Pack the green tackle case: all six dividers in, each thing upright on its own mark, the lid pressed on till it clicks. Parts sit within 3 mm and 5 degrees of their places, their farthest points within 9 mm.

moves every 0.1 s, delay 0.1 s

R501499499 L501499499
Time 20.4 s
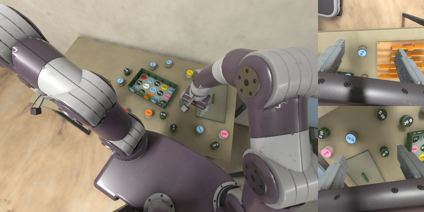C562 R538663330500600500413500549094e546550289 L397660331499600500413499550094e434548309

R501497499 L501496499
R500491499e499492500 L501491499e499492500
R500486499e499486501 L501486499e498487501
R501486499e499486502 L500486499e498487501
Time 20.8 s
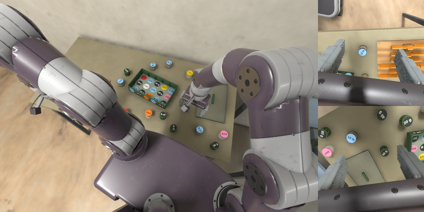C562 R537663330500600500413500549094e546550289 L397660331499600500413499550094e434548309

R501493499 L500492499e499494501
hold
hold
hold
hold
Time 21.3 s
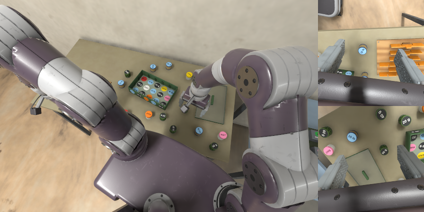C562 R537663330500600500413500549094e546550289 L397660331499600500413500550094e434548309

L501499499 B501502501
B503510506
B505522514
B508534522
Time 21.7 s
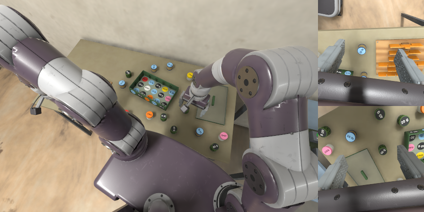C562 R536663331500600500413500549094e545550289 L396659332499600500413499550094e433548310

B511544528
B513552533
B513557536
B513558537
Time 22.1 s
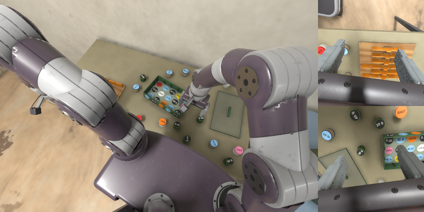C562 R537663330500600500413500549094e545550289 L397660331499600500413499550094e433548308

B513556536
B512551533
B510543528
B508534522
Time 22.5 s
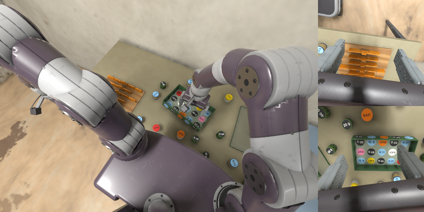C562 R538663330500600499413501549094e547549288 L398661331500600500413500550094e435548307

B506523514
B503510507
hold
hold
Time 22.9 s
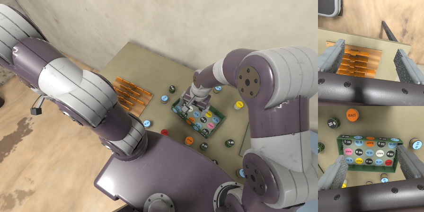C562 R538663330500600500413500549094e547549288 L398660331499600500413499550094e435547308

hold
hold
hold
hold
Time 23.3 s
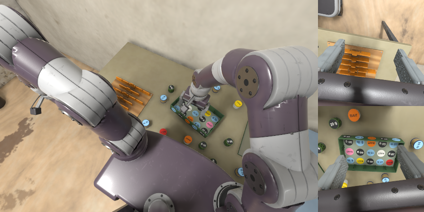C562 R537663330500600500413500549094e546550289 L397660331500600500413500550094e434548309

hold
hold
hold
L501499499
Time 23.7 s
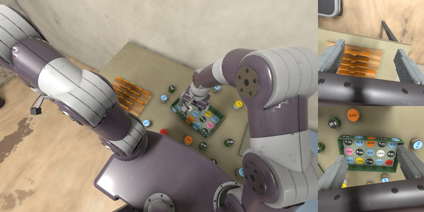C562 R537663330500600500413500549094e546550289 L397660331499600500413499550094e434548309

R503501496500501500468 L502502503500502500460
R511506488500504500500 L507507509500508500460
R521511478500507500500 L514512515500513500460
R529515470500509500500 L518516519500516500464
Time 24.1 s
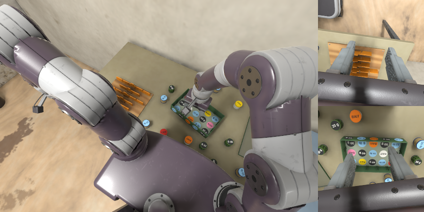C562 R544667324500600500417500555062e548549288 L401664336500600500421500561034e434549312

R534517464500510500500 L519517522500518500500
R535518461500511500500 L519517523501519500500
R535519461500512500500 L519518522501519500500
R536519461500512499500 L518518522501519500500
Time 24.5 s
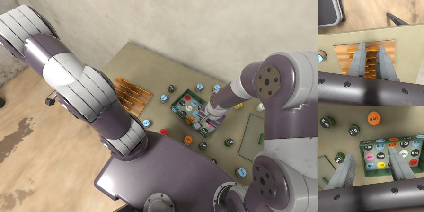C562 R558675308499600500427500568062e556550287 L409672346500600500440500580022e435554320

R536519461500512499500 L518518523500519500500
R536519461500512500500e531511505 L519518523500519500500
R536519461500512500500e537514506 L519518523501518500500
R537519461500512500500e542517501 L519518523501518500500
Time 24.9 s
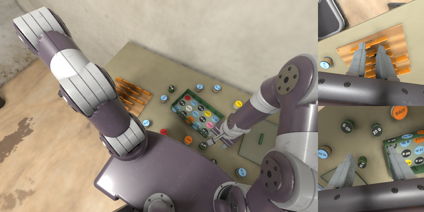C562 R571683294499600500438500579062e570555289 L415680355499600499461500592022e437561329

R537519461500512499500e547519495 L519518522501519500500
R536519460499512499500 L518517522501519500500
R536519460499512499500 L518517523501518500500
R536519461500512499500 L518517523501518499500
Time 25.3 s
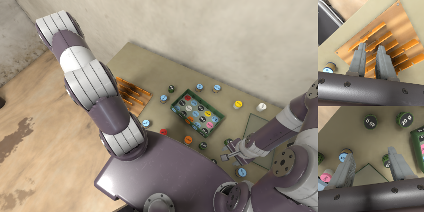C562 R587691276499600500455499589062e591563284 L424689366499600499491501600022e440568338

R536520461500512499500 L518517522501519499500
R537520461499512499500 L518517522501519500500
R537519461499512499500 L518518522501518500500
R537519461499512499500 L518518522501518500500
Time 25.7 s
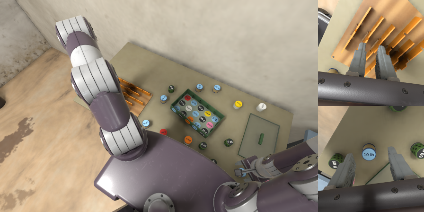C562 R602700260499600500471499596062e612572267 L432697376500600499518501598022e444577346

R536519461500512499500 L518518522501519500500
R536519461500512499500 L518517523501519500500
R533517465499511499500 L517516521501518499500
R527513472499509499500 L515515519501515499500
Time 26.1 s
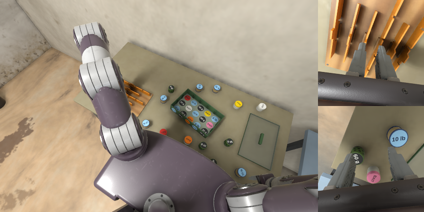C562 R616707245499600501487499599062e622579247 L439704385500600499544500590022e449585352

R518509481499506499500 L510511514501511500500
R509504490 L505505507501506500500
hold
hold
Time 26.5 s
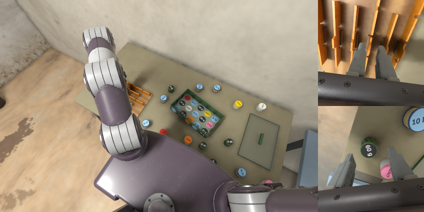C562 R619709241500600500491500600062e624582241 L441706388500600500551500586022e451589354

hold
hold
hold
L499498499
hold
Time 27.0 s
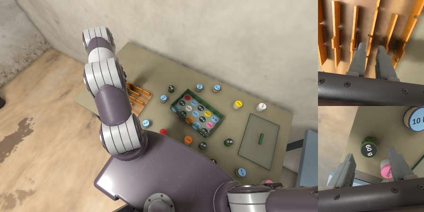C562 R619709241500600500491500600062e624582241 L441706388500600500550500586022e451589354

hold
hold
L499500499
L498500499
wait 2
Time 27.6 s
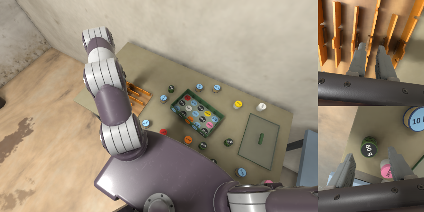C562 R619709241500600500491500600062e624582241 L441706388500600500550500586022e451589354

hold
L503503497
L506508495
L508515494
L509519494
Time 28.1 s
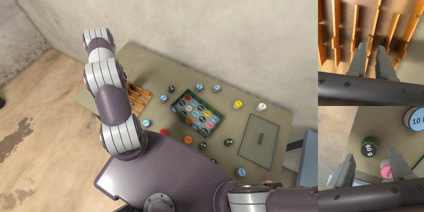C562 R619709241500600500491500600062e624582241 L443710387500600500550500586022e452592355

L506519495
L502517497500500500500
L500512499
L500508499
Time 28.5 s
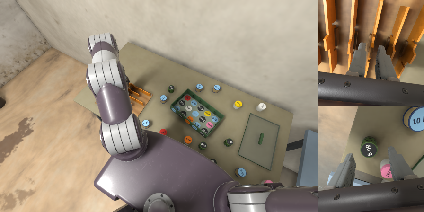C562 R619709241500600500491500600062e624582241 L445717386500600500550500586022e453598356

hold
hold
hold
L499499499500500500478
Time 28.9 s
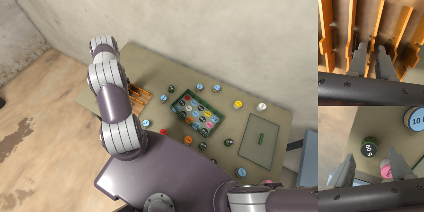C562 R619709241500600500491500600062e624582241 L445718386500600500550500586022e453599356

hold
hold
hold
hold
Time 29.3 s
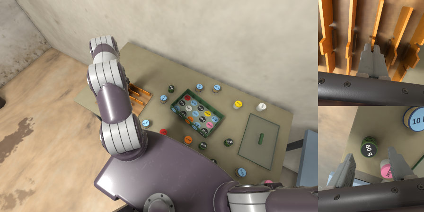C562 R619709241500600500491500600062e624582241 L445718386500600500551500586003e453599356

hold
L500493499
L500486499
L500474499
L502466498
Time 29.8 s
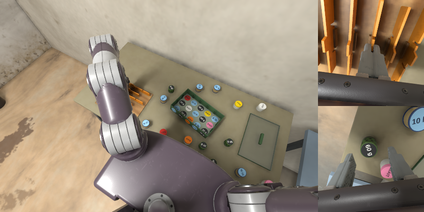C562 R619709241500600500491500600062e624582241 L445713386500600500550500586003e453593355

L516467494500501500500
L532474488499502500500
L544484484499503500500
L549491482500503500500
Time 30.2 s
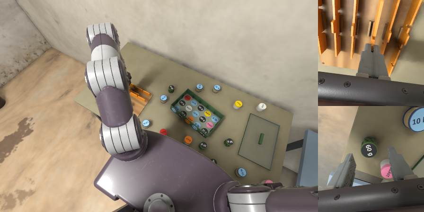C562 R619709241500600500491500600062e624582242 L454702383499600500552500585003e461582353

L551497481500503499500
L551499481499503499500
L550500481499504499500
L551499481500504499500
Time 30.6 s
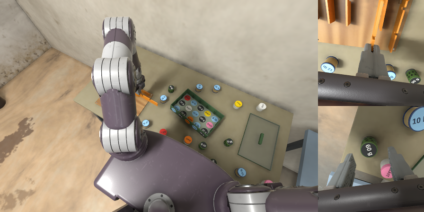C562 R619709241500600500491500600062e624582241 L475701375499600500556501583003e476578352

L551500480500503499500
L551500481500503499500
L551500482500503499500
L551500481500503500500
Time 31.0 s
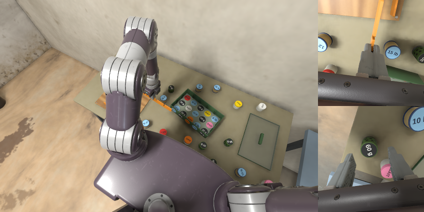C562 R619709241500600500491500600062e624582241 L496701368499600500560500580003e493577348

L551500481500503500500
L551500481500504499500
L551500481499504499500
L551500482499503499500
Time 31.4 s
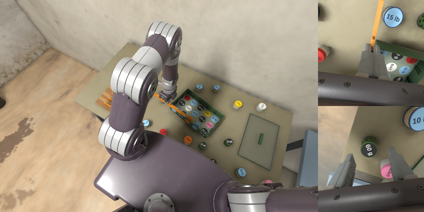C562 R619709241500600500491500600062e624582241 L517701360499600500564500577003e509578341

L551500482500503499500
L550501482500503499500
L548503482500503499500
R499499500 L544505484500503499500
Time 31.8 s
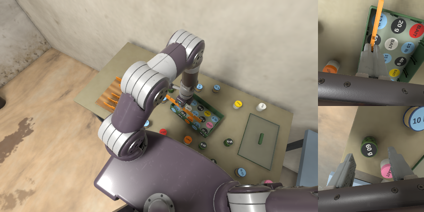C562 R619709241500600500491500600062e623582242 L541702351499600500567501574003e522580333

L533507488
L521506492499501499500
L510504496499501499500
hold
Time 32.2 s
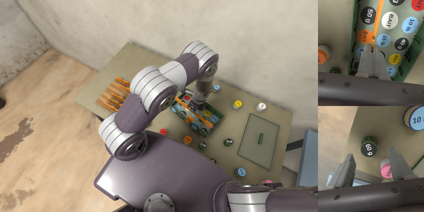C562 R619709241500600500491500600062e623582242 L551704348499600500569501573003e528584329

hold
hold
hold
hold
hold
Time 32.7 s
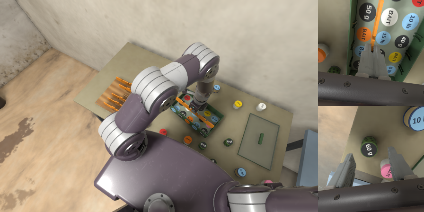C562 R619709241500600500491500600062e623582242 L551705348500600500569501572003e528584329

L498499500
hold
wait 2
L503500501
L506501502500501500500
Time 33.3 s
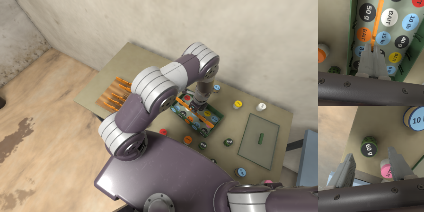C562 R619709241500600500491500600062e624582242 L552705348500600500569501572003e528585329

L504504502
L500507500
L498510499
L499512500501500499500
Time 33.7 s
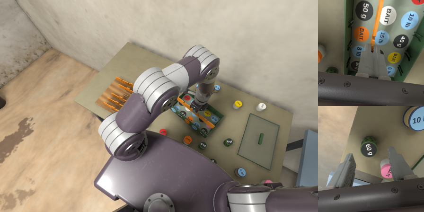C562 R619709241500600500491500600062e623582242 L553708348499600499570501572003e529588330

L499513500
L498515499
L498516499
L499516500
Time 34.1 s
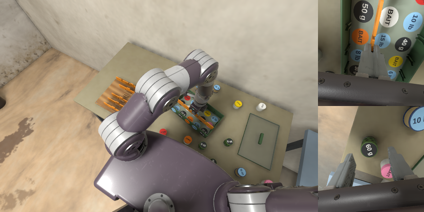C562 R619709242500600500491500600062e624582242 L553714349500600500570500572003e530593331

L499515499
L499515499
L498514500
L498513500
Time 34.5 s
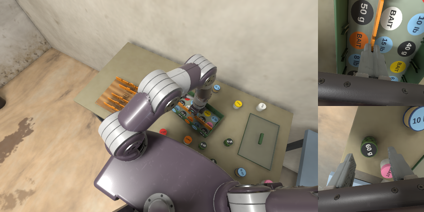C562 R619709241500600500491500600062e624582242 L553719349500600500570500572003e531598331

hold
hold
L499505499
L499502499
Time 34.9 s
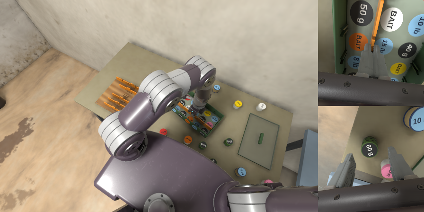C562 R619709242500600500491500600062e624582242 L554719349500600500570500572003e531599332

hold
hold
hold
L499502499500500500519
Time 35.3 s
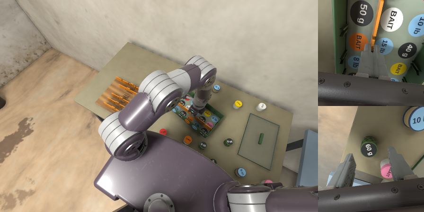C562 R619709242500600500491500600062e624582242 L553719349500600500569500572003e531598331

hold
L499501500
hold
L498495499
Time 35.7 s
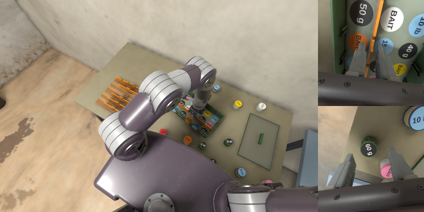C562 R619709241500600500491500600062e623581242 L553720348500600500570500572022e530599331

L498489499
L499481500
L499476500
L490476505
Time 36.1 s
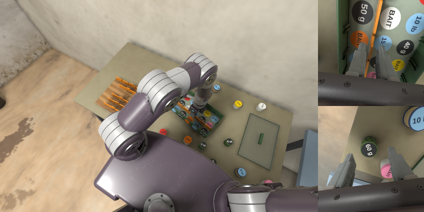C562 R619709241500600500491500600062e623582242 L553713348500600500570500572022e530593330

L474482513499498500500
L460490521499497500500
L454495524500497500500
L452498525500497500500
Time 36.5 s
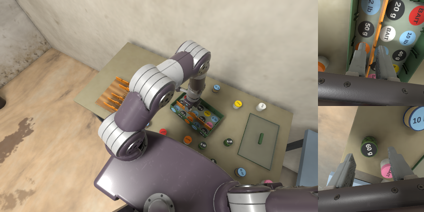C562 R619709241500600500491500600062e623581242 L539708356500600500567500574022e521586337

L452499525500497500500
L452499525500497501500
L452499525501497501500
L452499526501497501500
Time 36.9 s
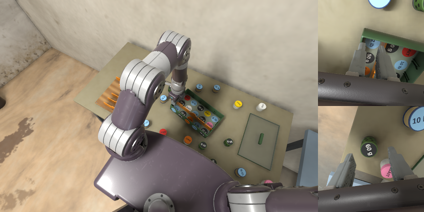C562 R619709241500600500491500600062e624582241 L520708367500600500564500577022e507585346

L451499526500496500500
L451499526500496500500
L452500526501497501500
L452500526501497501500
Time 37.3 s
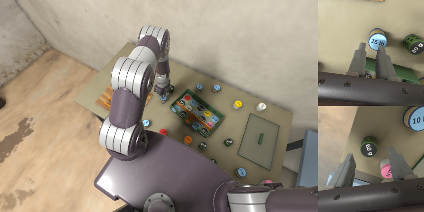C562 R619709241500600500491500600062e624582241 L498707379500600500560500580022e492586352

L452499525500497501500
L452499525500497500500
L452500526501497500500
L452499527501497501500
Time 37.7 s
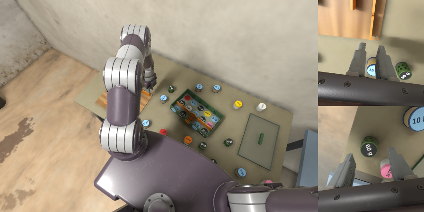C562 R619709241500600500491500600062e624582241 L478707390501600500556500583022e477588357

L452499526500497501500
L453499525500497501500
L454500524501497501500
L459500522501497501500
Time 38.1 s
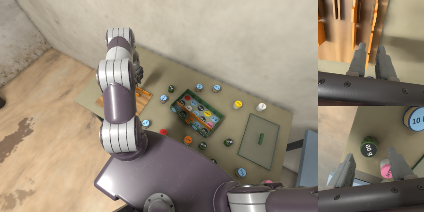C562 R619709241500600500491500600062e624582241 L461707399500600499553500585022e465594359

L468499517
L480499511500498500500
L491499504
hold
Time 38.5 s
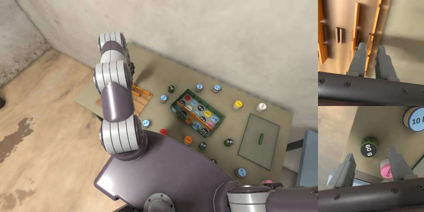C562 R619709241500600500491500600062e624582241 L452707405501600499550500587022e460598359

hold
hold
hold
hold
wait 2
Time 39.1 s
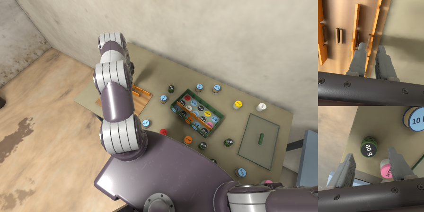C562 R619709241500600500491500600062e624582241 L452707405500600499550500586022e460598359

L503503498
L505508497
L507514496
L507518495
L504519496
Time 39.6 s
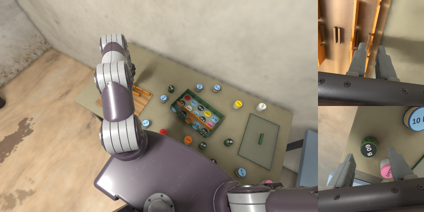C562 R619709241500600500491500600062e624582241 L455713403500600499550501586022e461602360

L501516499501500500500
L500511499
L499507499
L499503499
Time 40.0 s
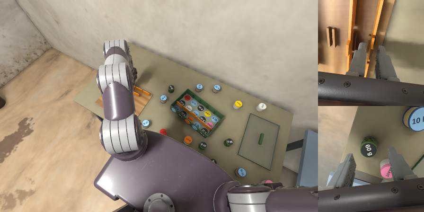C562 R619709241500600500491500600062e624582241 L455718403500600500550500586022e461607360

hold
hold
L500499499500500500478
hold
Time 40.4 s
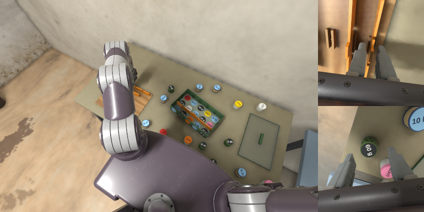C562 R619709241500600500491500600062e624582241 L455719403500600500550500586010e461607360

hold
hold
hold
hold
L500493499
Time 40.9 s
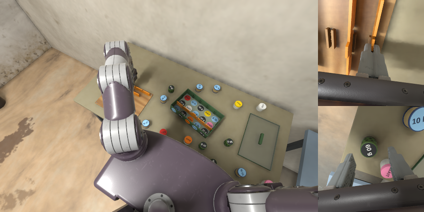C562 R619709241500600500491500600062e624582241 L455719403500600500550500586003e461607360

L500486499
L499474500
L502465499
L516464493500502500500
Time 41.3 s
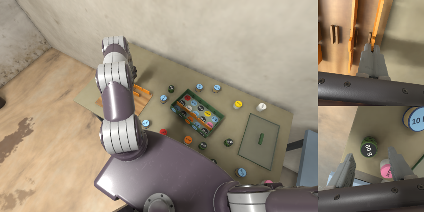C562 R619709241500600500491500600062e624582241 L455709403500600500550500586003e462598359

L531471486500503500500
L543481481499503500500
L550490479499503500500
L552497478499503500500
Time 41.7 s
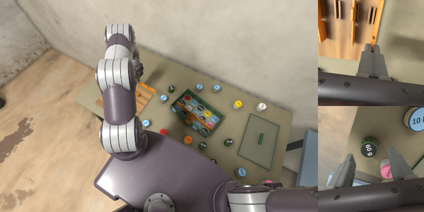C562 R619709241500600500491500600062e624582242 L474701395499600500554500584003e472586357

L552499478500504499500
L552499477500504499500
L551499477500503499500
L551500478499503500500
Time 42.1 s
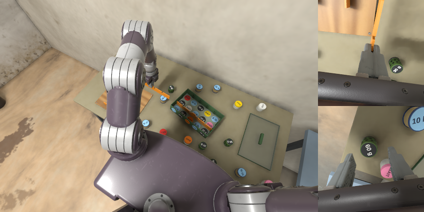C562 R619709241500600500491500600062e624582241 L496700386499600501558500581003e487583354

L552500478499503500500
L552500478500504499500
L552500478500504499500
L552500478500503499500
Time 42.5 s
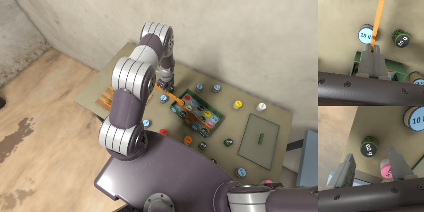C562 R619709241500600500491500600062e624582241 L515701378499600500562500579003e501582348

L552499478500503499500
L552499478500503499500
L552500478499504499500
L552500478499504499500
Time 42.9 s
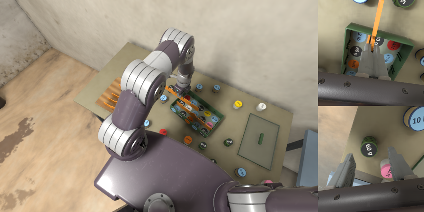C562 R619709241500600500491500600062e624582242 L537701369499600500565500576003e515583341

L551501478500503499500
L549503480500503499500
L544506481500503499500
L534506486500502499500
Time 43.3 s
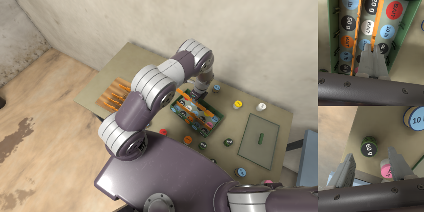C562 R619709241500600500491500600062e623582242 L557702361499600500569500573003e527588334

L522506490500502499500
L511503495
hold
hold
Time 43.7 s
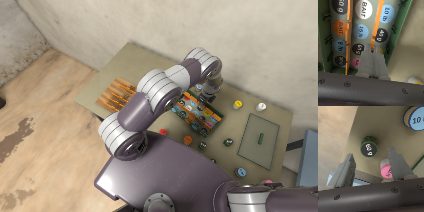C562 R619709241500600500491500600062e623581242 L563704358500600500570500572003e530591332

hold
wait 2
L498499500
hold
hold
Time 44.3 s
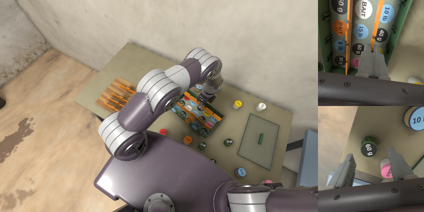C562 R619709241500600500491500600062e623582242 L563704358500600500570500572003e530591332

hold
L499502500
L498505500
L498507500
L499507500
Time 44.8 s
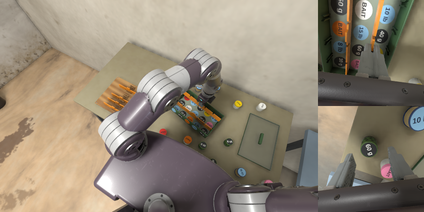C562 R619709241500600500491500600062e623582242 L563706358500600500570500572003e530593332

L499510500
L499512500
L499513500
L498515499
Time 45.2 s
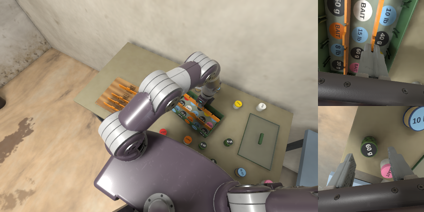C562 R619709241500600500491500600062e624582242 L563710359500600500570500572003e531597333

L498515499
L499515499
L499516499
L499516499
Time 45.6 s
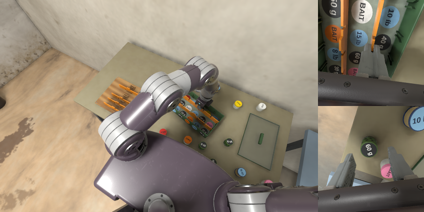C562 R619709241500600500491500600062e624582242 L563716358500600500570500572003e532602333

L498515500
L498512500
L499508500
hold
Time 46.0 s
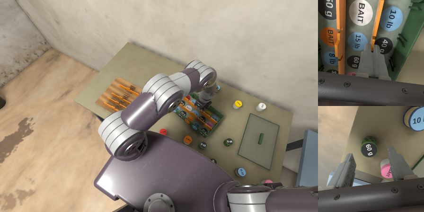C562 R619709242500600500491500600062e624582242 L564720359500600500570500572003e532606334

L499505499
L499502499
hold
hold
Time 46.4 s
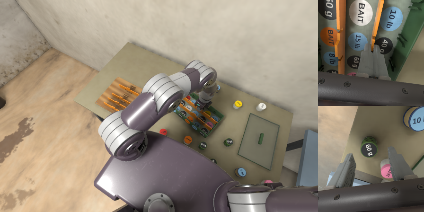C562 R619709241500600500491500600062e624582242 L563719358500600500570500572003e532605333

hold
L499501500500500500519
hold
hold
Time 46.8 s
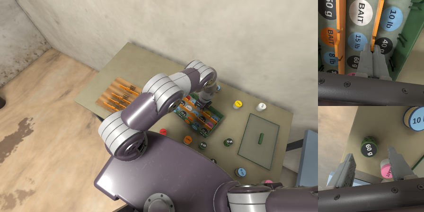C562 R619709241500600500491500600062e624582242 L563720358500600500570500572022e532606333

L498500499
L498498499
L498492499
L499485500
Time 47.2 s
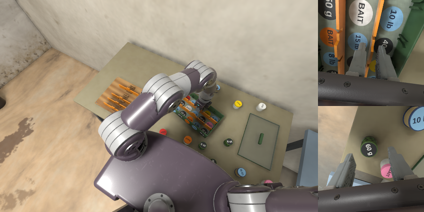C562 R619709241500600500491500600062e623581242 L563719358500600500570500572022e531605333

L499478500
L496475501
L479478506500499500500
L461485511500498500500
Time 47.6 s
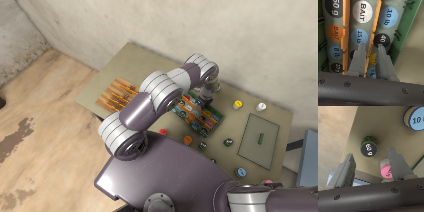C562 R619709241500600500491500600062e623582242 L560710360500600500569500572022e529595334

L450492515500497500500
L446496516500496501500
L445498516500497501500
L446499517500497500500
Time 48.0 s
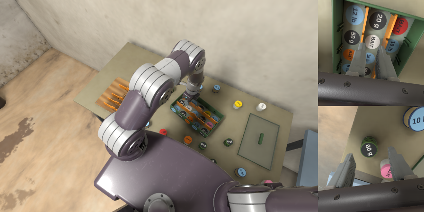C562 R619709241500600500491500600062e624582241 L536708367500600500566500575022e518589341

L446499517500497500500
L445499516500497501500
L445500516500497501500
L445500517500497501500
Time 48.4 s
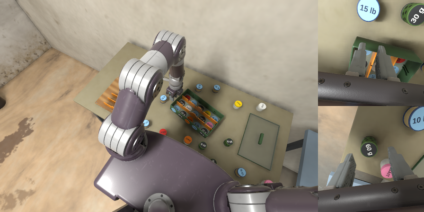C562 R619709241500600500491500600062e624582241 L517707373501600500563500578022e503587348

L445500517500496501500
L445499517500496500500
L445499517500497500500
L445499517501497501500
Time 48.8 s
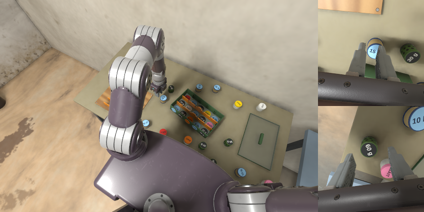C562 R619709241500600500491500600062e624582241 L491707382501600499558500581022e487586353

L445500517501497501500
L445500517500497501500
L445499517500497501500
L446499517500497501500
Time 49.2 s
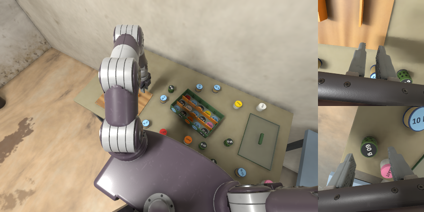C562 R619709241500600500491500600062e624582241 L472707388500600499555500584022e472588356

L447499517501497500500
L450500516501497500500
L458500513500497501500
L468499509500498501500
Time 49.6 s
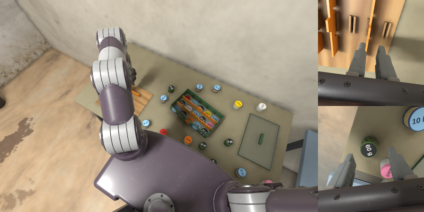C562 R619709241500600500491500600062e624582241 L452707395501600499551500586022e459592357

L482499505
hold
hold
hold
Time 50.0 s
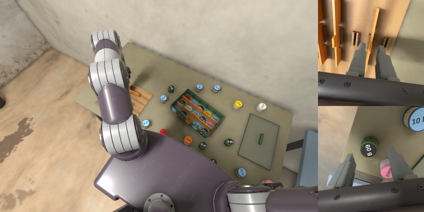C562 R619709241500600500491500600062e624582241 L447707396500600500551500586022e456593357

hold
hold
L500499499
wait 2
L504506497
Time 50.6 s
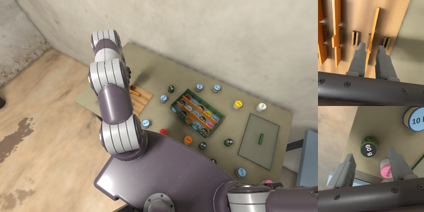C562 R619709241500600500491500600062e624582241 L447707396500600500551500586022e456593357

L507513495
L507520495
L504523497
L502519498
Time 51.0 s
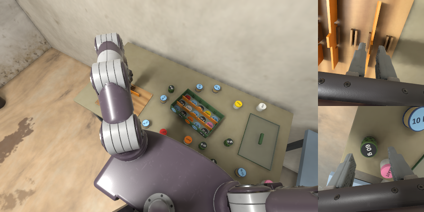C562 R619709241500600500491500600062e624582241 L450716395500600499551501586022e457599358

L500512499
L499505499
hold
hold
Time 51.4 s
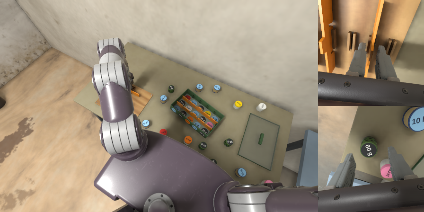C562 R619709241500600500491500600062e624582241 L450718394500600500551500586022e457602358

L500499500500500500478
hold
hold
hold
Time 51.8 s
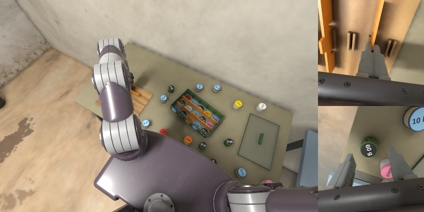C562 R619709241500600500491500600062e624582241 L450718395500600500551500586003e457603358

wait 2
L500493499
L500486499
L500474499
L502466498500499500500
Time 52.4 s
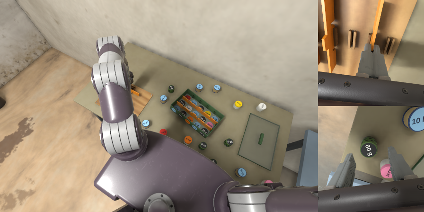C562 R619709241500600500491500600062e624582241 L450711395500600500550500586003e458597357

L515465492500494500500
L529472485500489500500
L541482480499487500500
L547490478499486500500
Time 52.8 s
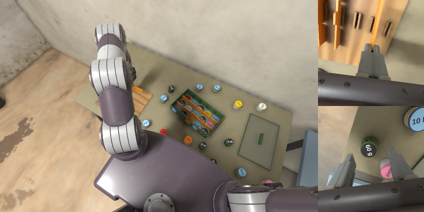C562 R619709241500600500491500600062e624582242 L461701390499600501539500592003e465584355

L549496477499485500500
L549499477500485499500
L549500477500485499500
L549499476500485499500
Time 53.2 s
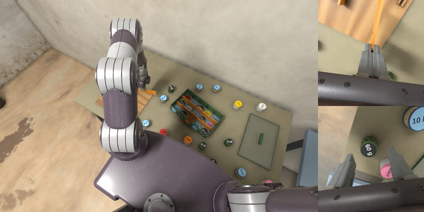C562 R619709241500600500491500600062e624582241 L481700381499600501518499598003e479580352

L549499476499485499500
L549500477499485499500
L549500478500485500500
L549500477500485500500
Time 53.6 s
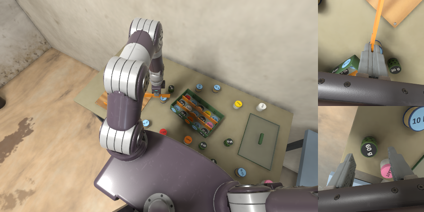C562 R619709241500600500491500600062e624582242 L502700371499600501497499600003e494578348

L549500476499485499500
L549500477499485499500
L549500477500484499500
L549500477500484499500
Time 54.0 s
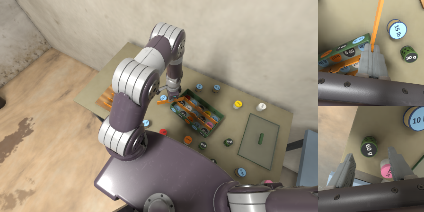C562 R619709241500600500491500600062e624582242 L525700361499600501472499596003e509578341

L549500477500485499500
L549500477499485499500
L549500477499485499500
L549500477500485499500
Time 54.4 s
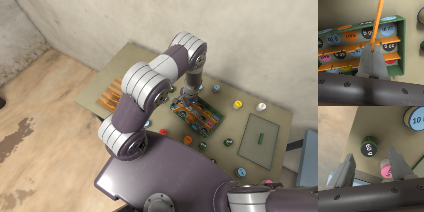C562 R619709241500600500491500600062e623582242 L546700351499600500452500588003e522580332

L549500478500485500500
L548501478500485500500
L546503479500486499500
L541506481500487499500
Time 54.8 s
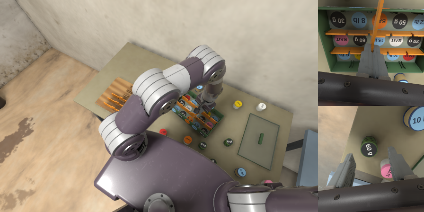C562 R619709241500600500491500600062e623582242 L564701343499600501436499577003e533585323

L531507485499490499500
L520506490499493499500
L510503495
hold
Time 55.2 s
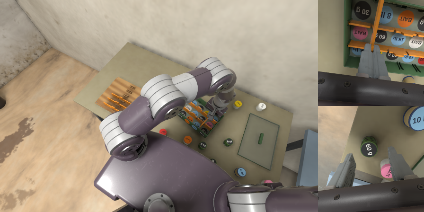C562 R619709241500600500491500600062e623581242 L573704339500600500428500570003e537590320

hold
L498499499
hold
L499502499
L498504499
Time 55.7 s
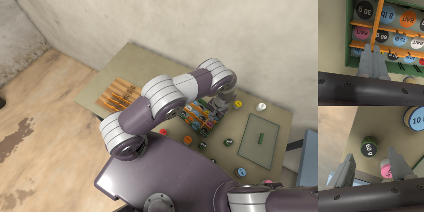C562 R619709241500600500491500600062e623582242 L573704339500600499428500570003e537590320

L498506500
L499508500
L499510500
L499512499
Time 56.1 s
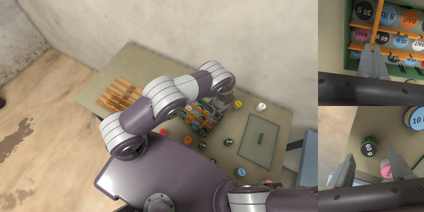C562 R619709241500600500491500600062e623581242 L573708339500600499428500570003e538594320

L499513500501500499500
L498514500
L499515500
L499515499
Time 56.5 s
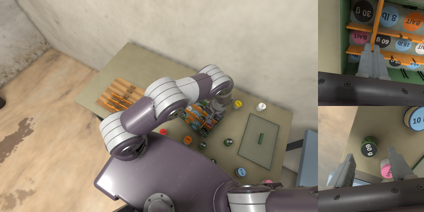C562 R619709242500600500491500600062e624582242 L574713339500600500428500570003e539598321

L499515499
L499515499
L499514499
L499512499
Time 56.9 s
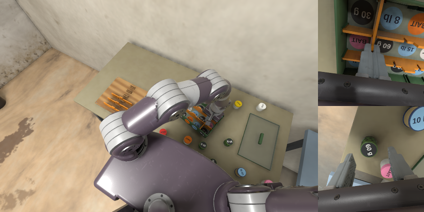C562 R619709242500600500491500600062e624582242 L574719339500600501428500570003e539604321

L499508500
L499507500
L499505500
L499502500
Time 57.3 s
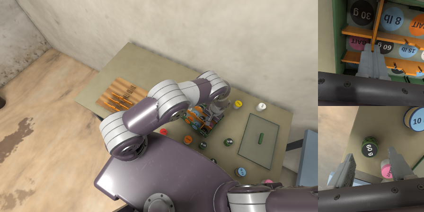C562 R619709242500600500491500600062e624582242 L574719339500600501428500570003e540604321

hold
hold
hold
L499502500499499500519
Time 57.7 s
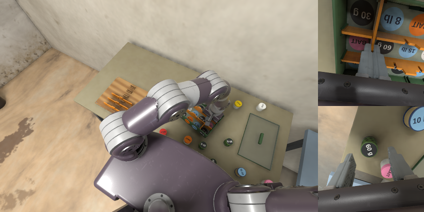C562 R619709242500600500491500600062e624582242 L574719339500600501428500570003e540604321

hold
hold
L499498500500500500500
L499494499
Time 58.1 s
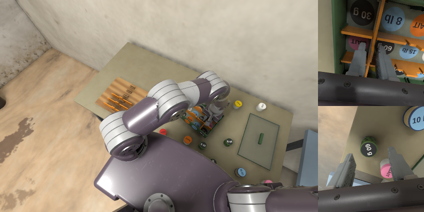C562 R619709241500600500491500600062e623581242 L573720339500600500428500569022e539604321

L499488499
L499482499
L498476500
L488476501500496500500
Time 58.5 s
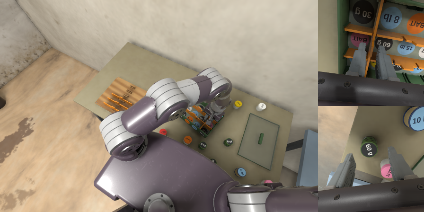C562 R619709241500600500491500600062e623581242 L573712339501600500428500569022e539598321

L469482504500489500500
L453489506500483501500
L446494506500481501500
L444498506500480500500
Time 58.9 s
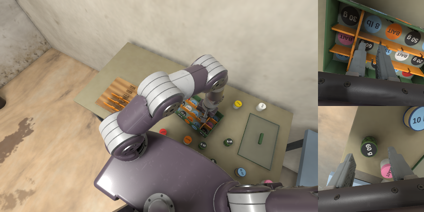C562 R619709241500600500491500600062e623581242 L557708341500600500415500553022e532588325

L445499507500480500500
L445499507500480501500
L445499506500480501500
L445499506500480501500
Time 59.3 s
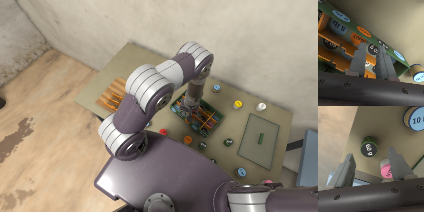C562 R619709241500600500491500600062e623582242 L532707344500600500403500523022e521583332

L444499507500480501500
L444499507500480500500e464497517
L445500507500480500500
Re499500500 L445500507500480500500e461498521
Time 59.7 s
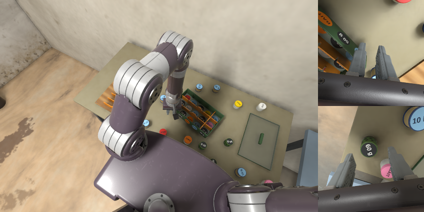C562 R619709241500600500491500600062e623581242 L512707347500600500400500497022e506581339

L445499507500480500500
L446499507500480500500
L446500507500481500500
L445500507500481501500
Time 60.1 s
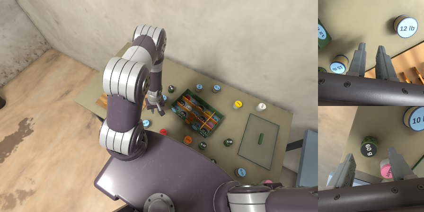C562 R619710241500600500491500600062e623582241 L486707351501600500406501466022e487581347

L445500507500480501500
L446499507500480501500
L447499507500480500500
L446500507500480500500
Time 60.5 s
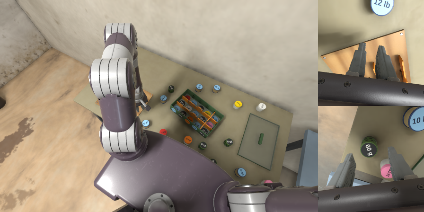C562 R619710241500600500491500600062e624582242 L464707354500600500420500441022e466581348

L446500507501480500500
L447500508501480500500
L447500507500480500500
L451500507500482500500
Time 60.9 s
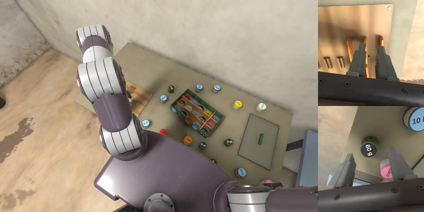C562 R619710241500600500491500600062e624582242 L444707357500600500437500422022e448582345

L460500505500486500500
L473499504500490501500
L486499502
hold
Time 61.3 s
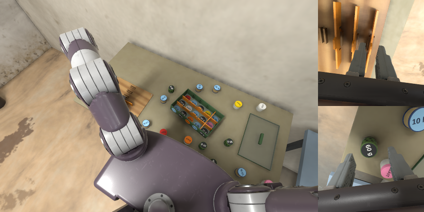C562 R619709241500600500491500600062e624582242 L432707359500600500450500414022e441583343

hold
hold
L498504501
L495509502
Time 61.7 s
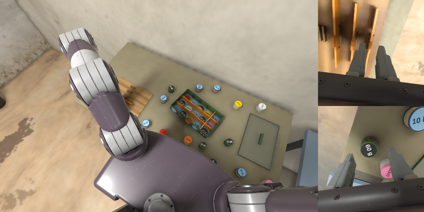C562 R619710241500600500491500600062e624582242 L432708359500600500450500414022e440583343

L493514503
L492518504
L495519503
L498516500
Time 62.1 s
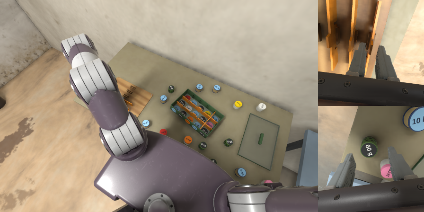C562 R619709241500600500491500600062e624582241 L430716360500600499449500414022e438591345

L500511499
L500507499501500500500
L500503499
hold
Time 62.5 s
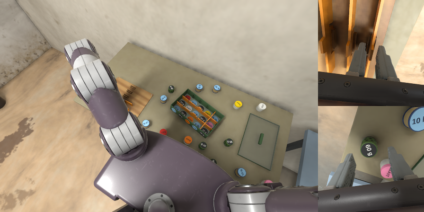C562 R619710241500600500491500600062e624582242 L429719360500600500449500414022e438594345

hold
L500500499500500500478
hold
L500499500
hold
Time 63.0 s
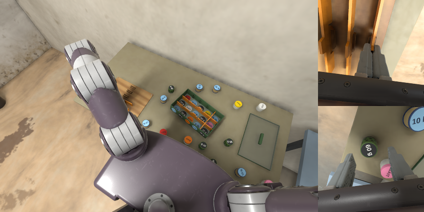C562 R619710241500600500491500600062e624582242 L429719360500600500449500414003e438594345

hold
hold
L500494499
L500486499
L500474499
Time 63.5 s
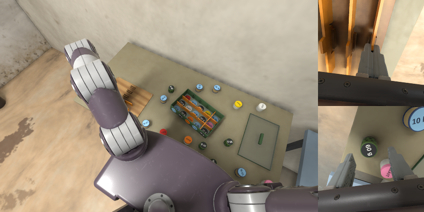C562 R619710241500600500491500600062e624582242 L430717360500600500449500414003e438592345

L502466499500502500500
L514466500500508500500
L528472502500515500500
L538482503499519500500
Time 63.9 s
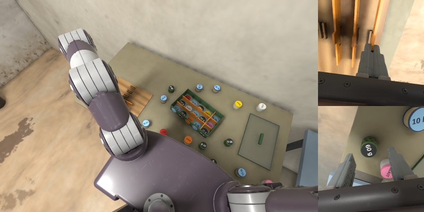C562 R619709241500600500491500600062e624582242 L434705361500600501443500418003e444579343

L542490503499520499500
L544496503500520499500
L545499502500520499500
L545500502500520499500
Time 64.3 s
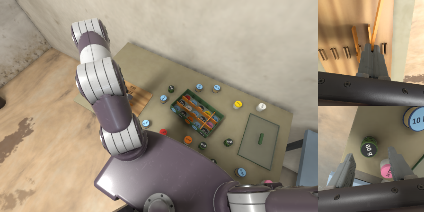C562 R619710241500600500491500600062e624582242 L451701362499600500422500437003e457576346

L544500503500521499500
L544500503500520500500
L545499502500520500500
L545499502500520499500
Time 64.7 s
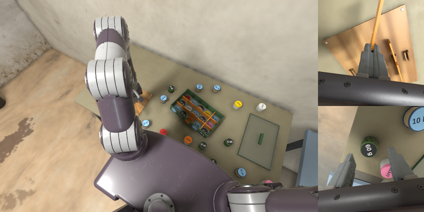C562 R619710241500600500491500600062e624582242 L470701363499600500407499462003e472576348

L545500502500520499500
L544501502500520499500
L544500503500520499500
L544499503500520499500
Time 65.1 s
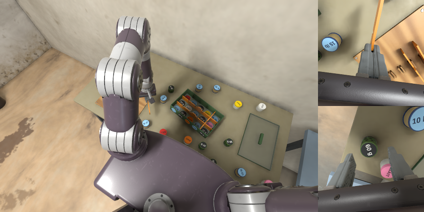C562 R619710241500600500491500600062e623582242 L491701364499600500400499494003e487576347

L545500503500521499500
L545500503500521499500
L545500503500520499500
L544500502500520499500
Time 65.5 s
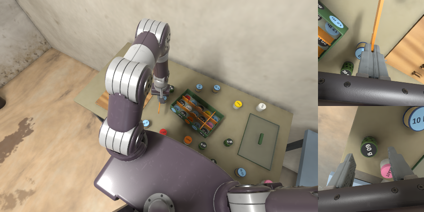C562 R619710241500600500491500600062e623582242 L507701365499600500402499520003e500578345

L544500503500520499500
L544500503500520499500
L545500504500520499500
L544503503500520499500
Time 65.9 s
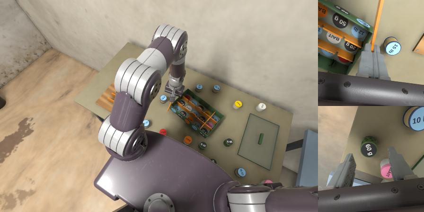C562 R619710241500600500491500600062e623582242 L528701367499600500413499550003e511581342

L542505502500519499500
L533506502500516499500
L523506502500511499500
L511504501500506499500
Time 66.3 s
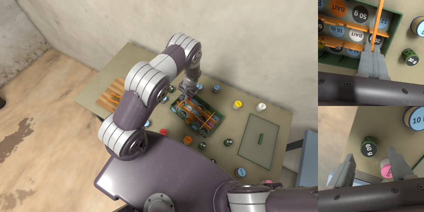C562 R619710241500600500491500600062e623582241 L541703368499600500426500567003e519587340

L503501500
hold
hold
hold
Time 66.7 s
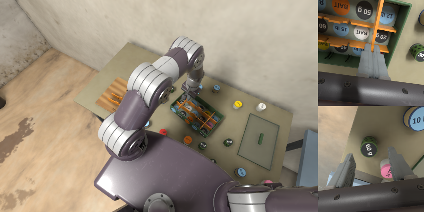C562 R619710241500600500491500600062e623582241 L544704368500600500428500570003e519588340

hold
L498499500
hold
L498499500
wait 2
L498502501
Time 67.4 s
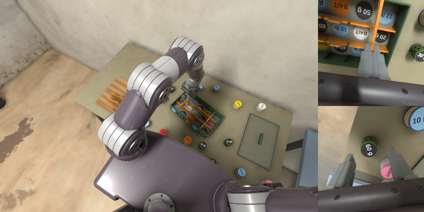C562 R619710241500600500491500600062e623582241 L543704368500600500428500570003e519588340

L498504501
L499507501
L499508500
L498511499
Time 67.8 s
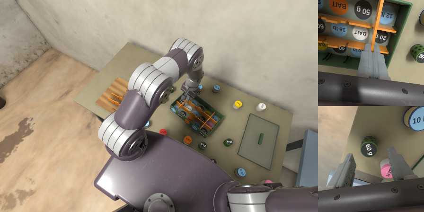C562 R619710241500600500491500600062e623582241 L543707368500600500428500570003e520590341

L498512499
L499513500
L499514500
L499515500
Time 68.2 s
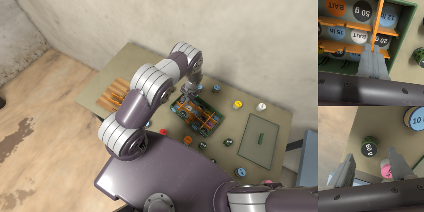C562 R619710241500600500491500600062e623582242 L543712368500600500428500570003e520595342

L499515500
L499516500
L498515500
L498514500
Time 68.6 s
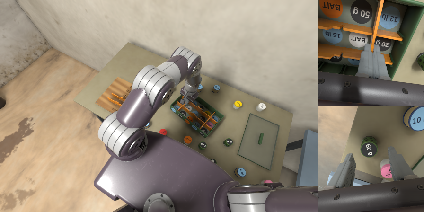C562 R619710242500600500491500600062e623582242 L543719369500600500428500570003e521601342

L499513500
L499508500
hold
L498504500
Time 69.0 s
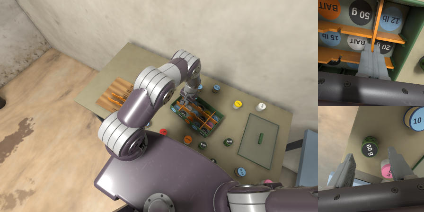C562 R619710242500600500491500600062e624582243 L544720369500600500428500570003e521603343

L498502500
L499501500
hold
hold
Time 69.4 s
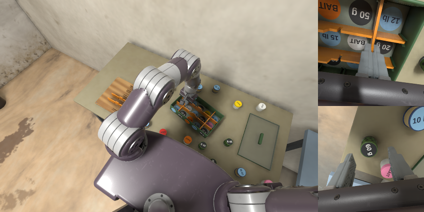C562 R619710242500600500491500600062e623582242 L543720368500600500428500570003e521602343

L499501500500500500519
hold
hold
hold
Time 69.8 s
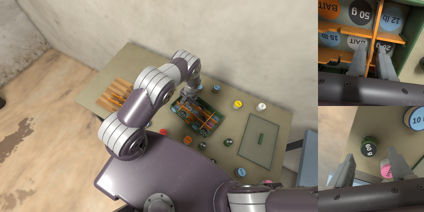C562 R619710241500600500491500600062e623582241 L543720368500600500428500570022e521603342

L498495499
L498489499
L499481500
L499476500
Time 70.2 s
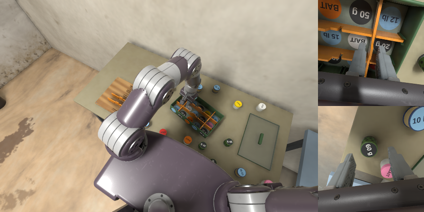C562 R619710241500600500491500600062e623582241 L543715368500600500428500570022e520599342

L488476501500504500500
L469482502500511500500
L453489504500517500500
L446495504500519500500
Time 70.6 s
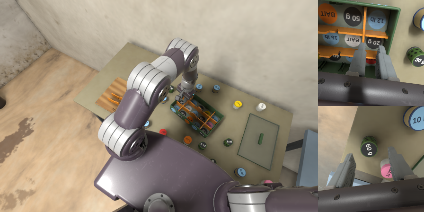C562 R619710241500600500491500600062e623582242 L532708369500600500439500579022e513589344

L445498504500519500500
L445499505500519500500
L445499505500520500500
L444499504500520501500
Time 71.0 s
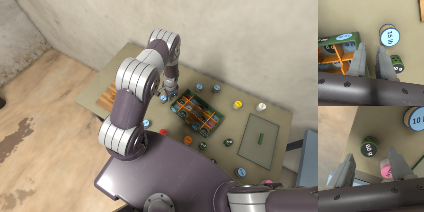C562 R619710241500600500491500600062e623582241 L507708372501600500466500594022e499586349

L444499505500519501500
L445499505500519501500
L445500505500519500500
L444500505500520500500
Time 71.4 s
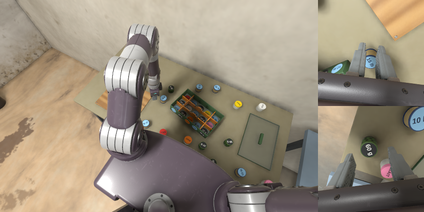C562 R619710241500600500491500600062e623582241 L487708374501600500490500600022e483584352

L444499505501520501500
L445499505501519501500
L445499505500519501500
L444499505500520500500
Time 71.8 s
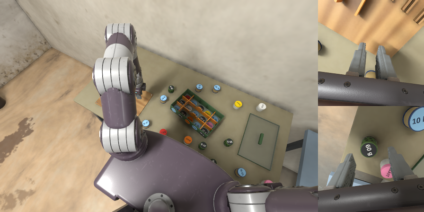C562 R619710241500600500491500600062e624582241 L462707377501600500522500598022e466585353

L445500505500520500500
L447500505501519501500
L453499504501516501500
L462499503500513501500
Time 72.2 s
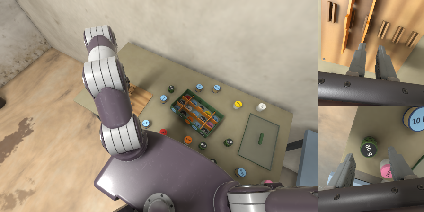C562 R619710241500600500491500600062e624582241 L443707378501600500544499590022e451587351

L475499502500509501500
L488500501
hold
hold
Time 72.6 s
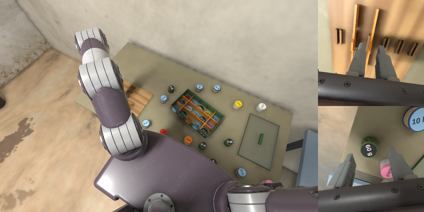C562 R619710241500600500491500600062e624582241 L437707379500600500551500586022e447588351

L500499499
hold
L500499499
hold
L501499499
hold
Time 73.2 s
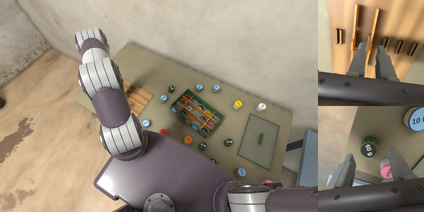C562 R619710241500600500491500600062e624582242 L437707379500600500551500586022e448588351

hold
hold
L502503498
L504508496
L506514495
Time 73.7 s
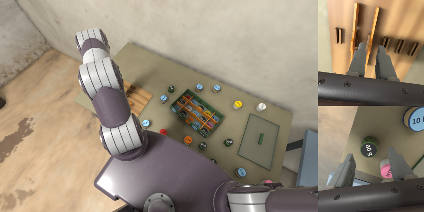C562 R619710241500600500491500600062e624582242 L438710378500600500551500586022e448589351

L507518495
L505518497
L502516498
L500511499
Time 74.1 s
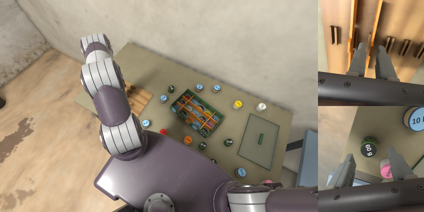C562 R619710241500600500491500600062e624582241 L440717377500600500551500586022e449595352

Re499500500 L499507500e498506505
L499503499
hold
hold
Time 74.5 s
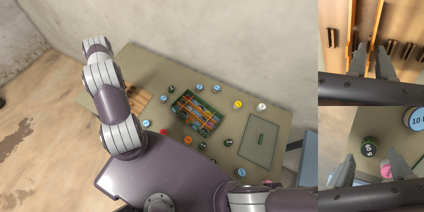C562 R619710241500600500491500600062e624582241 L440719377500600500551500586022e448597354

L500499499500500500478
hold
hold
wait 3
L500494499
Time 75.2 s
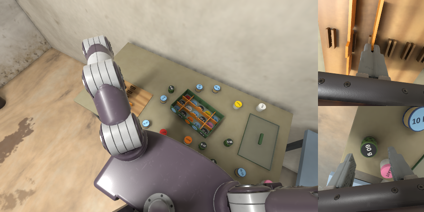C562 R619710241500600500491500600062e624582241 L440719377500600500551500586003e448597354

L500486499
L500474499
L502465498500499500500
L516465496500494500500
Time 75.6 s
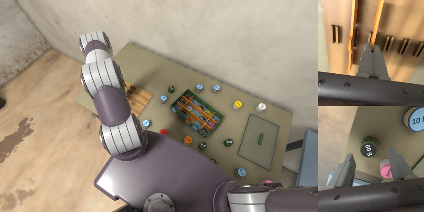C562 R619710241500600500491500600062e624582241 L441708377500600501549500587003e449588352

L532472492500488500500
L545482489499485500500
L551490487499484499500
L554496487500484499500
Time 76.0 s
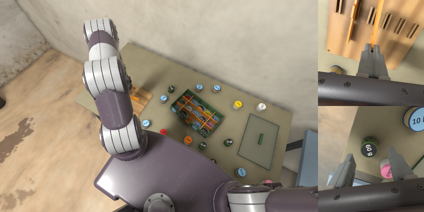C562 R619710241500600500491500600062e623582242 L460701373499600500529500596003e461578351

L554499487500484499500
L554500486500484499500
L554500486500484499500
L554500487500483500500
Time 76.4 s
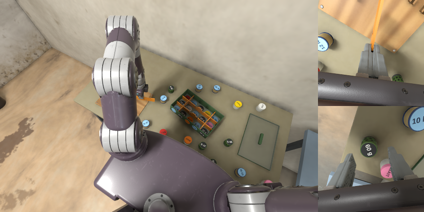C562 R619710241500600500491500600062e623582242 L480701368500600501510499600003e478577350

L554500487499483500500
L554499487500484499500
L554499487500484499500
L553500486500484499500
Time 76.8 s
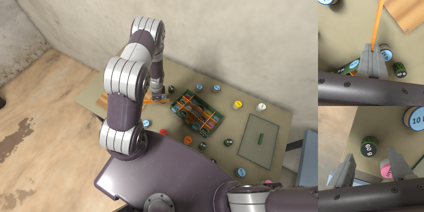C562 R619710241500600500491500600062e623582242 L505701362499600500483499598003e496576346

L553500486500483499500
L554500487500483499500
L554500488500484499500
Re504501500 L554500487500484499500e520504489
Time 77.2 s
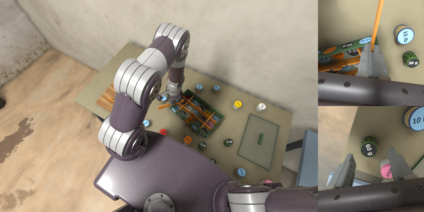C562 R619710241500600500491500600062e623582242 L527701357499600501460499592003e512578339

L554500487500484499500
L554500487500483500500
L554501487500483499500
L551503488499485499500
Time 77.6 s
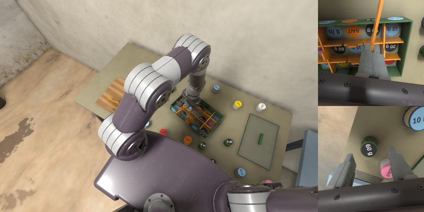C562 R619710241500600500491500600062e624582242 L547701352499600501441499581003e524582332

L546506489499486499500
L535507491500489499500
L523506494500492499500
L511503497
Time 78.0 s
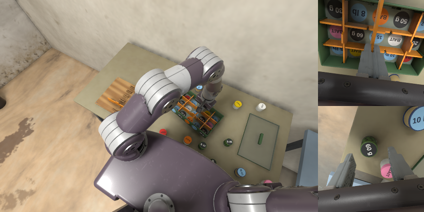C562 R619710241500600500491500600062e624582242 L563704349499600500428500570003e532588327

hold
hold
hold
hold
hold
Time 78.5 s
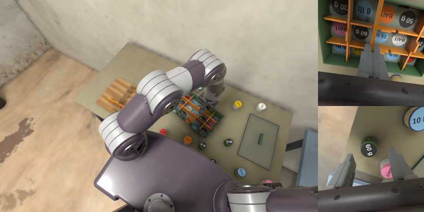C562 R619710241500600500491500600062e624582242 L563704348500600500428500570003e532588327

L498500500
hold
L498499500
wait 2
L499501499
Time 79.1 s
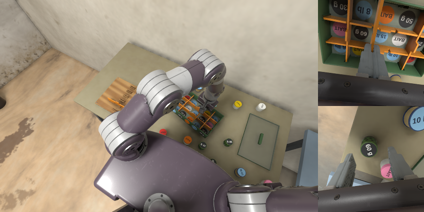C562 R619710241500600500491500600062e624582242 L563704349500600500428500570003e532588327

L499504499
L499506500
L499508500
L498510500
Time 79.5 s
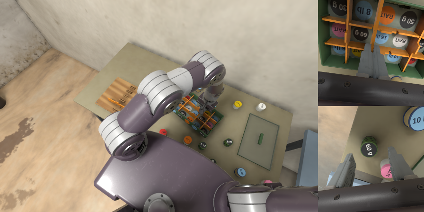C562 R619710241500600500491500600062e624582242 L563708349500600500428500570003e533591328

L498512499
L499513499501500499500
L499514500
L499515500
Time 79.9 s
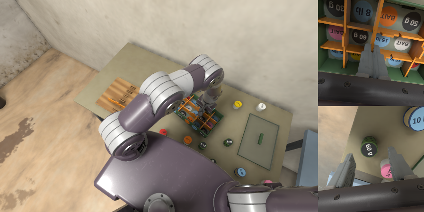C562 R619710242500600500491500600062e624582242 L563712349500600500428500570003e534595328

L498515500
L498515500
L498515500
L498514500
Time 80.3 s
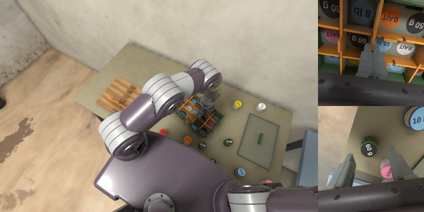C562 R619710242500600500491500600062e624582242 L563719349500600500428500570003e534601329

L499512500
hold
hold
L498504500
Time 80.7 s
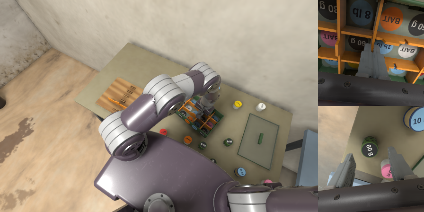C562 R619710242500600500491500600062e624582243 L564720349500600501428500570003e535603329

L498502500
L498501500
hold
hold
L499501500500500500519
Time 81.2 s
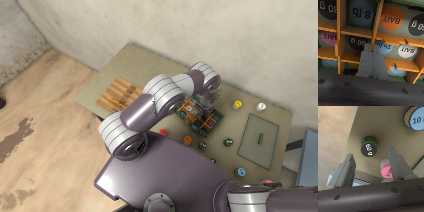C562 R619710242500600500491500600062e624582242 L563720349501600500428500570003e534602329

hold
hold
hold
L498495499
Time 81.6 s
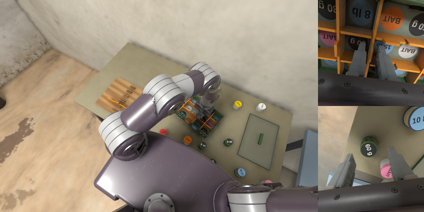C562 R619710241500600500491500600062e624582242 L563720348500600500428500570022e534603328

L498489499
L499481499
L499475500
L489476501500496501500
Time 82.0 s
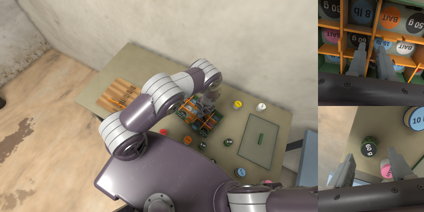C562 R619710241500600500491500600062e624582242 L563713348501600501428500570022e533596328

L471483504500488501500
L457490506500482500500
L452495506499481500500
L451498506499481500500
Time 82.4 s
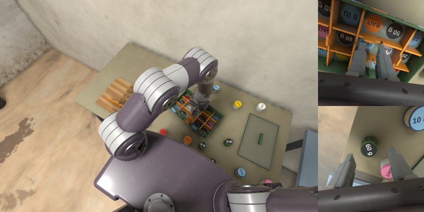C562 R619710241500600500491500600062e624582242 L548708351500600500415500553022e526588332

L451499506500480500500
L451499506500480501500
L451499506500480501500
L451499507500480501500
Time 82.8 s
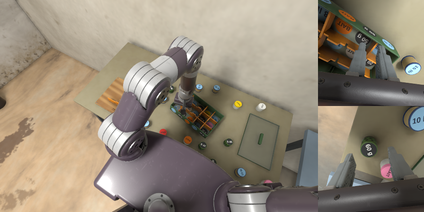C562 R619710241500600500491500600062e624582242 L528708354500600500404500526022e515584339

L451499506500480500500
L451500506500480500500
L451500507500481501500
L450500506500481501500
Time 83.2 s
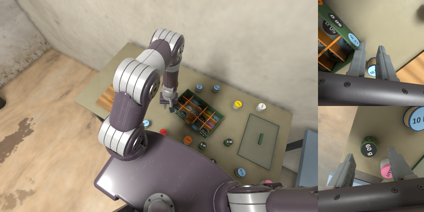C562 R619710241500600500491500600062e624582242 L508708357500600500400500498022e502583345

L451499506501480500500e462499508
Re499500500 L451499506500480500500e459500503
L451499507500480500500
L451499507500480500500
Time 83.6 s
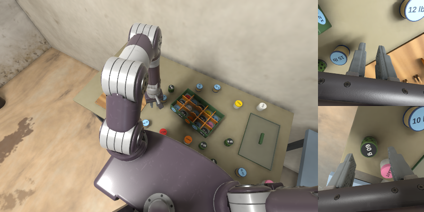C562 R619708241500600500491500600062e624580242 L488706360501600500405500470022e485580347

L451500507500481500500
L451500507500481501500
L451500506500480501500
L451500506500480501500
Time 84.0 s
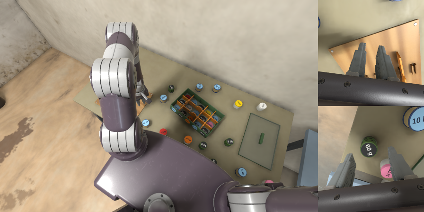C562 R619708241500600500491500600062e624580242 L468706363500600500417500444022e468581349

L451499507500480500500
L451499507500480500500
L451500506501481501500
L455500506500483501500
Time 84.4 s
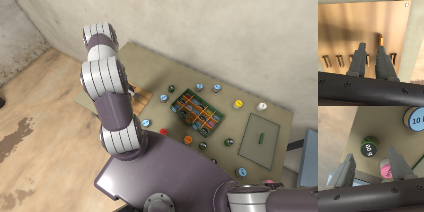C562 R619708241500600500491500600062e624580242 L448706366501600500436501423022e453582347

L463500505500485501500
L474499504500489501500
L488499501
L496499501
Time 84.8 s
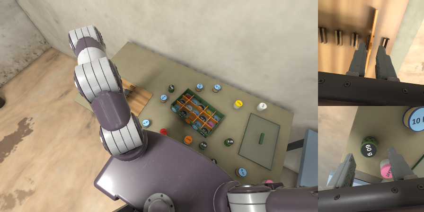C562 R619708241500600500491500600062e625580242 L437706367501600500449500414022e446583346

hold
hold
hold
hold
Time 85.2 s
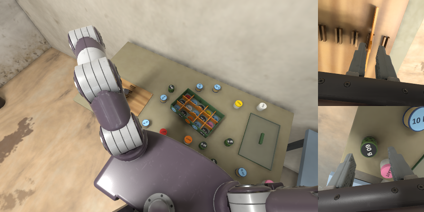C562 R619708241500600500491500600062e624580242 L437706367500600500449500414022e446583346

hold
L501499499
hold
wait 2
L496506502
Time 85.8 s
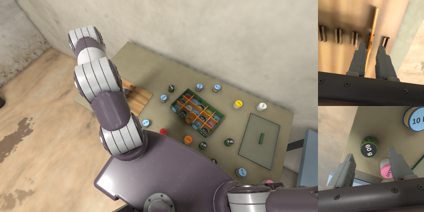C562 R619708241500600500491500600062e624580242 L437706367500600500449500414022e446583346

L493514503
L493521503
L495523502
L497519500
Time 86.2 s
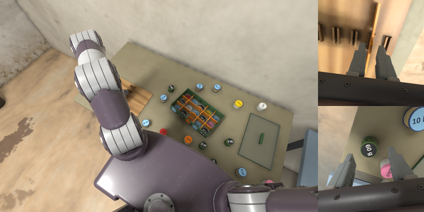C562 R619708241500600500491500600062e624580242 L435712369500600500449500414022e444591348

L499513499
hold
L500501499
hold
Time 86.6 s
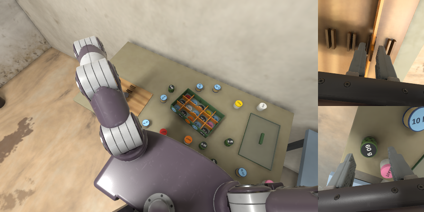C562 R619708241500600500491500600062e624580242 L435717369500600500449500414022e444594349

L500499499500500500478
hold
hold
hold
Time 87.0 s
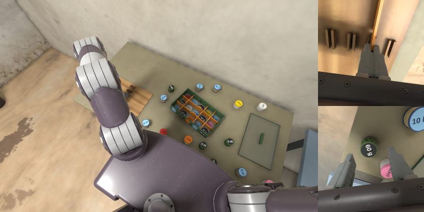C562 R619708241500600500491500600062e624580242 L435717369500600500449500414003e444594349

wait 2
R500502499500504500500 L500494500
R500505499500507500500 L500486500
L500474499
L502466499500501500500
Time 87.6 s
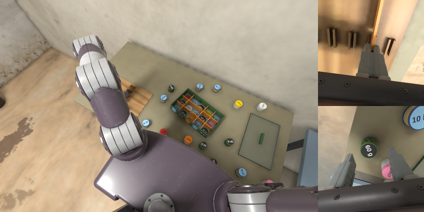C562 R619709241500600500497500600062e625582242 L435714369500600500449500414003e444589348

L514466498500508500500
R499500499 L529472496500515500500
L540482495500519499500
L545490496499520499500
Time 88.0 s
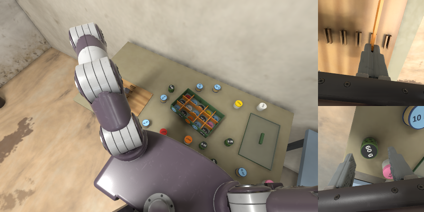C562 R619710241500600500497500600062e625582242 L443701368499600501438500422003e453577346

R500499500 L546496496499520499500
L546499495500520499500
L546500495500521499500
L546500495500521500500
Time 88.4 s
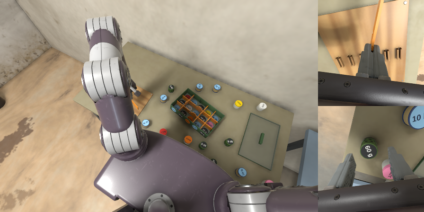C562 R619709241500600500497500600062e625582242 L464699366500600500416500446003e466575347

L547499495500520500500
L547499495500520499500
L547500495500520499500
L546500495500520499500
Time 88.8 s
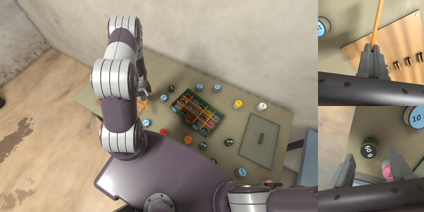C562 R619710241500600500497500600062e624582242 L484699364499600500404499473003e482575347

L546500496500520499500
L546499496500521499500
L546499496500521499500
L546500495500520499500
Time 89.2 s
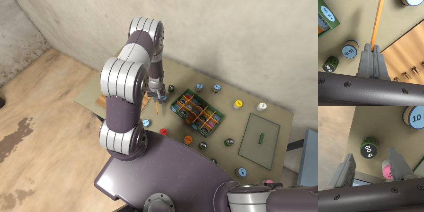C562 R619710241500600500497500600062e624582242 L501699363499600501400499498003e496575344

L547500495500520499500
L547500496500520499500
L546500496499520499500
L546500495499520499500
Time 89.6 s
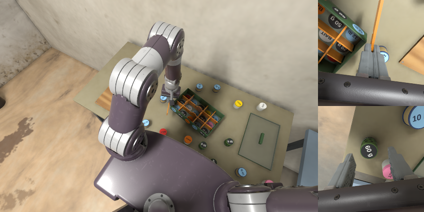C562 R619710241500600500497500600062e624582242 L520699361499600500404499526003e509577340

L546500495500521499500
L546500496500521499500
L545503496500520499500
L543505496500519499500
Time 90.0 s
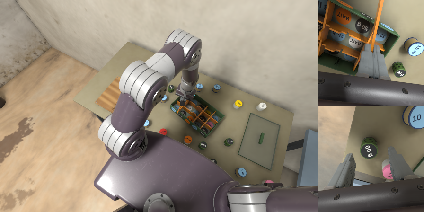C562 R619710241500600500497500600062e624582242 L542700359500600500417500556003e520581335

L535506497500516499500
L524506497500511499500
L512504498500506499500
hold
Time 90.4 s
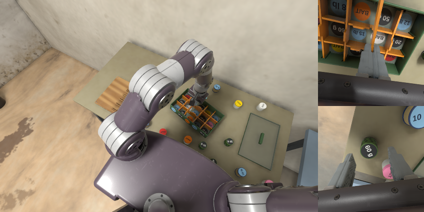C562 R619710241500600500497500600062e624582242 L553702358500600500428500569003e525586333

hold
hold
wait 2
R498499499
L498499500
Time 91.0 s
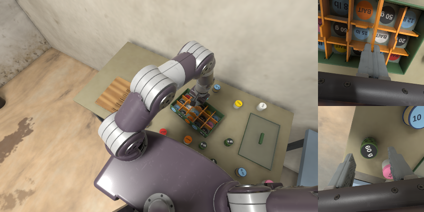C562 R619710241500600500497500600062e624582242 L553702358500600500428500570003e525586333

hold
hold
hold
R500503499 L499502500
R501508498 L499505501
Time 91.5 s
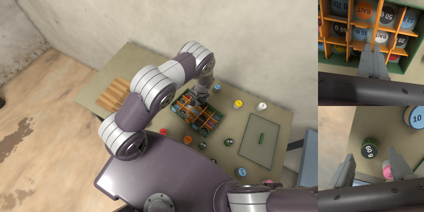C562 R619710241500600500497500600062e624582241 L553703358500600500428500570003e525587333

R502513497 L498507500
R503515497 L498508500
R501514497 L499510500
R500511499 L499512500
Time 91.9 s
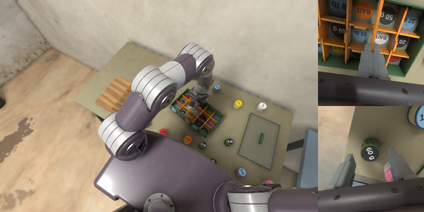C562 R620716240500600500497500600062e626589240 L553706358500600500428500570003e526590334

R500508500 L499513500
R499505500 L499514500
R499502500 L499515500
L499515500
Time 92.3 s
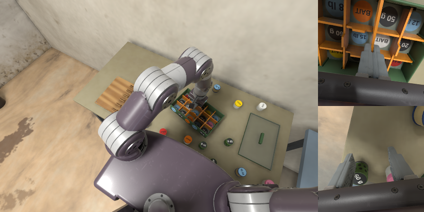C562 R620719240500600500497500600062e627592241 L553712359500600500428500570003e527595335

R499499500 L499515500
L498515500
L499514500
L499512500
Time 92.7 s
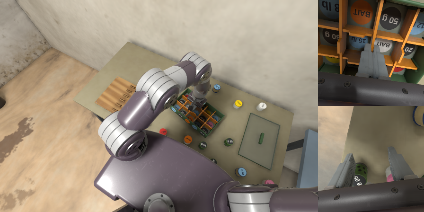C562 R620719240500600500497500600062e627592241 L553717359500600500428500570003e527600336

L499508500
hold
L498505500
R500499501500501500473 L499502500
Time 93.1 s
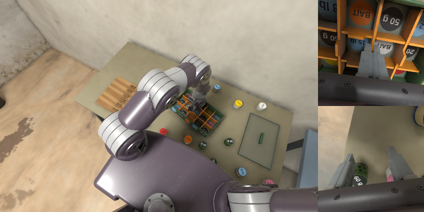C562 R620719241500600500497500600062e627592241 L554718359500600500428500569003e528601336

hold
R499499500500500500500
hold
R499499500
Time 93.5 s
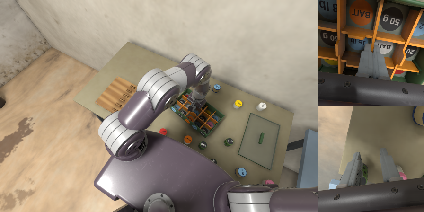C562 R620719240500600500497500600035e627592241 L554718359500600500428500569003e528601336

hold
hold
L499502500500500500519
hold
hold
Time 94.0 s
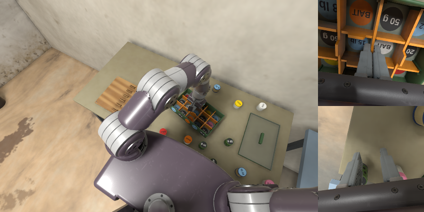C562 R620719240500600500497500600035e627592241 L553719359500600500428500569022e527601335

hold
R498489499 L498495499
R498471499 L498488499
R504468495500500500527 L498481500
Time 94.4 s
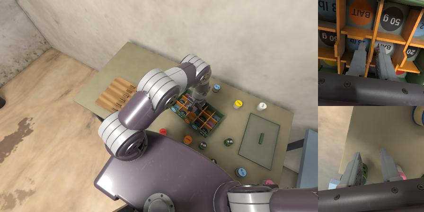C562 R620716240500600500497500600035e625586240 L553718358500600500428500570022e527599335

R514483487 L498476500
R521496482 L490477496500502500540
R521501482 L474482491500505500500
R516500485 L459489487500507500500
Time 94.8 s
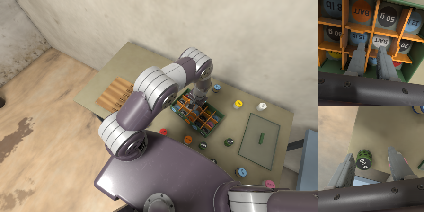C562 R626710235500600500497500600062e625582234 L551709357501600501430500571055e524589334

R511499489 L451495485500508500500
R506499494 L448498484500509501500
L448499484499509501500
L449500484499509501500
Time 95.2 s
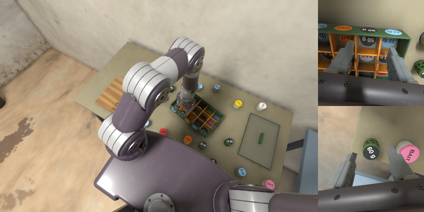C562 R631710231499600500497500600062e626582231 L528707351500600500440500580062e515582336

L449500484500509500500
L450500484500509500500
L450500484500509500500
L449500484499509500500
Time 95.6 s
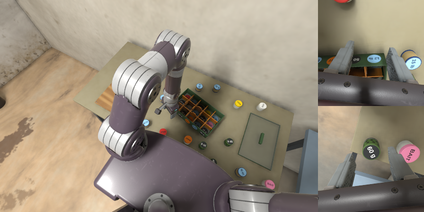C562 R631710231500600500497500600062e625582231 L510707345501600500449500586062e504580340

L449500485500509501500
L452502485500509501500
L455505486500508501500
L463507488500506501500
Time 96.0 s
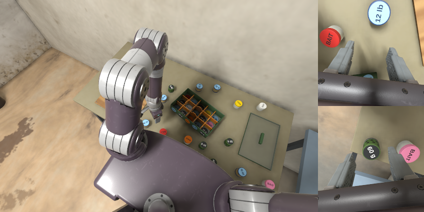C562 R631710231500600500497500600062e626582231 L490707339501600500461500592062e488581342

L473507491500504501500
L484505495500503500500
hold
hold
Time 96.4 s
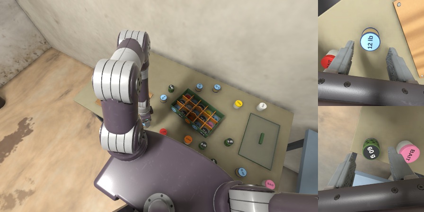C562 R631710231500600500497500600062e626582231 L480710336501600500467500594062e480584344

hold
L499500500
R500500500
R502506500
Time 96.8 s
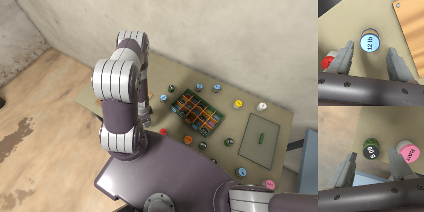C562 R631710231500600500497500600062e626583231 L480710336500600500467500594062e480584344

R504512499
R503516499
R503516499
R501513500
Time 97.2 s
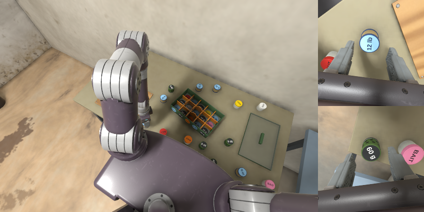C562 R633716231499600500497500600062e628589231 L480710336500600500467500594062e480584344

R500509500
R499504500
hold
hold
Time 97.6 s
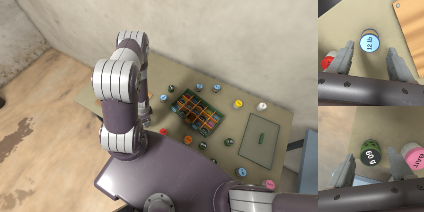C562 R633719231500600500497500600062e628592231 L480710336500600500467500594062e480584344

R499499499500500500473
hold
hold
hold
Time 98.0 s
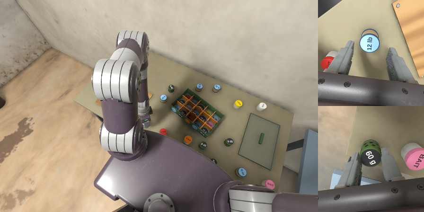C562 R633719231499600500497500600039e628592231 L480710336500600500467500594062e480584344

hold
hold
R499493500
R499485500
R499474500
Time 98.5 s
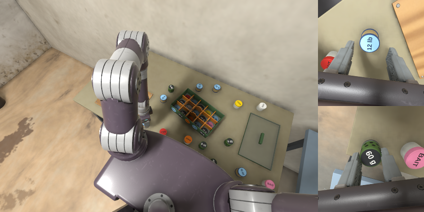C562 R633717231500600500497500600039e627589231 L480710336500600500467500594062e480584344

R498465502
R491460512500504500500
R484462524500507500500e488464521
R478473536500509500500e490473532 Le500499496
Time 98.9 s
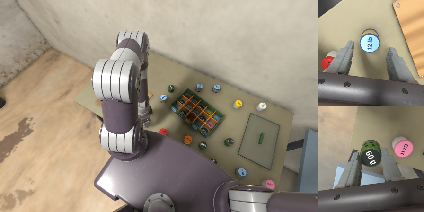C562 R629701238500600500504500600039e623575236 L480711336500600500467500594062e480585344

R474484544501510500500
R472494548501510500500
R471497549501510501500
R469500549501510501500
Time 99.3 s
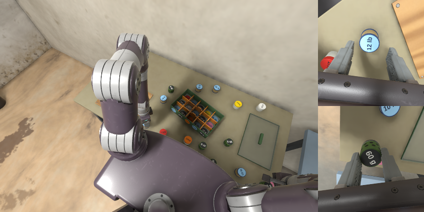C562 R620699255500600499516501599039e618571255 L480712336500600500467500594062e480585343

R470500549501510500500
R470500549501509500500
R470499549501510501500
R470499549501510501500
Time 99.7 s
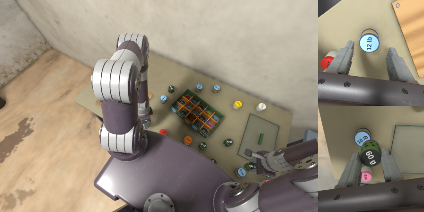C562 R608699276500600499530501595039e607571276 L480712336500600500467500594062e480585342

R470500549501510500500
R471500549501510500500
R471500549501510501500
R472499549501510501500
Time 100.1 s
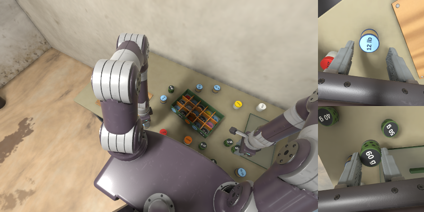C562 R596699297500600499544501590039e592571292 L480712336500600500467500594062e480585342

R472499549501510500500
R471499551501509500500
R471499552500509500500
R471499551500510500500
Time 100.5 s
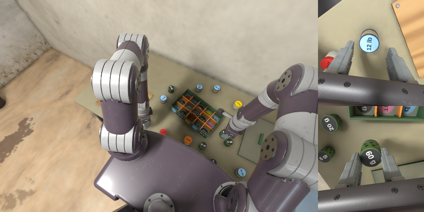C562 R584699318500600499555500583039e578573302 L480712336500600500467500594062e480585342

R471500549501510500500
R472502547501510501500
R474505543501509501500
R480506533501507501500
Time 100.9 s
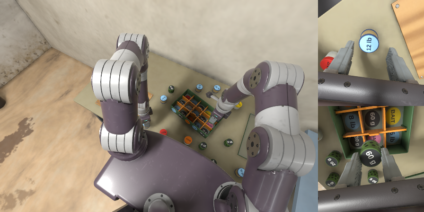C562 R573700337500600499567500575039e568579308 L480712336500600500467500594062e480585342

R487506522501504500500
R494503511501502500500
R498501502
hold
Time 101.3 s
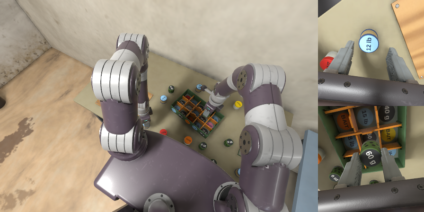C562 R569702343500600500569500572039e565582310 L480712336501600500467500594062e480585342

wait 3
R501499499
R502499498
hold
hold
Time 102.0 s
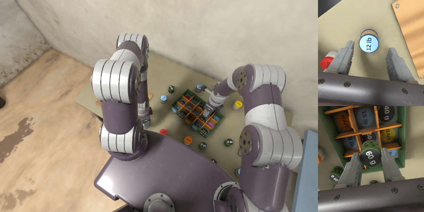C562 R570702343500600500569500572039e565582310 L480712336501600500467500594062e480585342

hold
R498501498 L504505499
R497503497 L507511499
R498509497 L507515500
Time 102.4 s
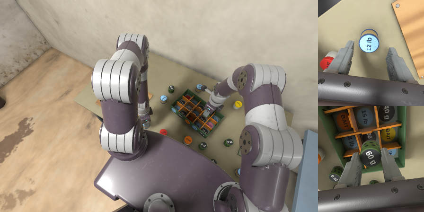C562 R569703343500600500569500572039e565583310 L482714336500600500467500594062e482588343

R499515498 L505515500
R500523499 L503512499
R500526499 L501508499
R500525499
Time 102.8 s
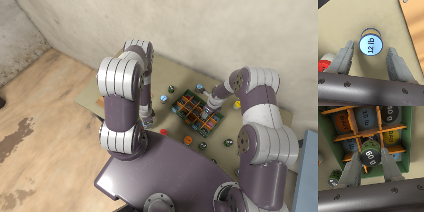C562 R569710343500600500569500572039e565591312 L483719336500600500467500594062e484593344

R500520499 L500500499
R500514499
R500509499
R500504499
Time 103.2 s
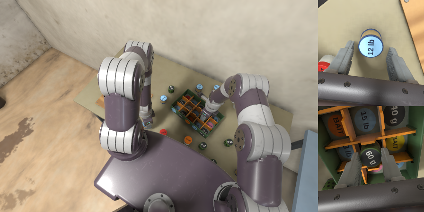C562 R568719343500600500569500572039e565597313 L483720336501600500467500594062e484594344

hold
hold
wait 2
L501499498
L502499498
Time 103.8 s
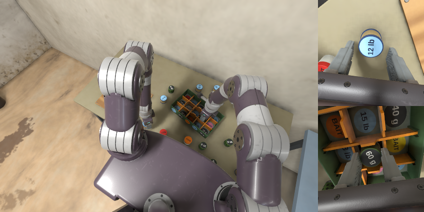C562 R568719343500600500569500572039e565598313 L483720336501600500467500594062e484594344

hold
hold
hold
R501500499500500500510 L500499498500500501477
R501500499500500500504
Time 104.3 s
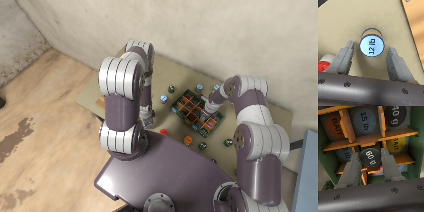C562 R568719343500600500569500572039e565598313 L483720336500600500467500594062e484594344

hold
R500499498
hold
hold
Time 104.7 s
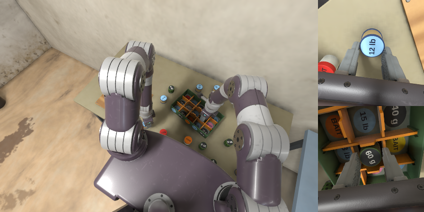C562 R569719342500600500569500572043e565598313 L483720335500600500467500594042e485594344

hold
R500489499 L500494499
R500479496500499500519 L500486499
R500476482500494500500 L500474499
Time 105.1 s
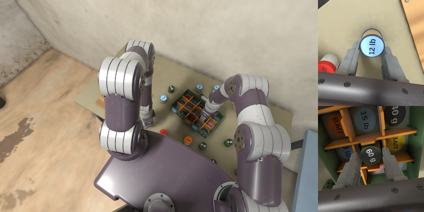C562 R568715342500600500569500572060e565594313 L483717335500600500467500594042e484591343

R501481465500488500500 L502465500
R502488453500485500500 L513463506500503500500
R502494449500484500500 L526467512500506500500
R502498448500484500500 L538476519500508500500
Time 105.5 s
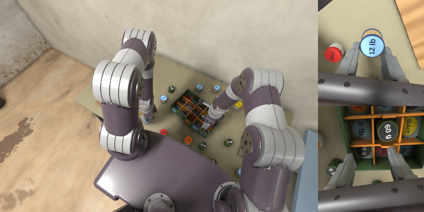C562 R569710326500600501553499585062e567584309 L489703339500600500470500596042e489576339

R502500448499484500500 L544486524500509499500
R501500448499484500500 L547494526500509499500
R501500449499484500500 L548498527500509500500
R501500448500483500500 L549499527500509500500
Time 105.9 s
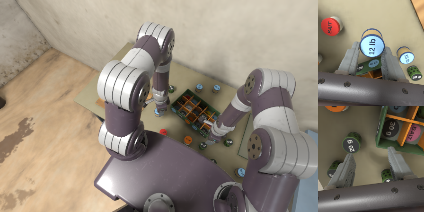C562 R569710301500600500529500596062e569582305 L510700350499600500485500599042e501574336

R501500448500484500500 L548500526500508499500
R501501451499485500500 L546503524501508499500
R501502457499487500500 L542506521501507499500
R500502468500490500500 L532507516500506499500
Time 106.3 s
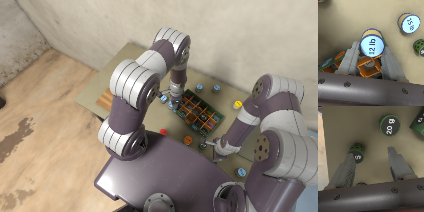C562 R569710282499600500508500600062e575585302 L528701360500600500495500600042e510579337

R500502479500493499500 L521506511500504499500
R499501488 L510503505
hold
hold
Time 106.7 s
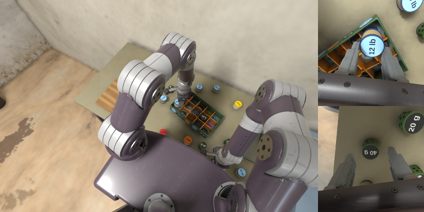C562 R569711278500600500504500600062e577588301 L532703362500600500498500600042e513583338

hold
hold
hold
L499499500
hold
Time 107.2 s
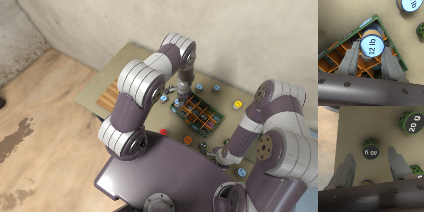C562 R569711278500600500504500600062e577588301 L532703362500600500498500600042e513583338

hold
hold
R502504499 L500506501
R504509498 L500513502
R505513498 L500520501
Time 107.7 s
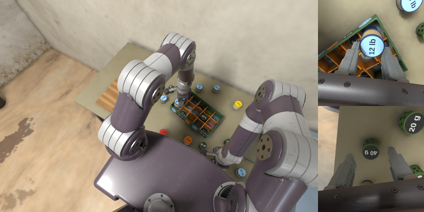C562 R570712279500600500504500600062e579590301 L532705363500600500498500600042e514585339

R504515498 L500523500
R503514498 L499521498501501500500
R501512499 L499517498
R500508499 L499512499
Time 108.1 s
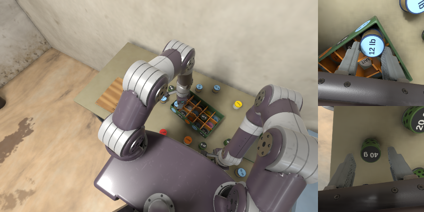C562 R572719278500600500504500600062e581596301 L531715363500600500499500600042e515593340

R499505499 L499508499
R500502500
L500501499
hold
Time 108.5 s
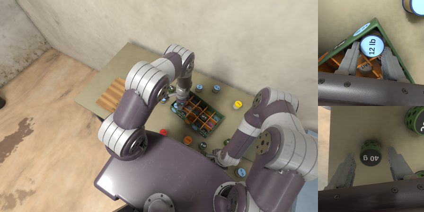C562 R572721278500600500504500600062e581598301 L532717363500600501498499600042e515596341

hold
R499500499500500500474 L499499499500500500510
L499499499500500500504
hold
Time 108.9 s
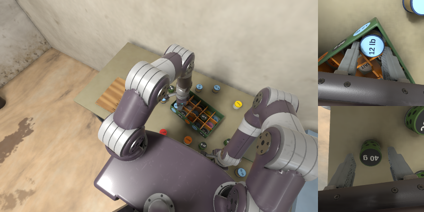C562 R572721278500600500504500600038e581598301 L532717363500600500498500600046e515596341

hold
hold
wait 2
R500493499 L500494499
R500486499 L500488499
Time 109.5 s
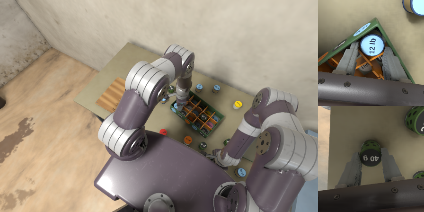C562 R572720278500600500504500600038e581597301 L532717363500600500498500600046e515595341

R500474499 L500482499
R499465501500499500500 L497479499500500500516
R498464513500495500500 L484484498
R497469526500490500500 L470491497
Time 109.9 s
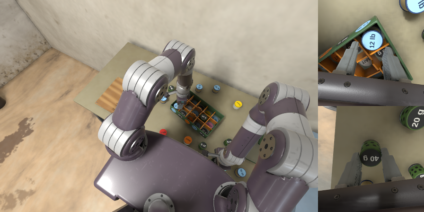C562 R571707280500600500501500600038e578583299 L529710363500600501498499600062e513588340

R497478539500487500500 L465496498
R497486547499486500500 L468496498
R497494551499485500500 L476497498
R497498551500485501500 L484498498
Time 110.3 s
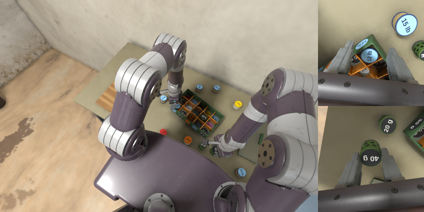C562 R571701299501600499481501598038e571573300 L517708362500600500498500600062e506585342

R498499551501486501500 L492499498
R498499550501486500500e491504507
R498499550501486500500e491507508 Le502500503
R497499550501486500500e493510510
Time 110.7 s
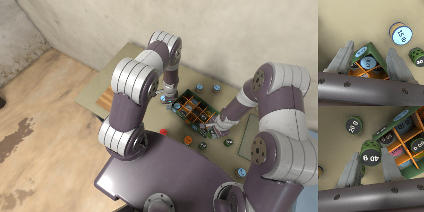C562 R570700320500600500461500592038e567574304 L514707361500600500498500600062e504583343

R497498551501486500500e494513511 Le501500503
R497499551500486500500
R497499551501486500500
R497500550501486500500
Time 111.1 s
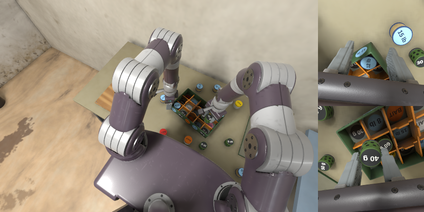C562 R569699342500600499443501582038e564580309 L514706361500600500498500600062e505582343

R498503546501487500500
R498505541501489500500
R499506531501491500500
R499505520501494500500
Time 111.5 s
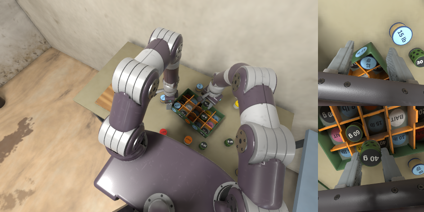C562 R568701358500600499431501572038e563591313 L514706361500600500498500600062e504582343

R500503509
hold
hold
hold
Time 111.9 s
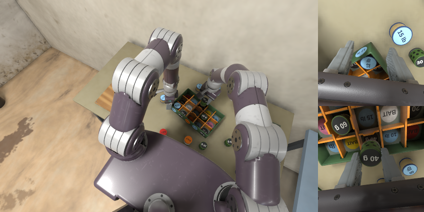C562 R568702362500600500428500570038e563594314 L514706361500600500498500600062e504582343

R500506499
R500514500
R501521500500499500500
R501525499
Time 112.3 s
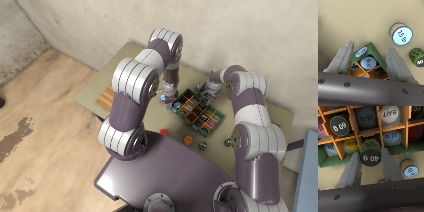C562 R568706363500600500428500570038e563599315 L514706361500600500498500600062e505583343

R500524499
R500519499
R500513499
R500509498
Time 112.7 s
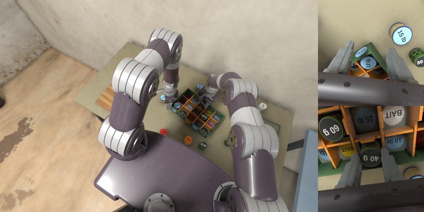C562 R568716363500600499428501569038e563607315 L514706361500600500498500600062e504582343

R500504498
hold
hold
R500499499500500500504
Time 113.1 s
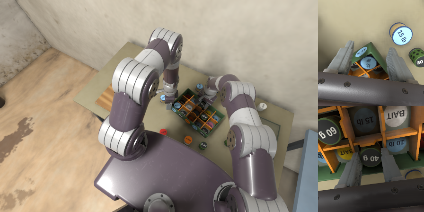C562 R568718362500600500428500569038e563608315 L514706361500600500498500600062e504583343

hold
hold
hold
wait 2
R500488499 L497498501500495500500
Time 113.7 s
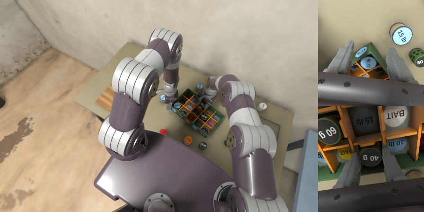C562 R568718363500600500428500569042e563608315 L514706361500600500498500600062e504583343

R502478499501501500520 L494497502500489500500
R510476500501506500500 L492496503500486500500
R519480501500511501500 L491496503500485500500
R524483502499513501500 L492496504500485500500
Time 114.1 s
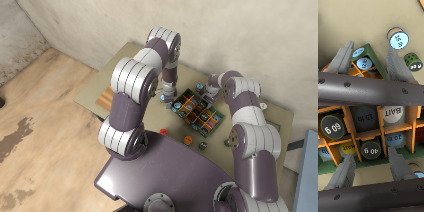C562 R571710363500600501432500573062e566601315 L512706363500600500483500599062e502582344

R524484503500513500500 L493496504500485500500
R518487501500510500500 L493497504500486500500
R512491500500507500500 L493497503500488500500
R506495499 L495497501500492500500
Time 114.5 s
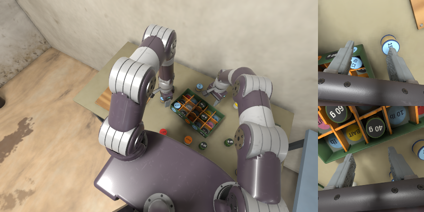C562 R580704364499600500446499584062e570598314 L508704365501600500461500592062e499581345

hold
L500499499
R500499499
hold
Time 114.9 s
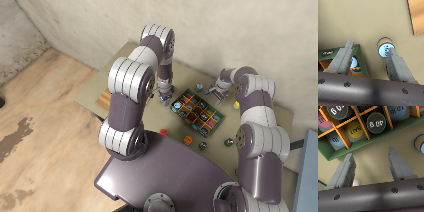C562 R580704364500600500446500584062e570598314 L508704365500600500458500591062e499581345

hold
L500499498
hold
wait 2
B503501500
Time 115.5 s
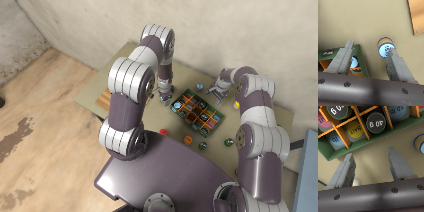C562 R580704364500600500446500584062e570598314 L508704365500600500458500591062e499581345

R499499499 B513503499
R500499500 B527505499
B539507498
B547508498
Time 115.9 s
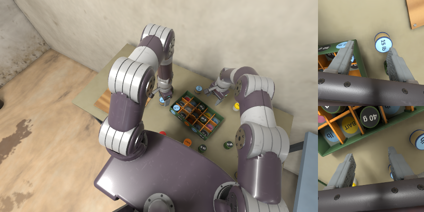C562 R581703365500600501446499584062e570599313 L508704366501600500458500591062e499581344

B550509497
B547509498
B540508498
B529505499
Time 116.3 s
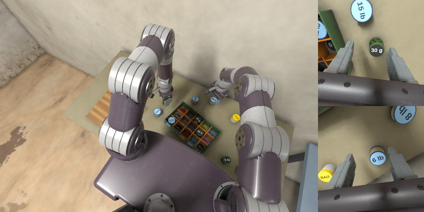C563 R580705363499600500446500584062e569598312 L507705364500600499458501591062e498580343

B515502499
hold
hold
hold
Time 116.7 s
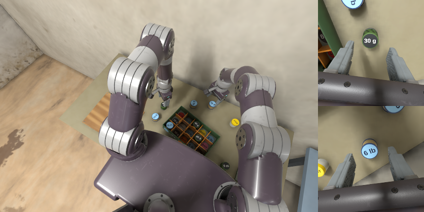C562 R580704364500600500446499584062e570597314 L507704364501600500458500591062e498580344

hold
hold
hold
hold
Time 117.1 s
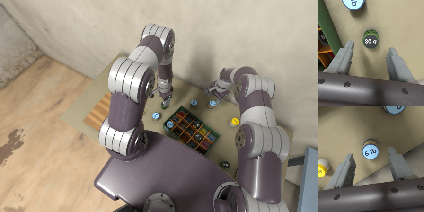C562 R580704364500600500446500584062e570598313 L508704365500600500458500591062e499581344

hold
hold
hold
R502507499
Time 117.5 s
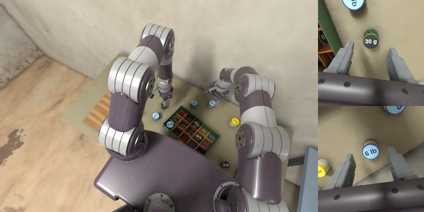C562 R580704365500600500446500584062e570598314 L508704365501600500458500591062e499581345

R503515499
R505522499
R505524499
R504523499
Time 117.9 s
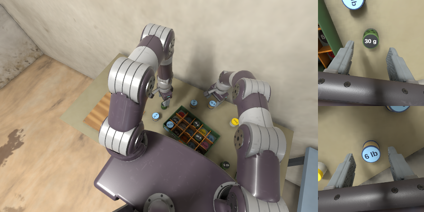C562 R582714364500600500446500584062e571607314 L508704365500600500458500591062e499581345

R502519499
R501513499
R500508499
R500504499
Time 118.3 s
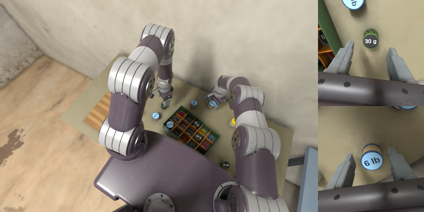C562 R582719364500600500446500584062e572614314 L508704365500600500458500591062e499581345

hold
hold
R500498498500500500477
hold
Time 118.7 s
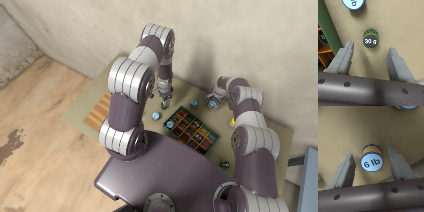C562 R582719364500600500446500584048e572614314 L508704365500600500458500591062e499581345

hold
R500499499
hold
R500499499500500500496
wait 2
R500493498
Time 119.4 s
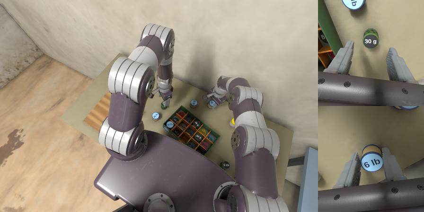C562 R582719364500600500446500584042e572614314 L508704365500600500458500591062e499581345

R500485498
R500473499
R499465496500501500500
R497463484500505500500
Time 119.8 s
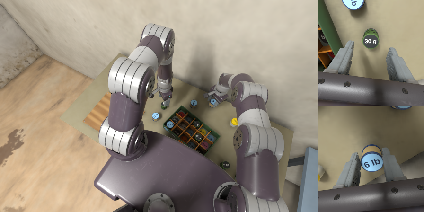C562 R582710364500600501447499585042e572604314 L508704365500600500458500591062e499581345

R495468470500510500500
R494478457499513500500
R492487449499514500500
R491494446499515500500
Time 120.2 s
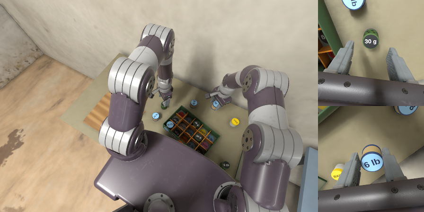C562 R580700349500600501461499592042e571584309 L508704365500600500458500591062e499581345

R491498446499515500500
R492500446499515501500
R492501447499514501500
R492503450499513500500
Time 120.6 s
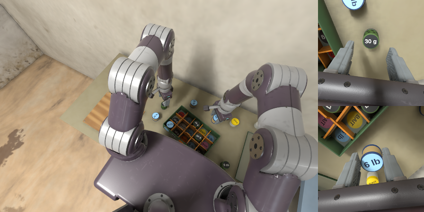C562 R576700327500600501482499598042e571576304 L508704365500600500458500591062e499581345

R492506455499512500500
R494506466499510500500
R497505477500506500500
R498503488500503500500
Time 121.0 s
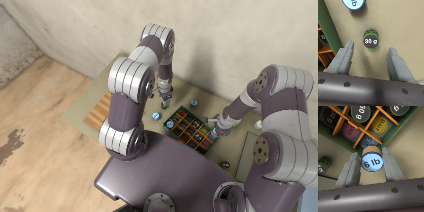C562 R574703312500600500496500600042e571575302 L508704365500600500458500591062e499581345

hold
hold
hold
R499501499 L502506500
R497503499 L505513501
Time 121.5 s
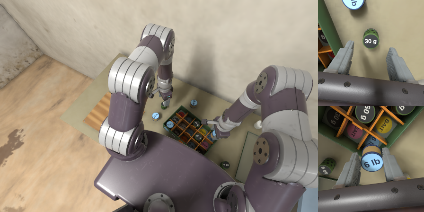C562 R573703312500600500497500600042e571576302 L508704365500600500458500591062e499582345

R497508500e499508507 L506519502
R499512500e501512509 L507521503
R500518499e503518510 L505520502
R500522499e503522510 L503517500
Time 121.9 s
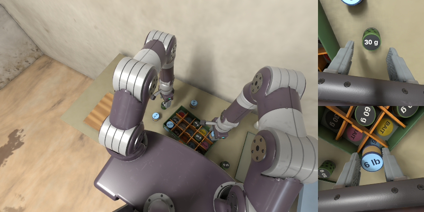C562 R573707312500600500497500600042e571581305 L511713367500600500458501591062e502591348

R500520499 L501511499
R500516499 L500507499
R500511499 L500503499
R500507499
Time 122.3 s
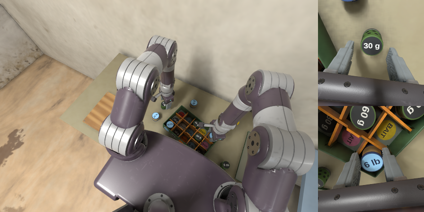C562 R572715312500600500497500600042e571588308 L511717367500600500458500591062e502594348

R500503499 L500499499
hold
hold
R500499499500500500510 L500499499500500501473
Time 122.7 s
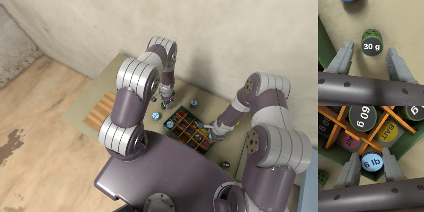C562 R572717312500600500497500600042e571589308 L511718367500600500458500591062e502594348

R500499499500500500504
hold
hold
hold
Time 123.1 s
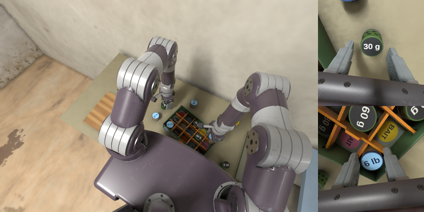C562 R572717312500600500497500600046e571589308 L511718367500600500458500591054e502594348

hold
hold
hold
R500495499 L500492499
R500489499 L500483499
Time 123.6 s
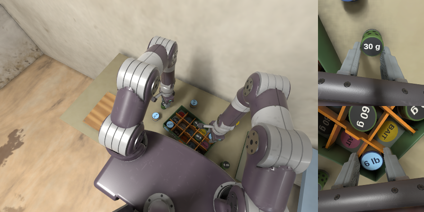C562 R572716312500600500497500600046e571588308 L511717367500600500458500591038e502593348

R500483498 L500469499
R501480495500500500516 L501458496500499500500
R510486481500502500500 L508460485500492500500
R520494465500505500500 L517470473500485500500
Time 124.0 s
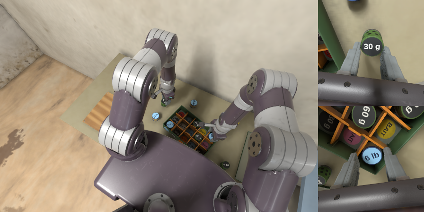C562 R574709309500600500498500600062e574581305 L513702365500600501454500589038e502579343

R527498456500506500500 L524482463500482500500
R529499454500506500500 L527490459499481500500
R528500452500506500500 L527496457499481500500
R527499452499506499500 L527498456499481500500
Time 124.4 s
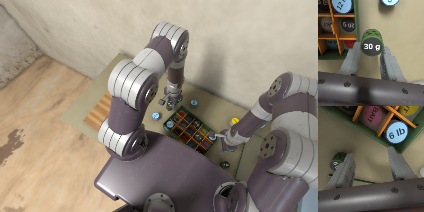C562 R584709293499600501505499600062e589581297 L521697351500600500435499576038e511573333

R527499453499506499500 L526499456500480500500
R528499453499506499500 L526500457500480500500
R528499452500507499500 L526500457500480500500
R528499453500507499500 L527499457499481499500
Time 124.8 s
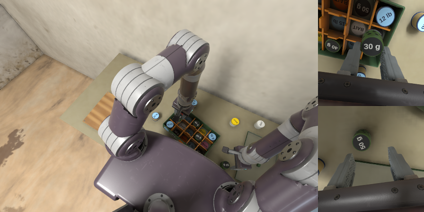C562 R595709274499600500514500599062e608582280 L532697334499600501416499555038e521572321

R527499453499506499500 L527500456499481499500
R527498453499506499500 L526500457500480500500
R527498453499506499500 L526500457500480500500
R527499453499506500500 L526501457500481499500
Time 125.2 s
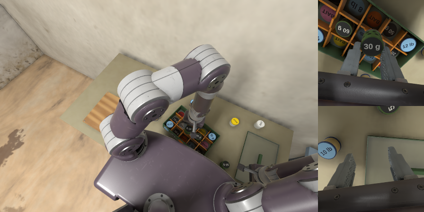C562 R607708254499600501523499597062e620581254 L543697316499600501404499529038e529572307

R527499453499507500500 L525503458499481499500
R527499454498507499500 L523505462499482499500
R526500456498506499500 L518506470499486499500
R524501460499505500500 L511507479500490500500
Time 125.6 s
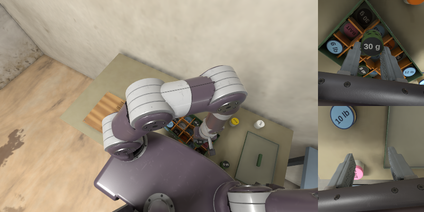C562 R620708233500600501533500594062e623580233 L554699299500600500400500502038e535575296

R517502470499504500500 L506504489
R511502480499503499500
R506501490
hold
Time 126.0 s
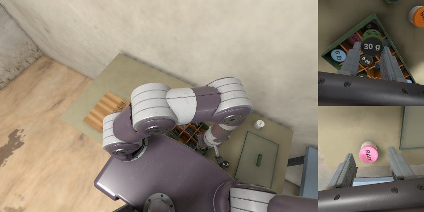C562 R625709224500600500537500593062e623581224 L556700296499600500400499498038e536576294

hold
R499499500500500500500
hold
hold
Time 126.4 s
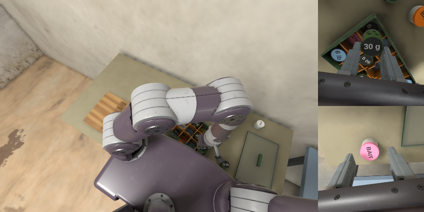C562 R625709224500600500537500593062e623581224 L556700296500600500400500498038e536576294

hold
hold
R499499501 L498499501
R499499502 L498500502
L498500501
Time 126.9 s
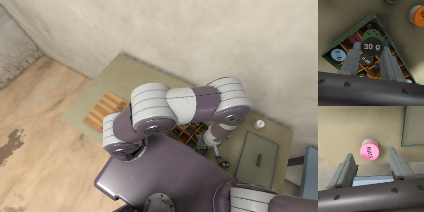C562 R625709224500600500537500593062e623581224 L556700296500600500400500498038e536576294

hold
hold
R500506497 L499506499
R502513495 L500513499
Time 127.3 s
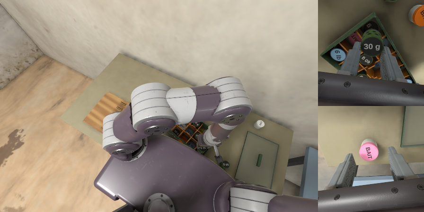C562 R626711223500600500537500593062e624582224 L556702296499600500400499498038e537577294

R502517495 L500521499
R502517496 L500525499
R501513498 L499523500
R500508500 L498519500
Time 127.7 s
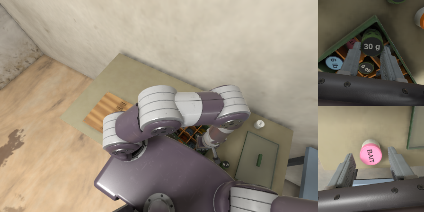C562 R626718222500600500537500593062e625589222 L556712296499600500400499498038e540586294

R498503500 L498513500499500499500
R498501500 L498509500
hold
hold
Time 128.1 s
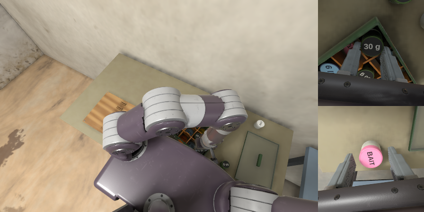C562 R626719222500600500537500593062e625591222 L556716296500600500400500498038e541590295

hold
hold
R499499500500500500476 L499500500500500500510
L499500500500500500504
L499499500
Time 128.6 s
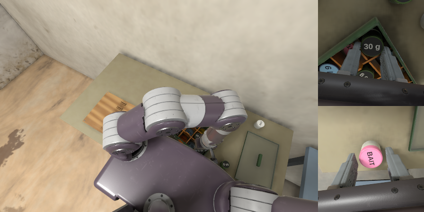C562 R626719222500600500537500593041e625591222 L556716296500600500400500498039e541590295

hold
hold
hold
R499493500 L499495500
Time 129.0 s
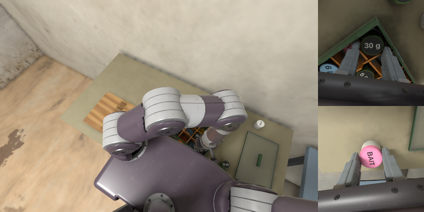C562 R626719222500600500537500593041e625591222 L556715296500600500400500498042e541590295

R499485500 L499489500
R499474500 L499482500
R497465502 L499480503500500500520
R489463512500502500500 L497486520500503500500
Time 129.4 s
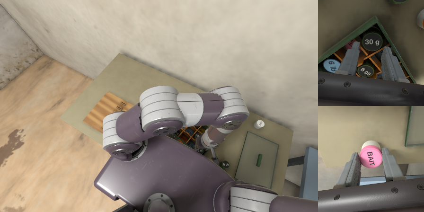C562 R626709222500600500537500593041e623581223 L556709296500600500400500498044e539584295

R480467524500504500500 L496494540500507500500
R472478535500506500500 L496498552500509500500
R468488541500506501500e498490537 L496499555500509500500e494501522
R466495543500506501500e500498544 L496499556500509500500e486504536
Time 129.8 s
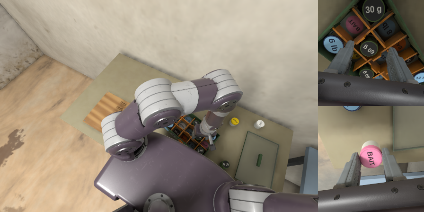C562 R615699237500600499545501589041e620572235 L555708318500600500401500511062e536584308

R466498543501506500500 L496499556500510499500e486505537
R465499543501505500500 L496499555500510499500
R464499543501505500500 L496498555501509500500
R464500543501506500500 L495498556501509500500
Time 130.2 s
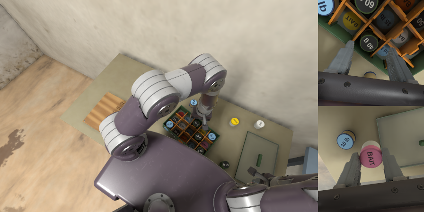C562 R603699253500600499551501586041e615573258 L554707338500600499403500523062e530587323

R465500543501506500500 L495499555501509500500
R465499542501506501500 L496502552501509500500
R465499542501506501500 L497505548501509500500
R465499543501506501500 L497505537501507500500
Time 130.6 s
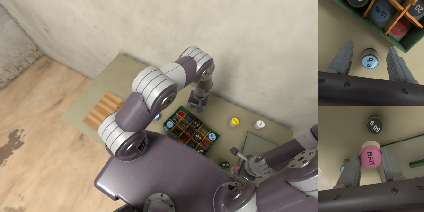C562 R587699273500600499559501581041e600573283 L553709362500600499407500536062e525593334

R466500543502505500500 L497505524501504499500
R466500543502505500500 L498503511
R466500542501506501500 L499501503501501500500
R467502540501506501500
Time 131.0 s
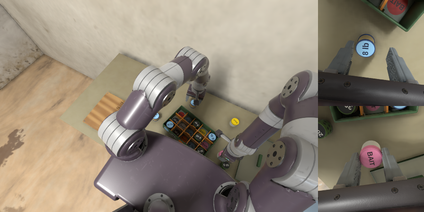C562 R576699289501600499565500576041e578572297 L552710366500600499408500539062e524596337

R471505536501505501500
R478507528501503501500
R485506519500502501500
R492503509
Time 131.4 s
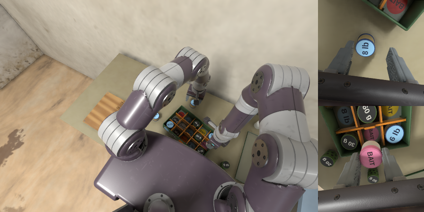C562 R566702302500600499569500573041e566574302 L553710366500600500408500539062e524596337

hold
hold
hold
hold
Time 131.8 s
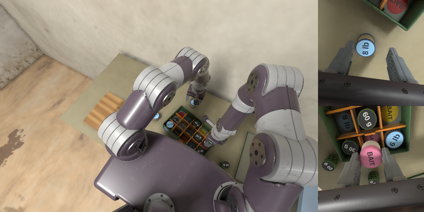C562 R565702302500600500569500573041e565574303 L552710366500600500408500539062e524596338

L500499499
R501500499
L500498498
hold
L500499499
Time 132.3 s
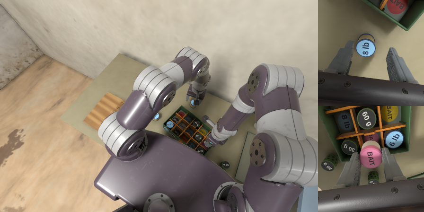C562 R566702302500600500569500573041e566574303 L553710366500600500408500539062e524596337

hold
R499500499 L500500500
R499505500 L504504502
R499512501 L507509504
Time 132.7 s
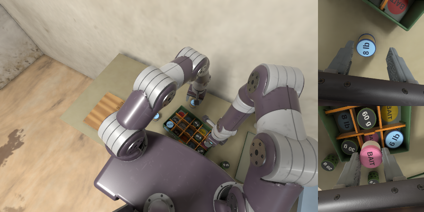C562 R566703302500600500569500573041e566575303 L553711367500600500408500539062e525597338

R500520500 L507514504
R500523500 L506516503
R500522499 L503513501
R499517499 L500508500
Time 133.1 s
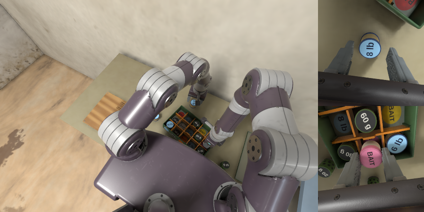C562 R566713302500600499569501573041e566585306 L556717368500600500408500539062e526604338

R499512499 L499503499
R499508499501499500500 L500500499
hold
hold
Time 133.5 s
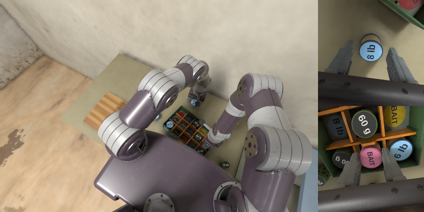C562 R565717302500600500568500573041e566589307 L556718368500600500408500539062e526605338

R500499500
hold
R500499499500500500504 L499499499500500500477
hold
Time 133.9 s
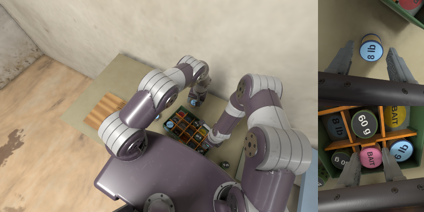C562 R566717302500600500568500573045e566589307 L556718368500600500408500539061e526605338

hold
hold
hold
L500499499500500500496
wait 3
R499489499 L499492500
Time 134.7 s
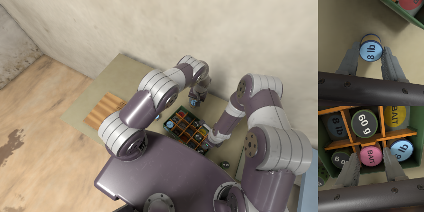C562 R566716302500600500568500573045e566589307 L556718368500600500408500539042e526605338

R501479497500500500517 L499483500
R511479485500496500500 L499468499
R523485471500491500500 L499459495
R531491462500489500500 L498461482500503500500
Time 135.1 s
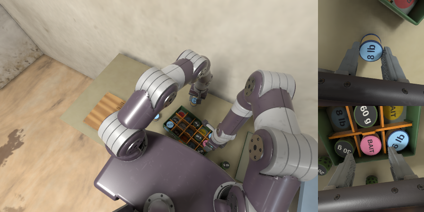C562 R571709296499600500563500577062e573582303 L556707368501600500408500539042e525595337

R534496459500488499500 L496471466500506501500
R535499458500488499500 L494483454500507501500
R534499457499488499500 L493492448499507500500
R534499458499488499500 L492497446499508500500
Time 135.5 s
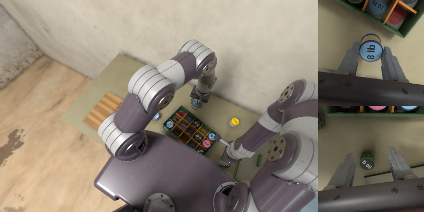C562 R584708280499600501549500587062e594582292 L554699351500600501412500547042e526581328

R533500458499487499500 L492498446499508500500
R529500455499487499500 L492499446499508500500
R523500453499488499500 L491500445499508500500
R509500451499488499500 L491500445500508501500
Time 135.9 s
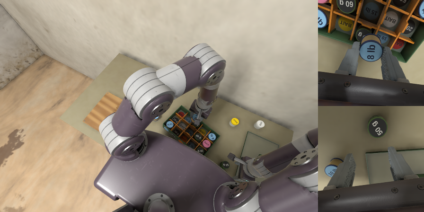C562 R597708262499600501532500595062e613583270 L550698329500600500418500557042e528576316

R495500451499488499500 L492500447500508500500
R487501453499489499500e522514444 L492503450499508500500e503497482
R486503458499490499500 L492506455499507500500e507502470
R491504468499492499500 L494506465500505500500e506505476
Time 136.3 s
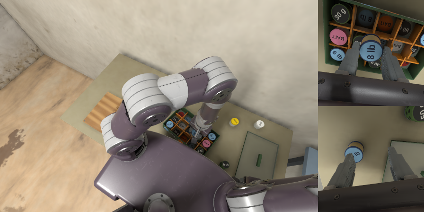C562 R594709243500600501517499599062e622588246 L548700309500600500425500566042e531575304

R498504478499494500500 L496506476500504500500e505504483
R500502488499497500500 L497503489
L498501497
hold
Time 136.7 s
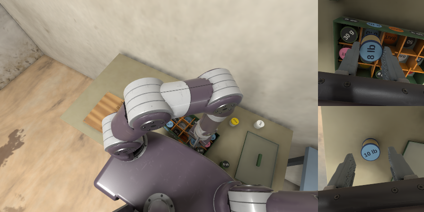C562 R593710237500600501511500599062e623589236 L547701303500600500427500568042e532576300

hold
R500499500
hold
R501503499 L499503500
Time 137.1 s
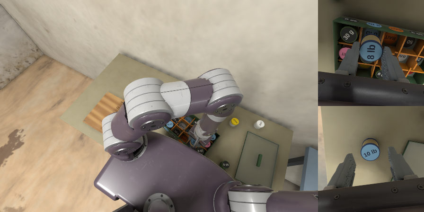C562 R594710237500600500511500599062e623589237 L547702302500600500427500568042e533576299

R503509498 L498510500
R504514498 L498517500
R503517498 L499523500
R502516498 L499524500500501500500
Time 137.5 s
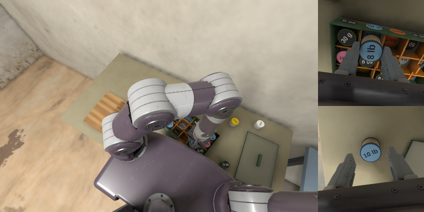C562 R595717236500600500511500599062e624594235 L547710302500600500427500568042e535583300

R500511499 L499521500
R499506500 L498516500
L498511500
L499506500
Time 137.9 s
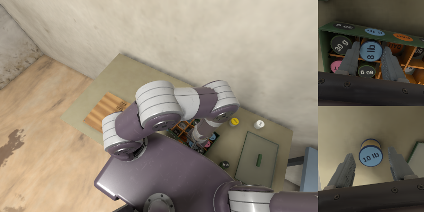C562 R596719236500600500511500599062e624598235 L546716302500600500427500569042e537590301

hold
hold
hold
Re500500498 Le489502497
hold
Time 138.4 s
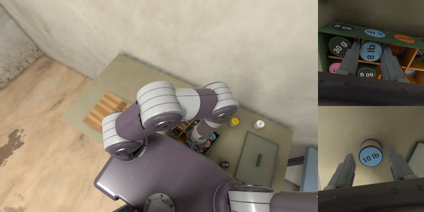C562 R596719236500600500511500599062e624598235 L546717302500600500427500569042e535591300

R498499500
hold
hold
hold
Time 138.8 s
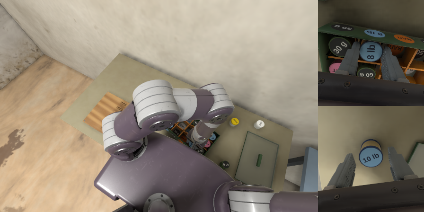C562 R595719236500600500511500599062e624598235 L547717302500600500427500569042e534591300

R498499500500500500477 L499499500500500500510
L499499500500500500504
R499499500
hold
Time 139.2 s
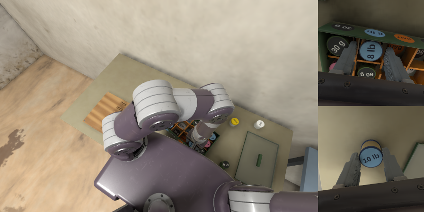C562 R595719236500600500512500599043e624598235 L547717302500600500427500569046e534591300

hold
R499499500500500500496
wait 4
L498500500
hold
hold
hold
R499493500 L499489500
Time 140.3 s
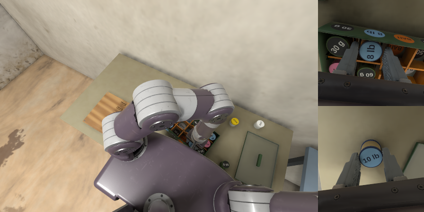C562 R595719236500600500511500599042e624598235 L546716302500600500427500569046e534591300

R498486500 L496479501500500500516
R498474500 L482477508
R499465502500499500500 L465481516e472481513
R503462513500496500500 L454488521e460488516
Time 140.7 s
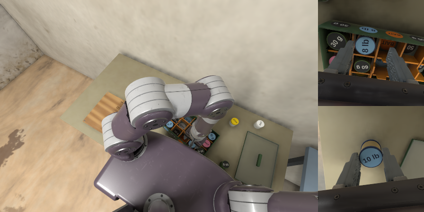C562 R595708237500600500511500599042e622588236 L537708307500600500427500569062e528583303

R507466526500492500500 L449494522
R511477540500489500500 L449498523
R511489549500488500500 L450499524
R502496552501488500500 L451499524500500500500
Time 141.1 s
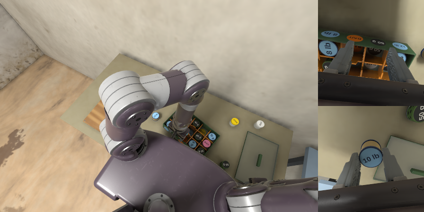C562 R600700254500600499495501600042e616574257 L517707317500600500427500569062e512581311

R489498552501489500500 L450499523
R479499550501489500500 L449499523
R472499547501488500500 L449499524
R469499545502488500500 L451499523
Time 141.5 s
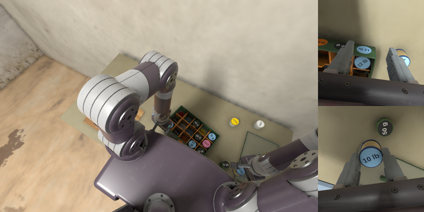C562 R591700274500600499479501598042e602573281 L496707326501600499428501569062e494581320

R468499545502488500500 L454499521e463501513
R468500545501489501500 L463499517e470501509
R467500544501489501500 L474499512e480501505
R468499544501488501500 L486499506e490501501
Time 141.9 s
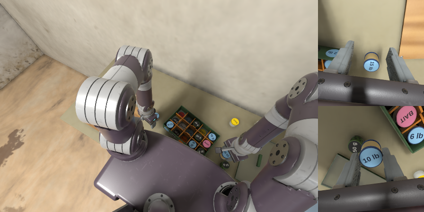C562 R578700292501600499463501593042e582572296 L483707333501600500428501569062e481581325

R468499544501488501500 Le497500499
R468500544501488501500 Le501501498
R468500544501488500500 Le507498542
R469499544501489500500 L500499499500500500500e507498543
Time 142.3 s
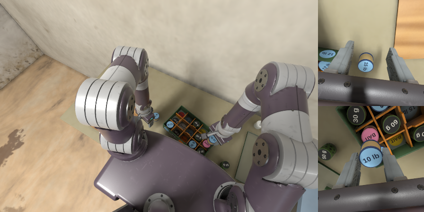C562 R566700309500600500450501587042e565572303 L482707333500600500427500569062e481581324

R469499545501489500500 Le507498544
R468499545500488500500 L500499499e500500501
R467500544500488500500 Le500500502
R470502542501489501500 Le499500502
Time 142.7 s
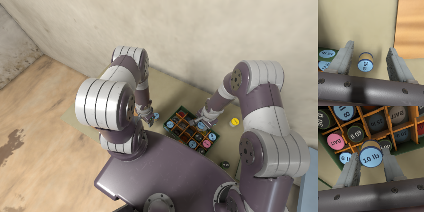C562 R554700328501600499436501577042e554575307 L482707333500600500427500569062e481581324

R474505538501490501500
R482506529501492501500 Le499500501
R489505520501495500500
R495503510 Le500500501
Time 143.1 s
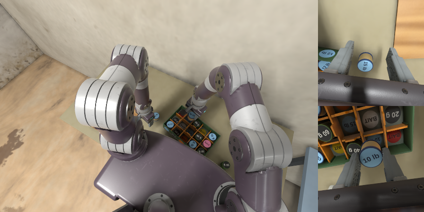C562 R545701341500600500428501569042e548580309 L482706333500600500427500569062e481580324

Le500500501
Le499500501
R500499499500499501500 Le499500501
Le500500501
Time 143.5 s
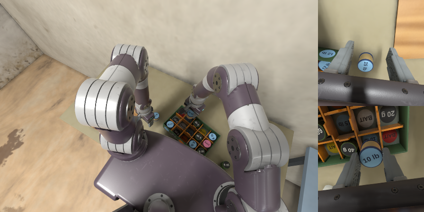C562 R545702342500600500428500569042e548581310 L482706333500600500427500569062e481580325

R500499499500500500500 Le500500501
Le500500500
Le500500500
Le500500500
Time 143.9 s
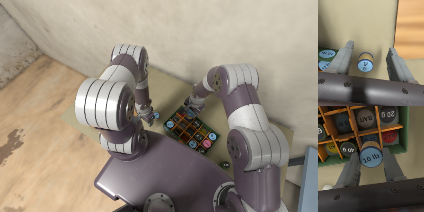C562 R545702342500600500428500569042e548581310 L482706333500600500427500569062e481580324

Le500500501
R501499498 Le500500501
R502499498 Le500500501
Le499500500
Le499500500
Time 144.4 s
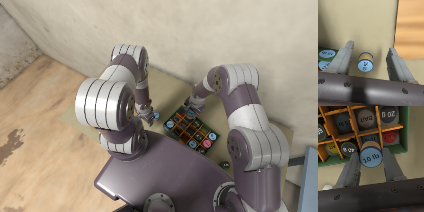C562 R545702341500600500428500569042e548581310 L482706333500600500427500569062e481580324

Le500500500
Le500500501
hold
hold
R501506499
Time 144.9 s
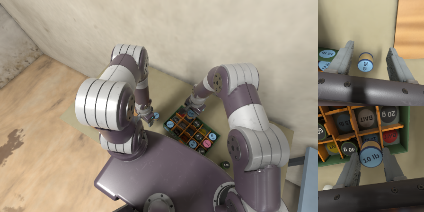C562 R545702341500600500428500569042e548581310 L482706333500600500427500569062e481580325

R501514498
R501521498
R500525499
R500523499
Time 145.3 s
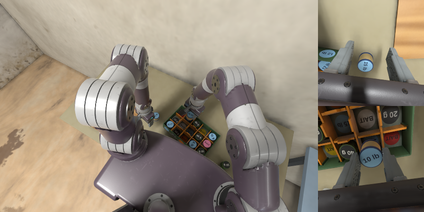C562 R545710341500600499428500569042e548589312 L482706333500600500427500569062e481580324

R500519499501499500500
R501513499
R501509499
hold
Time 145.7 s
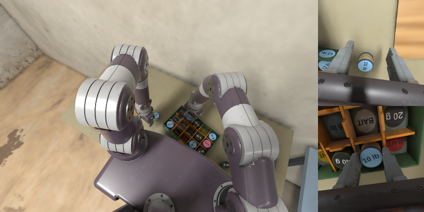C562 R546716341500600500427500568042e548594313 L482706333500600500427500569062e481580324

hold
R500499499
hold
R500499498500500500510
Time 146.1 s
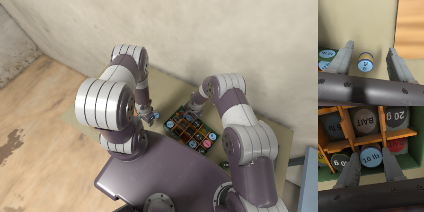C562 R546717341500600500427500568042e548595313 L482706333500600500427500569062e481580324

R500499499500500500504
hold
hold
hold
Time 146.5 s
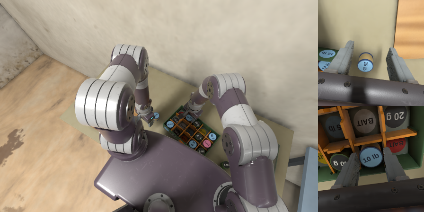C562 R545717341500600500427500568046e548595313 L482706333500600500427500569062e481580324

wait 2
R500488498 L507499494500501500500
R503478498500500500515 L515498489500502500500
R515478497500498500500 L523497484500503500500
R527483495500495500500 L528496482500504500500
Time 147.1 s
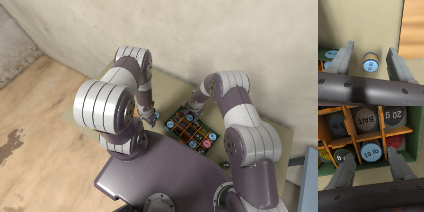C562 R548711341500600500426500567061e550589312 L488706330500600500429500571062e486579321

R538487494500493500500 L532496478500504500500
R546490494500492500500 L538496475500505499500
R551494493500491500500 L541497472500505499500e536497484
R554496492499491500500e522498497 L541496472500505499500e543496489
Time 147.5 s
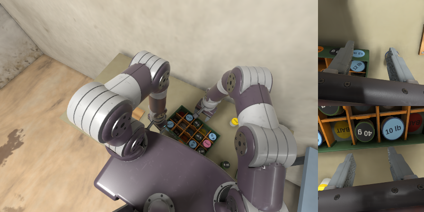C562 R566707339499600500419499559061e563585311 L503704320499600500434500575062e497578313

R554497492500491499500e520500495 L535497476500505499500e543496493
R555497493500491499500e519501493 L525498482500504500500e537497499
R555498493500491500500 L515499489500502500500e525499500
R555497493500491501500
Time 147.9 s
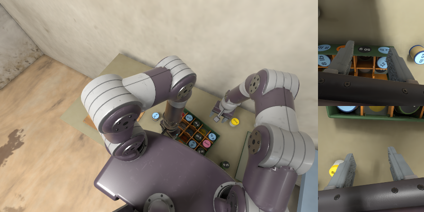C562 R588706336500600500412500547061e578586307 L514704312499600500438500579062e511577309

R554497492500491500500 L501500499
R553497493500490499500
R553497493500491499500
R554497494500491499500
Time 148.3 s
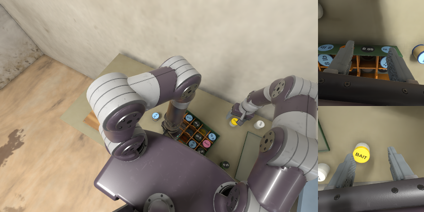C562 R611706333499600500406499535061e593588301 L515704312500600500438500579062e511578309

R554497493500491499500
R554497493500491499500
R553497493500491499500
R551497494500491499500 L499499499
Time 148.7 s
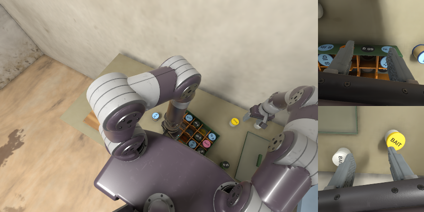C562 R633705331499600500403499522061e604593296 L515704312500600500438500579062e511577310

R545497495500492499500
R536497496500494499500
R523498497500496499500
R510499498
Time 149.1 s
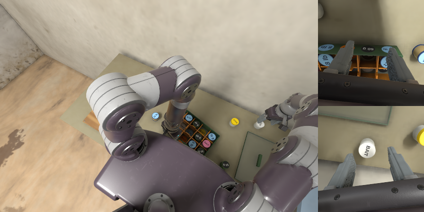C562 R649704329499600500401499513061e611600292 L515704312500600500438500579062e511577310

R502499499
R499498500500500499500
hold
B499497503
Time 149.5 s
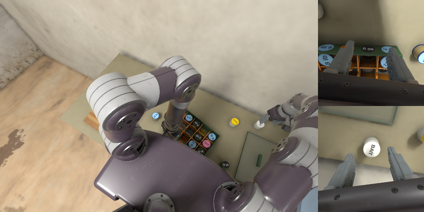C562 R650704329500600500401500513061e611601292 L515704312500600500438500579062e511577309

B494489511
B488476524
B481463536
B477453546
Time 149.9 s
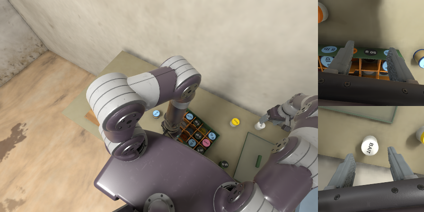C563 R650704327500600500401500513061e612600290 L515704310500600499438501579062e512577310

B474447552
B474445554
B474447552
B477454546
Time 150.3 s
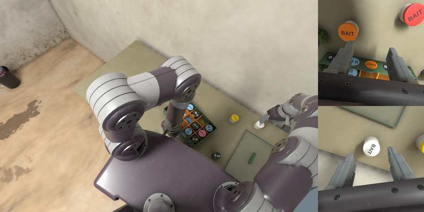C562 R649704329500600500401500513061e611601293 L515704312500600500438500579062e511577311

B482463537
B488475525
B494489512
hold
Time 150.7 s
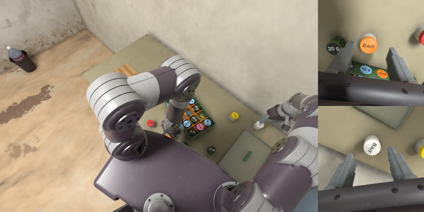C562 R649704330500600500401499513061e610601294 L514704313500600500438500579062e509578312

hold
hold
hold
hold
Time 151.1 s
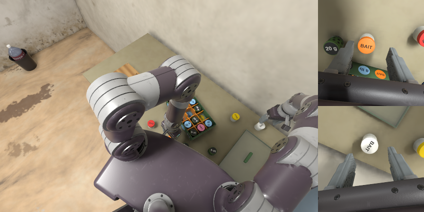C562 R650704328500600500401500513061e612601291 L515704311500600500438500579062e512577309

hold
hold
hold
L501506502e507507504
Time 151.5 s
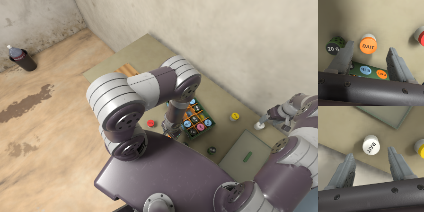C562 R649704329500600500401500513061e611601292 L515704312500600500438500579062e511577310

L505513502e514514509
L507520503
L508523504
L506521503
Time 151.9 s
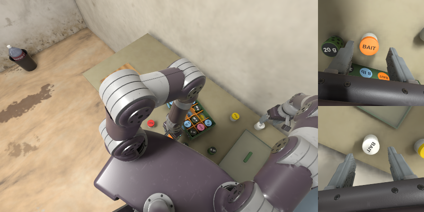C562 R649704329500600500401500513061e611600292 L518712313499600499438500579062e516585313

L503517502
L500512501
L499508500
hold
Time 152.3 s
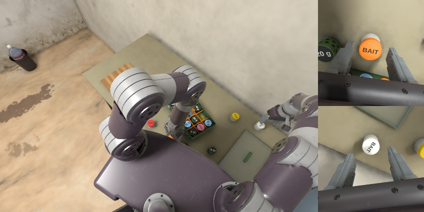C562 R649704329500600500401500513061e611600292 L519718314500600500438500579062e518591314

hold
hold
L499500500500500499476
hold
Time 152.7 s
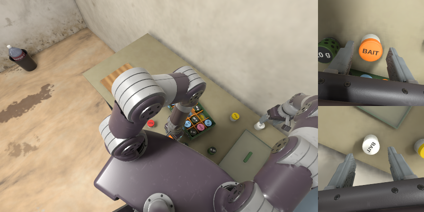C562 R649704329500600500401500513061e611600292 L519718314500600500438500579048e518591314

hold
L499499499
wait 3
L499493500
L499484500
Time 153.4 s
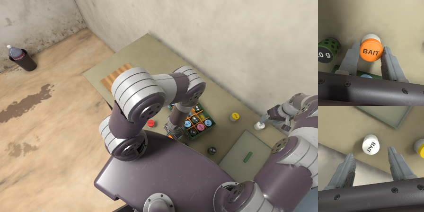C562 R649704329500600500401500513061e611600292 L519718314500600500438501579041e518590314

L499469500
L500459502
L506461514500502500500
L514471529500505501500
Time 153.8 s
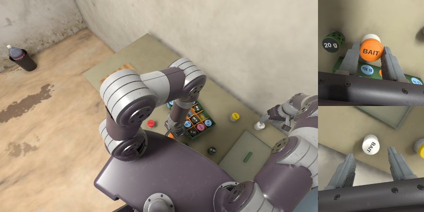C562 R649704329500600500401500513061e611600292 L519704315501600500439501579041e514576313

L520484541500506501500
L523494546500506500500
L523501546500505500500
L521504541500505500500
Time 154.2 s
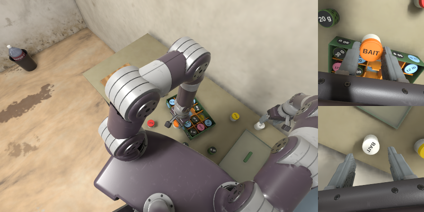C562 R649704329500600500401500513061e611600292 L528699332500600500445500584041e517574323

L514506531500504500500
L509505520501503499500
L504503510
hold
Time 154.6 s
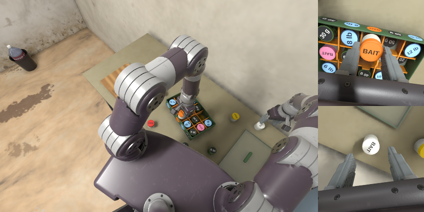C562 R649704328500600500401500513061e611600291 L534701344500600500450500587041e518578328

hold
hold
hold
R499506500 L501501501
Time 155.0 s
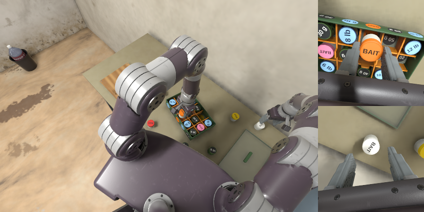C562 R649704328500600500401500513061e611600292 L534701344500600500450500587041e518578328

R499514501 L502503502500501500500
R499522502 L501508501
R500524503 L500513500
R500523502 L499518499
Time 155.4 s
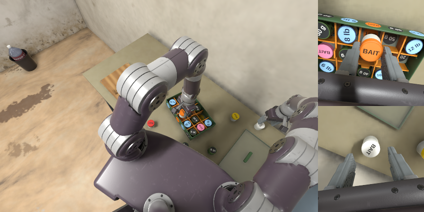C562 R649712329499600500401499513061e611609292 L535705344500600500451500587041e519581329

R500518501 L499521499
R499512500500499499500 L498520499
R498508500 L498517499
L499512499
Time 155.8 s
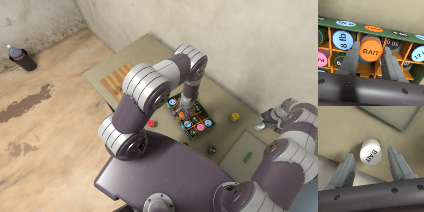C562 R650719330500600499401500512061e611617292 L535713344500600500451500587041e521589331

R499500499 L499508500
hold
hold
L499499499
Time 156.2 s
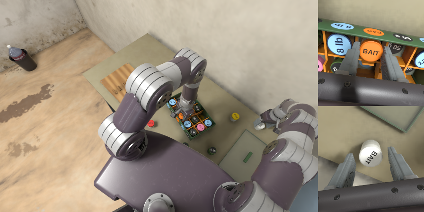C562 R650719330500600500401500512061e611617292 L535716344500600500451500587041e521591331

hold
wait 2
R498498500
R497498500
hold
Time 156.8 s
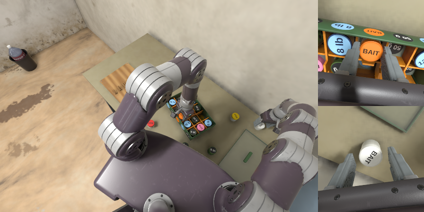C562 R649719330500600500401500512061e611617292 L535716344500600500451500587041e521591331

hold
hold
R498499499500500500477 L499499500500500500504
hold
hold
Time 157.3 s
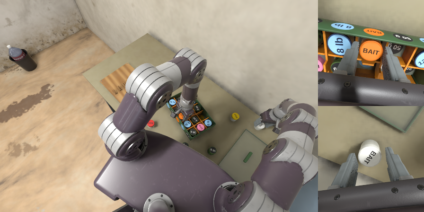C562 R649719330500600500401500512041e611617292 L535716344500600500451500587045e521591331

hold
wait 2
R499493499 L499489499
R499485499 L496479498500499500517
R499473499 L482478494500496500500
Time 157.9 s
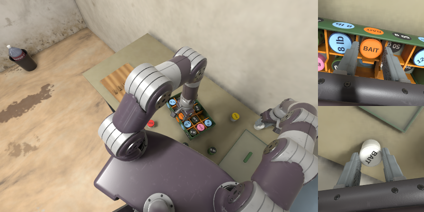C562 R649717330500600500401500512041e610614292 L535712344500600500450500587054e520587330

R496464499 L465484490500494500500
R484461504500497500500 L455491487500492500500
R469465508500494500500 L451495486500491500500
R456476512500492500500 L449498485499490500500
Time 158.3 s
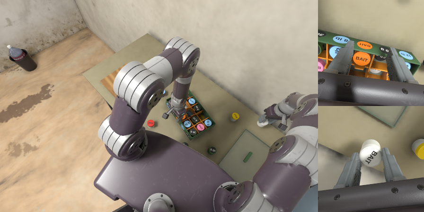C562 R644702332501600500400501508041e608597294 L518707340500600500441500581062e512581332

R449486514500491500500e486483508 L450499485499490500500e474498515
R446494515500491501500 L451500486500491500500
R445497515499491500500 L451501486500491501500
R445499515500491500500 L453503486500491501500
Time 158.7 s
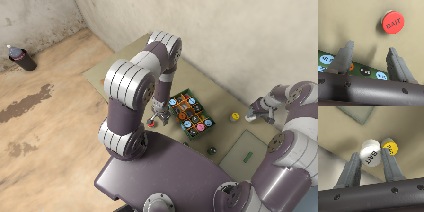C562 R622699338501600500400501495041e596588299 L498707334501600500431501572062e499580338

R445499515500491501500 L458505486500492501500
R445500515500492501500 L469505490500494501500
R446500516500492501500 L480504493500496501500
R447500516500491501500 L490503496
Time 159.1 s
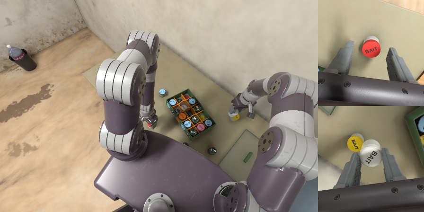C562 R598699346501600500402501481041e583586305 L484709330501600499424501565062e487583342

R447499515500491501500
R446499515500491501500
R446499515500492500500
R446500515501491500500
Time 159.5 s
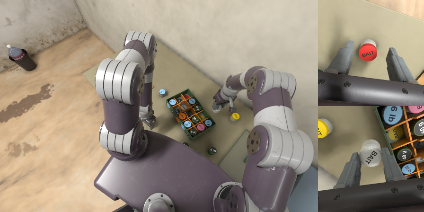C562 R575699353501600499405501469041e569586309 L484710330500600499424500565062e486584342

R446500515501491501500
R446500515500491501500 L500499499
R447500515500492501500
R450502515500492501500
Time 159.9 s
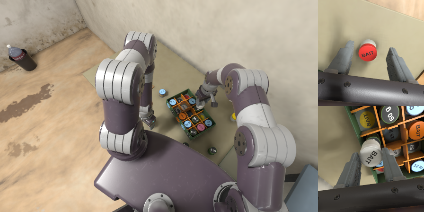C562 R556699358501600499409500459041e555589312 L484710330500600499424500565062e486584342

R455505514501492501500
R465506509501494501500
R477505506501496501500e486510505 Le500500499
R489503503
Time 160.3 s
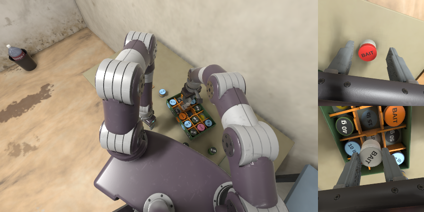C562 R541702363500600500413500451041e546595313 L484710330500600499424500565062e487584342

R497501500
R500500499500500500500
hold
hold
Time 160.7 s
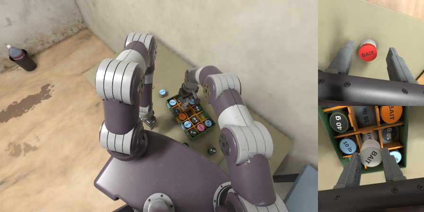C562 R540703364500600500413500451041e546596314 L484711330500600499424500565062e486585341

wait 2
R501499498 L501499498
R502499498
L501499498
hold
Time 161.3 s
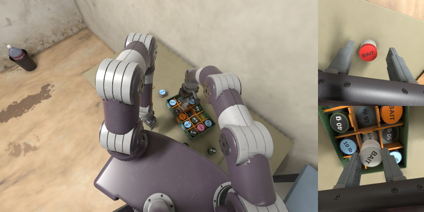C562 R540703363500600500413500450041e546596314 L484711329500600499424500565062e487585341

hold
hold
R501506498 L504504502
R502513497 L507510505
R502521497 L508515506501500500500
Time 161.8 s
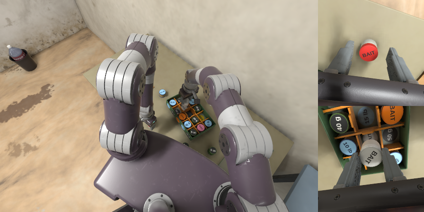C562 R540706363500600499413500450041e546599314 L486713331500600499424500565062e488587342

R501524499 L506516504
R500523499 L503513501
R500518499501499500500 L501508499
R500513499 L500503498
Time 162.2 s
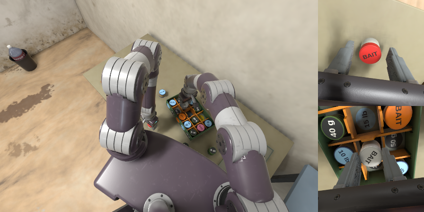C562 R540716363500600500413500450041e546607314 L487719332500600500424500565062e490593343

R500508499 L500500499
R500504499
hold
hold
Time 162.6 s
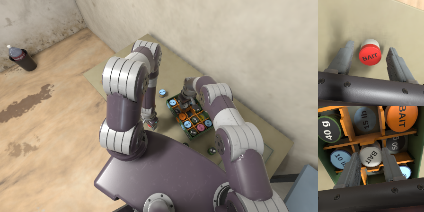C562 R540718363500600500414500450041e546610314 L487719332500600500424500565062e490593343

hold
R501498498
R502498498
hold
hold
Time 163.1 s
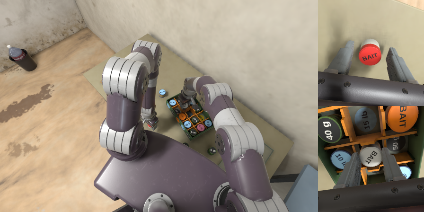C562 R541718363500600500414500450041e546610314 L487719332500600500424500565062e490593343

hold
R500499498500500500504 L500499499500500500476
hold
hold
hold
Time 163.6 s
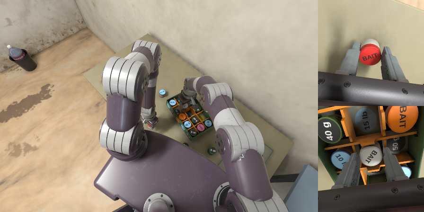C562 R541718363500600500414500450045e546610314 L487719332500600500424500565041e490593343

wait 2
R501488499 L500494499
R502479496500501500517 L500486499
R508478482500506500500 L501474498
R515484465500511500500 L503465499500499500500
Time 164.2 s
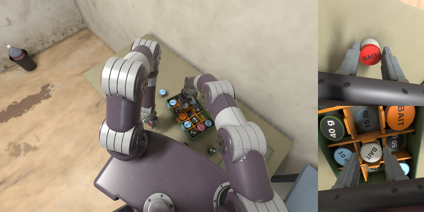C562 R541713361500600500413500451062e547601314 L487715332500600500424500565041e489587342

R520490456500514500500 L511463507500496500500
R522495452500515500500 L522467516500494500500
R523498451499516500500 L532477525500493500500
R523499451499516500500 L538487531500492500500
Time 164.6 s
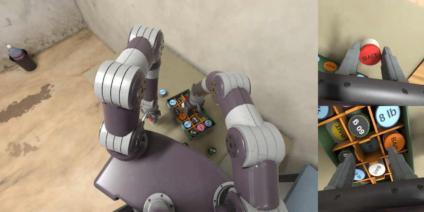C562 R549709344500600501405500470062e552589310 L493701337500600500420500560041e495573337

R522500452499516500500 L540494533500491500500
R522500452500516500500 L540498533500491500500
R522500451500516500500 L540499532500492500500
R522500451499516500500 L541499532500492500500
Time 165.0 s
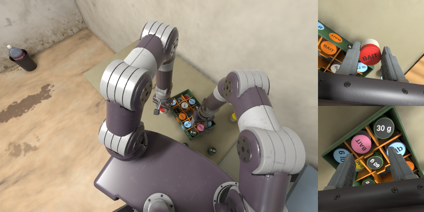C562 R558709324500600501400500493062e559583306 L510699351500600500413500550041e503574338

R521500452499515500500 L541499532500491500500
R521500452499515500500 L541499532501492499500
R520501455500515500500 L541499532501492499500
R518502460500513500500 L540500532501492499500
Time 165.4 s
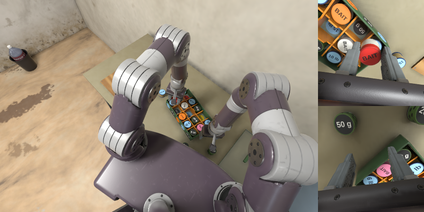C562 R568710302500600501402499518062e568582301 L529699366500600500407500537041e511580340

R514503469499510499500 L538503530501492499500
R509502479499507499500 L534506527500493499500
L525506520500495500500
R500499497 L516505513501496500500
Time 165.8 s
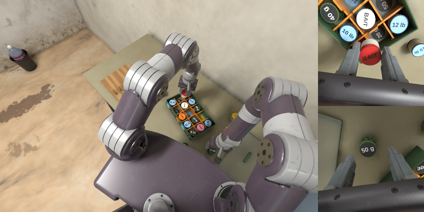C562 R572711293500600500404500529062e574583299 L543701378499600499404499527041e517590343

L507503506501498499500
hold
R500500499
hold
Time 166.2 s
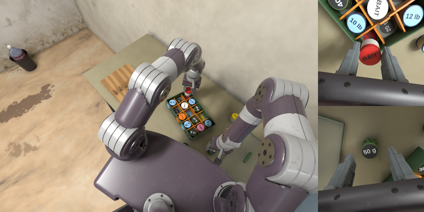C562 R572711293500600500404500529062e574583299 L545702379500600500403500526041e518592343

hold
hold
R499499500
hold
hold
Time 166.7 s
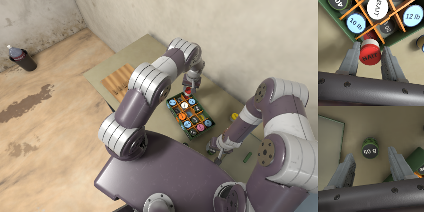C562 R572711293500600500404500529062e574583299 L545702379500600500403500526041e518592343

hold
R500504500 L500506499
R502509501 L500513499
R503513502 L499520499
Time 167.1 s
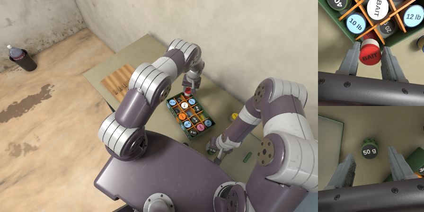C562 R573713293500600500404500529062e574585300 L545705379500600500403500526041e518594344

R503515502 L499523500
R501515501 L499522500e504520504
R500512500501500500500 L500517499e503515505
R499508500 L499512498
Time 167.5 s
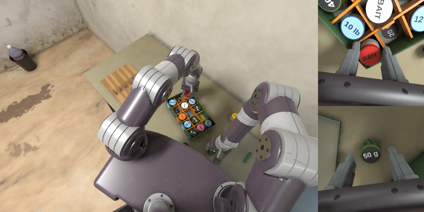C562 R573718294500600500404500529062e575591301 L545713379500600500403500526041e519601345

R499505499 L500508499
hold
R500500499
hold
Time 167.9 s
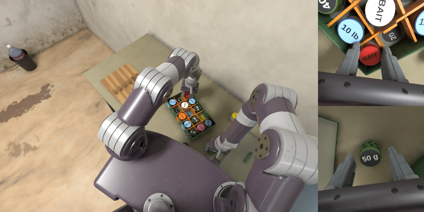C562 R573719294500600500404500529062e575592301 L545716379500600500403500526041e519603345

L499499499
R500499499500500500473 L499499499500501500504
hold
hold
hold
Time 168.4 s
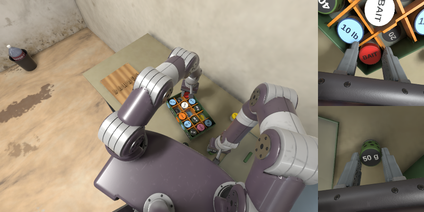C562 R574719294500600500404500529038e576592301 L545716379500600500404500527045e519603345

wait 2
R499494499 L500494499
R499486499 L500489499
R499474499 L499482499
R498465501500501500500 L496479497500499500517
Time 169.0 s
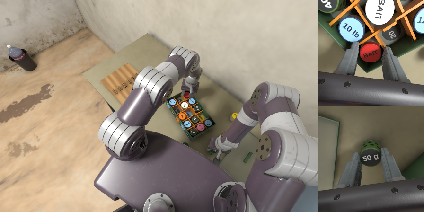C562 R573716294500600500404500529038e575586300 L545713379500600500404500527045e519599345

R491464511500505500500 L480485489500497500500
R482468522500510500500 L462493481500494500500
R474478532500513500500 L451498476500492500500
R470487539500515501500 L448498475500492500500
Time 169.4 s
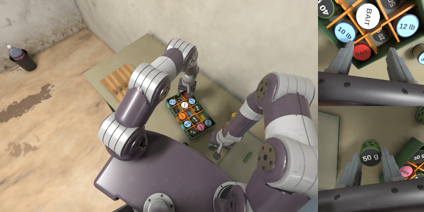C562 R567701303501600501408500540038e566573299 L532708373501600500402500519062e513589345

R468494542500515501500 L448499474500492501500
R468497543500515501500e472504509 L448498474500492501500
R468499544500514500500e473508508 L449498474500492501500
R468499544501514500500e476510508 L448498474499492500500
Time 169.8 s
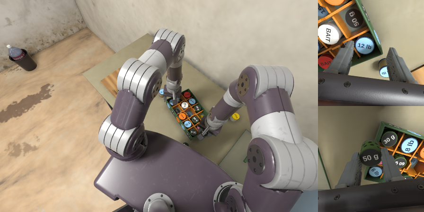C562 R556700318500600500418500557038e554574302 L513707364500600501400500509062e502583346

R467499543501515500500e478512510 L448499473499492500500
R467499543501515501500e480514509 L448499473500492501500e465495506
R468499543501515501500 L449499473500492501500e464496510
R469500542501514501500 L450499473500492500500e459498509
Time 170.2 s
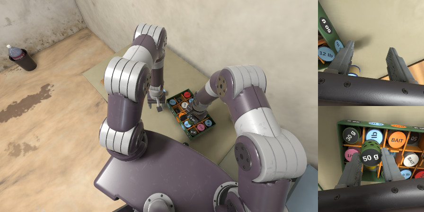C562 R541700339500600500434501575038e546580306 L489707353500600500400500496062e488581348

R470503540501513500500 L451499474500492500500e455500505
R473506535501512500500 L453499475500493501500
R480505527501510501500 L462498479500494501500
R487505517501507501500 L472499484500496501500
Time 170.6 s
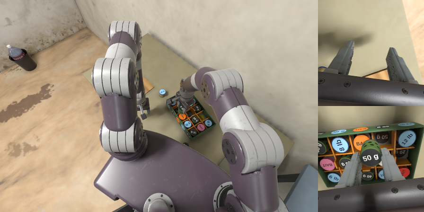C562 R530702353500600500448501585038e540590310 L470707343501600501401501486062e469580348

R494503508 L485499491499498501500
R499501502
hold
hold
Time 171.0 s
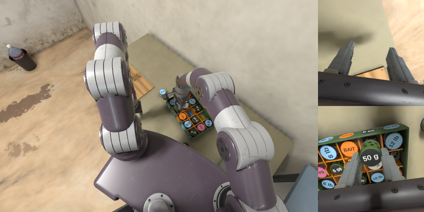C562 R529703356500600500450500587038e539592310 L466707341500600500401500484062e465580347

hold
hold
hold
hold
hold
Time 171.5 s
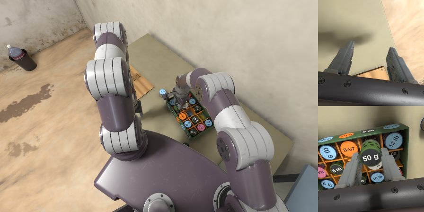C562 R529703356500600500450500587038e539592310 L466707341500600500401500484062e465580347

R501506499
R501513499
R501521499
R501525499
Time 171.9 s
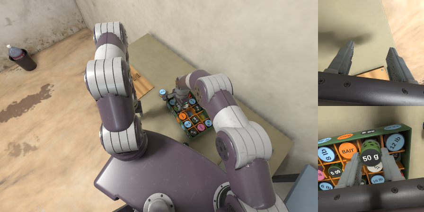C562 R529708356500600500450500587038e539597311 L466707341500600500401500484062e465580347

R500523499
R500518499
R500513499
R500509498
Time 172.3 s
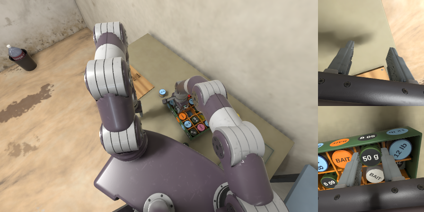C562 R529717356500600500450500587038e539605312 L466707341500600500401500484062e465580347

R500504499
hold
hold
hold
R501499499500500500510
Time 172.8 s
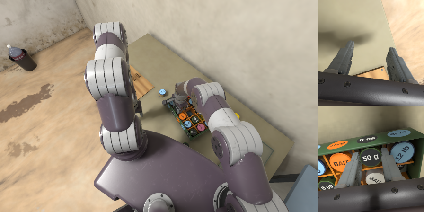C562 R529718356500600500450500587038e539606312 L466707341500600500401500484062e465580347

R501499499500500500504
hold
R500499498
hold
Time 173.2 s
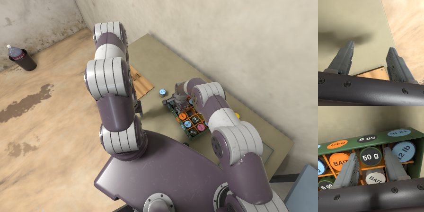C562 R529718356500600500450500587048e539606312 L466707341500600500401500484062e465580347

hold
hold
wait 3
R500488499 L508499494501499500500
R504478498500500500520 L517500488501498500500
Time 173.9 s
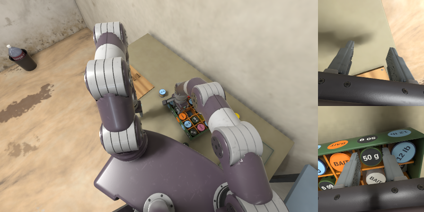C562 R529718356500600500450500587042e539605312 L466707341500600500401500484062e466580347

R520476496 L528500482500497500500
R539481494 L536500478500496500500
R552488493 L542500474500496500500
R557494492 L544500473500495500500
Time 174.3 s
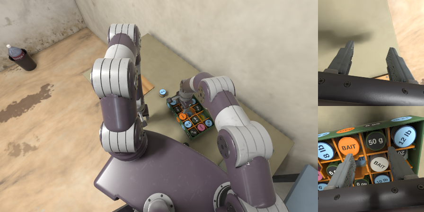C562 R540709355500600501450499587062e548595312 L479707333500600500402500479062e484582346

R557498491 L545500472500495500500
R557499492 L544500472500495499500
R557499491 L544501472500495499500
R557499492 L545501473500496499500
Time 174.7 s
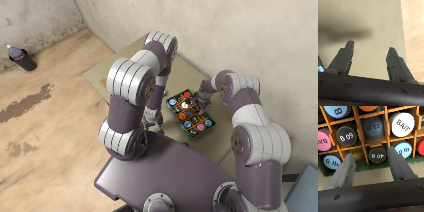C562 R566709351499600500450500587062e562593311 L499708320499600500404499471062e510584335

R557499492 L546501473500496499500
R558500492 L546501473500495499500
R558500493 L545501473500495499500
R557500493 L544501474500495499500
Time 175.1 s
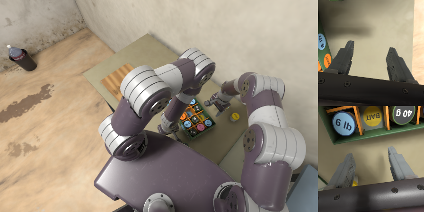C562 R586709348499600500450499587062e577594309 L516709311499600501406499465062e529583315

R554500492 L541501475499496499500
R550501493 L538502477499496499500
R538502495 L529503483
R526502497 L520502489500498499500
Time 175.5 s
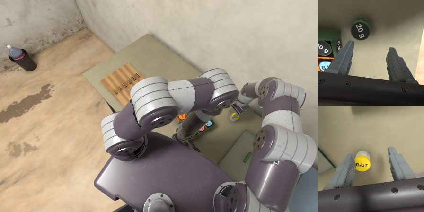C562 R609709346499600500450499587062e589598305 L533710300499600501409499460062e536583301

R512501499 L510500495
hold
hold
R499498500
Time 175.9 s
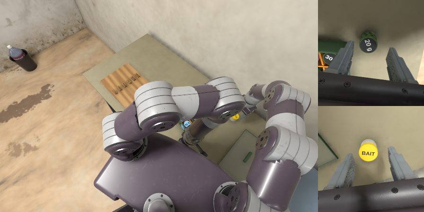C562 R613710345499600500450500587062e591599305 L536710299500600501409500459062e537583298

hold
hold
R499499500 L499500500
hold
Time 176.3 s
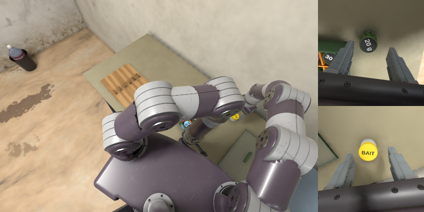C562 R613710345500600500450500587062e591599305 L536710299500600501409500459062e537583299

R498499500
hold
hold
hold
L500506502
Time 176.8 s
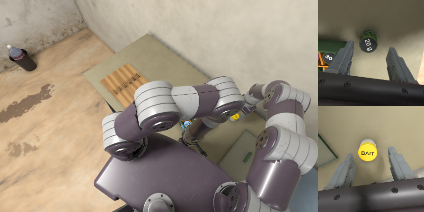C562 R613710345500600500450500587062e591599305 L536710299500600501409500459062e537583299

L501512504
L501515504
L500515502
L499513500
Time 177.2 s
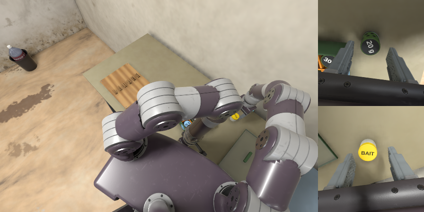C562 R613710345500600500450500587062e591599305 L536715300500600500409500459062e539589300

L499508500
L500503500
hold
L499500499
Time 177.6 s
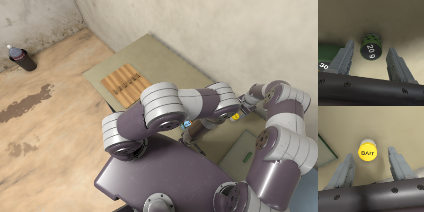C562 R613710345500600500450500587062e591599305 L537719300500600501409500459062e539592301

L499500499500500500473
hold
hold
hold
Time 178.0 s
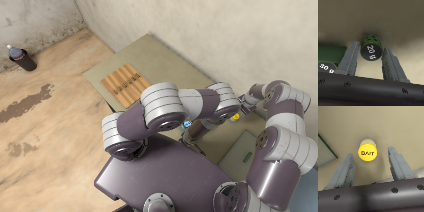C562 R613710345500600500450500587062e591599305 L537719300500600500409500459038e539592301

hold
hold
L499492500
L499483500
L499469499
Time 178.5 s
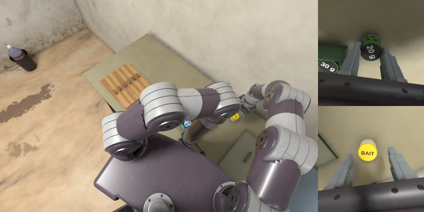C562 R613710345500600500450500587062e591599305 L537716300500600501409500459038e539589300

L498459501
L498461515499499500500
L497471531
L497483543500498500500
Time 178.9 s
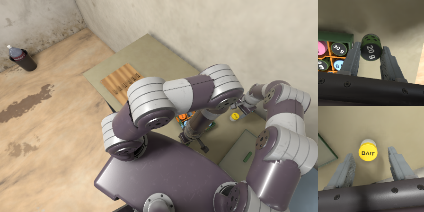C562 R613710346500600500450500587062e591599305 L536700309501600500409500458038e532574306

L497491549
L498496551501498500500
L498498551500498500500
L498498552500498500500
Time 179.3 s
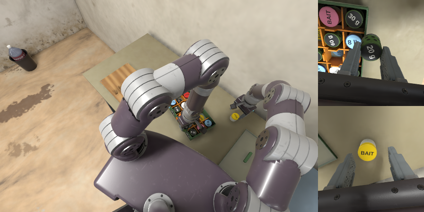C562 R613710345500600500450500587062e591599305 L535698330500600500411500455038e525573321

L498499553500498500500
L497500553501498500500
L496500552501498500500
L496500552501498500500
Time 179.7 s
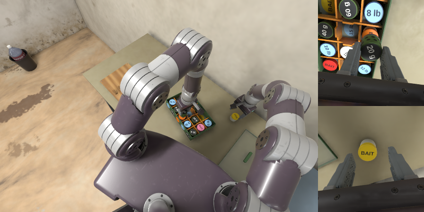C562 R613710345500600500450500587062e591599304 L534698352500600499412500452038e519575333

L497500552501498500500
L497503549
L497505543501499500500
L498506532501499500500
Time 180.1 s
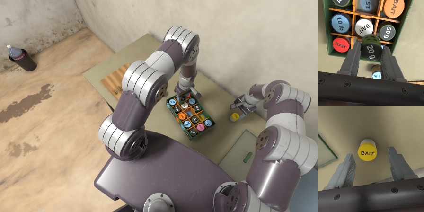C562 R613710345500600500450500587062e591599304 L534700369500600500413500451038e514581342

L498505521
L499503510
hold
L500499500
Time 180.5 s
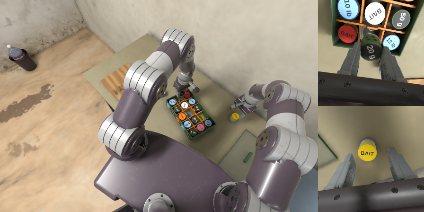C562 R613710345500600500450500587062e591599304 L533701375500600500413500450038e513585345

L500499500500499500500
hold
L499499499
R500500499 L499500499
R502503498 L500506499
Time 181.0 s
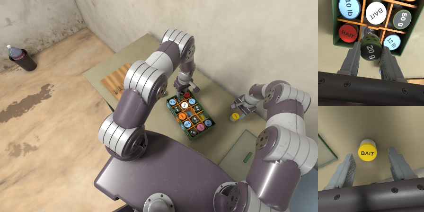C562 R613710345500600500450500587062e591599304 L533701375500600500414500449038e513585345

R504507498 L500513500
R506512498 L500521500
R507515498 L500525500
R505514498 L499524499
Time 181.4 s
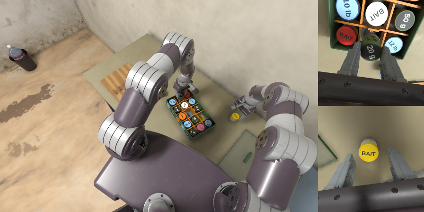C562 R615714345500600500450500587062e593604304 L534708376500600500414499449038e514592346

R502512498 L499520499
R500508499 L499514499
R499505499 L499509498
hold
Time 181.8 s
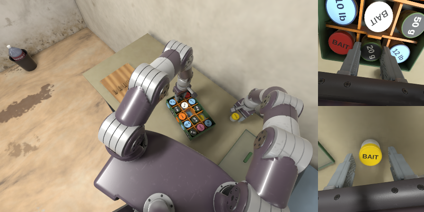C562 R616719344500600500450500587062e593608304 L534716376500600500414500450038e515598347

L500500499
R500499499
hold
hold
hold
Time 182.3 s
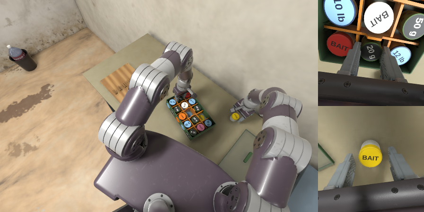C562 R616719344500600500450500587062e593609304 L534717376500600500414500449038e515599347

R499499499500499500476 L500500499500501500510
L500500499500501500504
L499500499
hold
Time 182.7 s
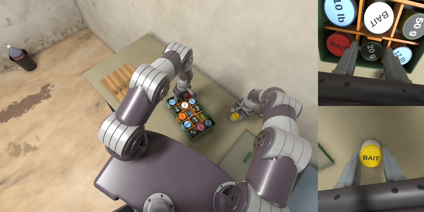C562 R616719344500600500449500586041e593609304 L534717376500600500413500450042e515599347

hold
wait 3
R499494499 L499489499e497494496
R499486499e500498500 L498479499500499499520e494486495
R499473499 L494478502499494495500
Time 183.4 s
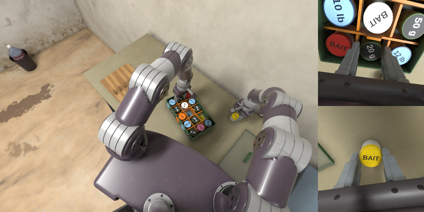C562 R616717344500600500449500586041e592607303 L533713375501600500413501450044e513595345

R497464498 L488484503497489492500
R486463499 L484489506495487490500
R472468500 L482492507495486489500
R460478499 L482495507495486489500
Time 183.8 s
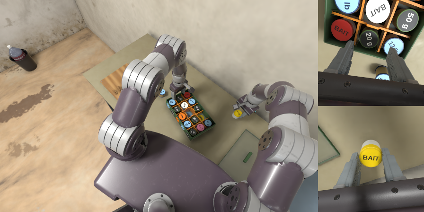C562 R611703345500600500449500586041e589593303 L528708378514599496424508435062e504591349

R453486499 L482496507495487489500
R450493499 L482497506494487489500
R449498500 L482497507493487489500
R449500500 L483498507493487490500
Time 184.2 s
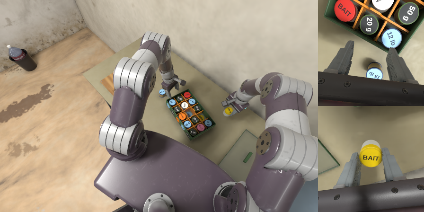C562 R594700345500600500449500586041e577586304 L521707381529595492438512423062e492593352

R450501500 L482499506492487490500
R454503500 L482500506492488490500
R459506499 L482500506491488491500
R469506499 L482501506491488491500
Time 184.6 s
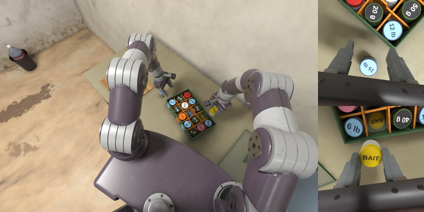C562 R574701345501600500449500586041e566585306 L514707384544589488455510411062e481597356

R480505499 L483501506491489491500
R491503499 L485502505491490492500
L488502504492492493500
R500499498 L493501501496495496500
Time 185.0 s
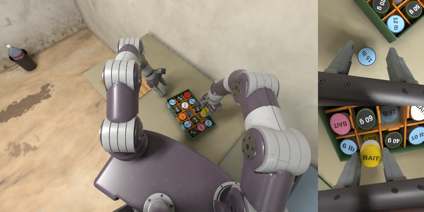C562 R567703345500600500449500586041e563586307 L507708387557581484470502405062e473605358

L498500499
L501499499500500500500
hold
hold
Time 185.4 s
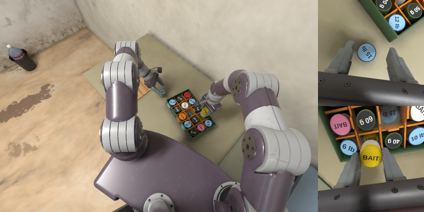C562 R566703345500600500449500586041e562586307 L506709387559579483473500404062e471606358

hold
hold
L501498498
R501499498 L501498497
hold
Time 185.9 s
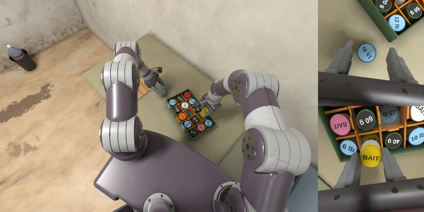C562 R567703345500600500449500586041e563586307 L506709387559579483473500404062e472606358

R501499499500501500500
hold
hold
R500506498 L504505500
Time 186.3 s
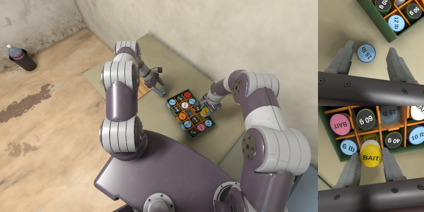C562 R567703345500600500450500587041e563586307 L506709387559579483473500404062e472606358

R500513497 L507511501
R500520498 L508515500
R500524499 L506515500
R500522499 L503512500
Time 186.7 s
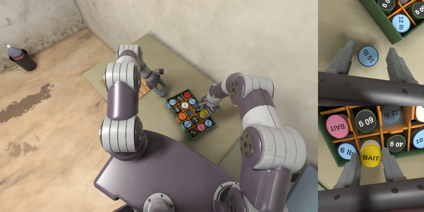C562 R566711345500600499450500587041e563593309 L509715388559579483472500404062e473612358

R500518499 L500508499
R500512499
R500508498 L500500498
R501503499
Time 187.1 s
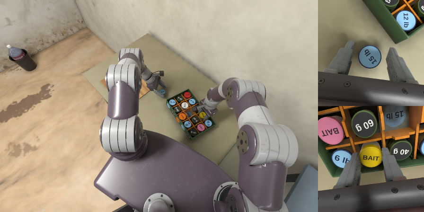C562 R566717345500600500450500587041e563599309 L509717388559579483473500404062e473614358

hold
hold
hold
R500499498501500500504 L500499499500500500477
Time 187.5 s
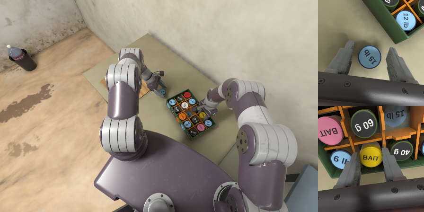C562 R567718345500600500450500587041e563599310 L509717388559579483473500404062e473614358

hold
R500499499500500500500
hold
hold
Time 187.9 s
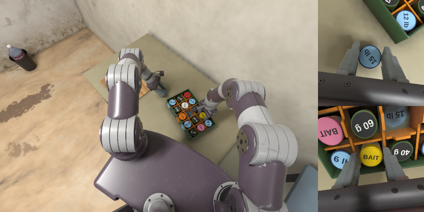C562 R566718345500600500450500587045e563599310 L508717388559579483473500404042e473614358

L500499498500500500496
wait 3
R500489498 L501492499
R502479496500500500495 L501483499
R513478484500498500500 L500468499
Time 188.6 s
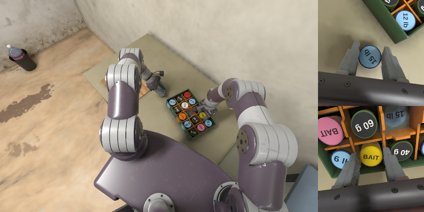C562 R566715345500600500450500587045e563595309 L509715388559579483473500404042e473611358

R525484470500496500500 L502457496
R532490461500495500500 L514459487500500500500
R535495459500495500500 L527469477
R536499458500495500500 L536481469
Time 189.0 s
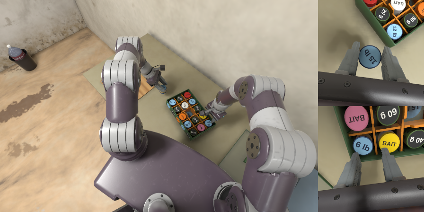C562 R579709331500600501445499583040e572586303 L514699383559579484473500404042e477595356

R536500458499495500500 L539490465
R535500458499494499500 L540496463500500500500
R535500458499494499500 L540498463
R535500457500495499500 L541499463
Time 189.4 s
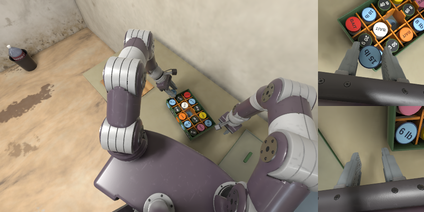C562 R591709316500600500439500579040e584584296 L528697370559579484473500404042e489588350

R535500457500495500500 L541500463
R535500458499495500500 L538503465
R535500459499495499500 L534505469
R533502461500495499500 L526506476500499499500
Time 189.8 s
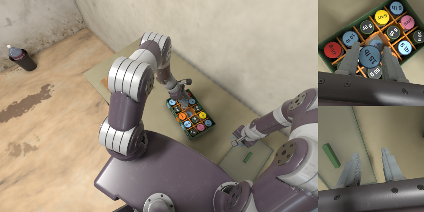C562 R606709299499600500433499574040e598582286 L544698356559579484473500404042e501588343

R530503464500495499500 L517505484
R523503473500496500500 L508502493
R515502481 L502500498
R507501491
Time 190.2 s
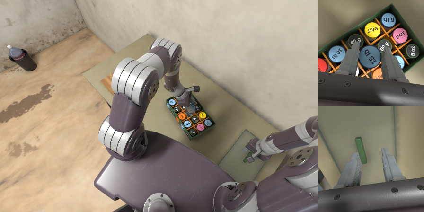C562 R617710287499600501429499570040e606584277 L551700351559579484474500403042e504589341

R501500496500499499500
Re506499507
hold
hold
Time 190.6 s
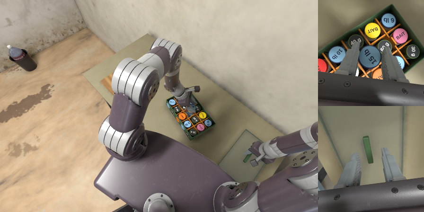C562 R618710285500600500428500569040e608584277 L551700351560579484474500403042e504589340

hold
hold
hold
R499499500 L498499500
hold
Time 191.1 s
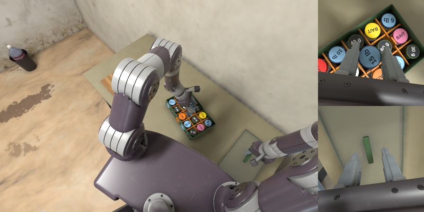C562 R618710285500600500428500569040e608584277 L551700351560579484474500403042e504589340

hold
hold
L498506498
L497513497
L497520498
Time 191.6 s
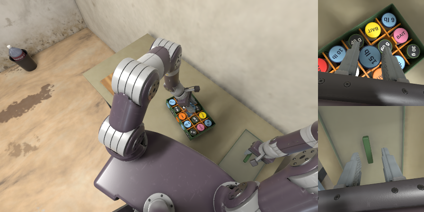C562 R618710285500600501428500569040e607584277 L550702350560579484474500404042e504592341

L498522499500500500500
L498521499
L498518500
L499513499
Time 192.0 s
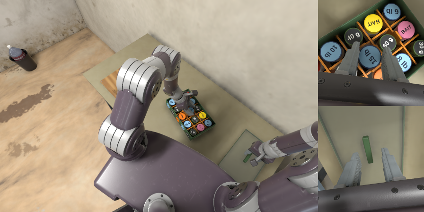C562 R618710285500600501428500569040e607584277 L550711350560579483474500404042e505600342

L499508499
hold
hold
hold
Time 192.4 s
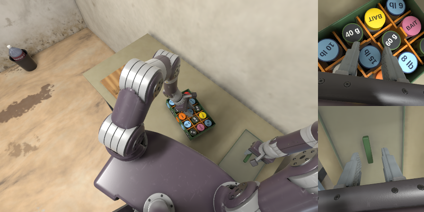C562 R618710285500600501428500569040e607584277 L550714350559579484474500404042e505603342

L499500499500501500510
L499500499500501500504
hold
hold
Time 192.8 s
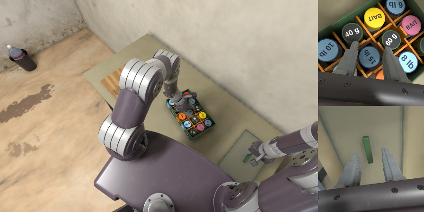C562 R618710285500600501428500569040e607584277 L550714350559579483473500404046e505603343

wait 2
L499494500
L499488500
L499482499
L500480499
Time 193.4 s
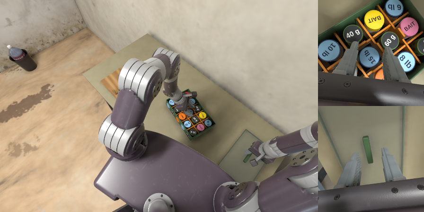C562 R618710285500600500428500569040e607584277 L550709350559579484473500404046e504599342

L500486499e498490493
Re504499504 Le494501488
Re506499504 Le491507484
hold
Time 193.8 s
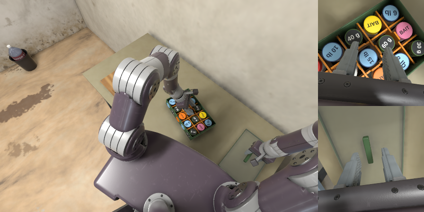C562 R618709285500600500428500569040e609582278 L550706350559579483473500404046e502596338

R498500499
R499499500500500500500
hold
L499499499500500501460
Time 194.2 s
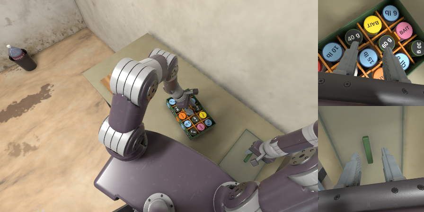C562 R618709285500600500428500570040e609582278 L550706350559579483473500404046e502596337

L498500497502500507460
R499499499 L496501496504500513460
L495501495505500517487
L495501495504500518500
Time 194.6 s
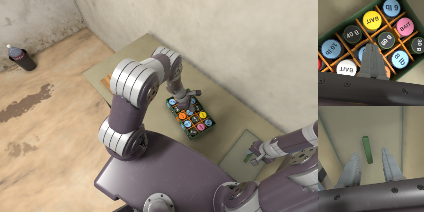C562 R618709285500600500428500569040e609582278 L549706349546588487473500404000e506592334

L495501496505500518500
L494501496505500518500
L493501495505500518500
L494500495505500518500e527492495
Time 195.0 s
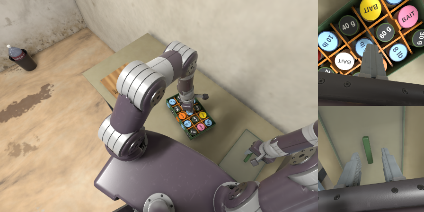C562 R618709285500600500428500569040e609582278 L547707348522597494473500404000e518585334

L494500494504500517500
L494499492504500516500
L494500476503500511500
L496498460
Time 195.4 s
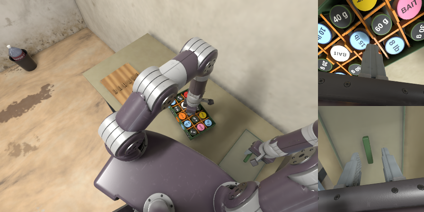C562 R618710285500600500428500569040e609583278 L544708342501600499473499404000e529583331

L496500452501500501500
L496503454
L497505466
L498504478
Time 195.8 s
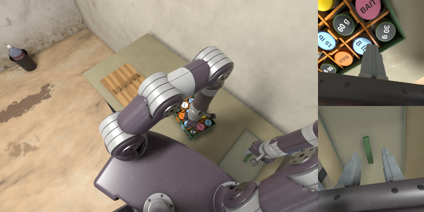C562 R618710285500600500428500569040e609583279 L543709324500600500473500404000e536583321

L500502490
hold
hold
hold
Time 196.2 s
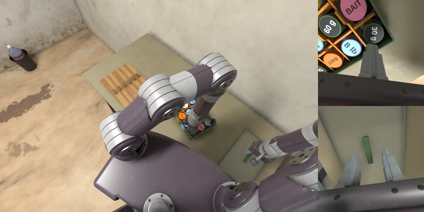C562 R618710285500600500428500569040e609583278 L543710321500600500473500404000e537583318

L504500497
L510502495
L514504494
L515505494
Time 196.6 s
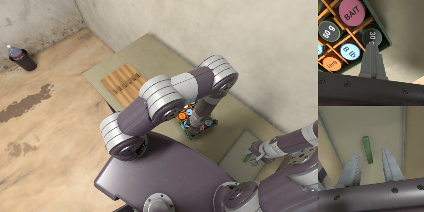C562 R618710285500600500428500569040e609583278 L548711319500600500473500404000e538584316

L510508495
L504509498
L501508499
L499505500
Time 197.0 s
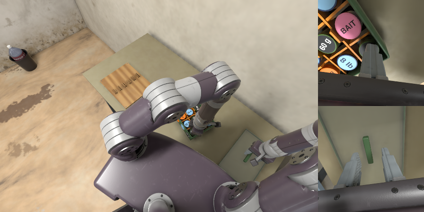C562 R618710285500600500428500569040e609583278 L550714318500600500473500404000e540588315

L498503500
Le506501503
L498501501
L497500503
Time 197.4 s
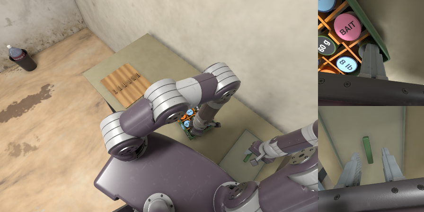C562 R618710285500600500428500569040e609583279 L550715319500600500473500404000e541589315

hold
L497500501
L497497500
L497493499
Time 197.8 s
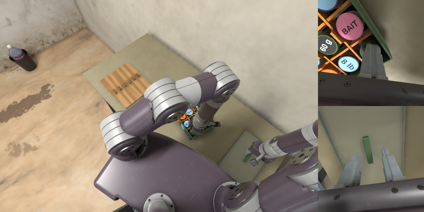C562 R618710285500600500428500569040e609583278 L550715319500600500473500404000e540589316

L498490499
L498489500
L491491502
L486492505
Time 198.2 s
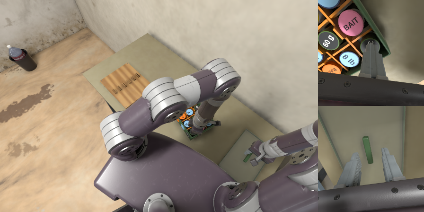C562 R618710285500600500428500569040e608583278 L547710320500600500473500404000e539585316

L485495505
L488497503
L492499501
Le507499506
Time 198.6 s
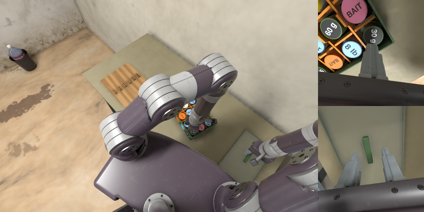C562 R618710285500600500428500569040e609583278 L544710321500600500473500404000e536583318

Le509499505
Le509499505
Le509499505
Le509499505
Le508499505
L498500500
Le508500505
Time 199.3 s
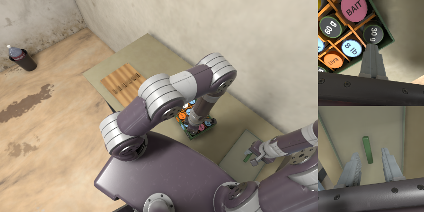C562 R618710285500600500428500569040e609583278 L544710321500600500473500404000e536583318

L499499500
Le509499505
Le509499505
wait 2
R501505500
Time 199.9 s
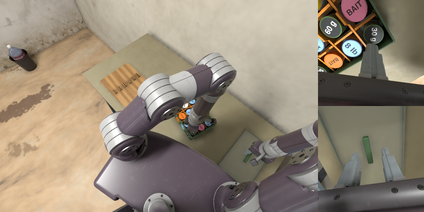C562 R618710285500600500428500569040e609583278 L544710322500600500473500404000e536583318

R504512500
R507519501
R508523501
R505522501
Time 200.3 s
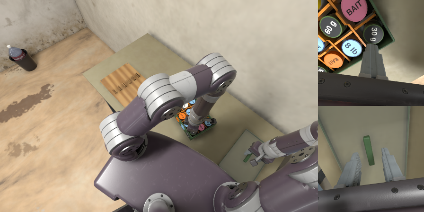C562 R621718285500600500428500570040e611590279 L544710322500600500473500404000e536583318

R501518500
R499513500
R499508500
R499503500500501500500
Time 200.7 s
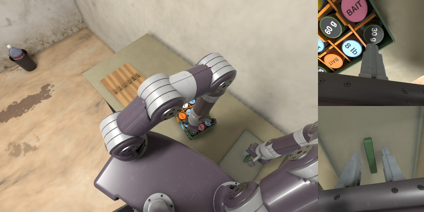C562 R621724286500600500428500569040e612597279 L544710321500600500473500404000e536583318

hold
hold
R499499500500500499460
hold
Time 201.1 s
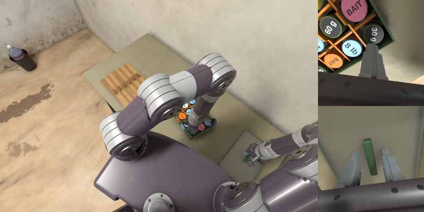C562 R621724286500600500429500570020e613597279 L544710322500600500473500404000e536583318

hold
hold
R499499499500500500500
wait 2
R498492500 L492496501500500500540
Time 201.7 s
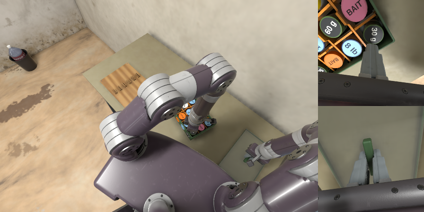C562 R621724286500600500429500570013e613597279 L544710322500600500473500404000e536583318

R498483500 L483494502500500500540
R499468500 L471493504500500500540
R496457501500499500500 L459493506500500500528
R486458509500493500500 L451495508
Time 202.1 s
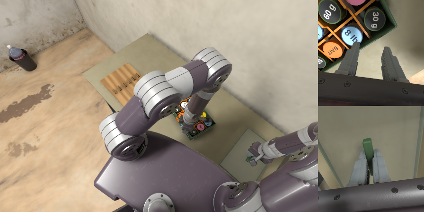C562 R621713286500600500428500570013e610586278 L533707324500600500473500404062e530580323

R474468520500486500500 L447497508
R466480528499482500500 L446499508
R462489532499481500500 L446499509
R460495534500480500500 L446500509
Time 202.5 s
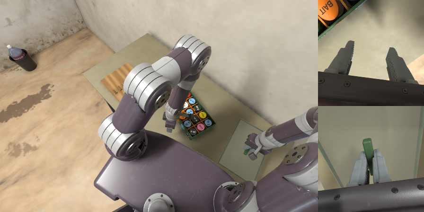C562 R609703296500600500414501551013e599577286 L511707327500600500473500404062e517581336

R459498534501480501500 L446499508
R458499534501481501500 L446499508
R459499534500481500500 L447499508
R459499534500481500500 L449500508500500500500
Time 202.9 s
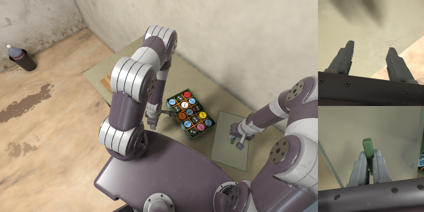C562 R591703313501600499402501522013e585577296 L486706332501600500473500404062e494582348

R459499534500481500500 L452500507
R459499534501481501500 L461499505
R460499535501481501500 L473499504
R461500534501480501500 L486499502
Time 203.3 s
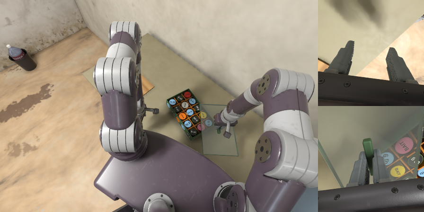C562 R576703325500600500400500498013e571579303 L473706334501600500473500404062e472582351

R461500534501480501500
R461499534501481501500
R461499534501481500500
R461502533501482500500
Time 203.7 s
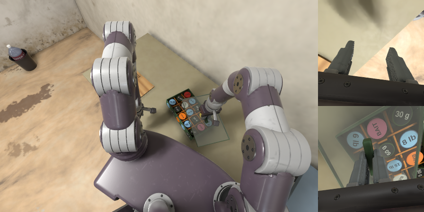C562 R558704341501600500406501467013e558583308 L472706334500600500473500404062e470582351

R464505530500483500500
R473506523500486501500
R482505515501491501500
R491502507501495501500
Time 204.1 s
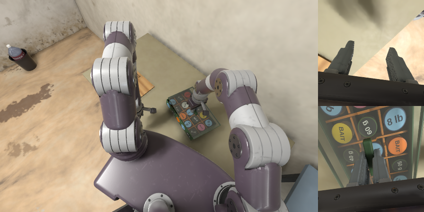C562 R549706350500600499412500452013e551590311 L472706334500600500473500404062e471582351

R497500502
hold
hold
hold
hold
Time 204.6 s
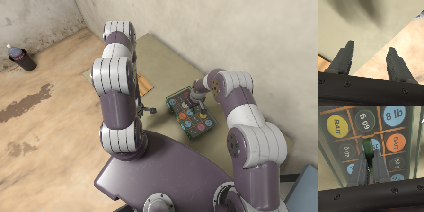C562 R547706351500600500413500451013e550590311 L472706334500600500473500404062e471582351

L501499499
R502499498 L502499498
hold
hold
R500498499
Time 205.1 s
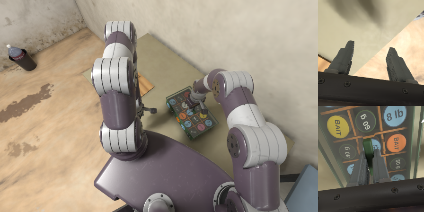C562 R548706350500600500413500451013e550590311 L472706334500600500473500404062e471582351

hold
R500500499
R499504499
R499506500
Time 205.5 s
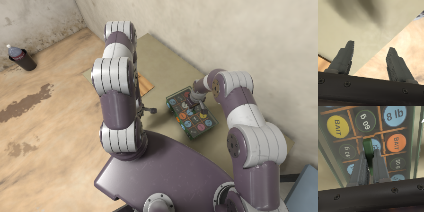C562 R548708351500600500413500451013e550591311 L472706334500600500473500404062e471582351

R500506500
R500505499
R500505498
R500504498
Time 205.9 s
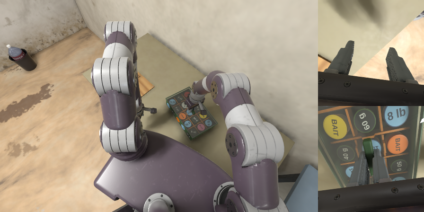C562 R547710351500600500413500451013e550594312 L472706334500600500473500404062e471582351

R500504499
R500503499
R501500499501500500500
hold
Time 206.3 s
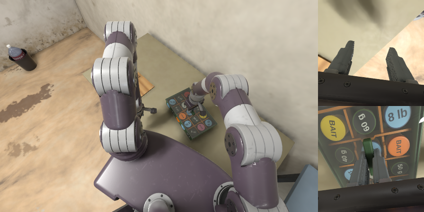C562 R547712351500600500413500450013e550595312 L472706334500600500473500404062e471582351

hold
R500502499
R500506499
R500509499
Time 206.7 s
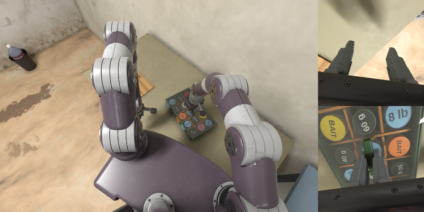C562 R547712351500600500413500450013e550596313 L472706334500600500473500404062e471582351

R500513499
hold
hold
R500508499
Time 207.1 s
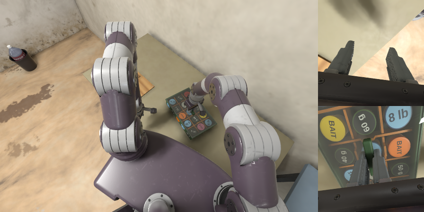C562 R548713352500600500413500450013e550597314 L472706335500600500473500404062e471582352

R500504499
R500503499
hold
hold
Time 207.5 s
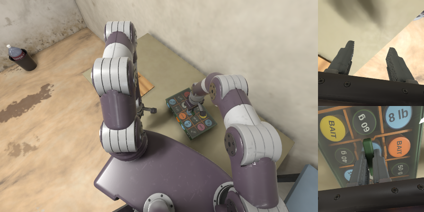C562 R547712351500600500413500450013e550596313 L472706334500600500473500404062e471582351

R500499499
R500495499
hold
hold
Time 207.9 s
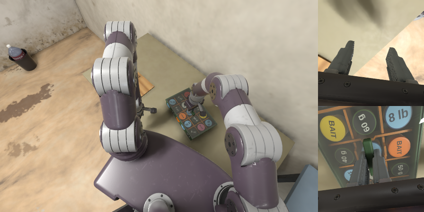C562 R547712350500600500413500450013e550595312 L472706334500600500473500404062e471581350

hold
hold
hold
R500495499500500500527
hold
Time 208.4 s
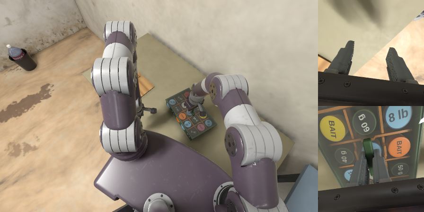C562 R547712350500600500413500450013e550595312 L472706334500600500473500404062e471581350

hold
hold
R500498499
R500491499
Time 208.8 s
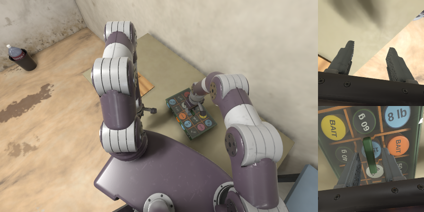C562 R547711351500600500413500450040e550595312 L472706334500600500473500404062e471582351

R500482498
R501472497
R501467493
R502467484
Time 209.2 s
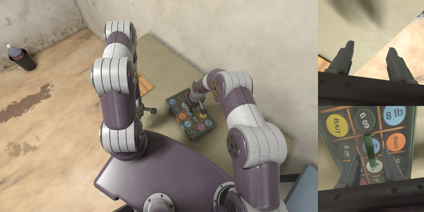C562 R547701350500600501413500450040e550585310 L472706334500600500473500404062e471582351

R502470476
R502472473
R502476476
R502483482
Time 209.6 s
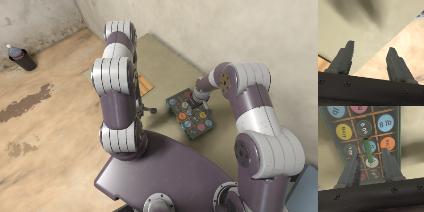C562 R548690342500600501413500450040e551572303 L472706334500600500473500404062e471582351

R501490488
R501495494
hold
hold
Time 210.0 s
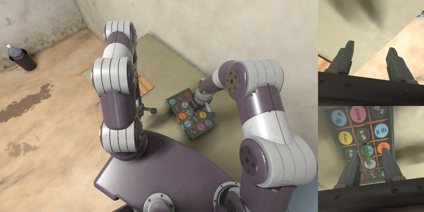C562 R548686338500600500413500450040e551569302 L472706334500600500473500404062e471582351

hold
hold
hold
hold
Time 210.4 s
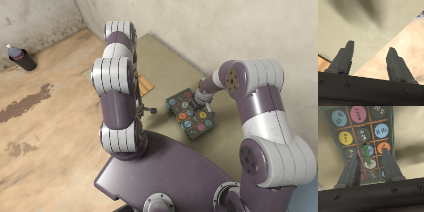C562 R548686338500600500413500450040e551569302 L472706334500600500473500404062e471582351

hold
hold
hold
hold
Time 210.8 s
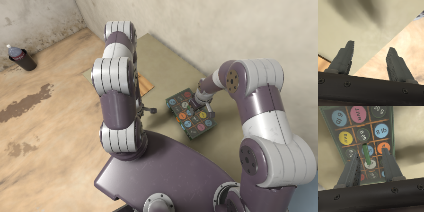C562 R548686338500600500413500450040e551569302 L472706334500600500473500404062e471582351

done
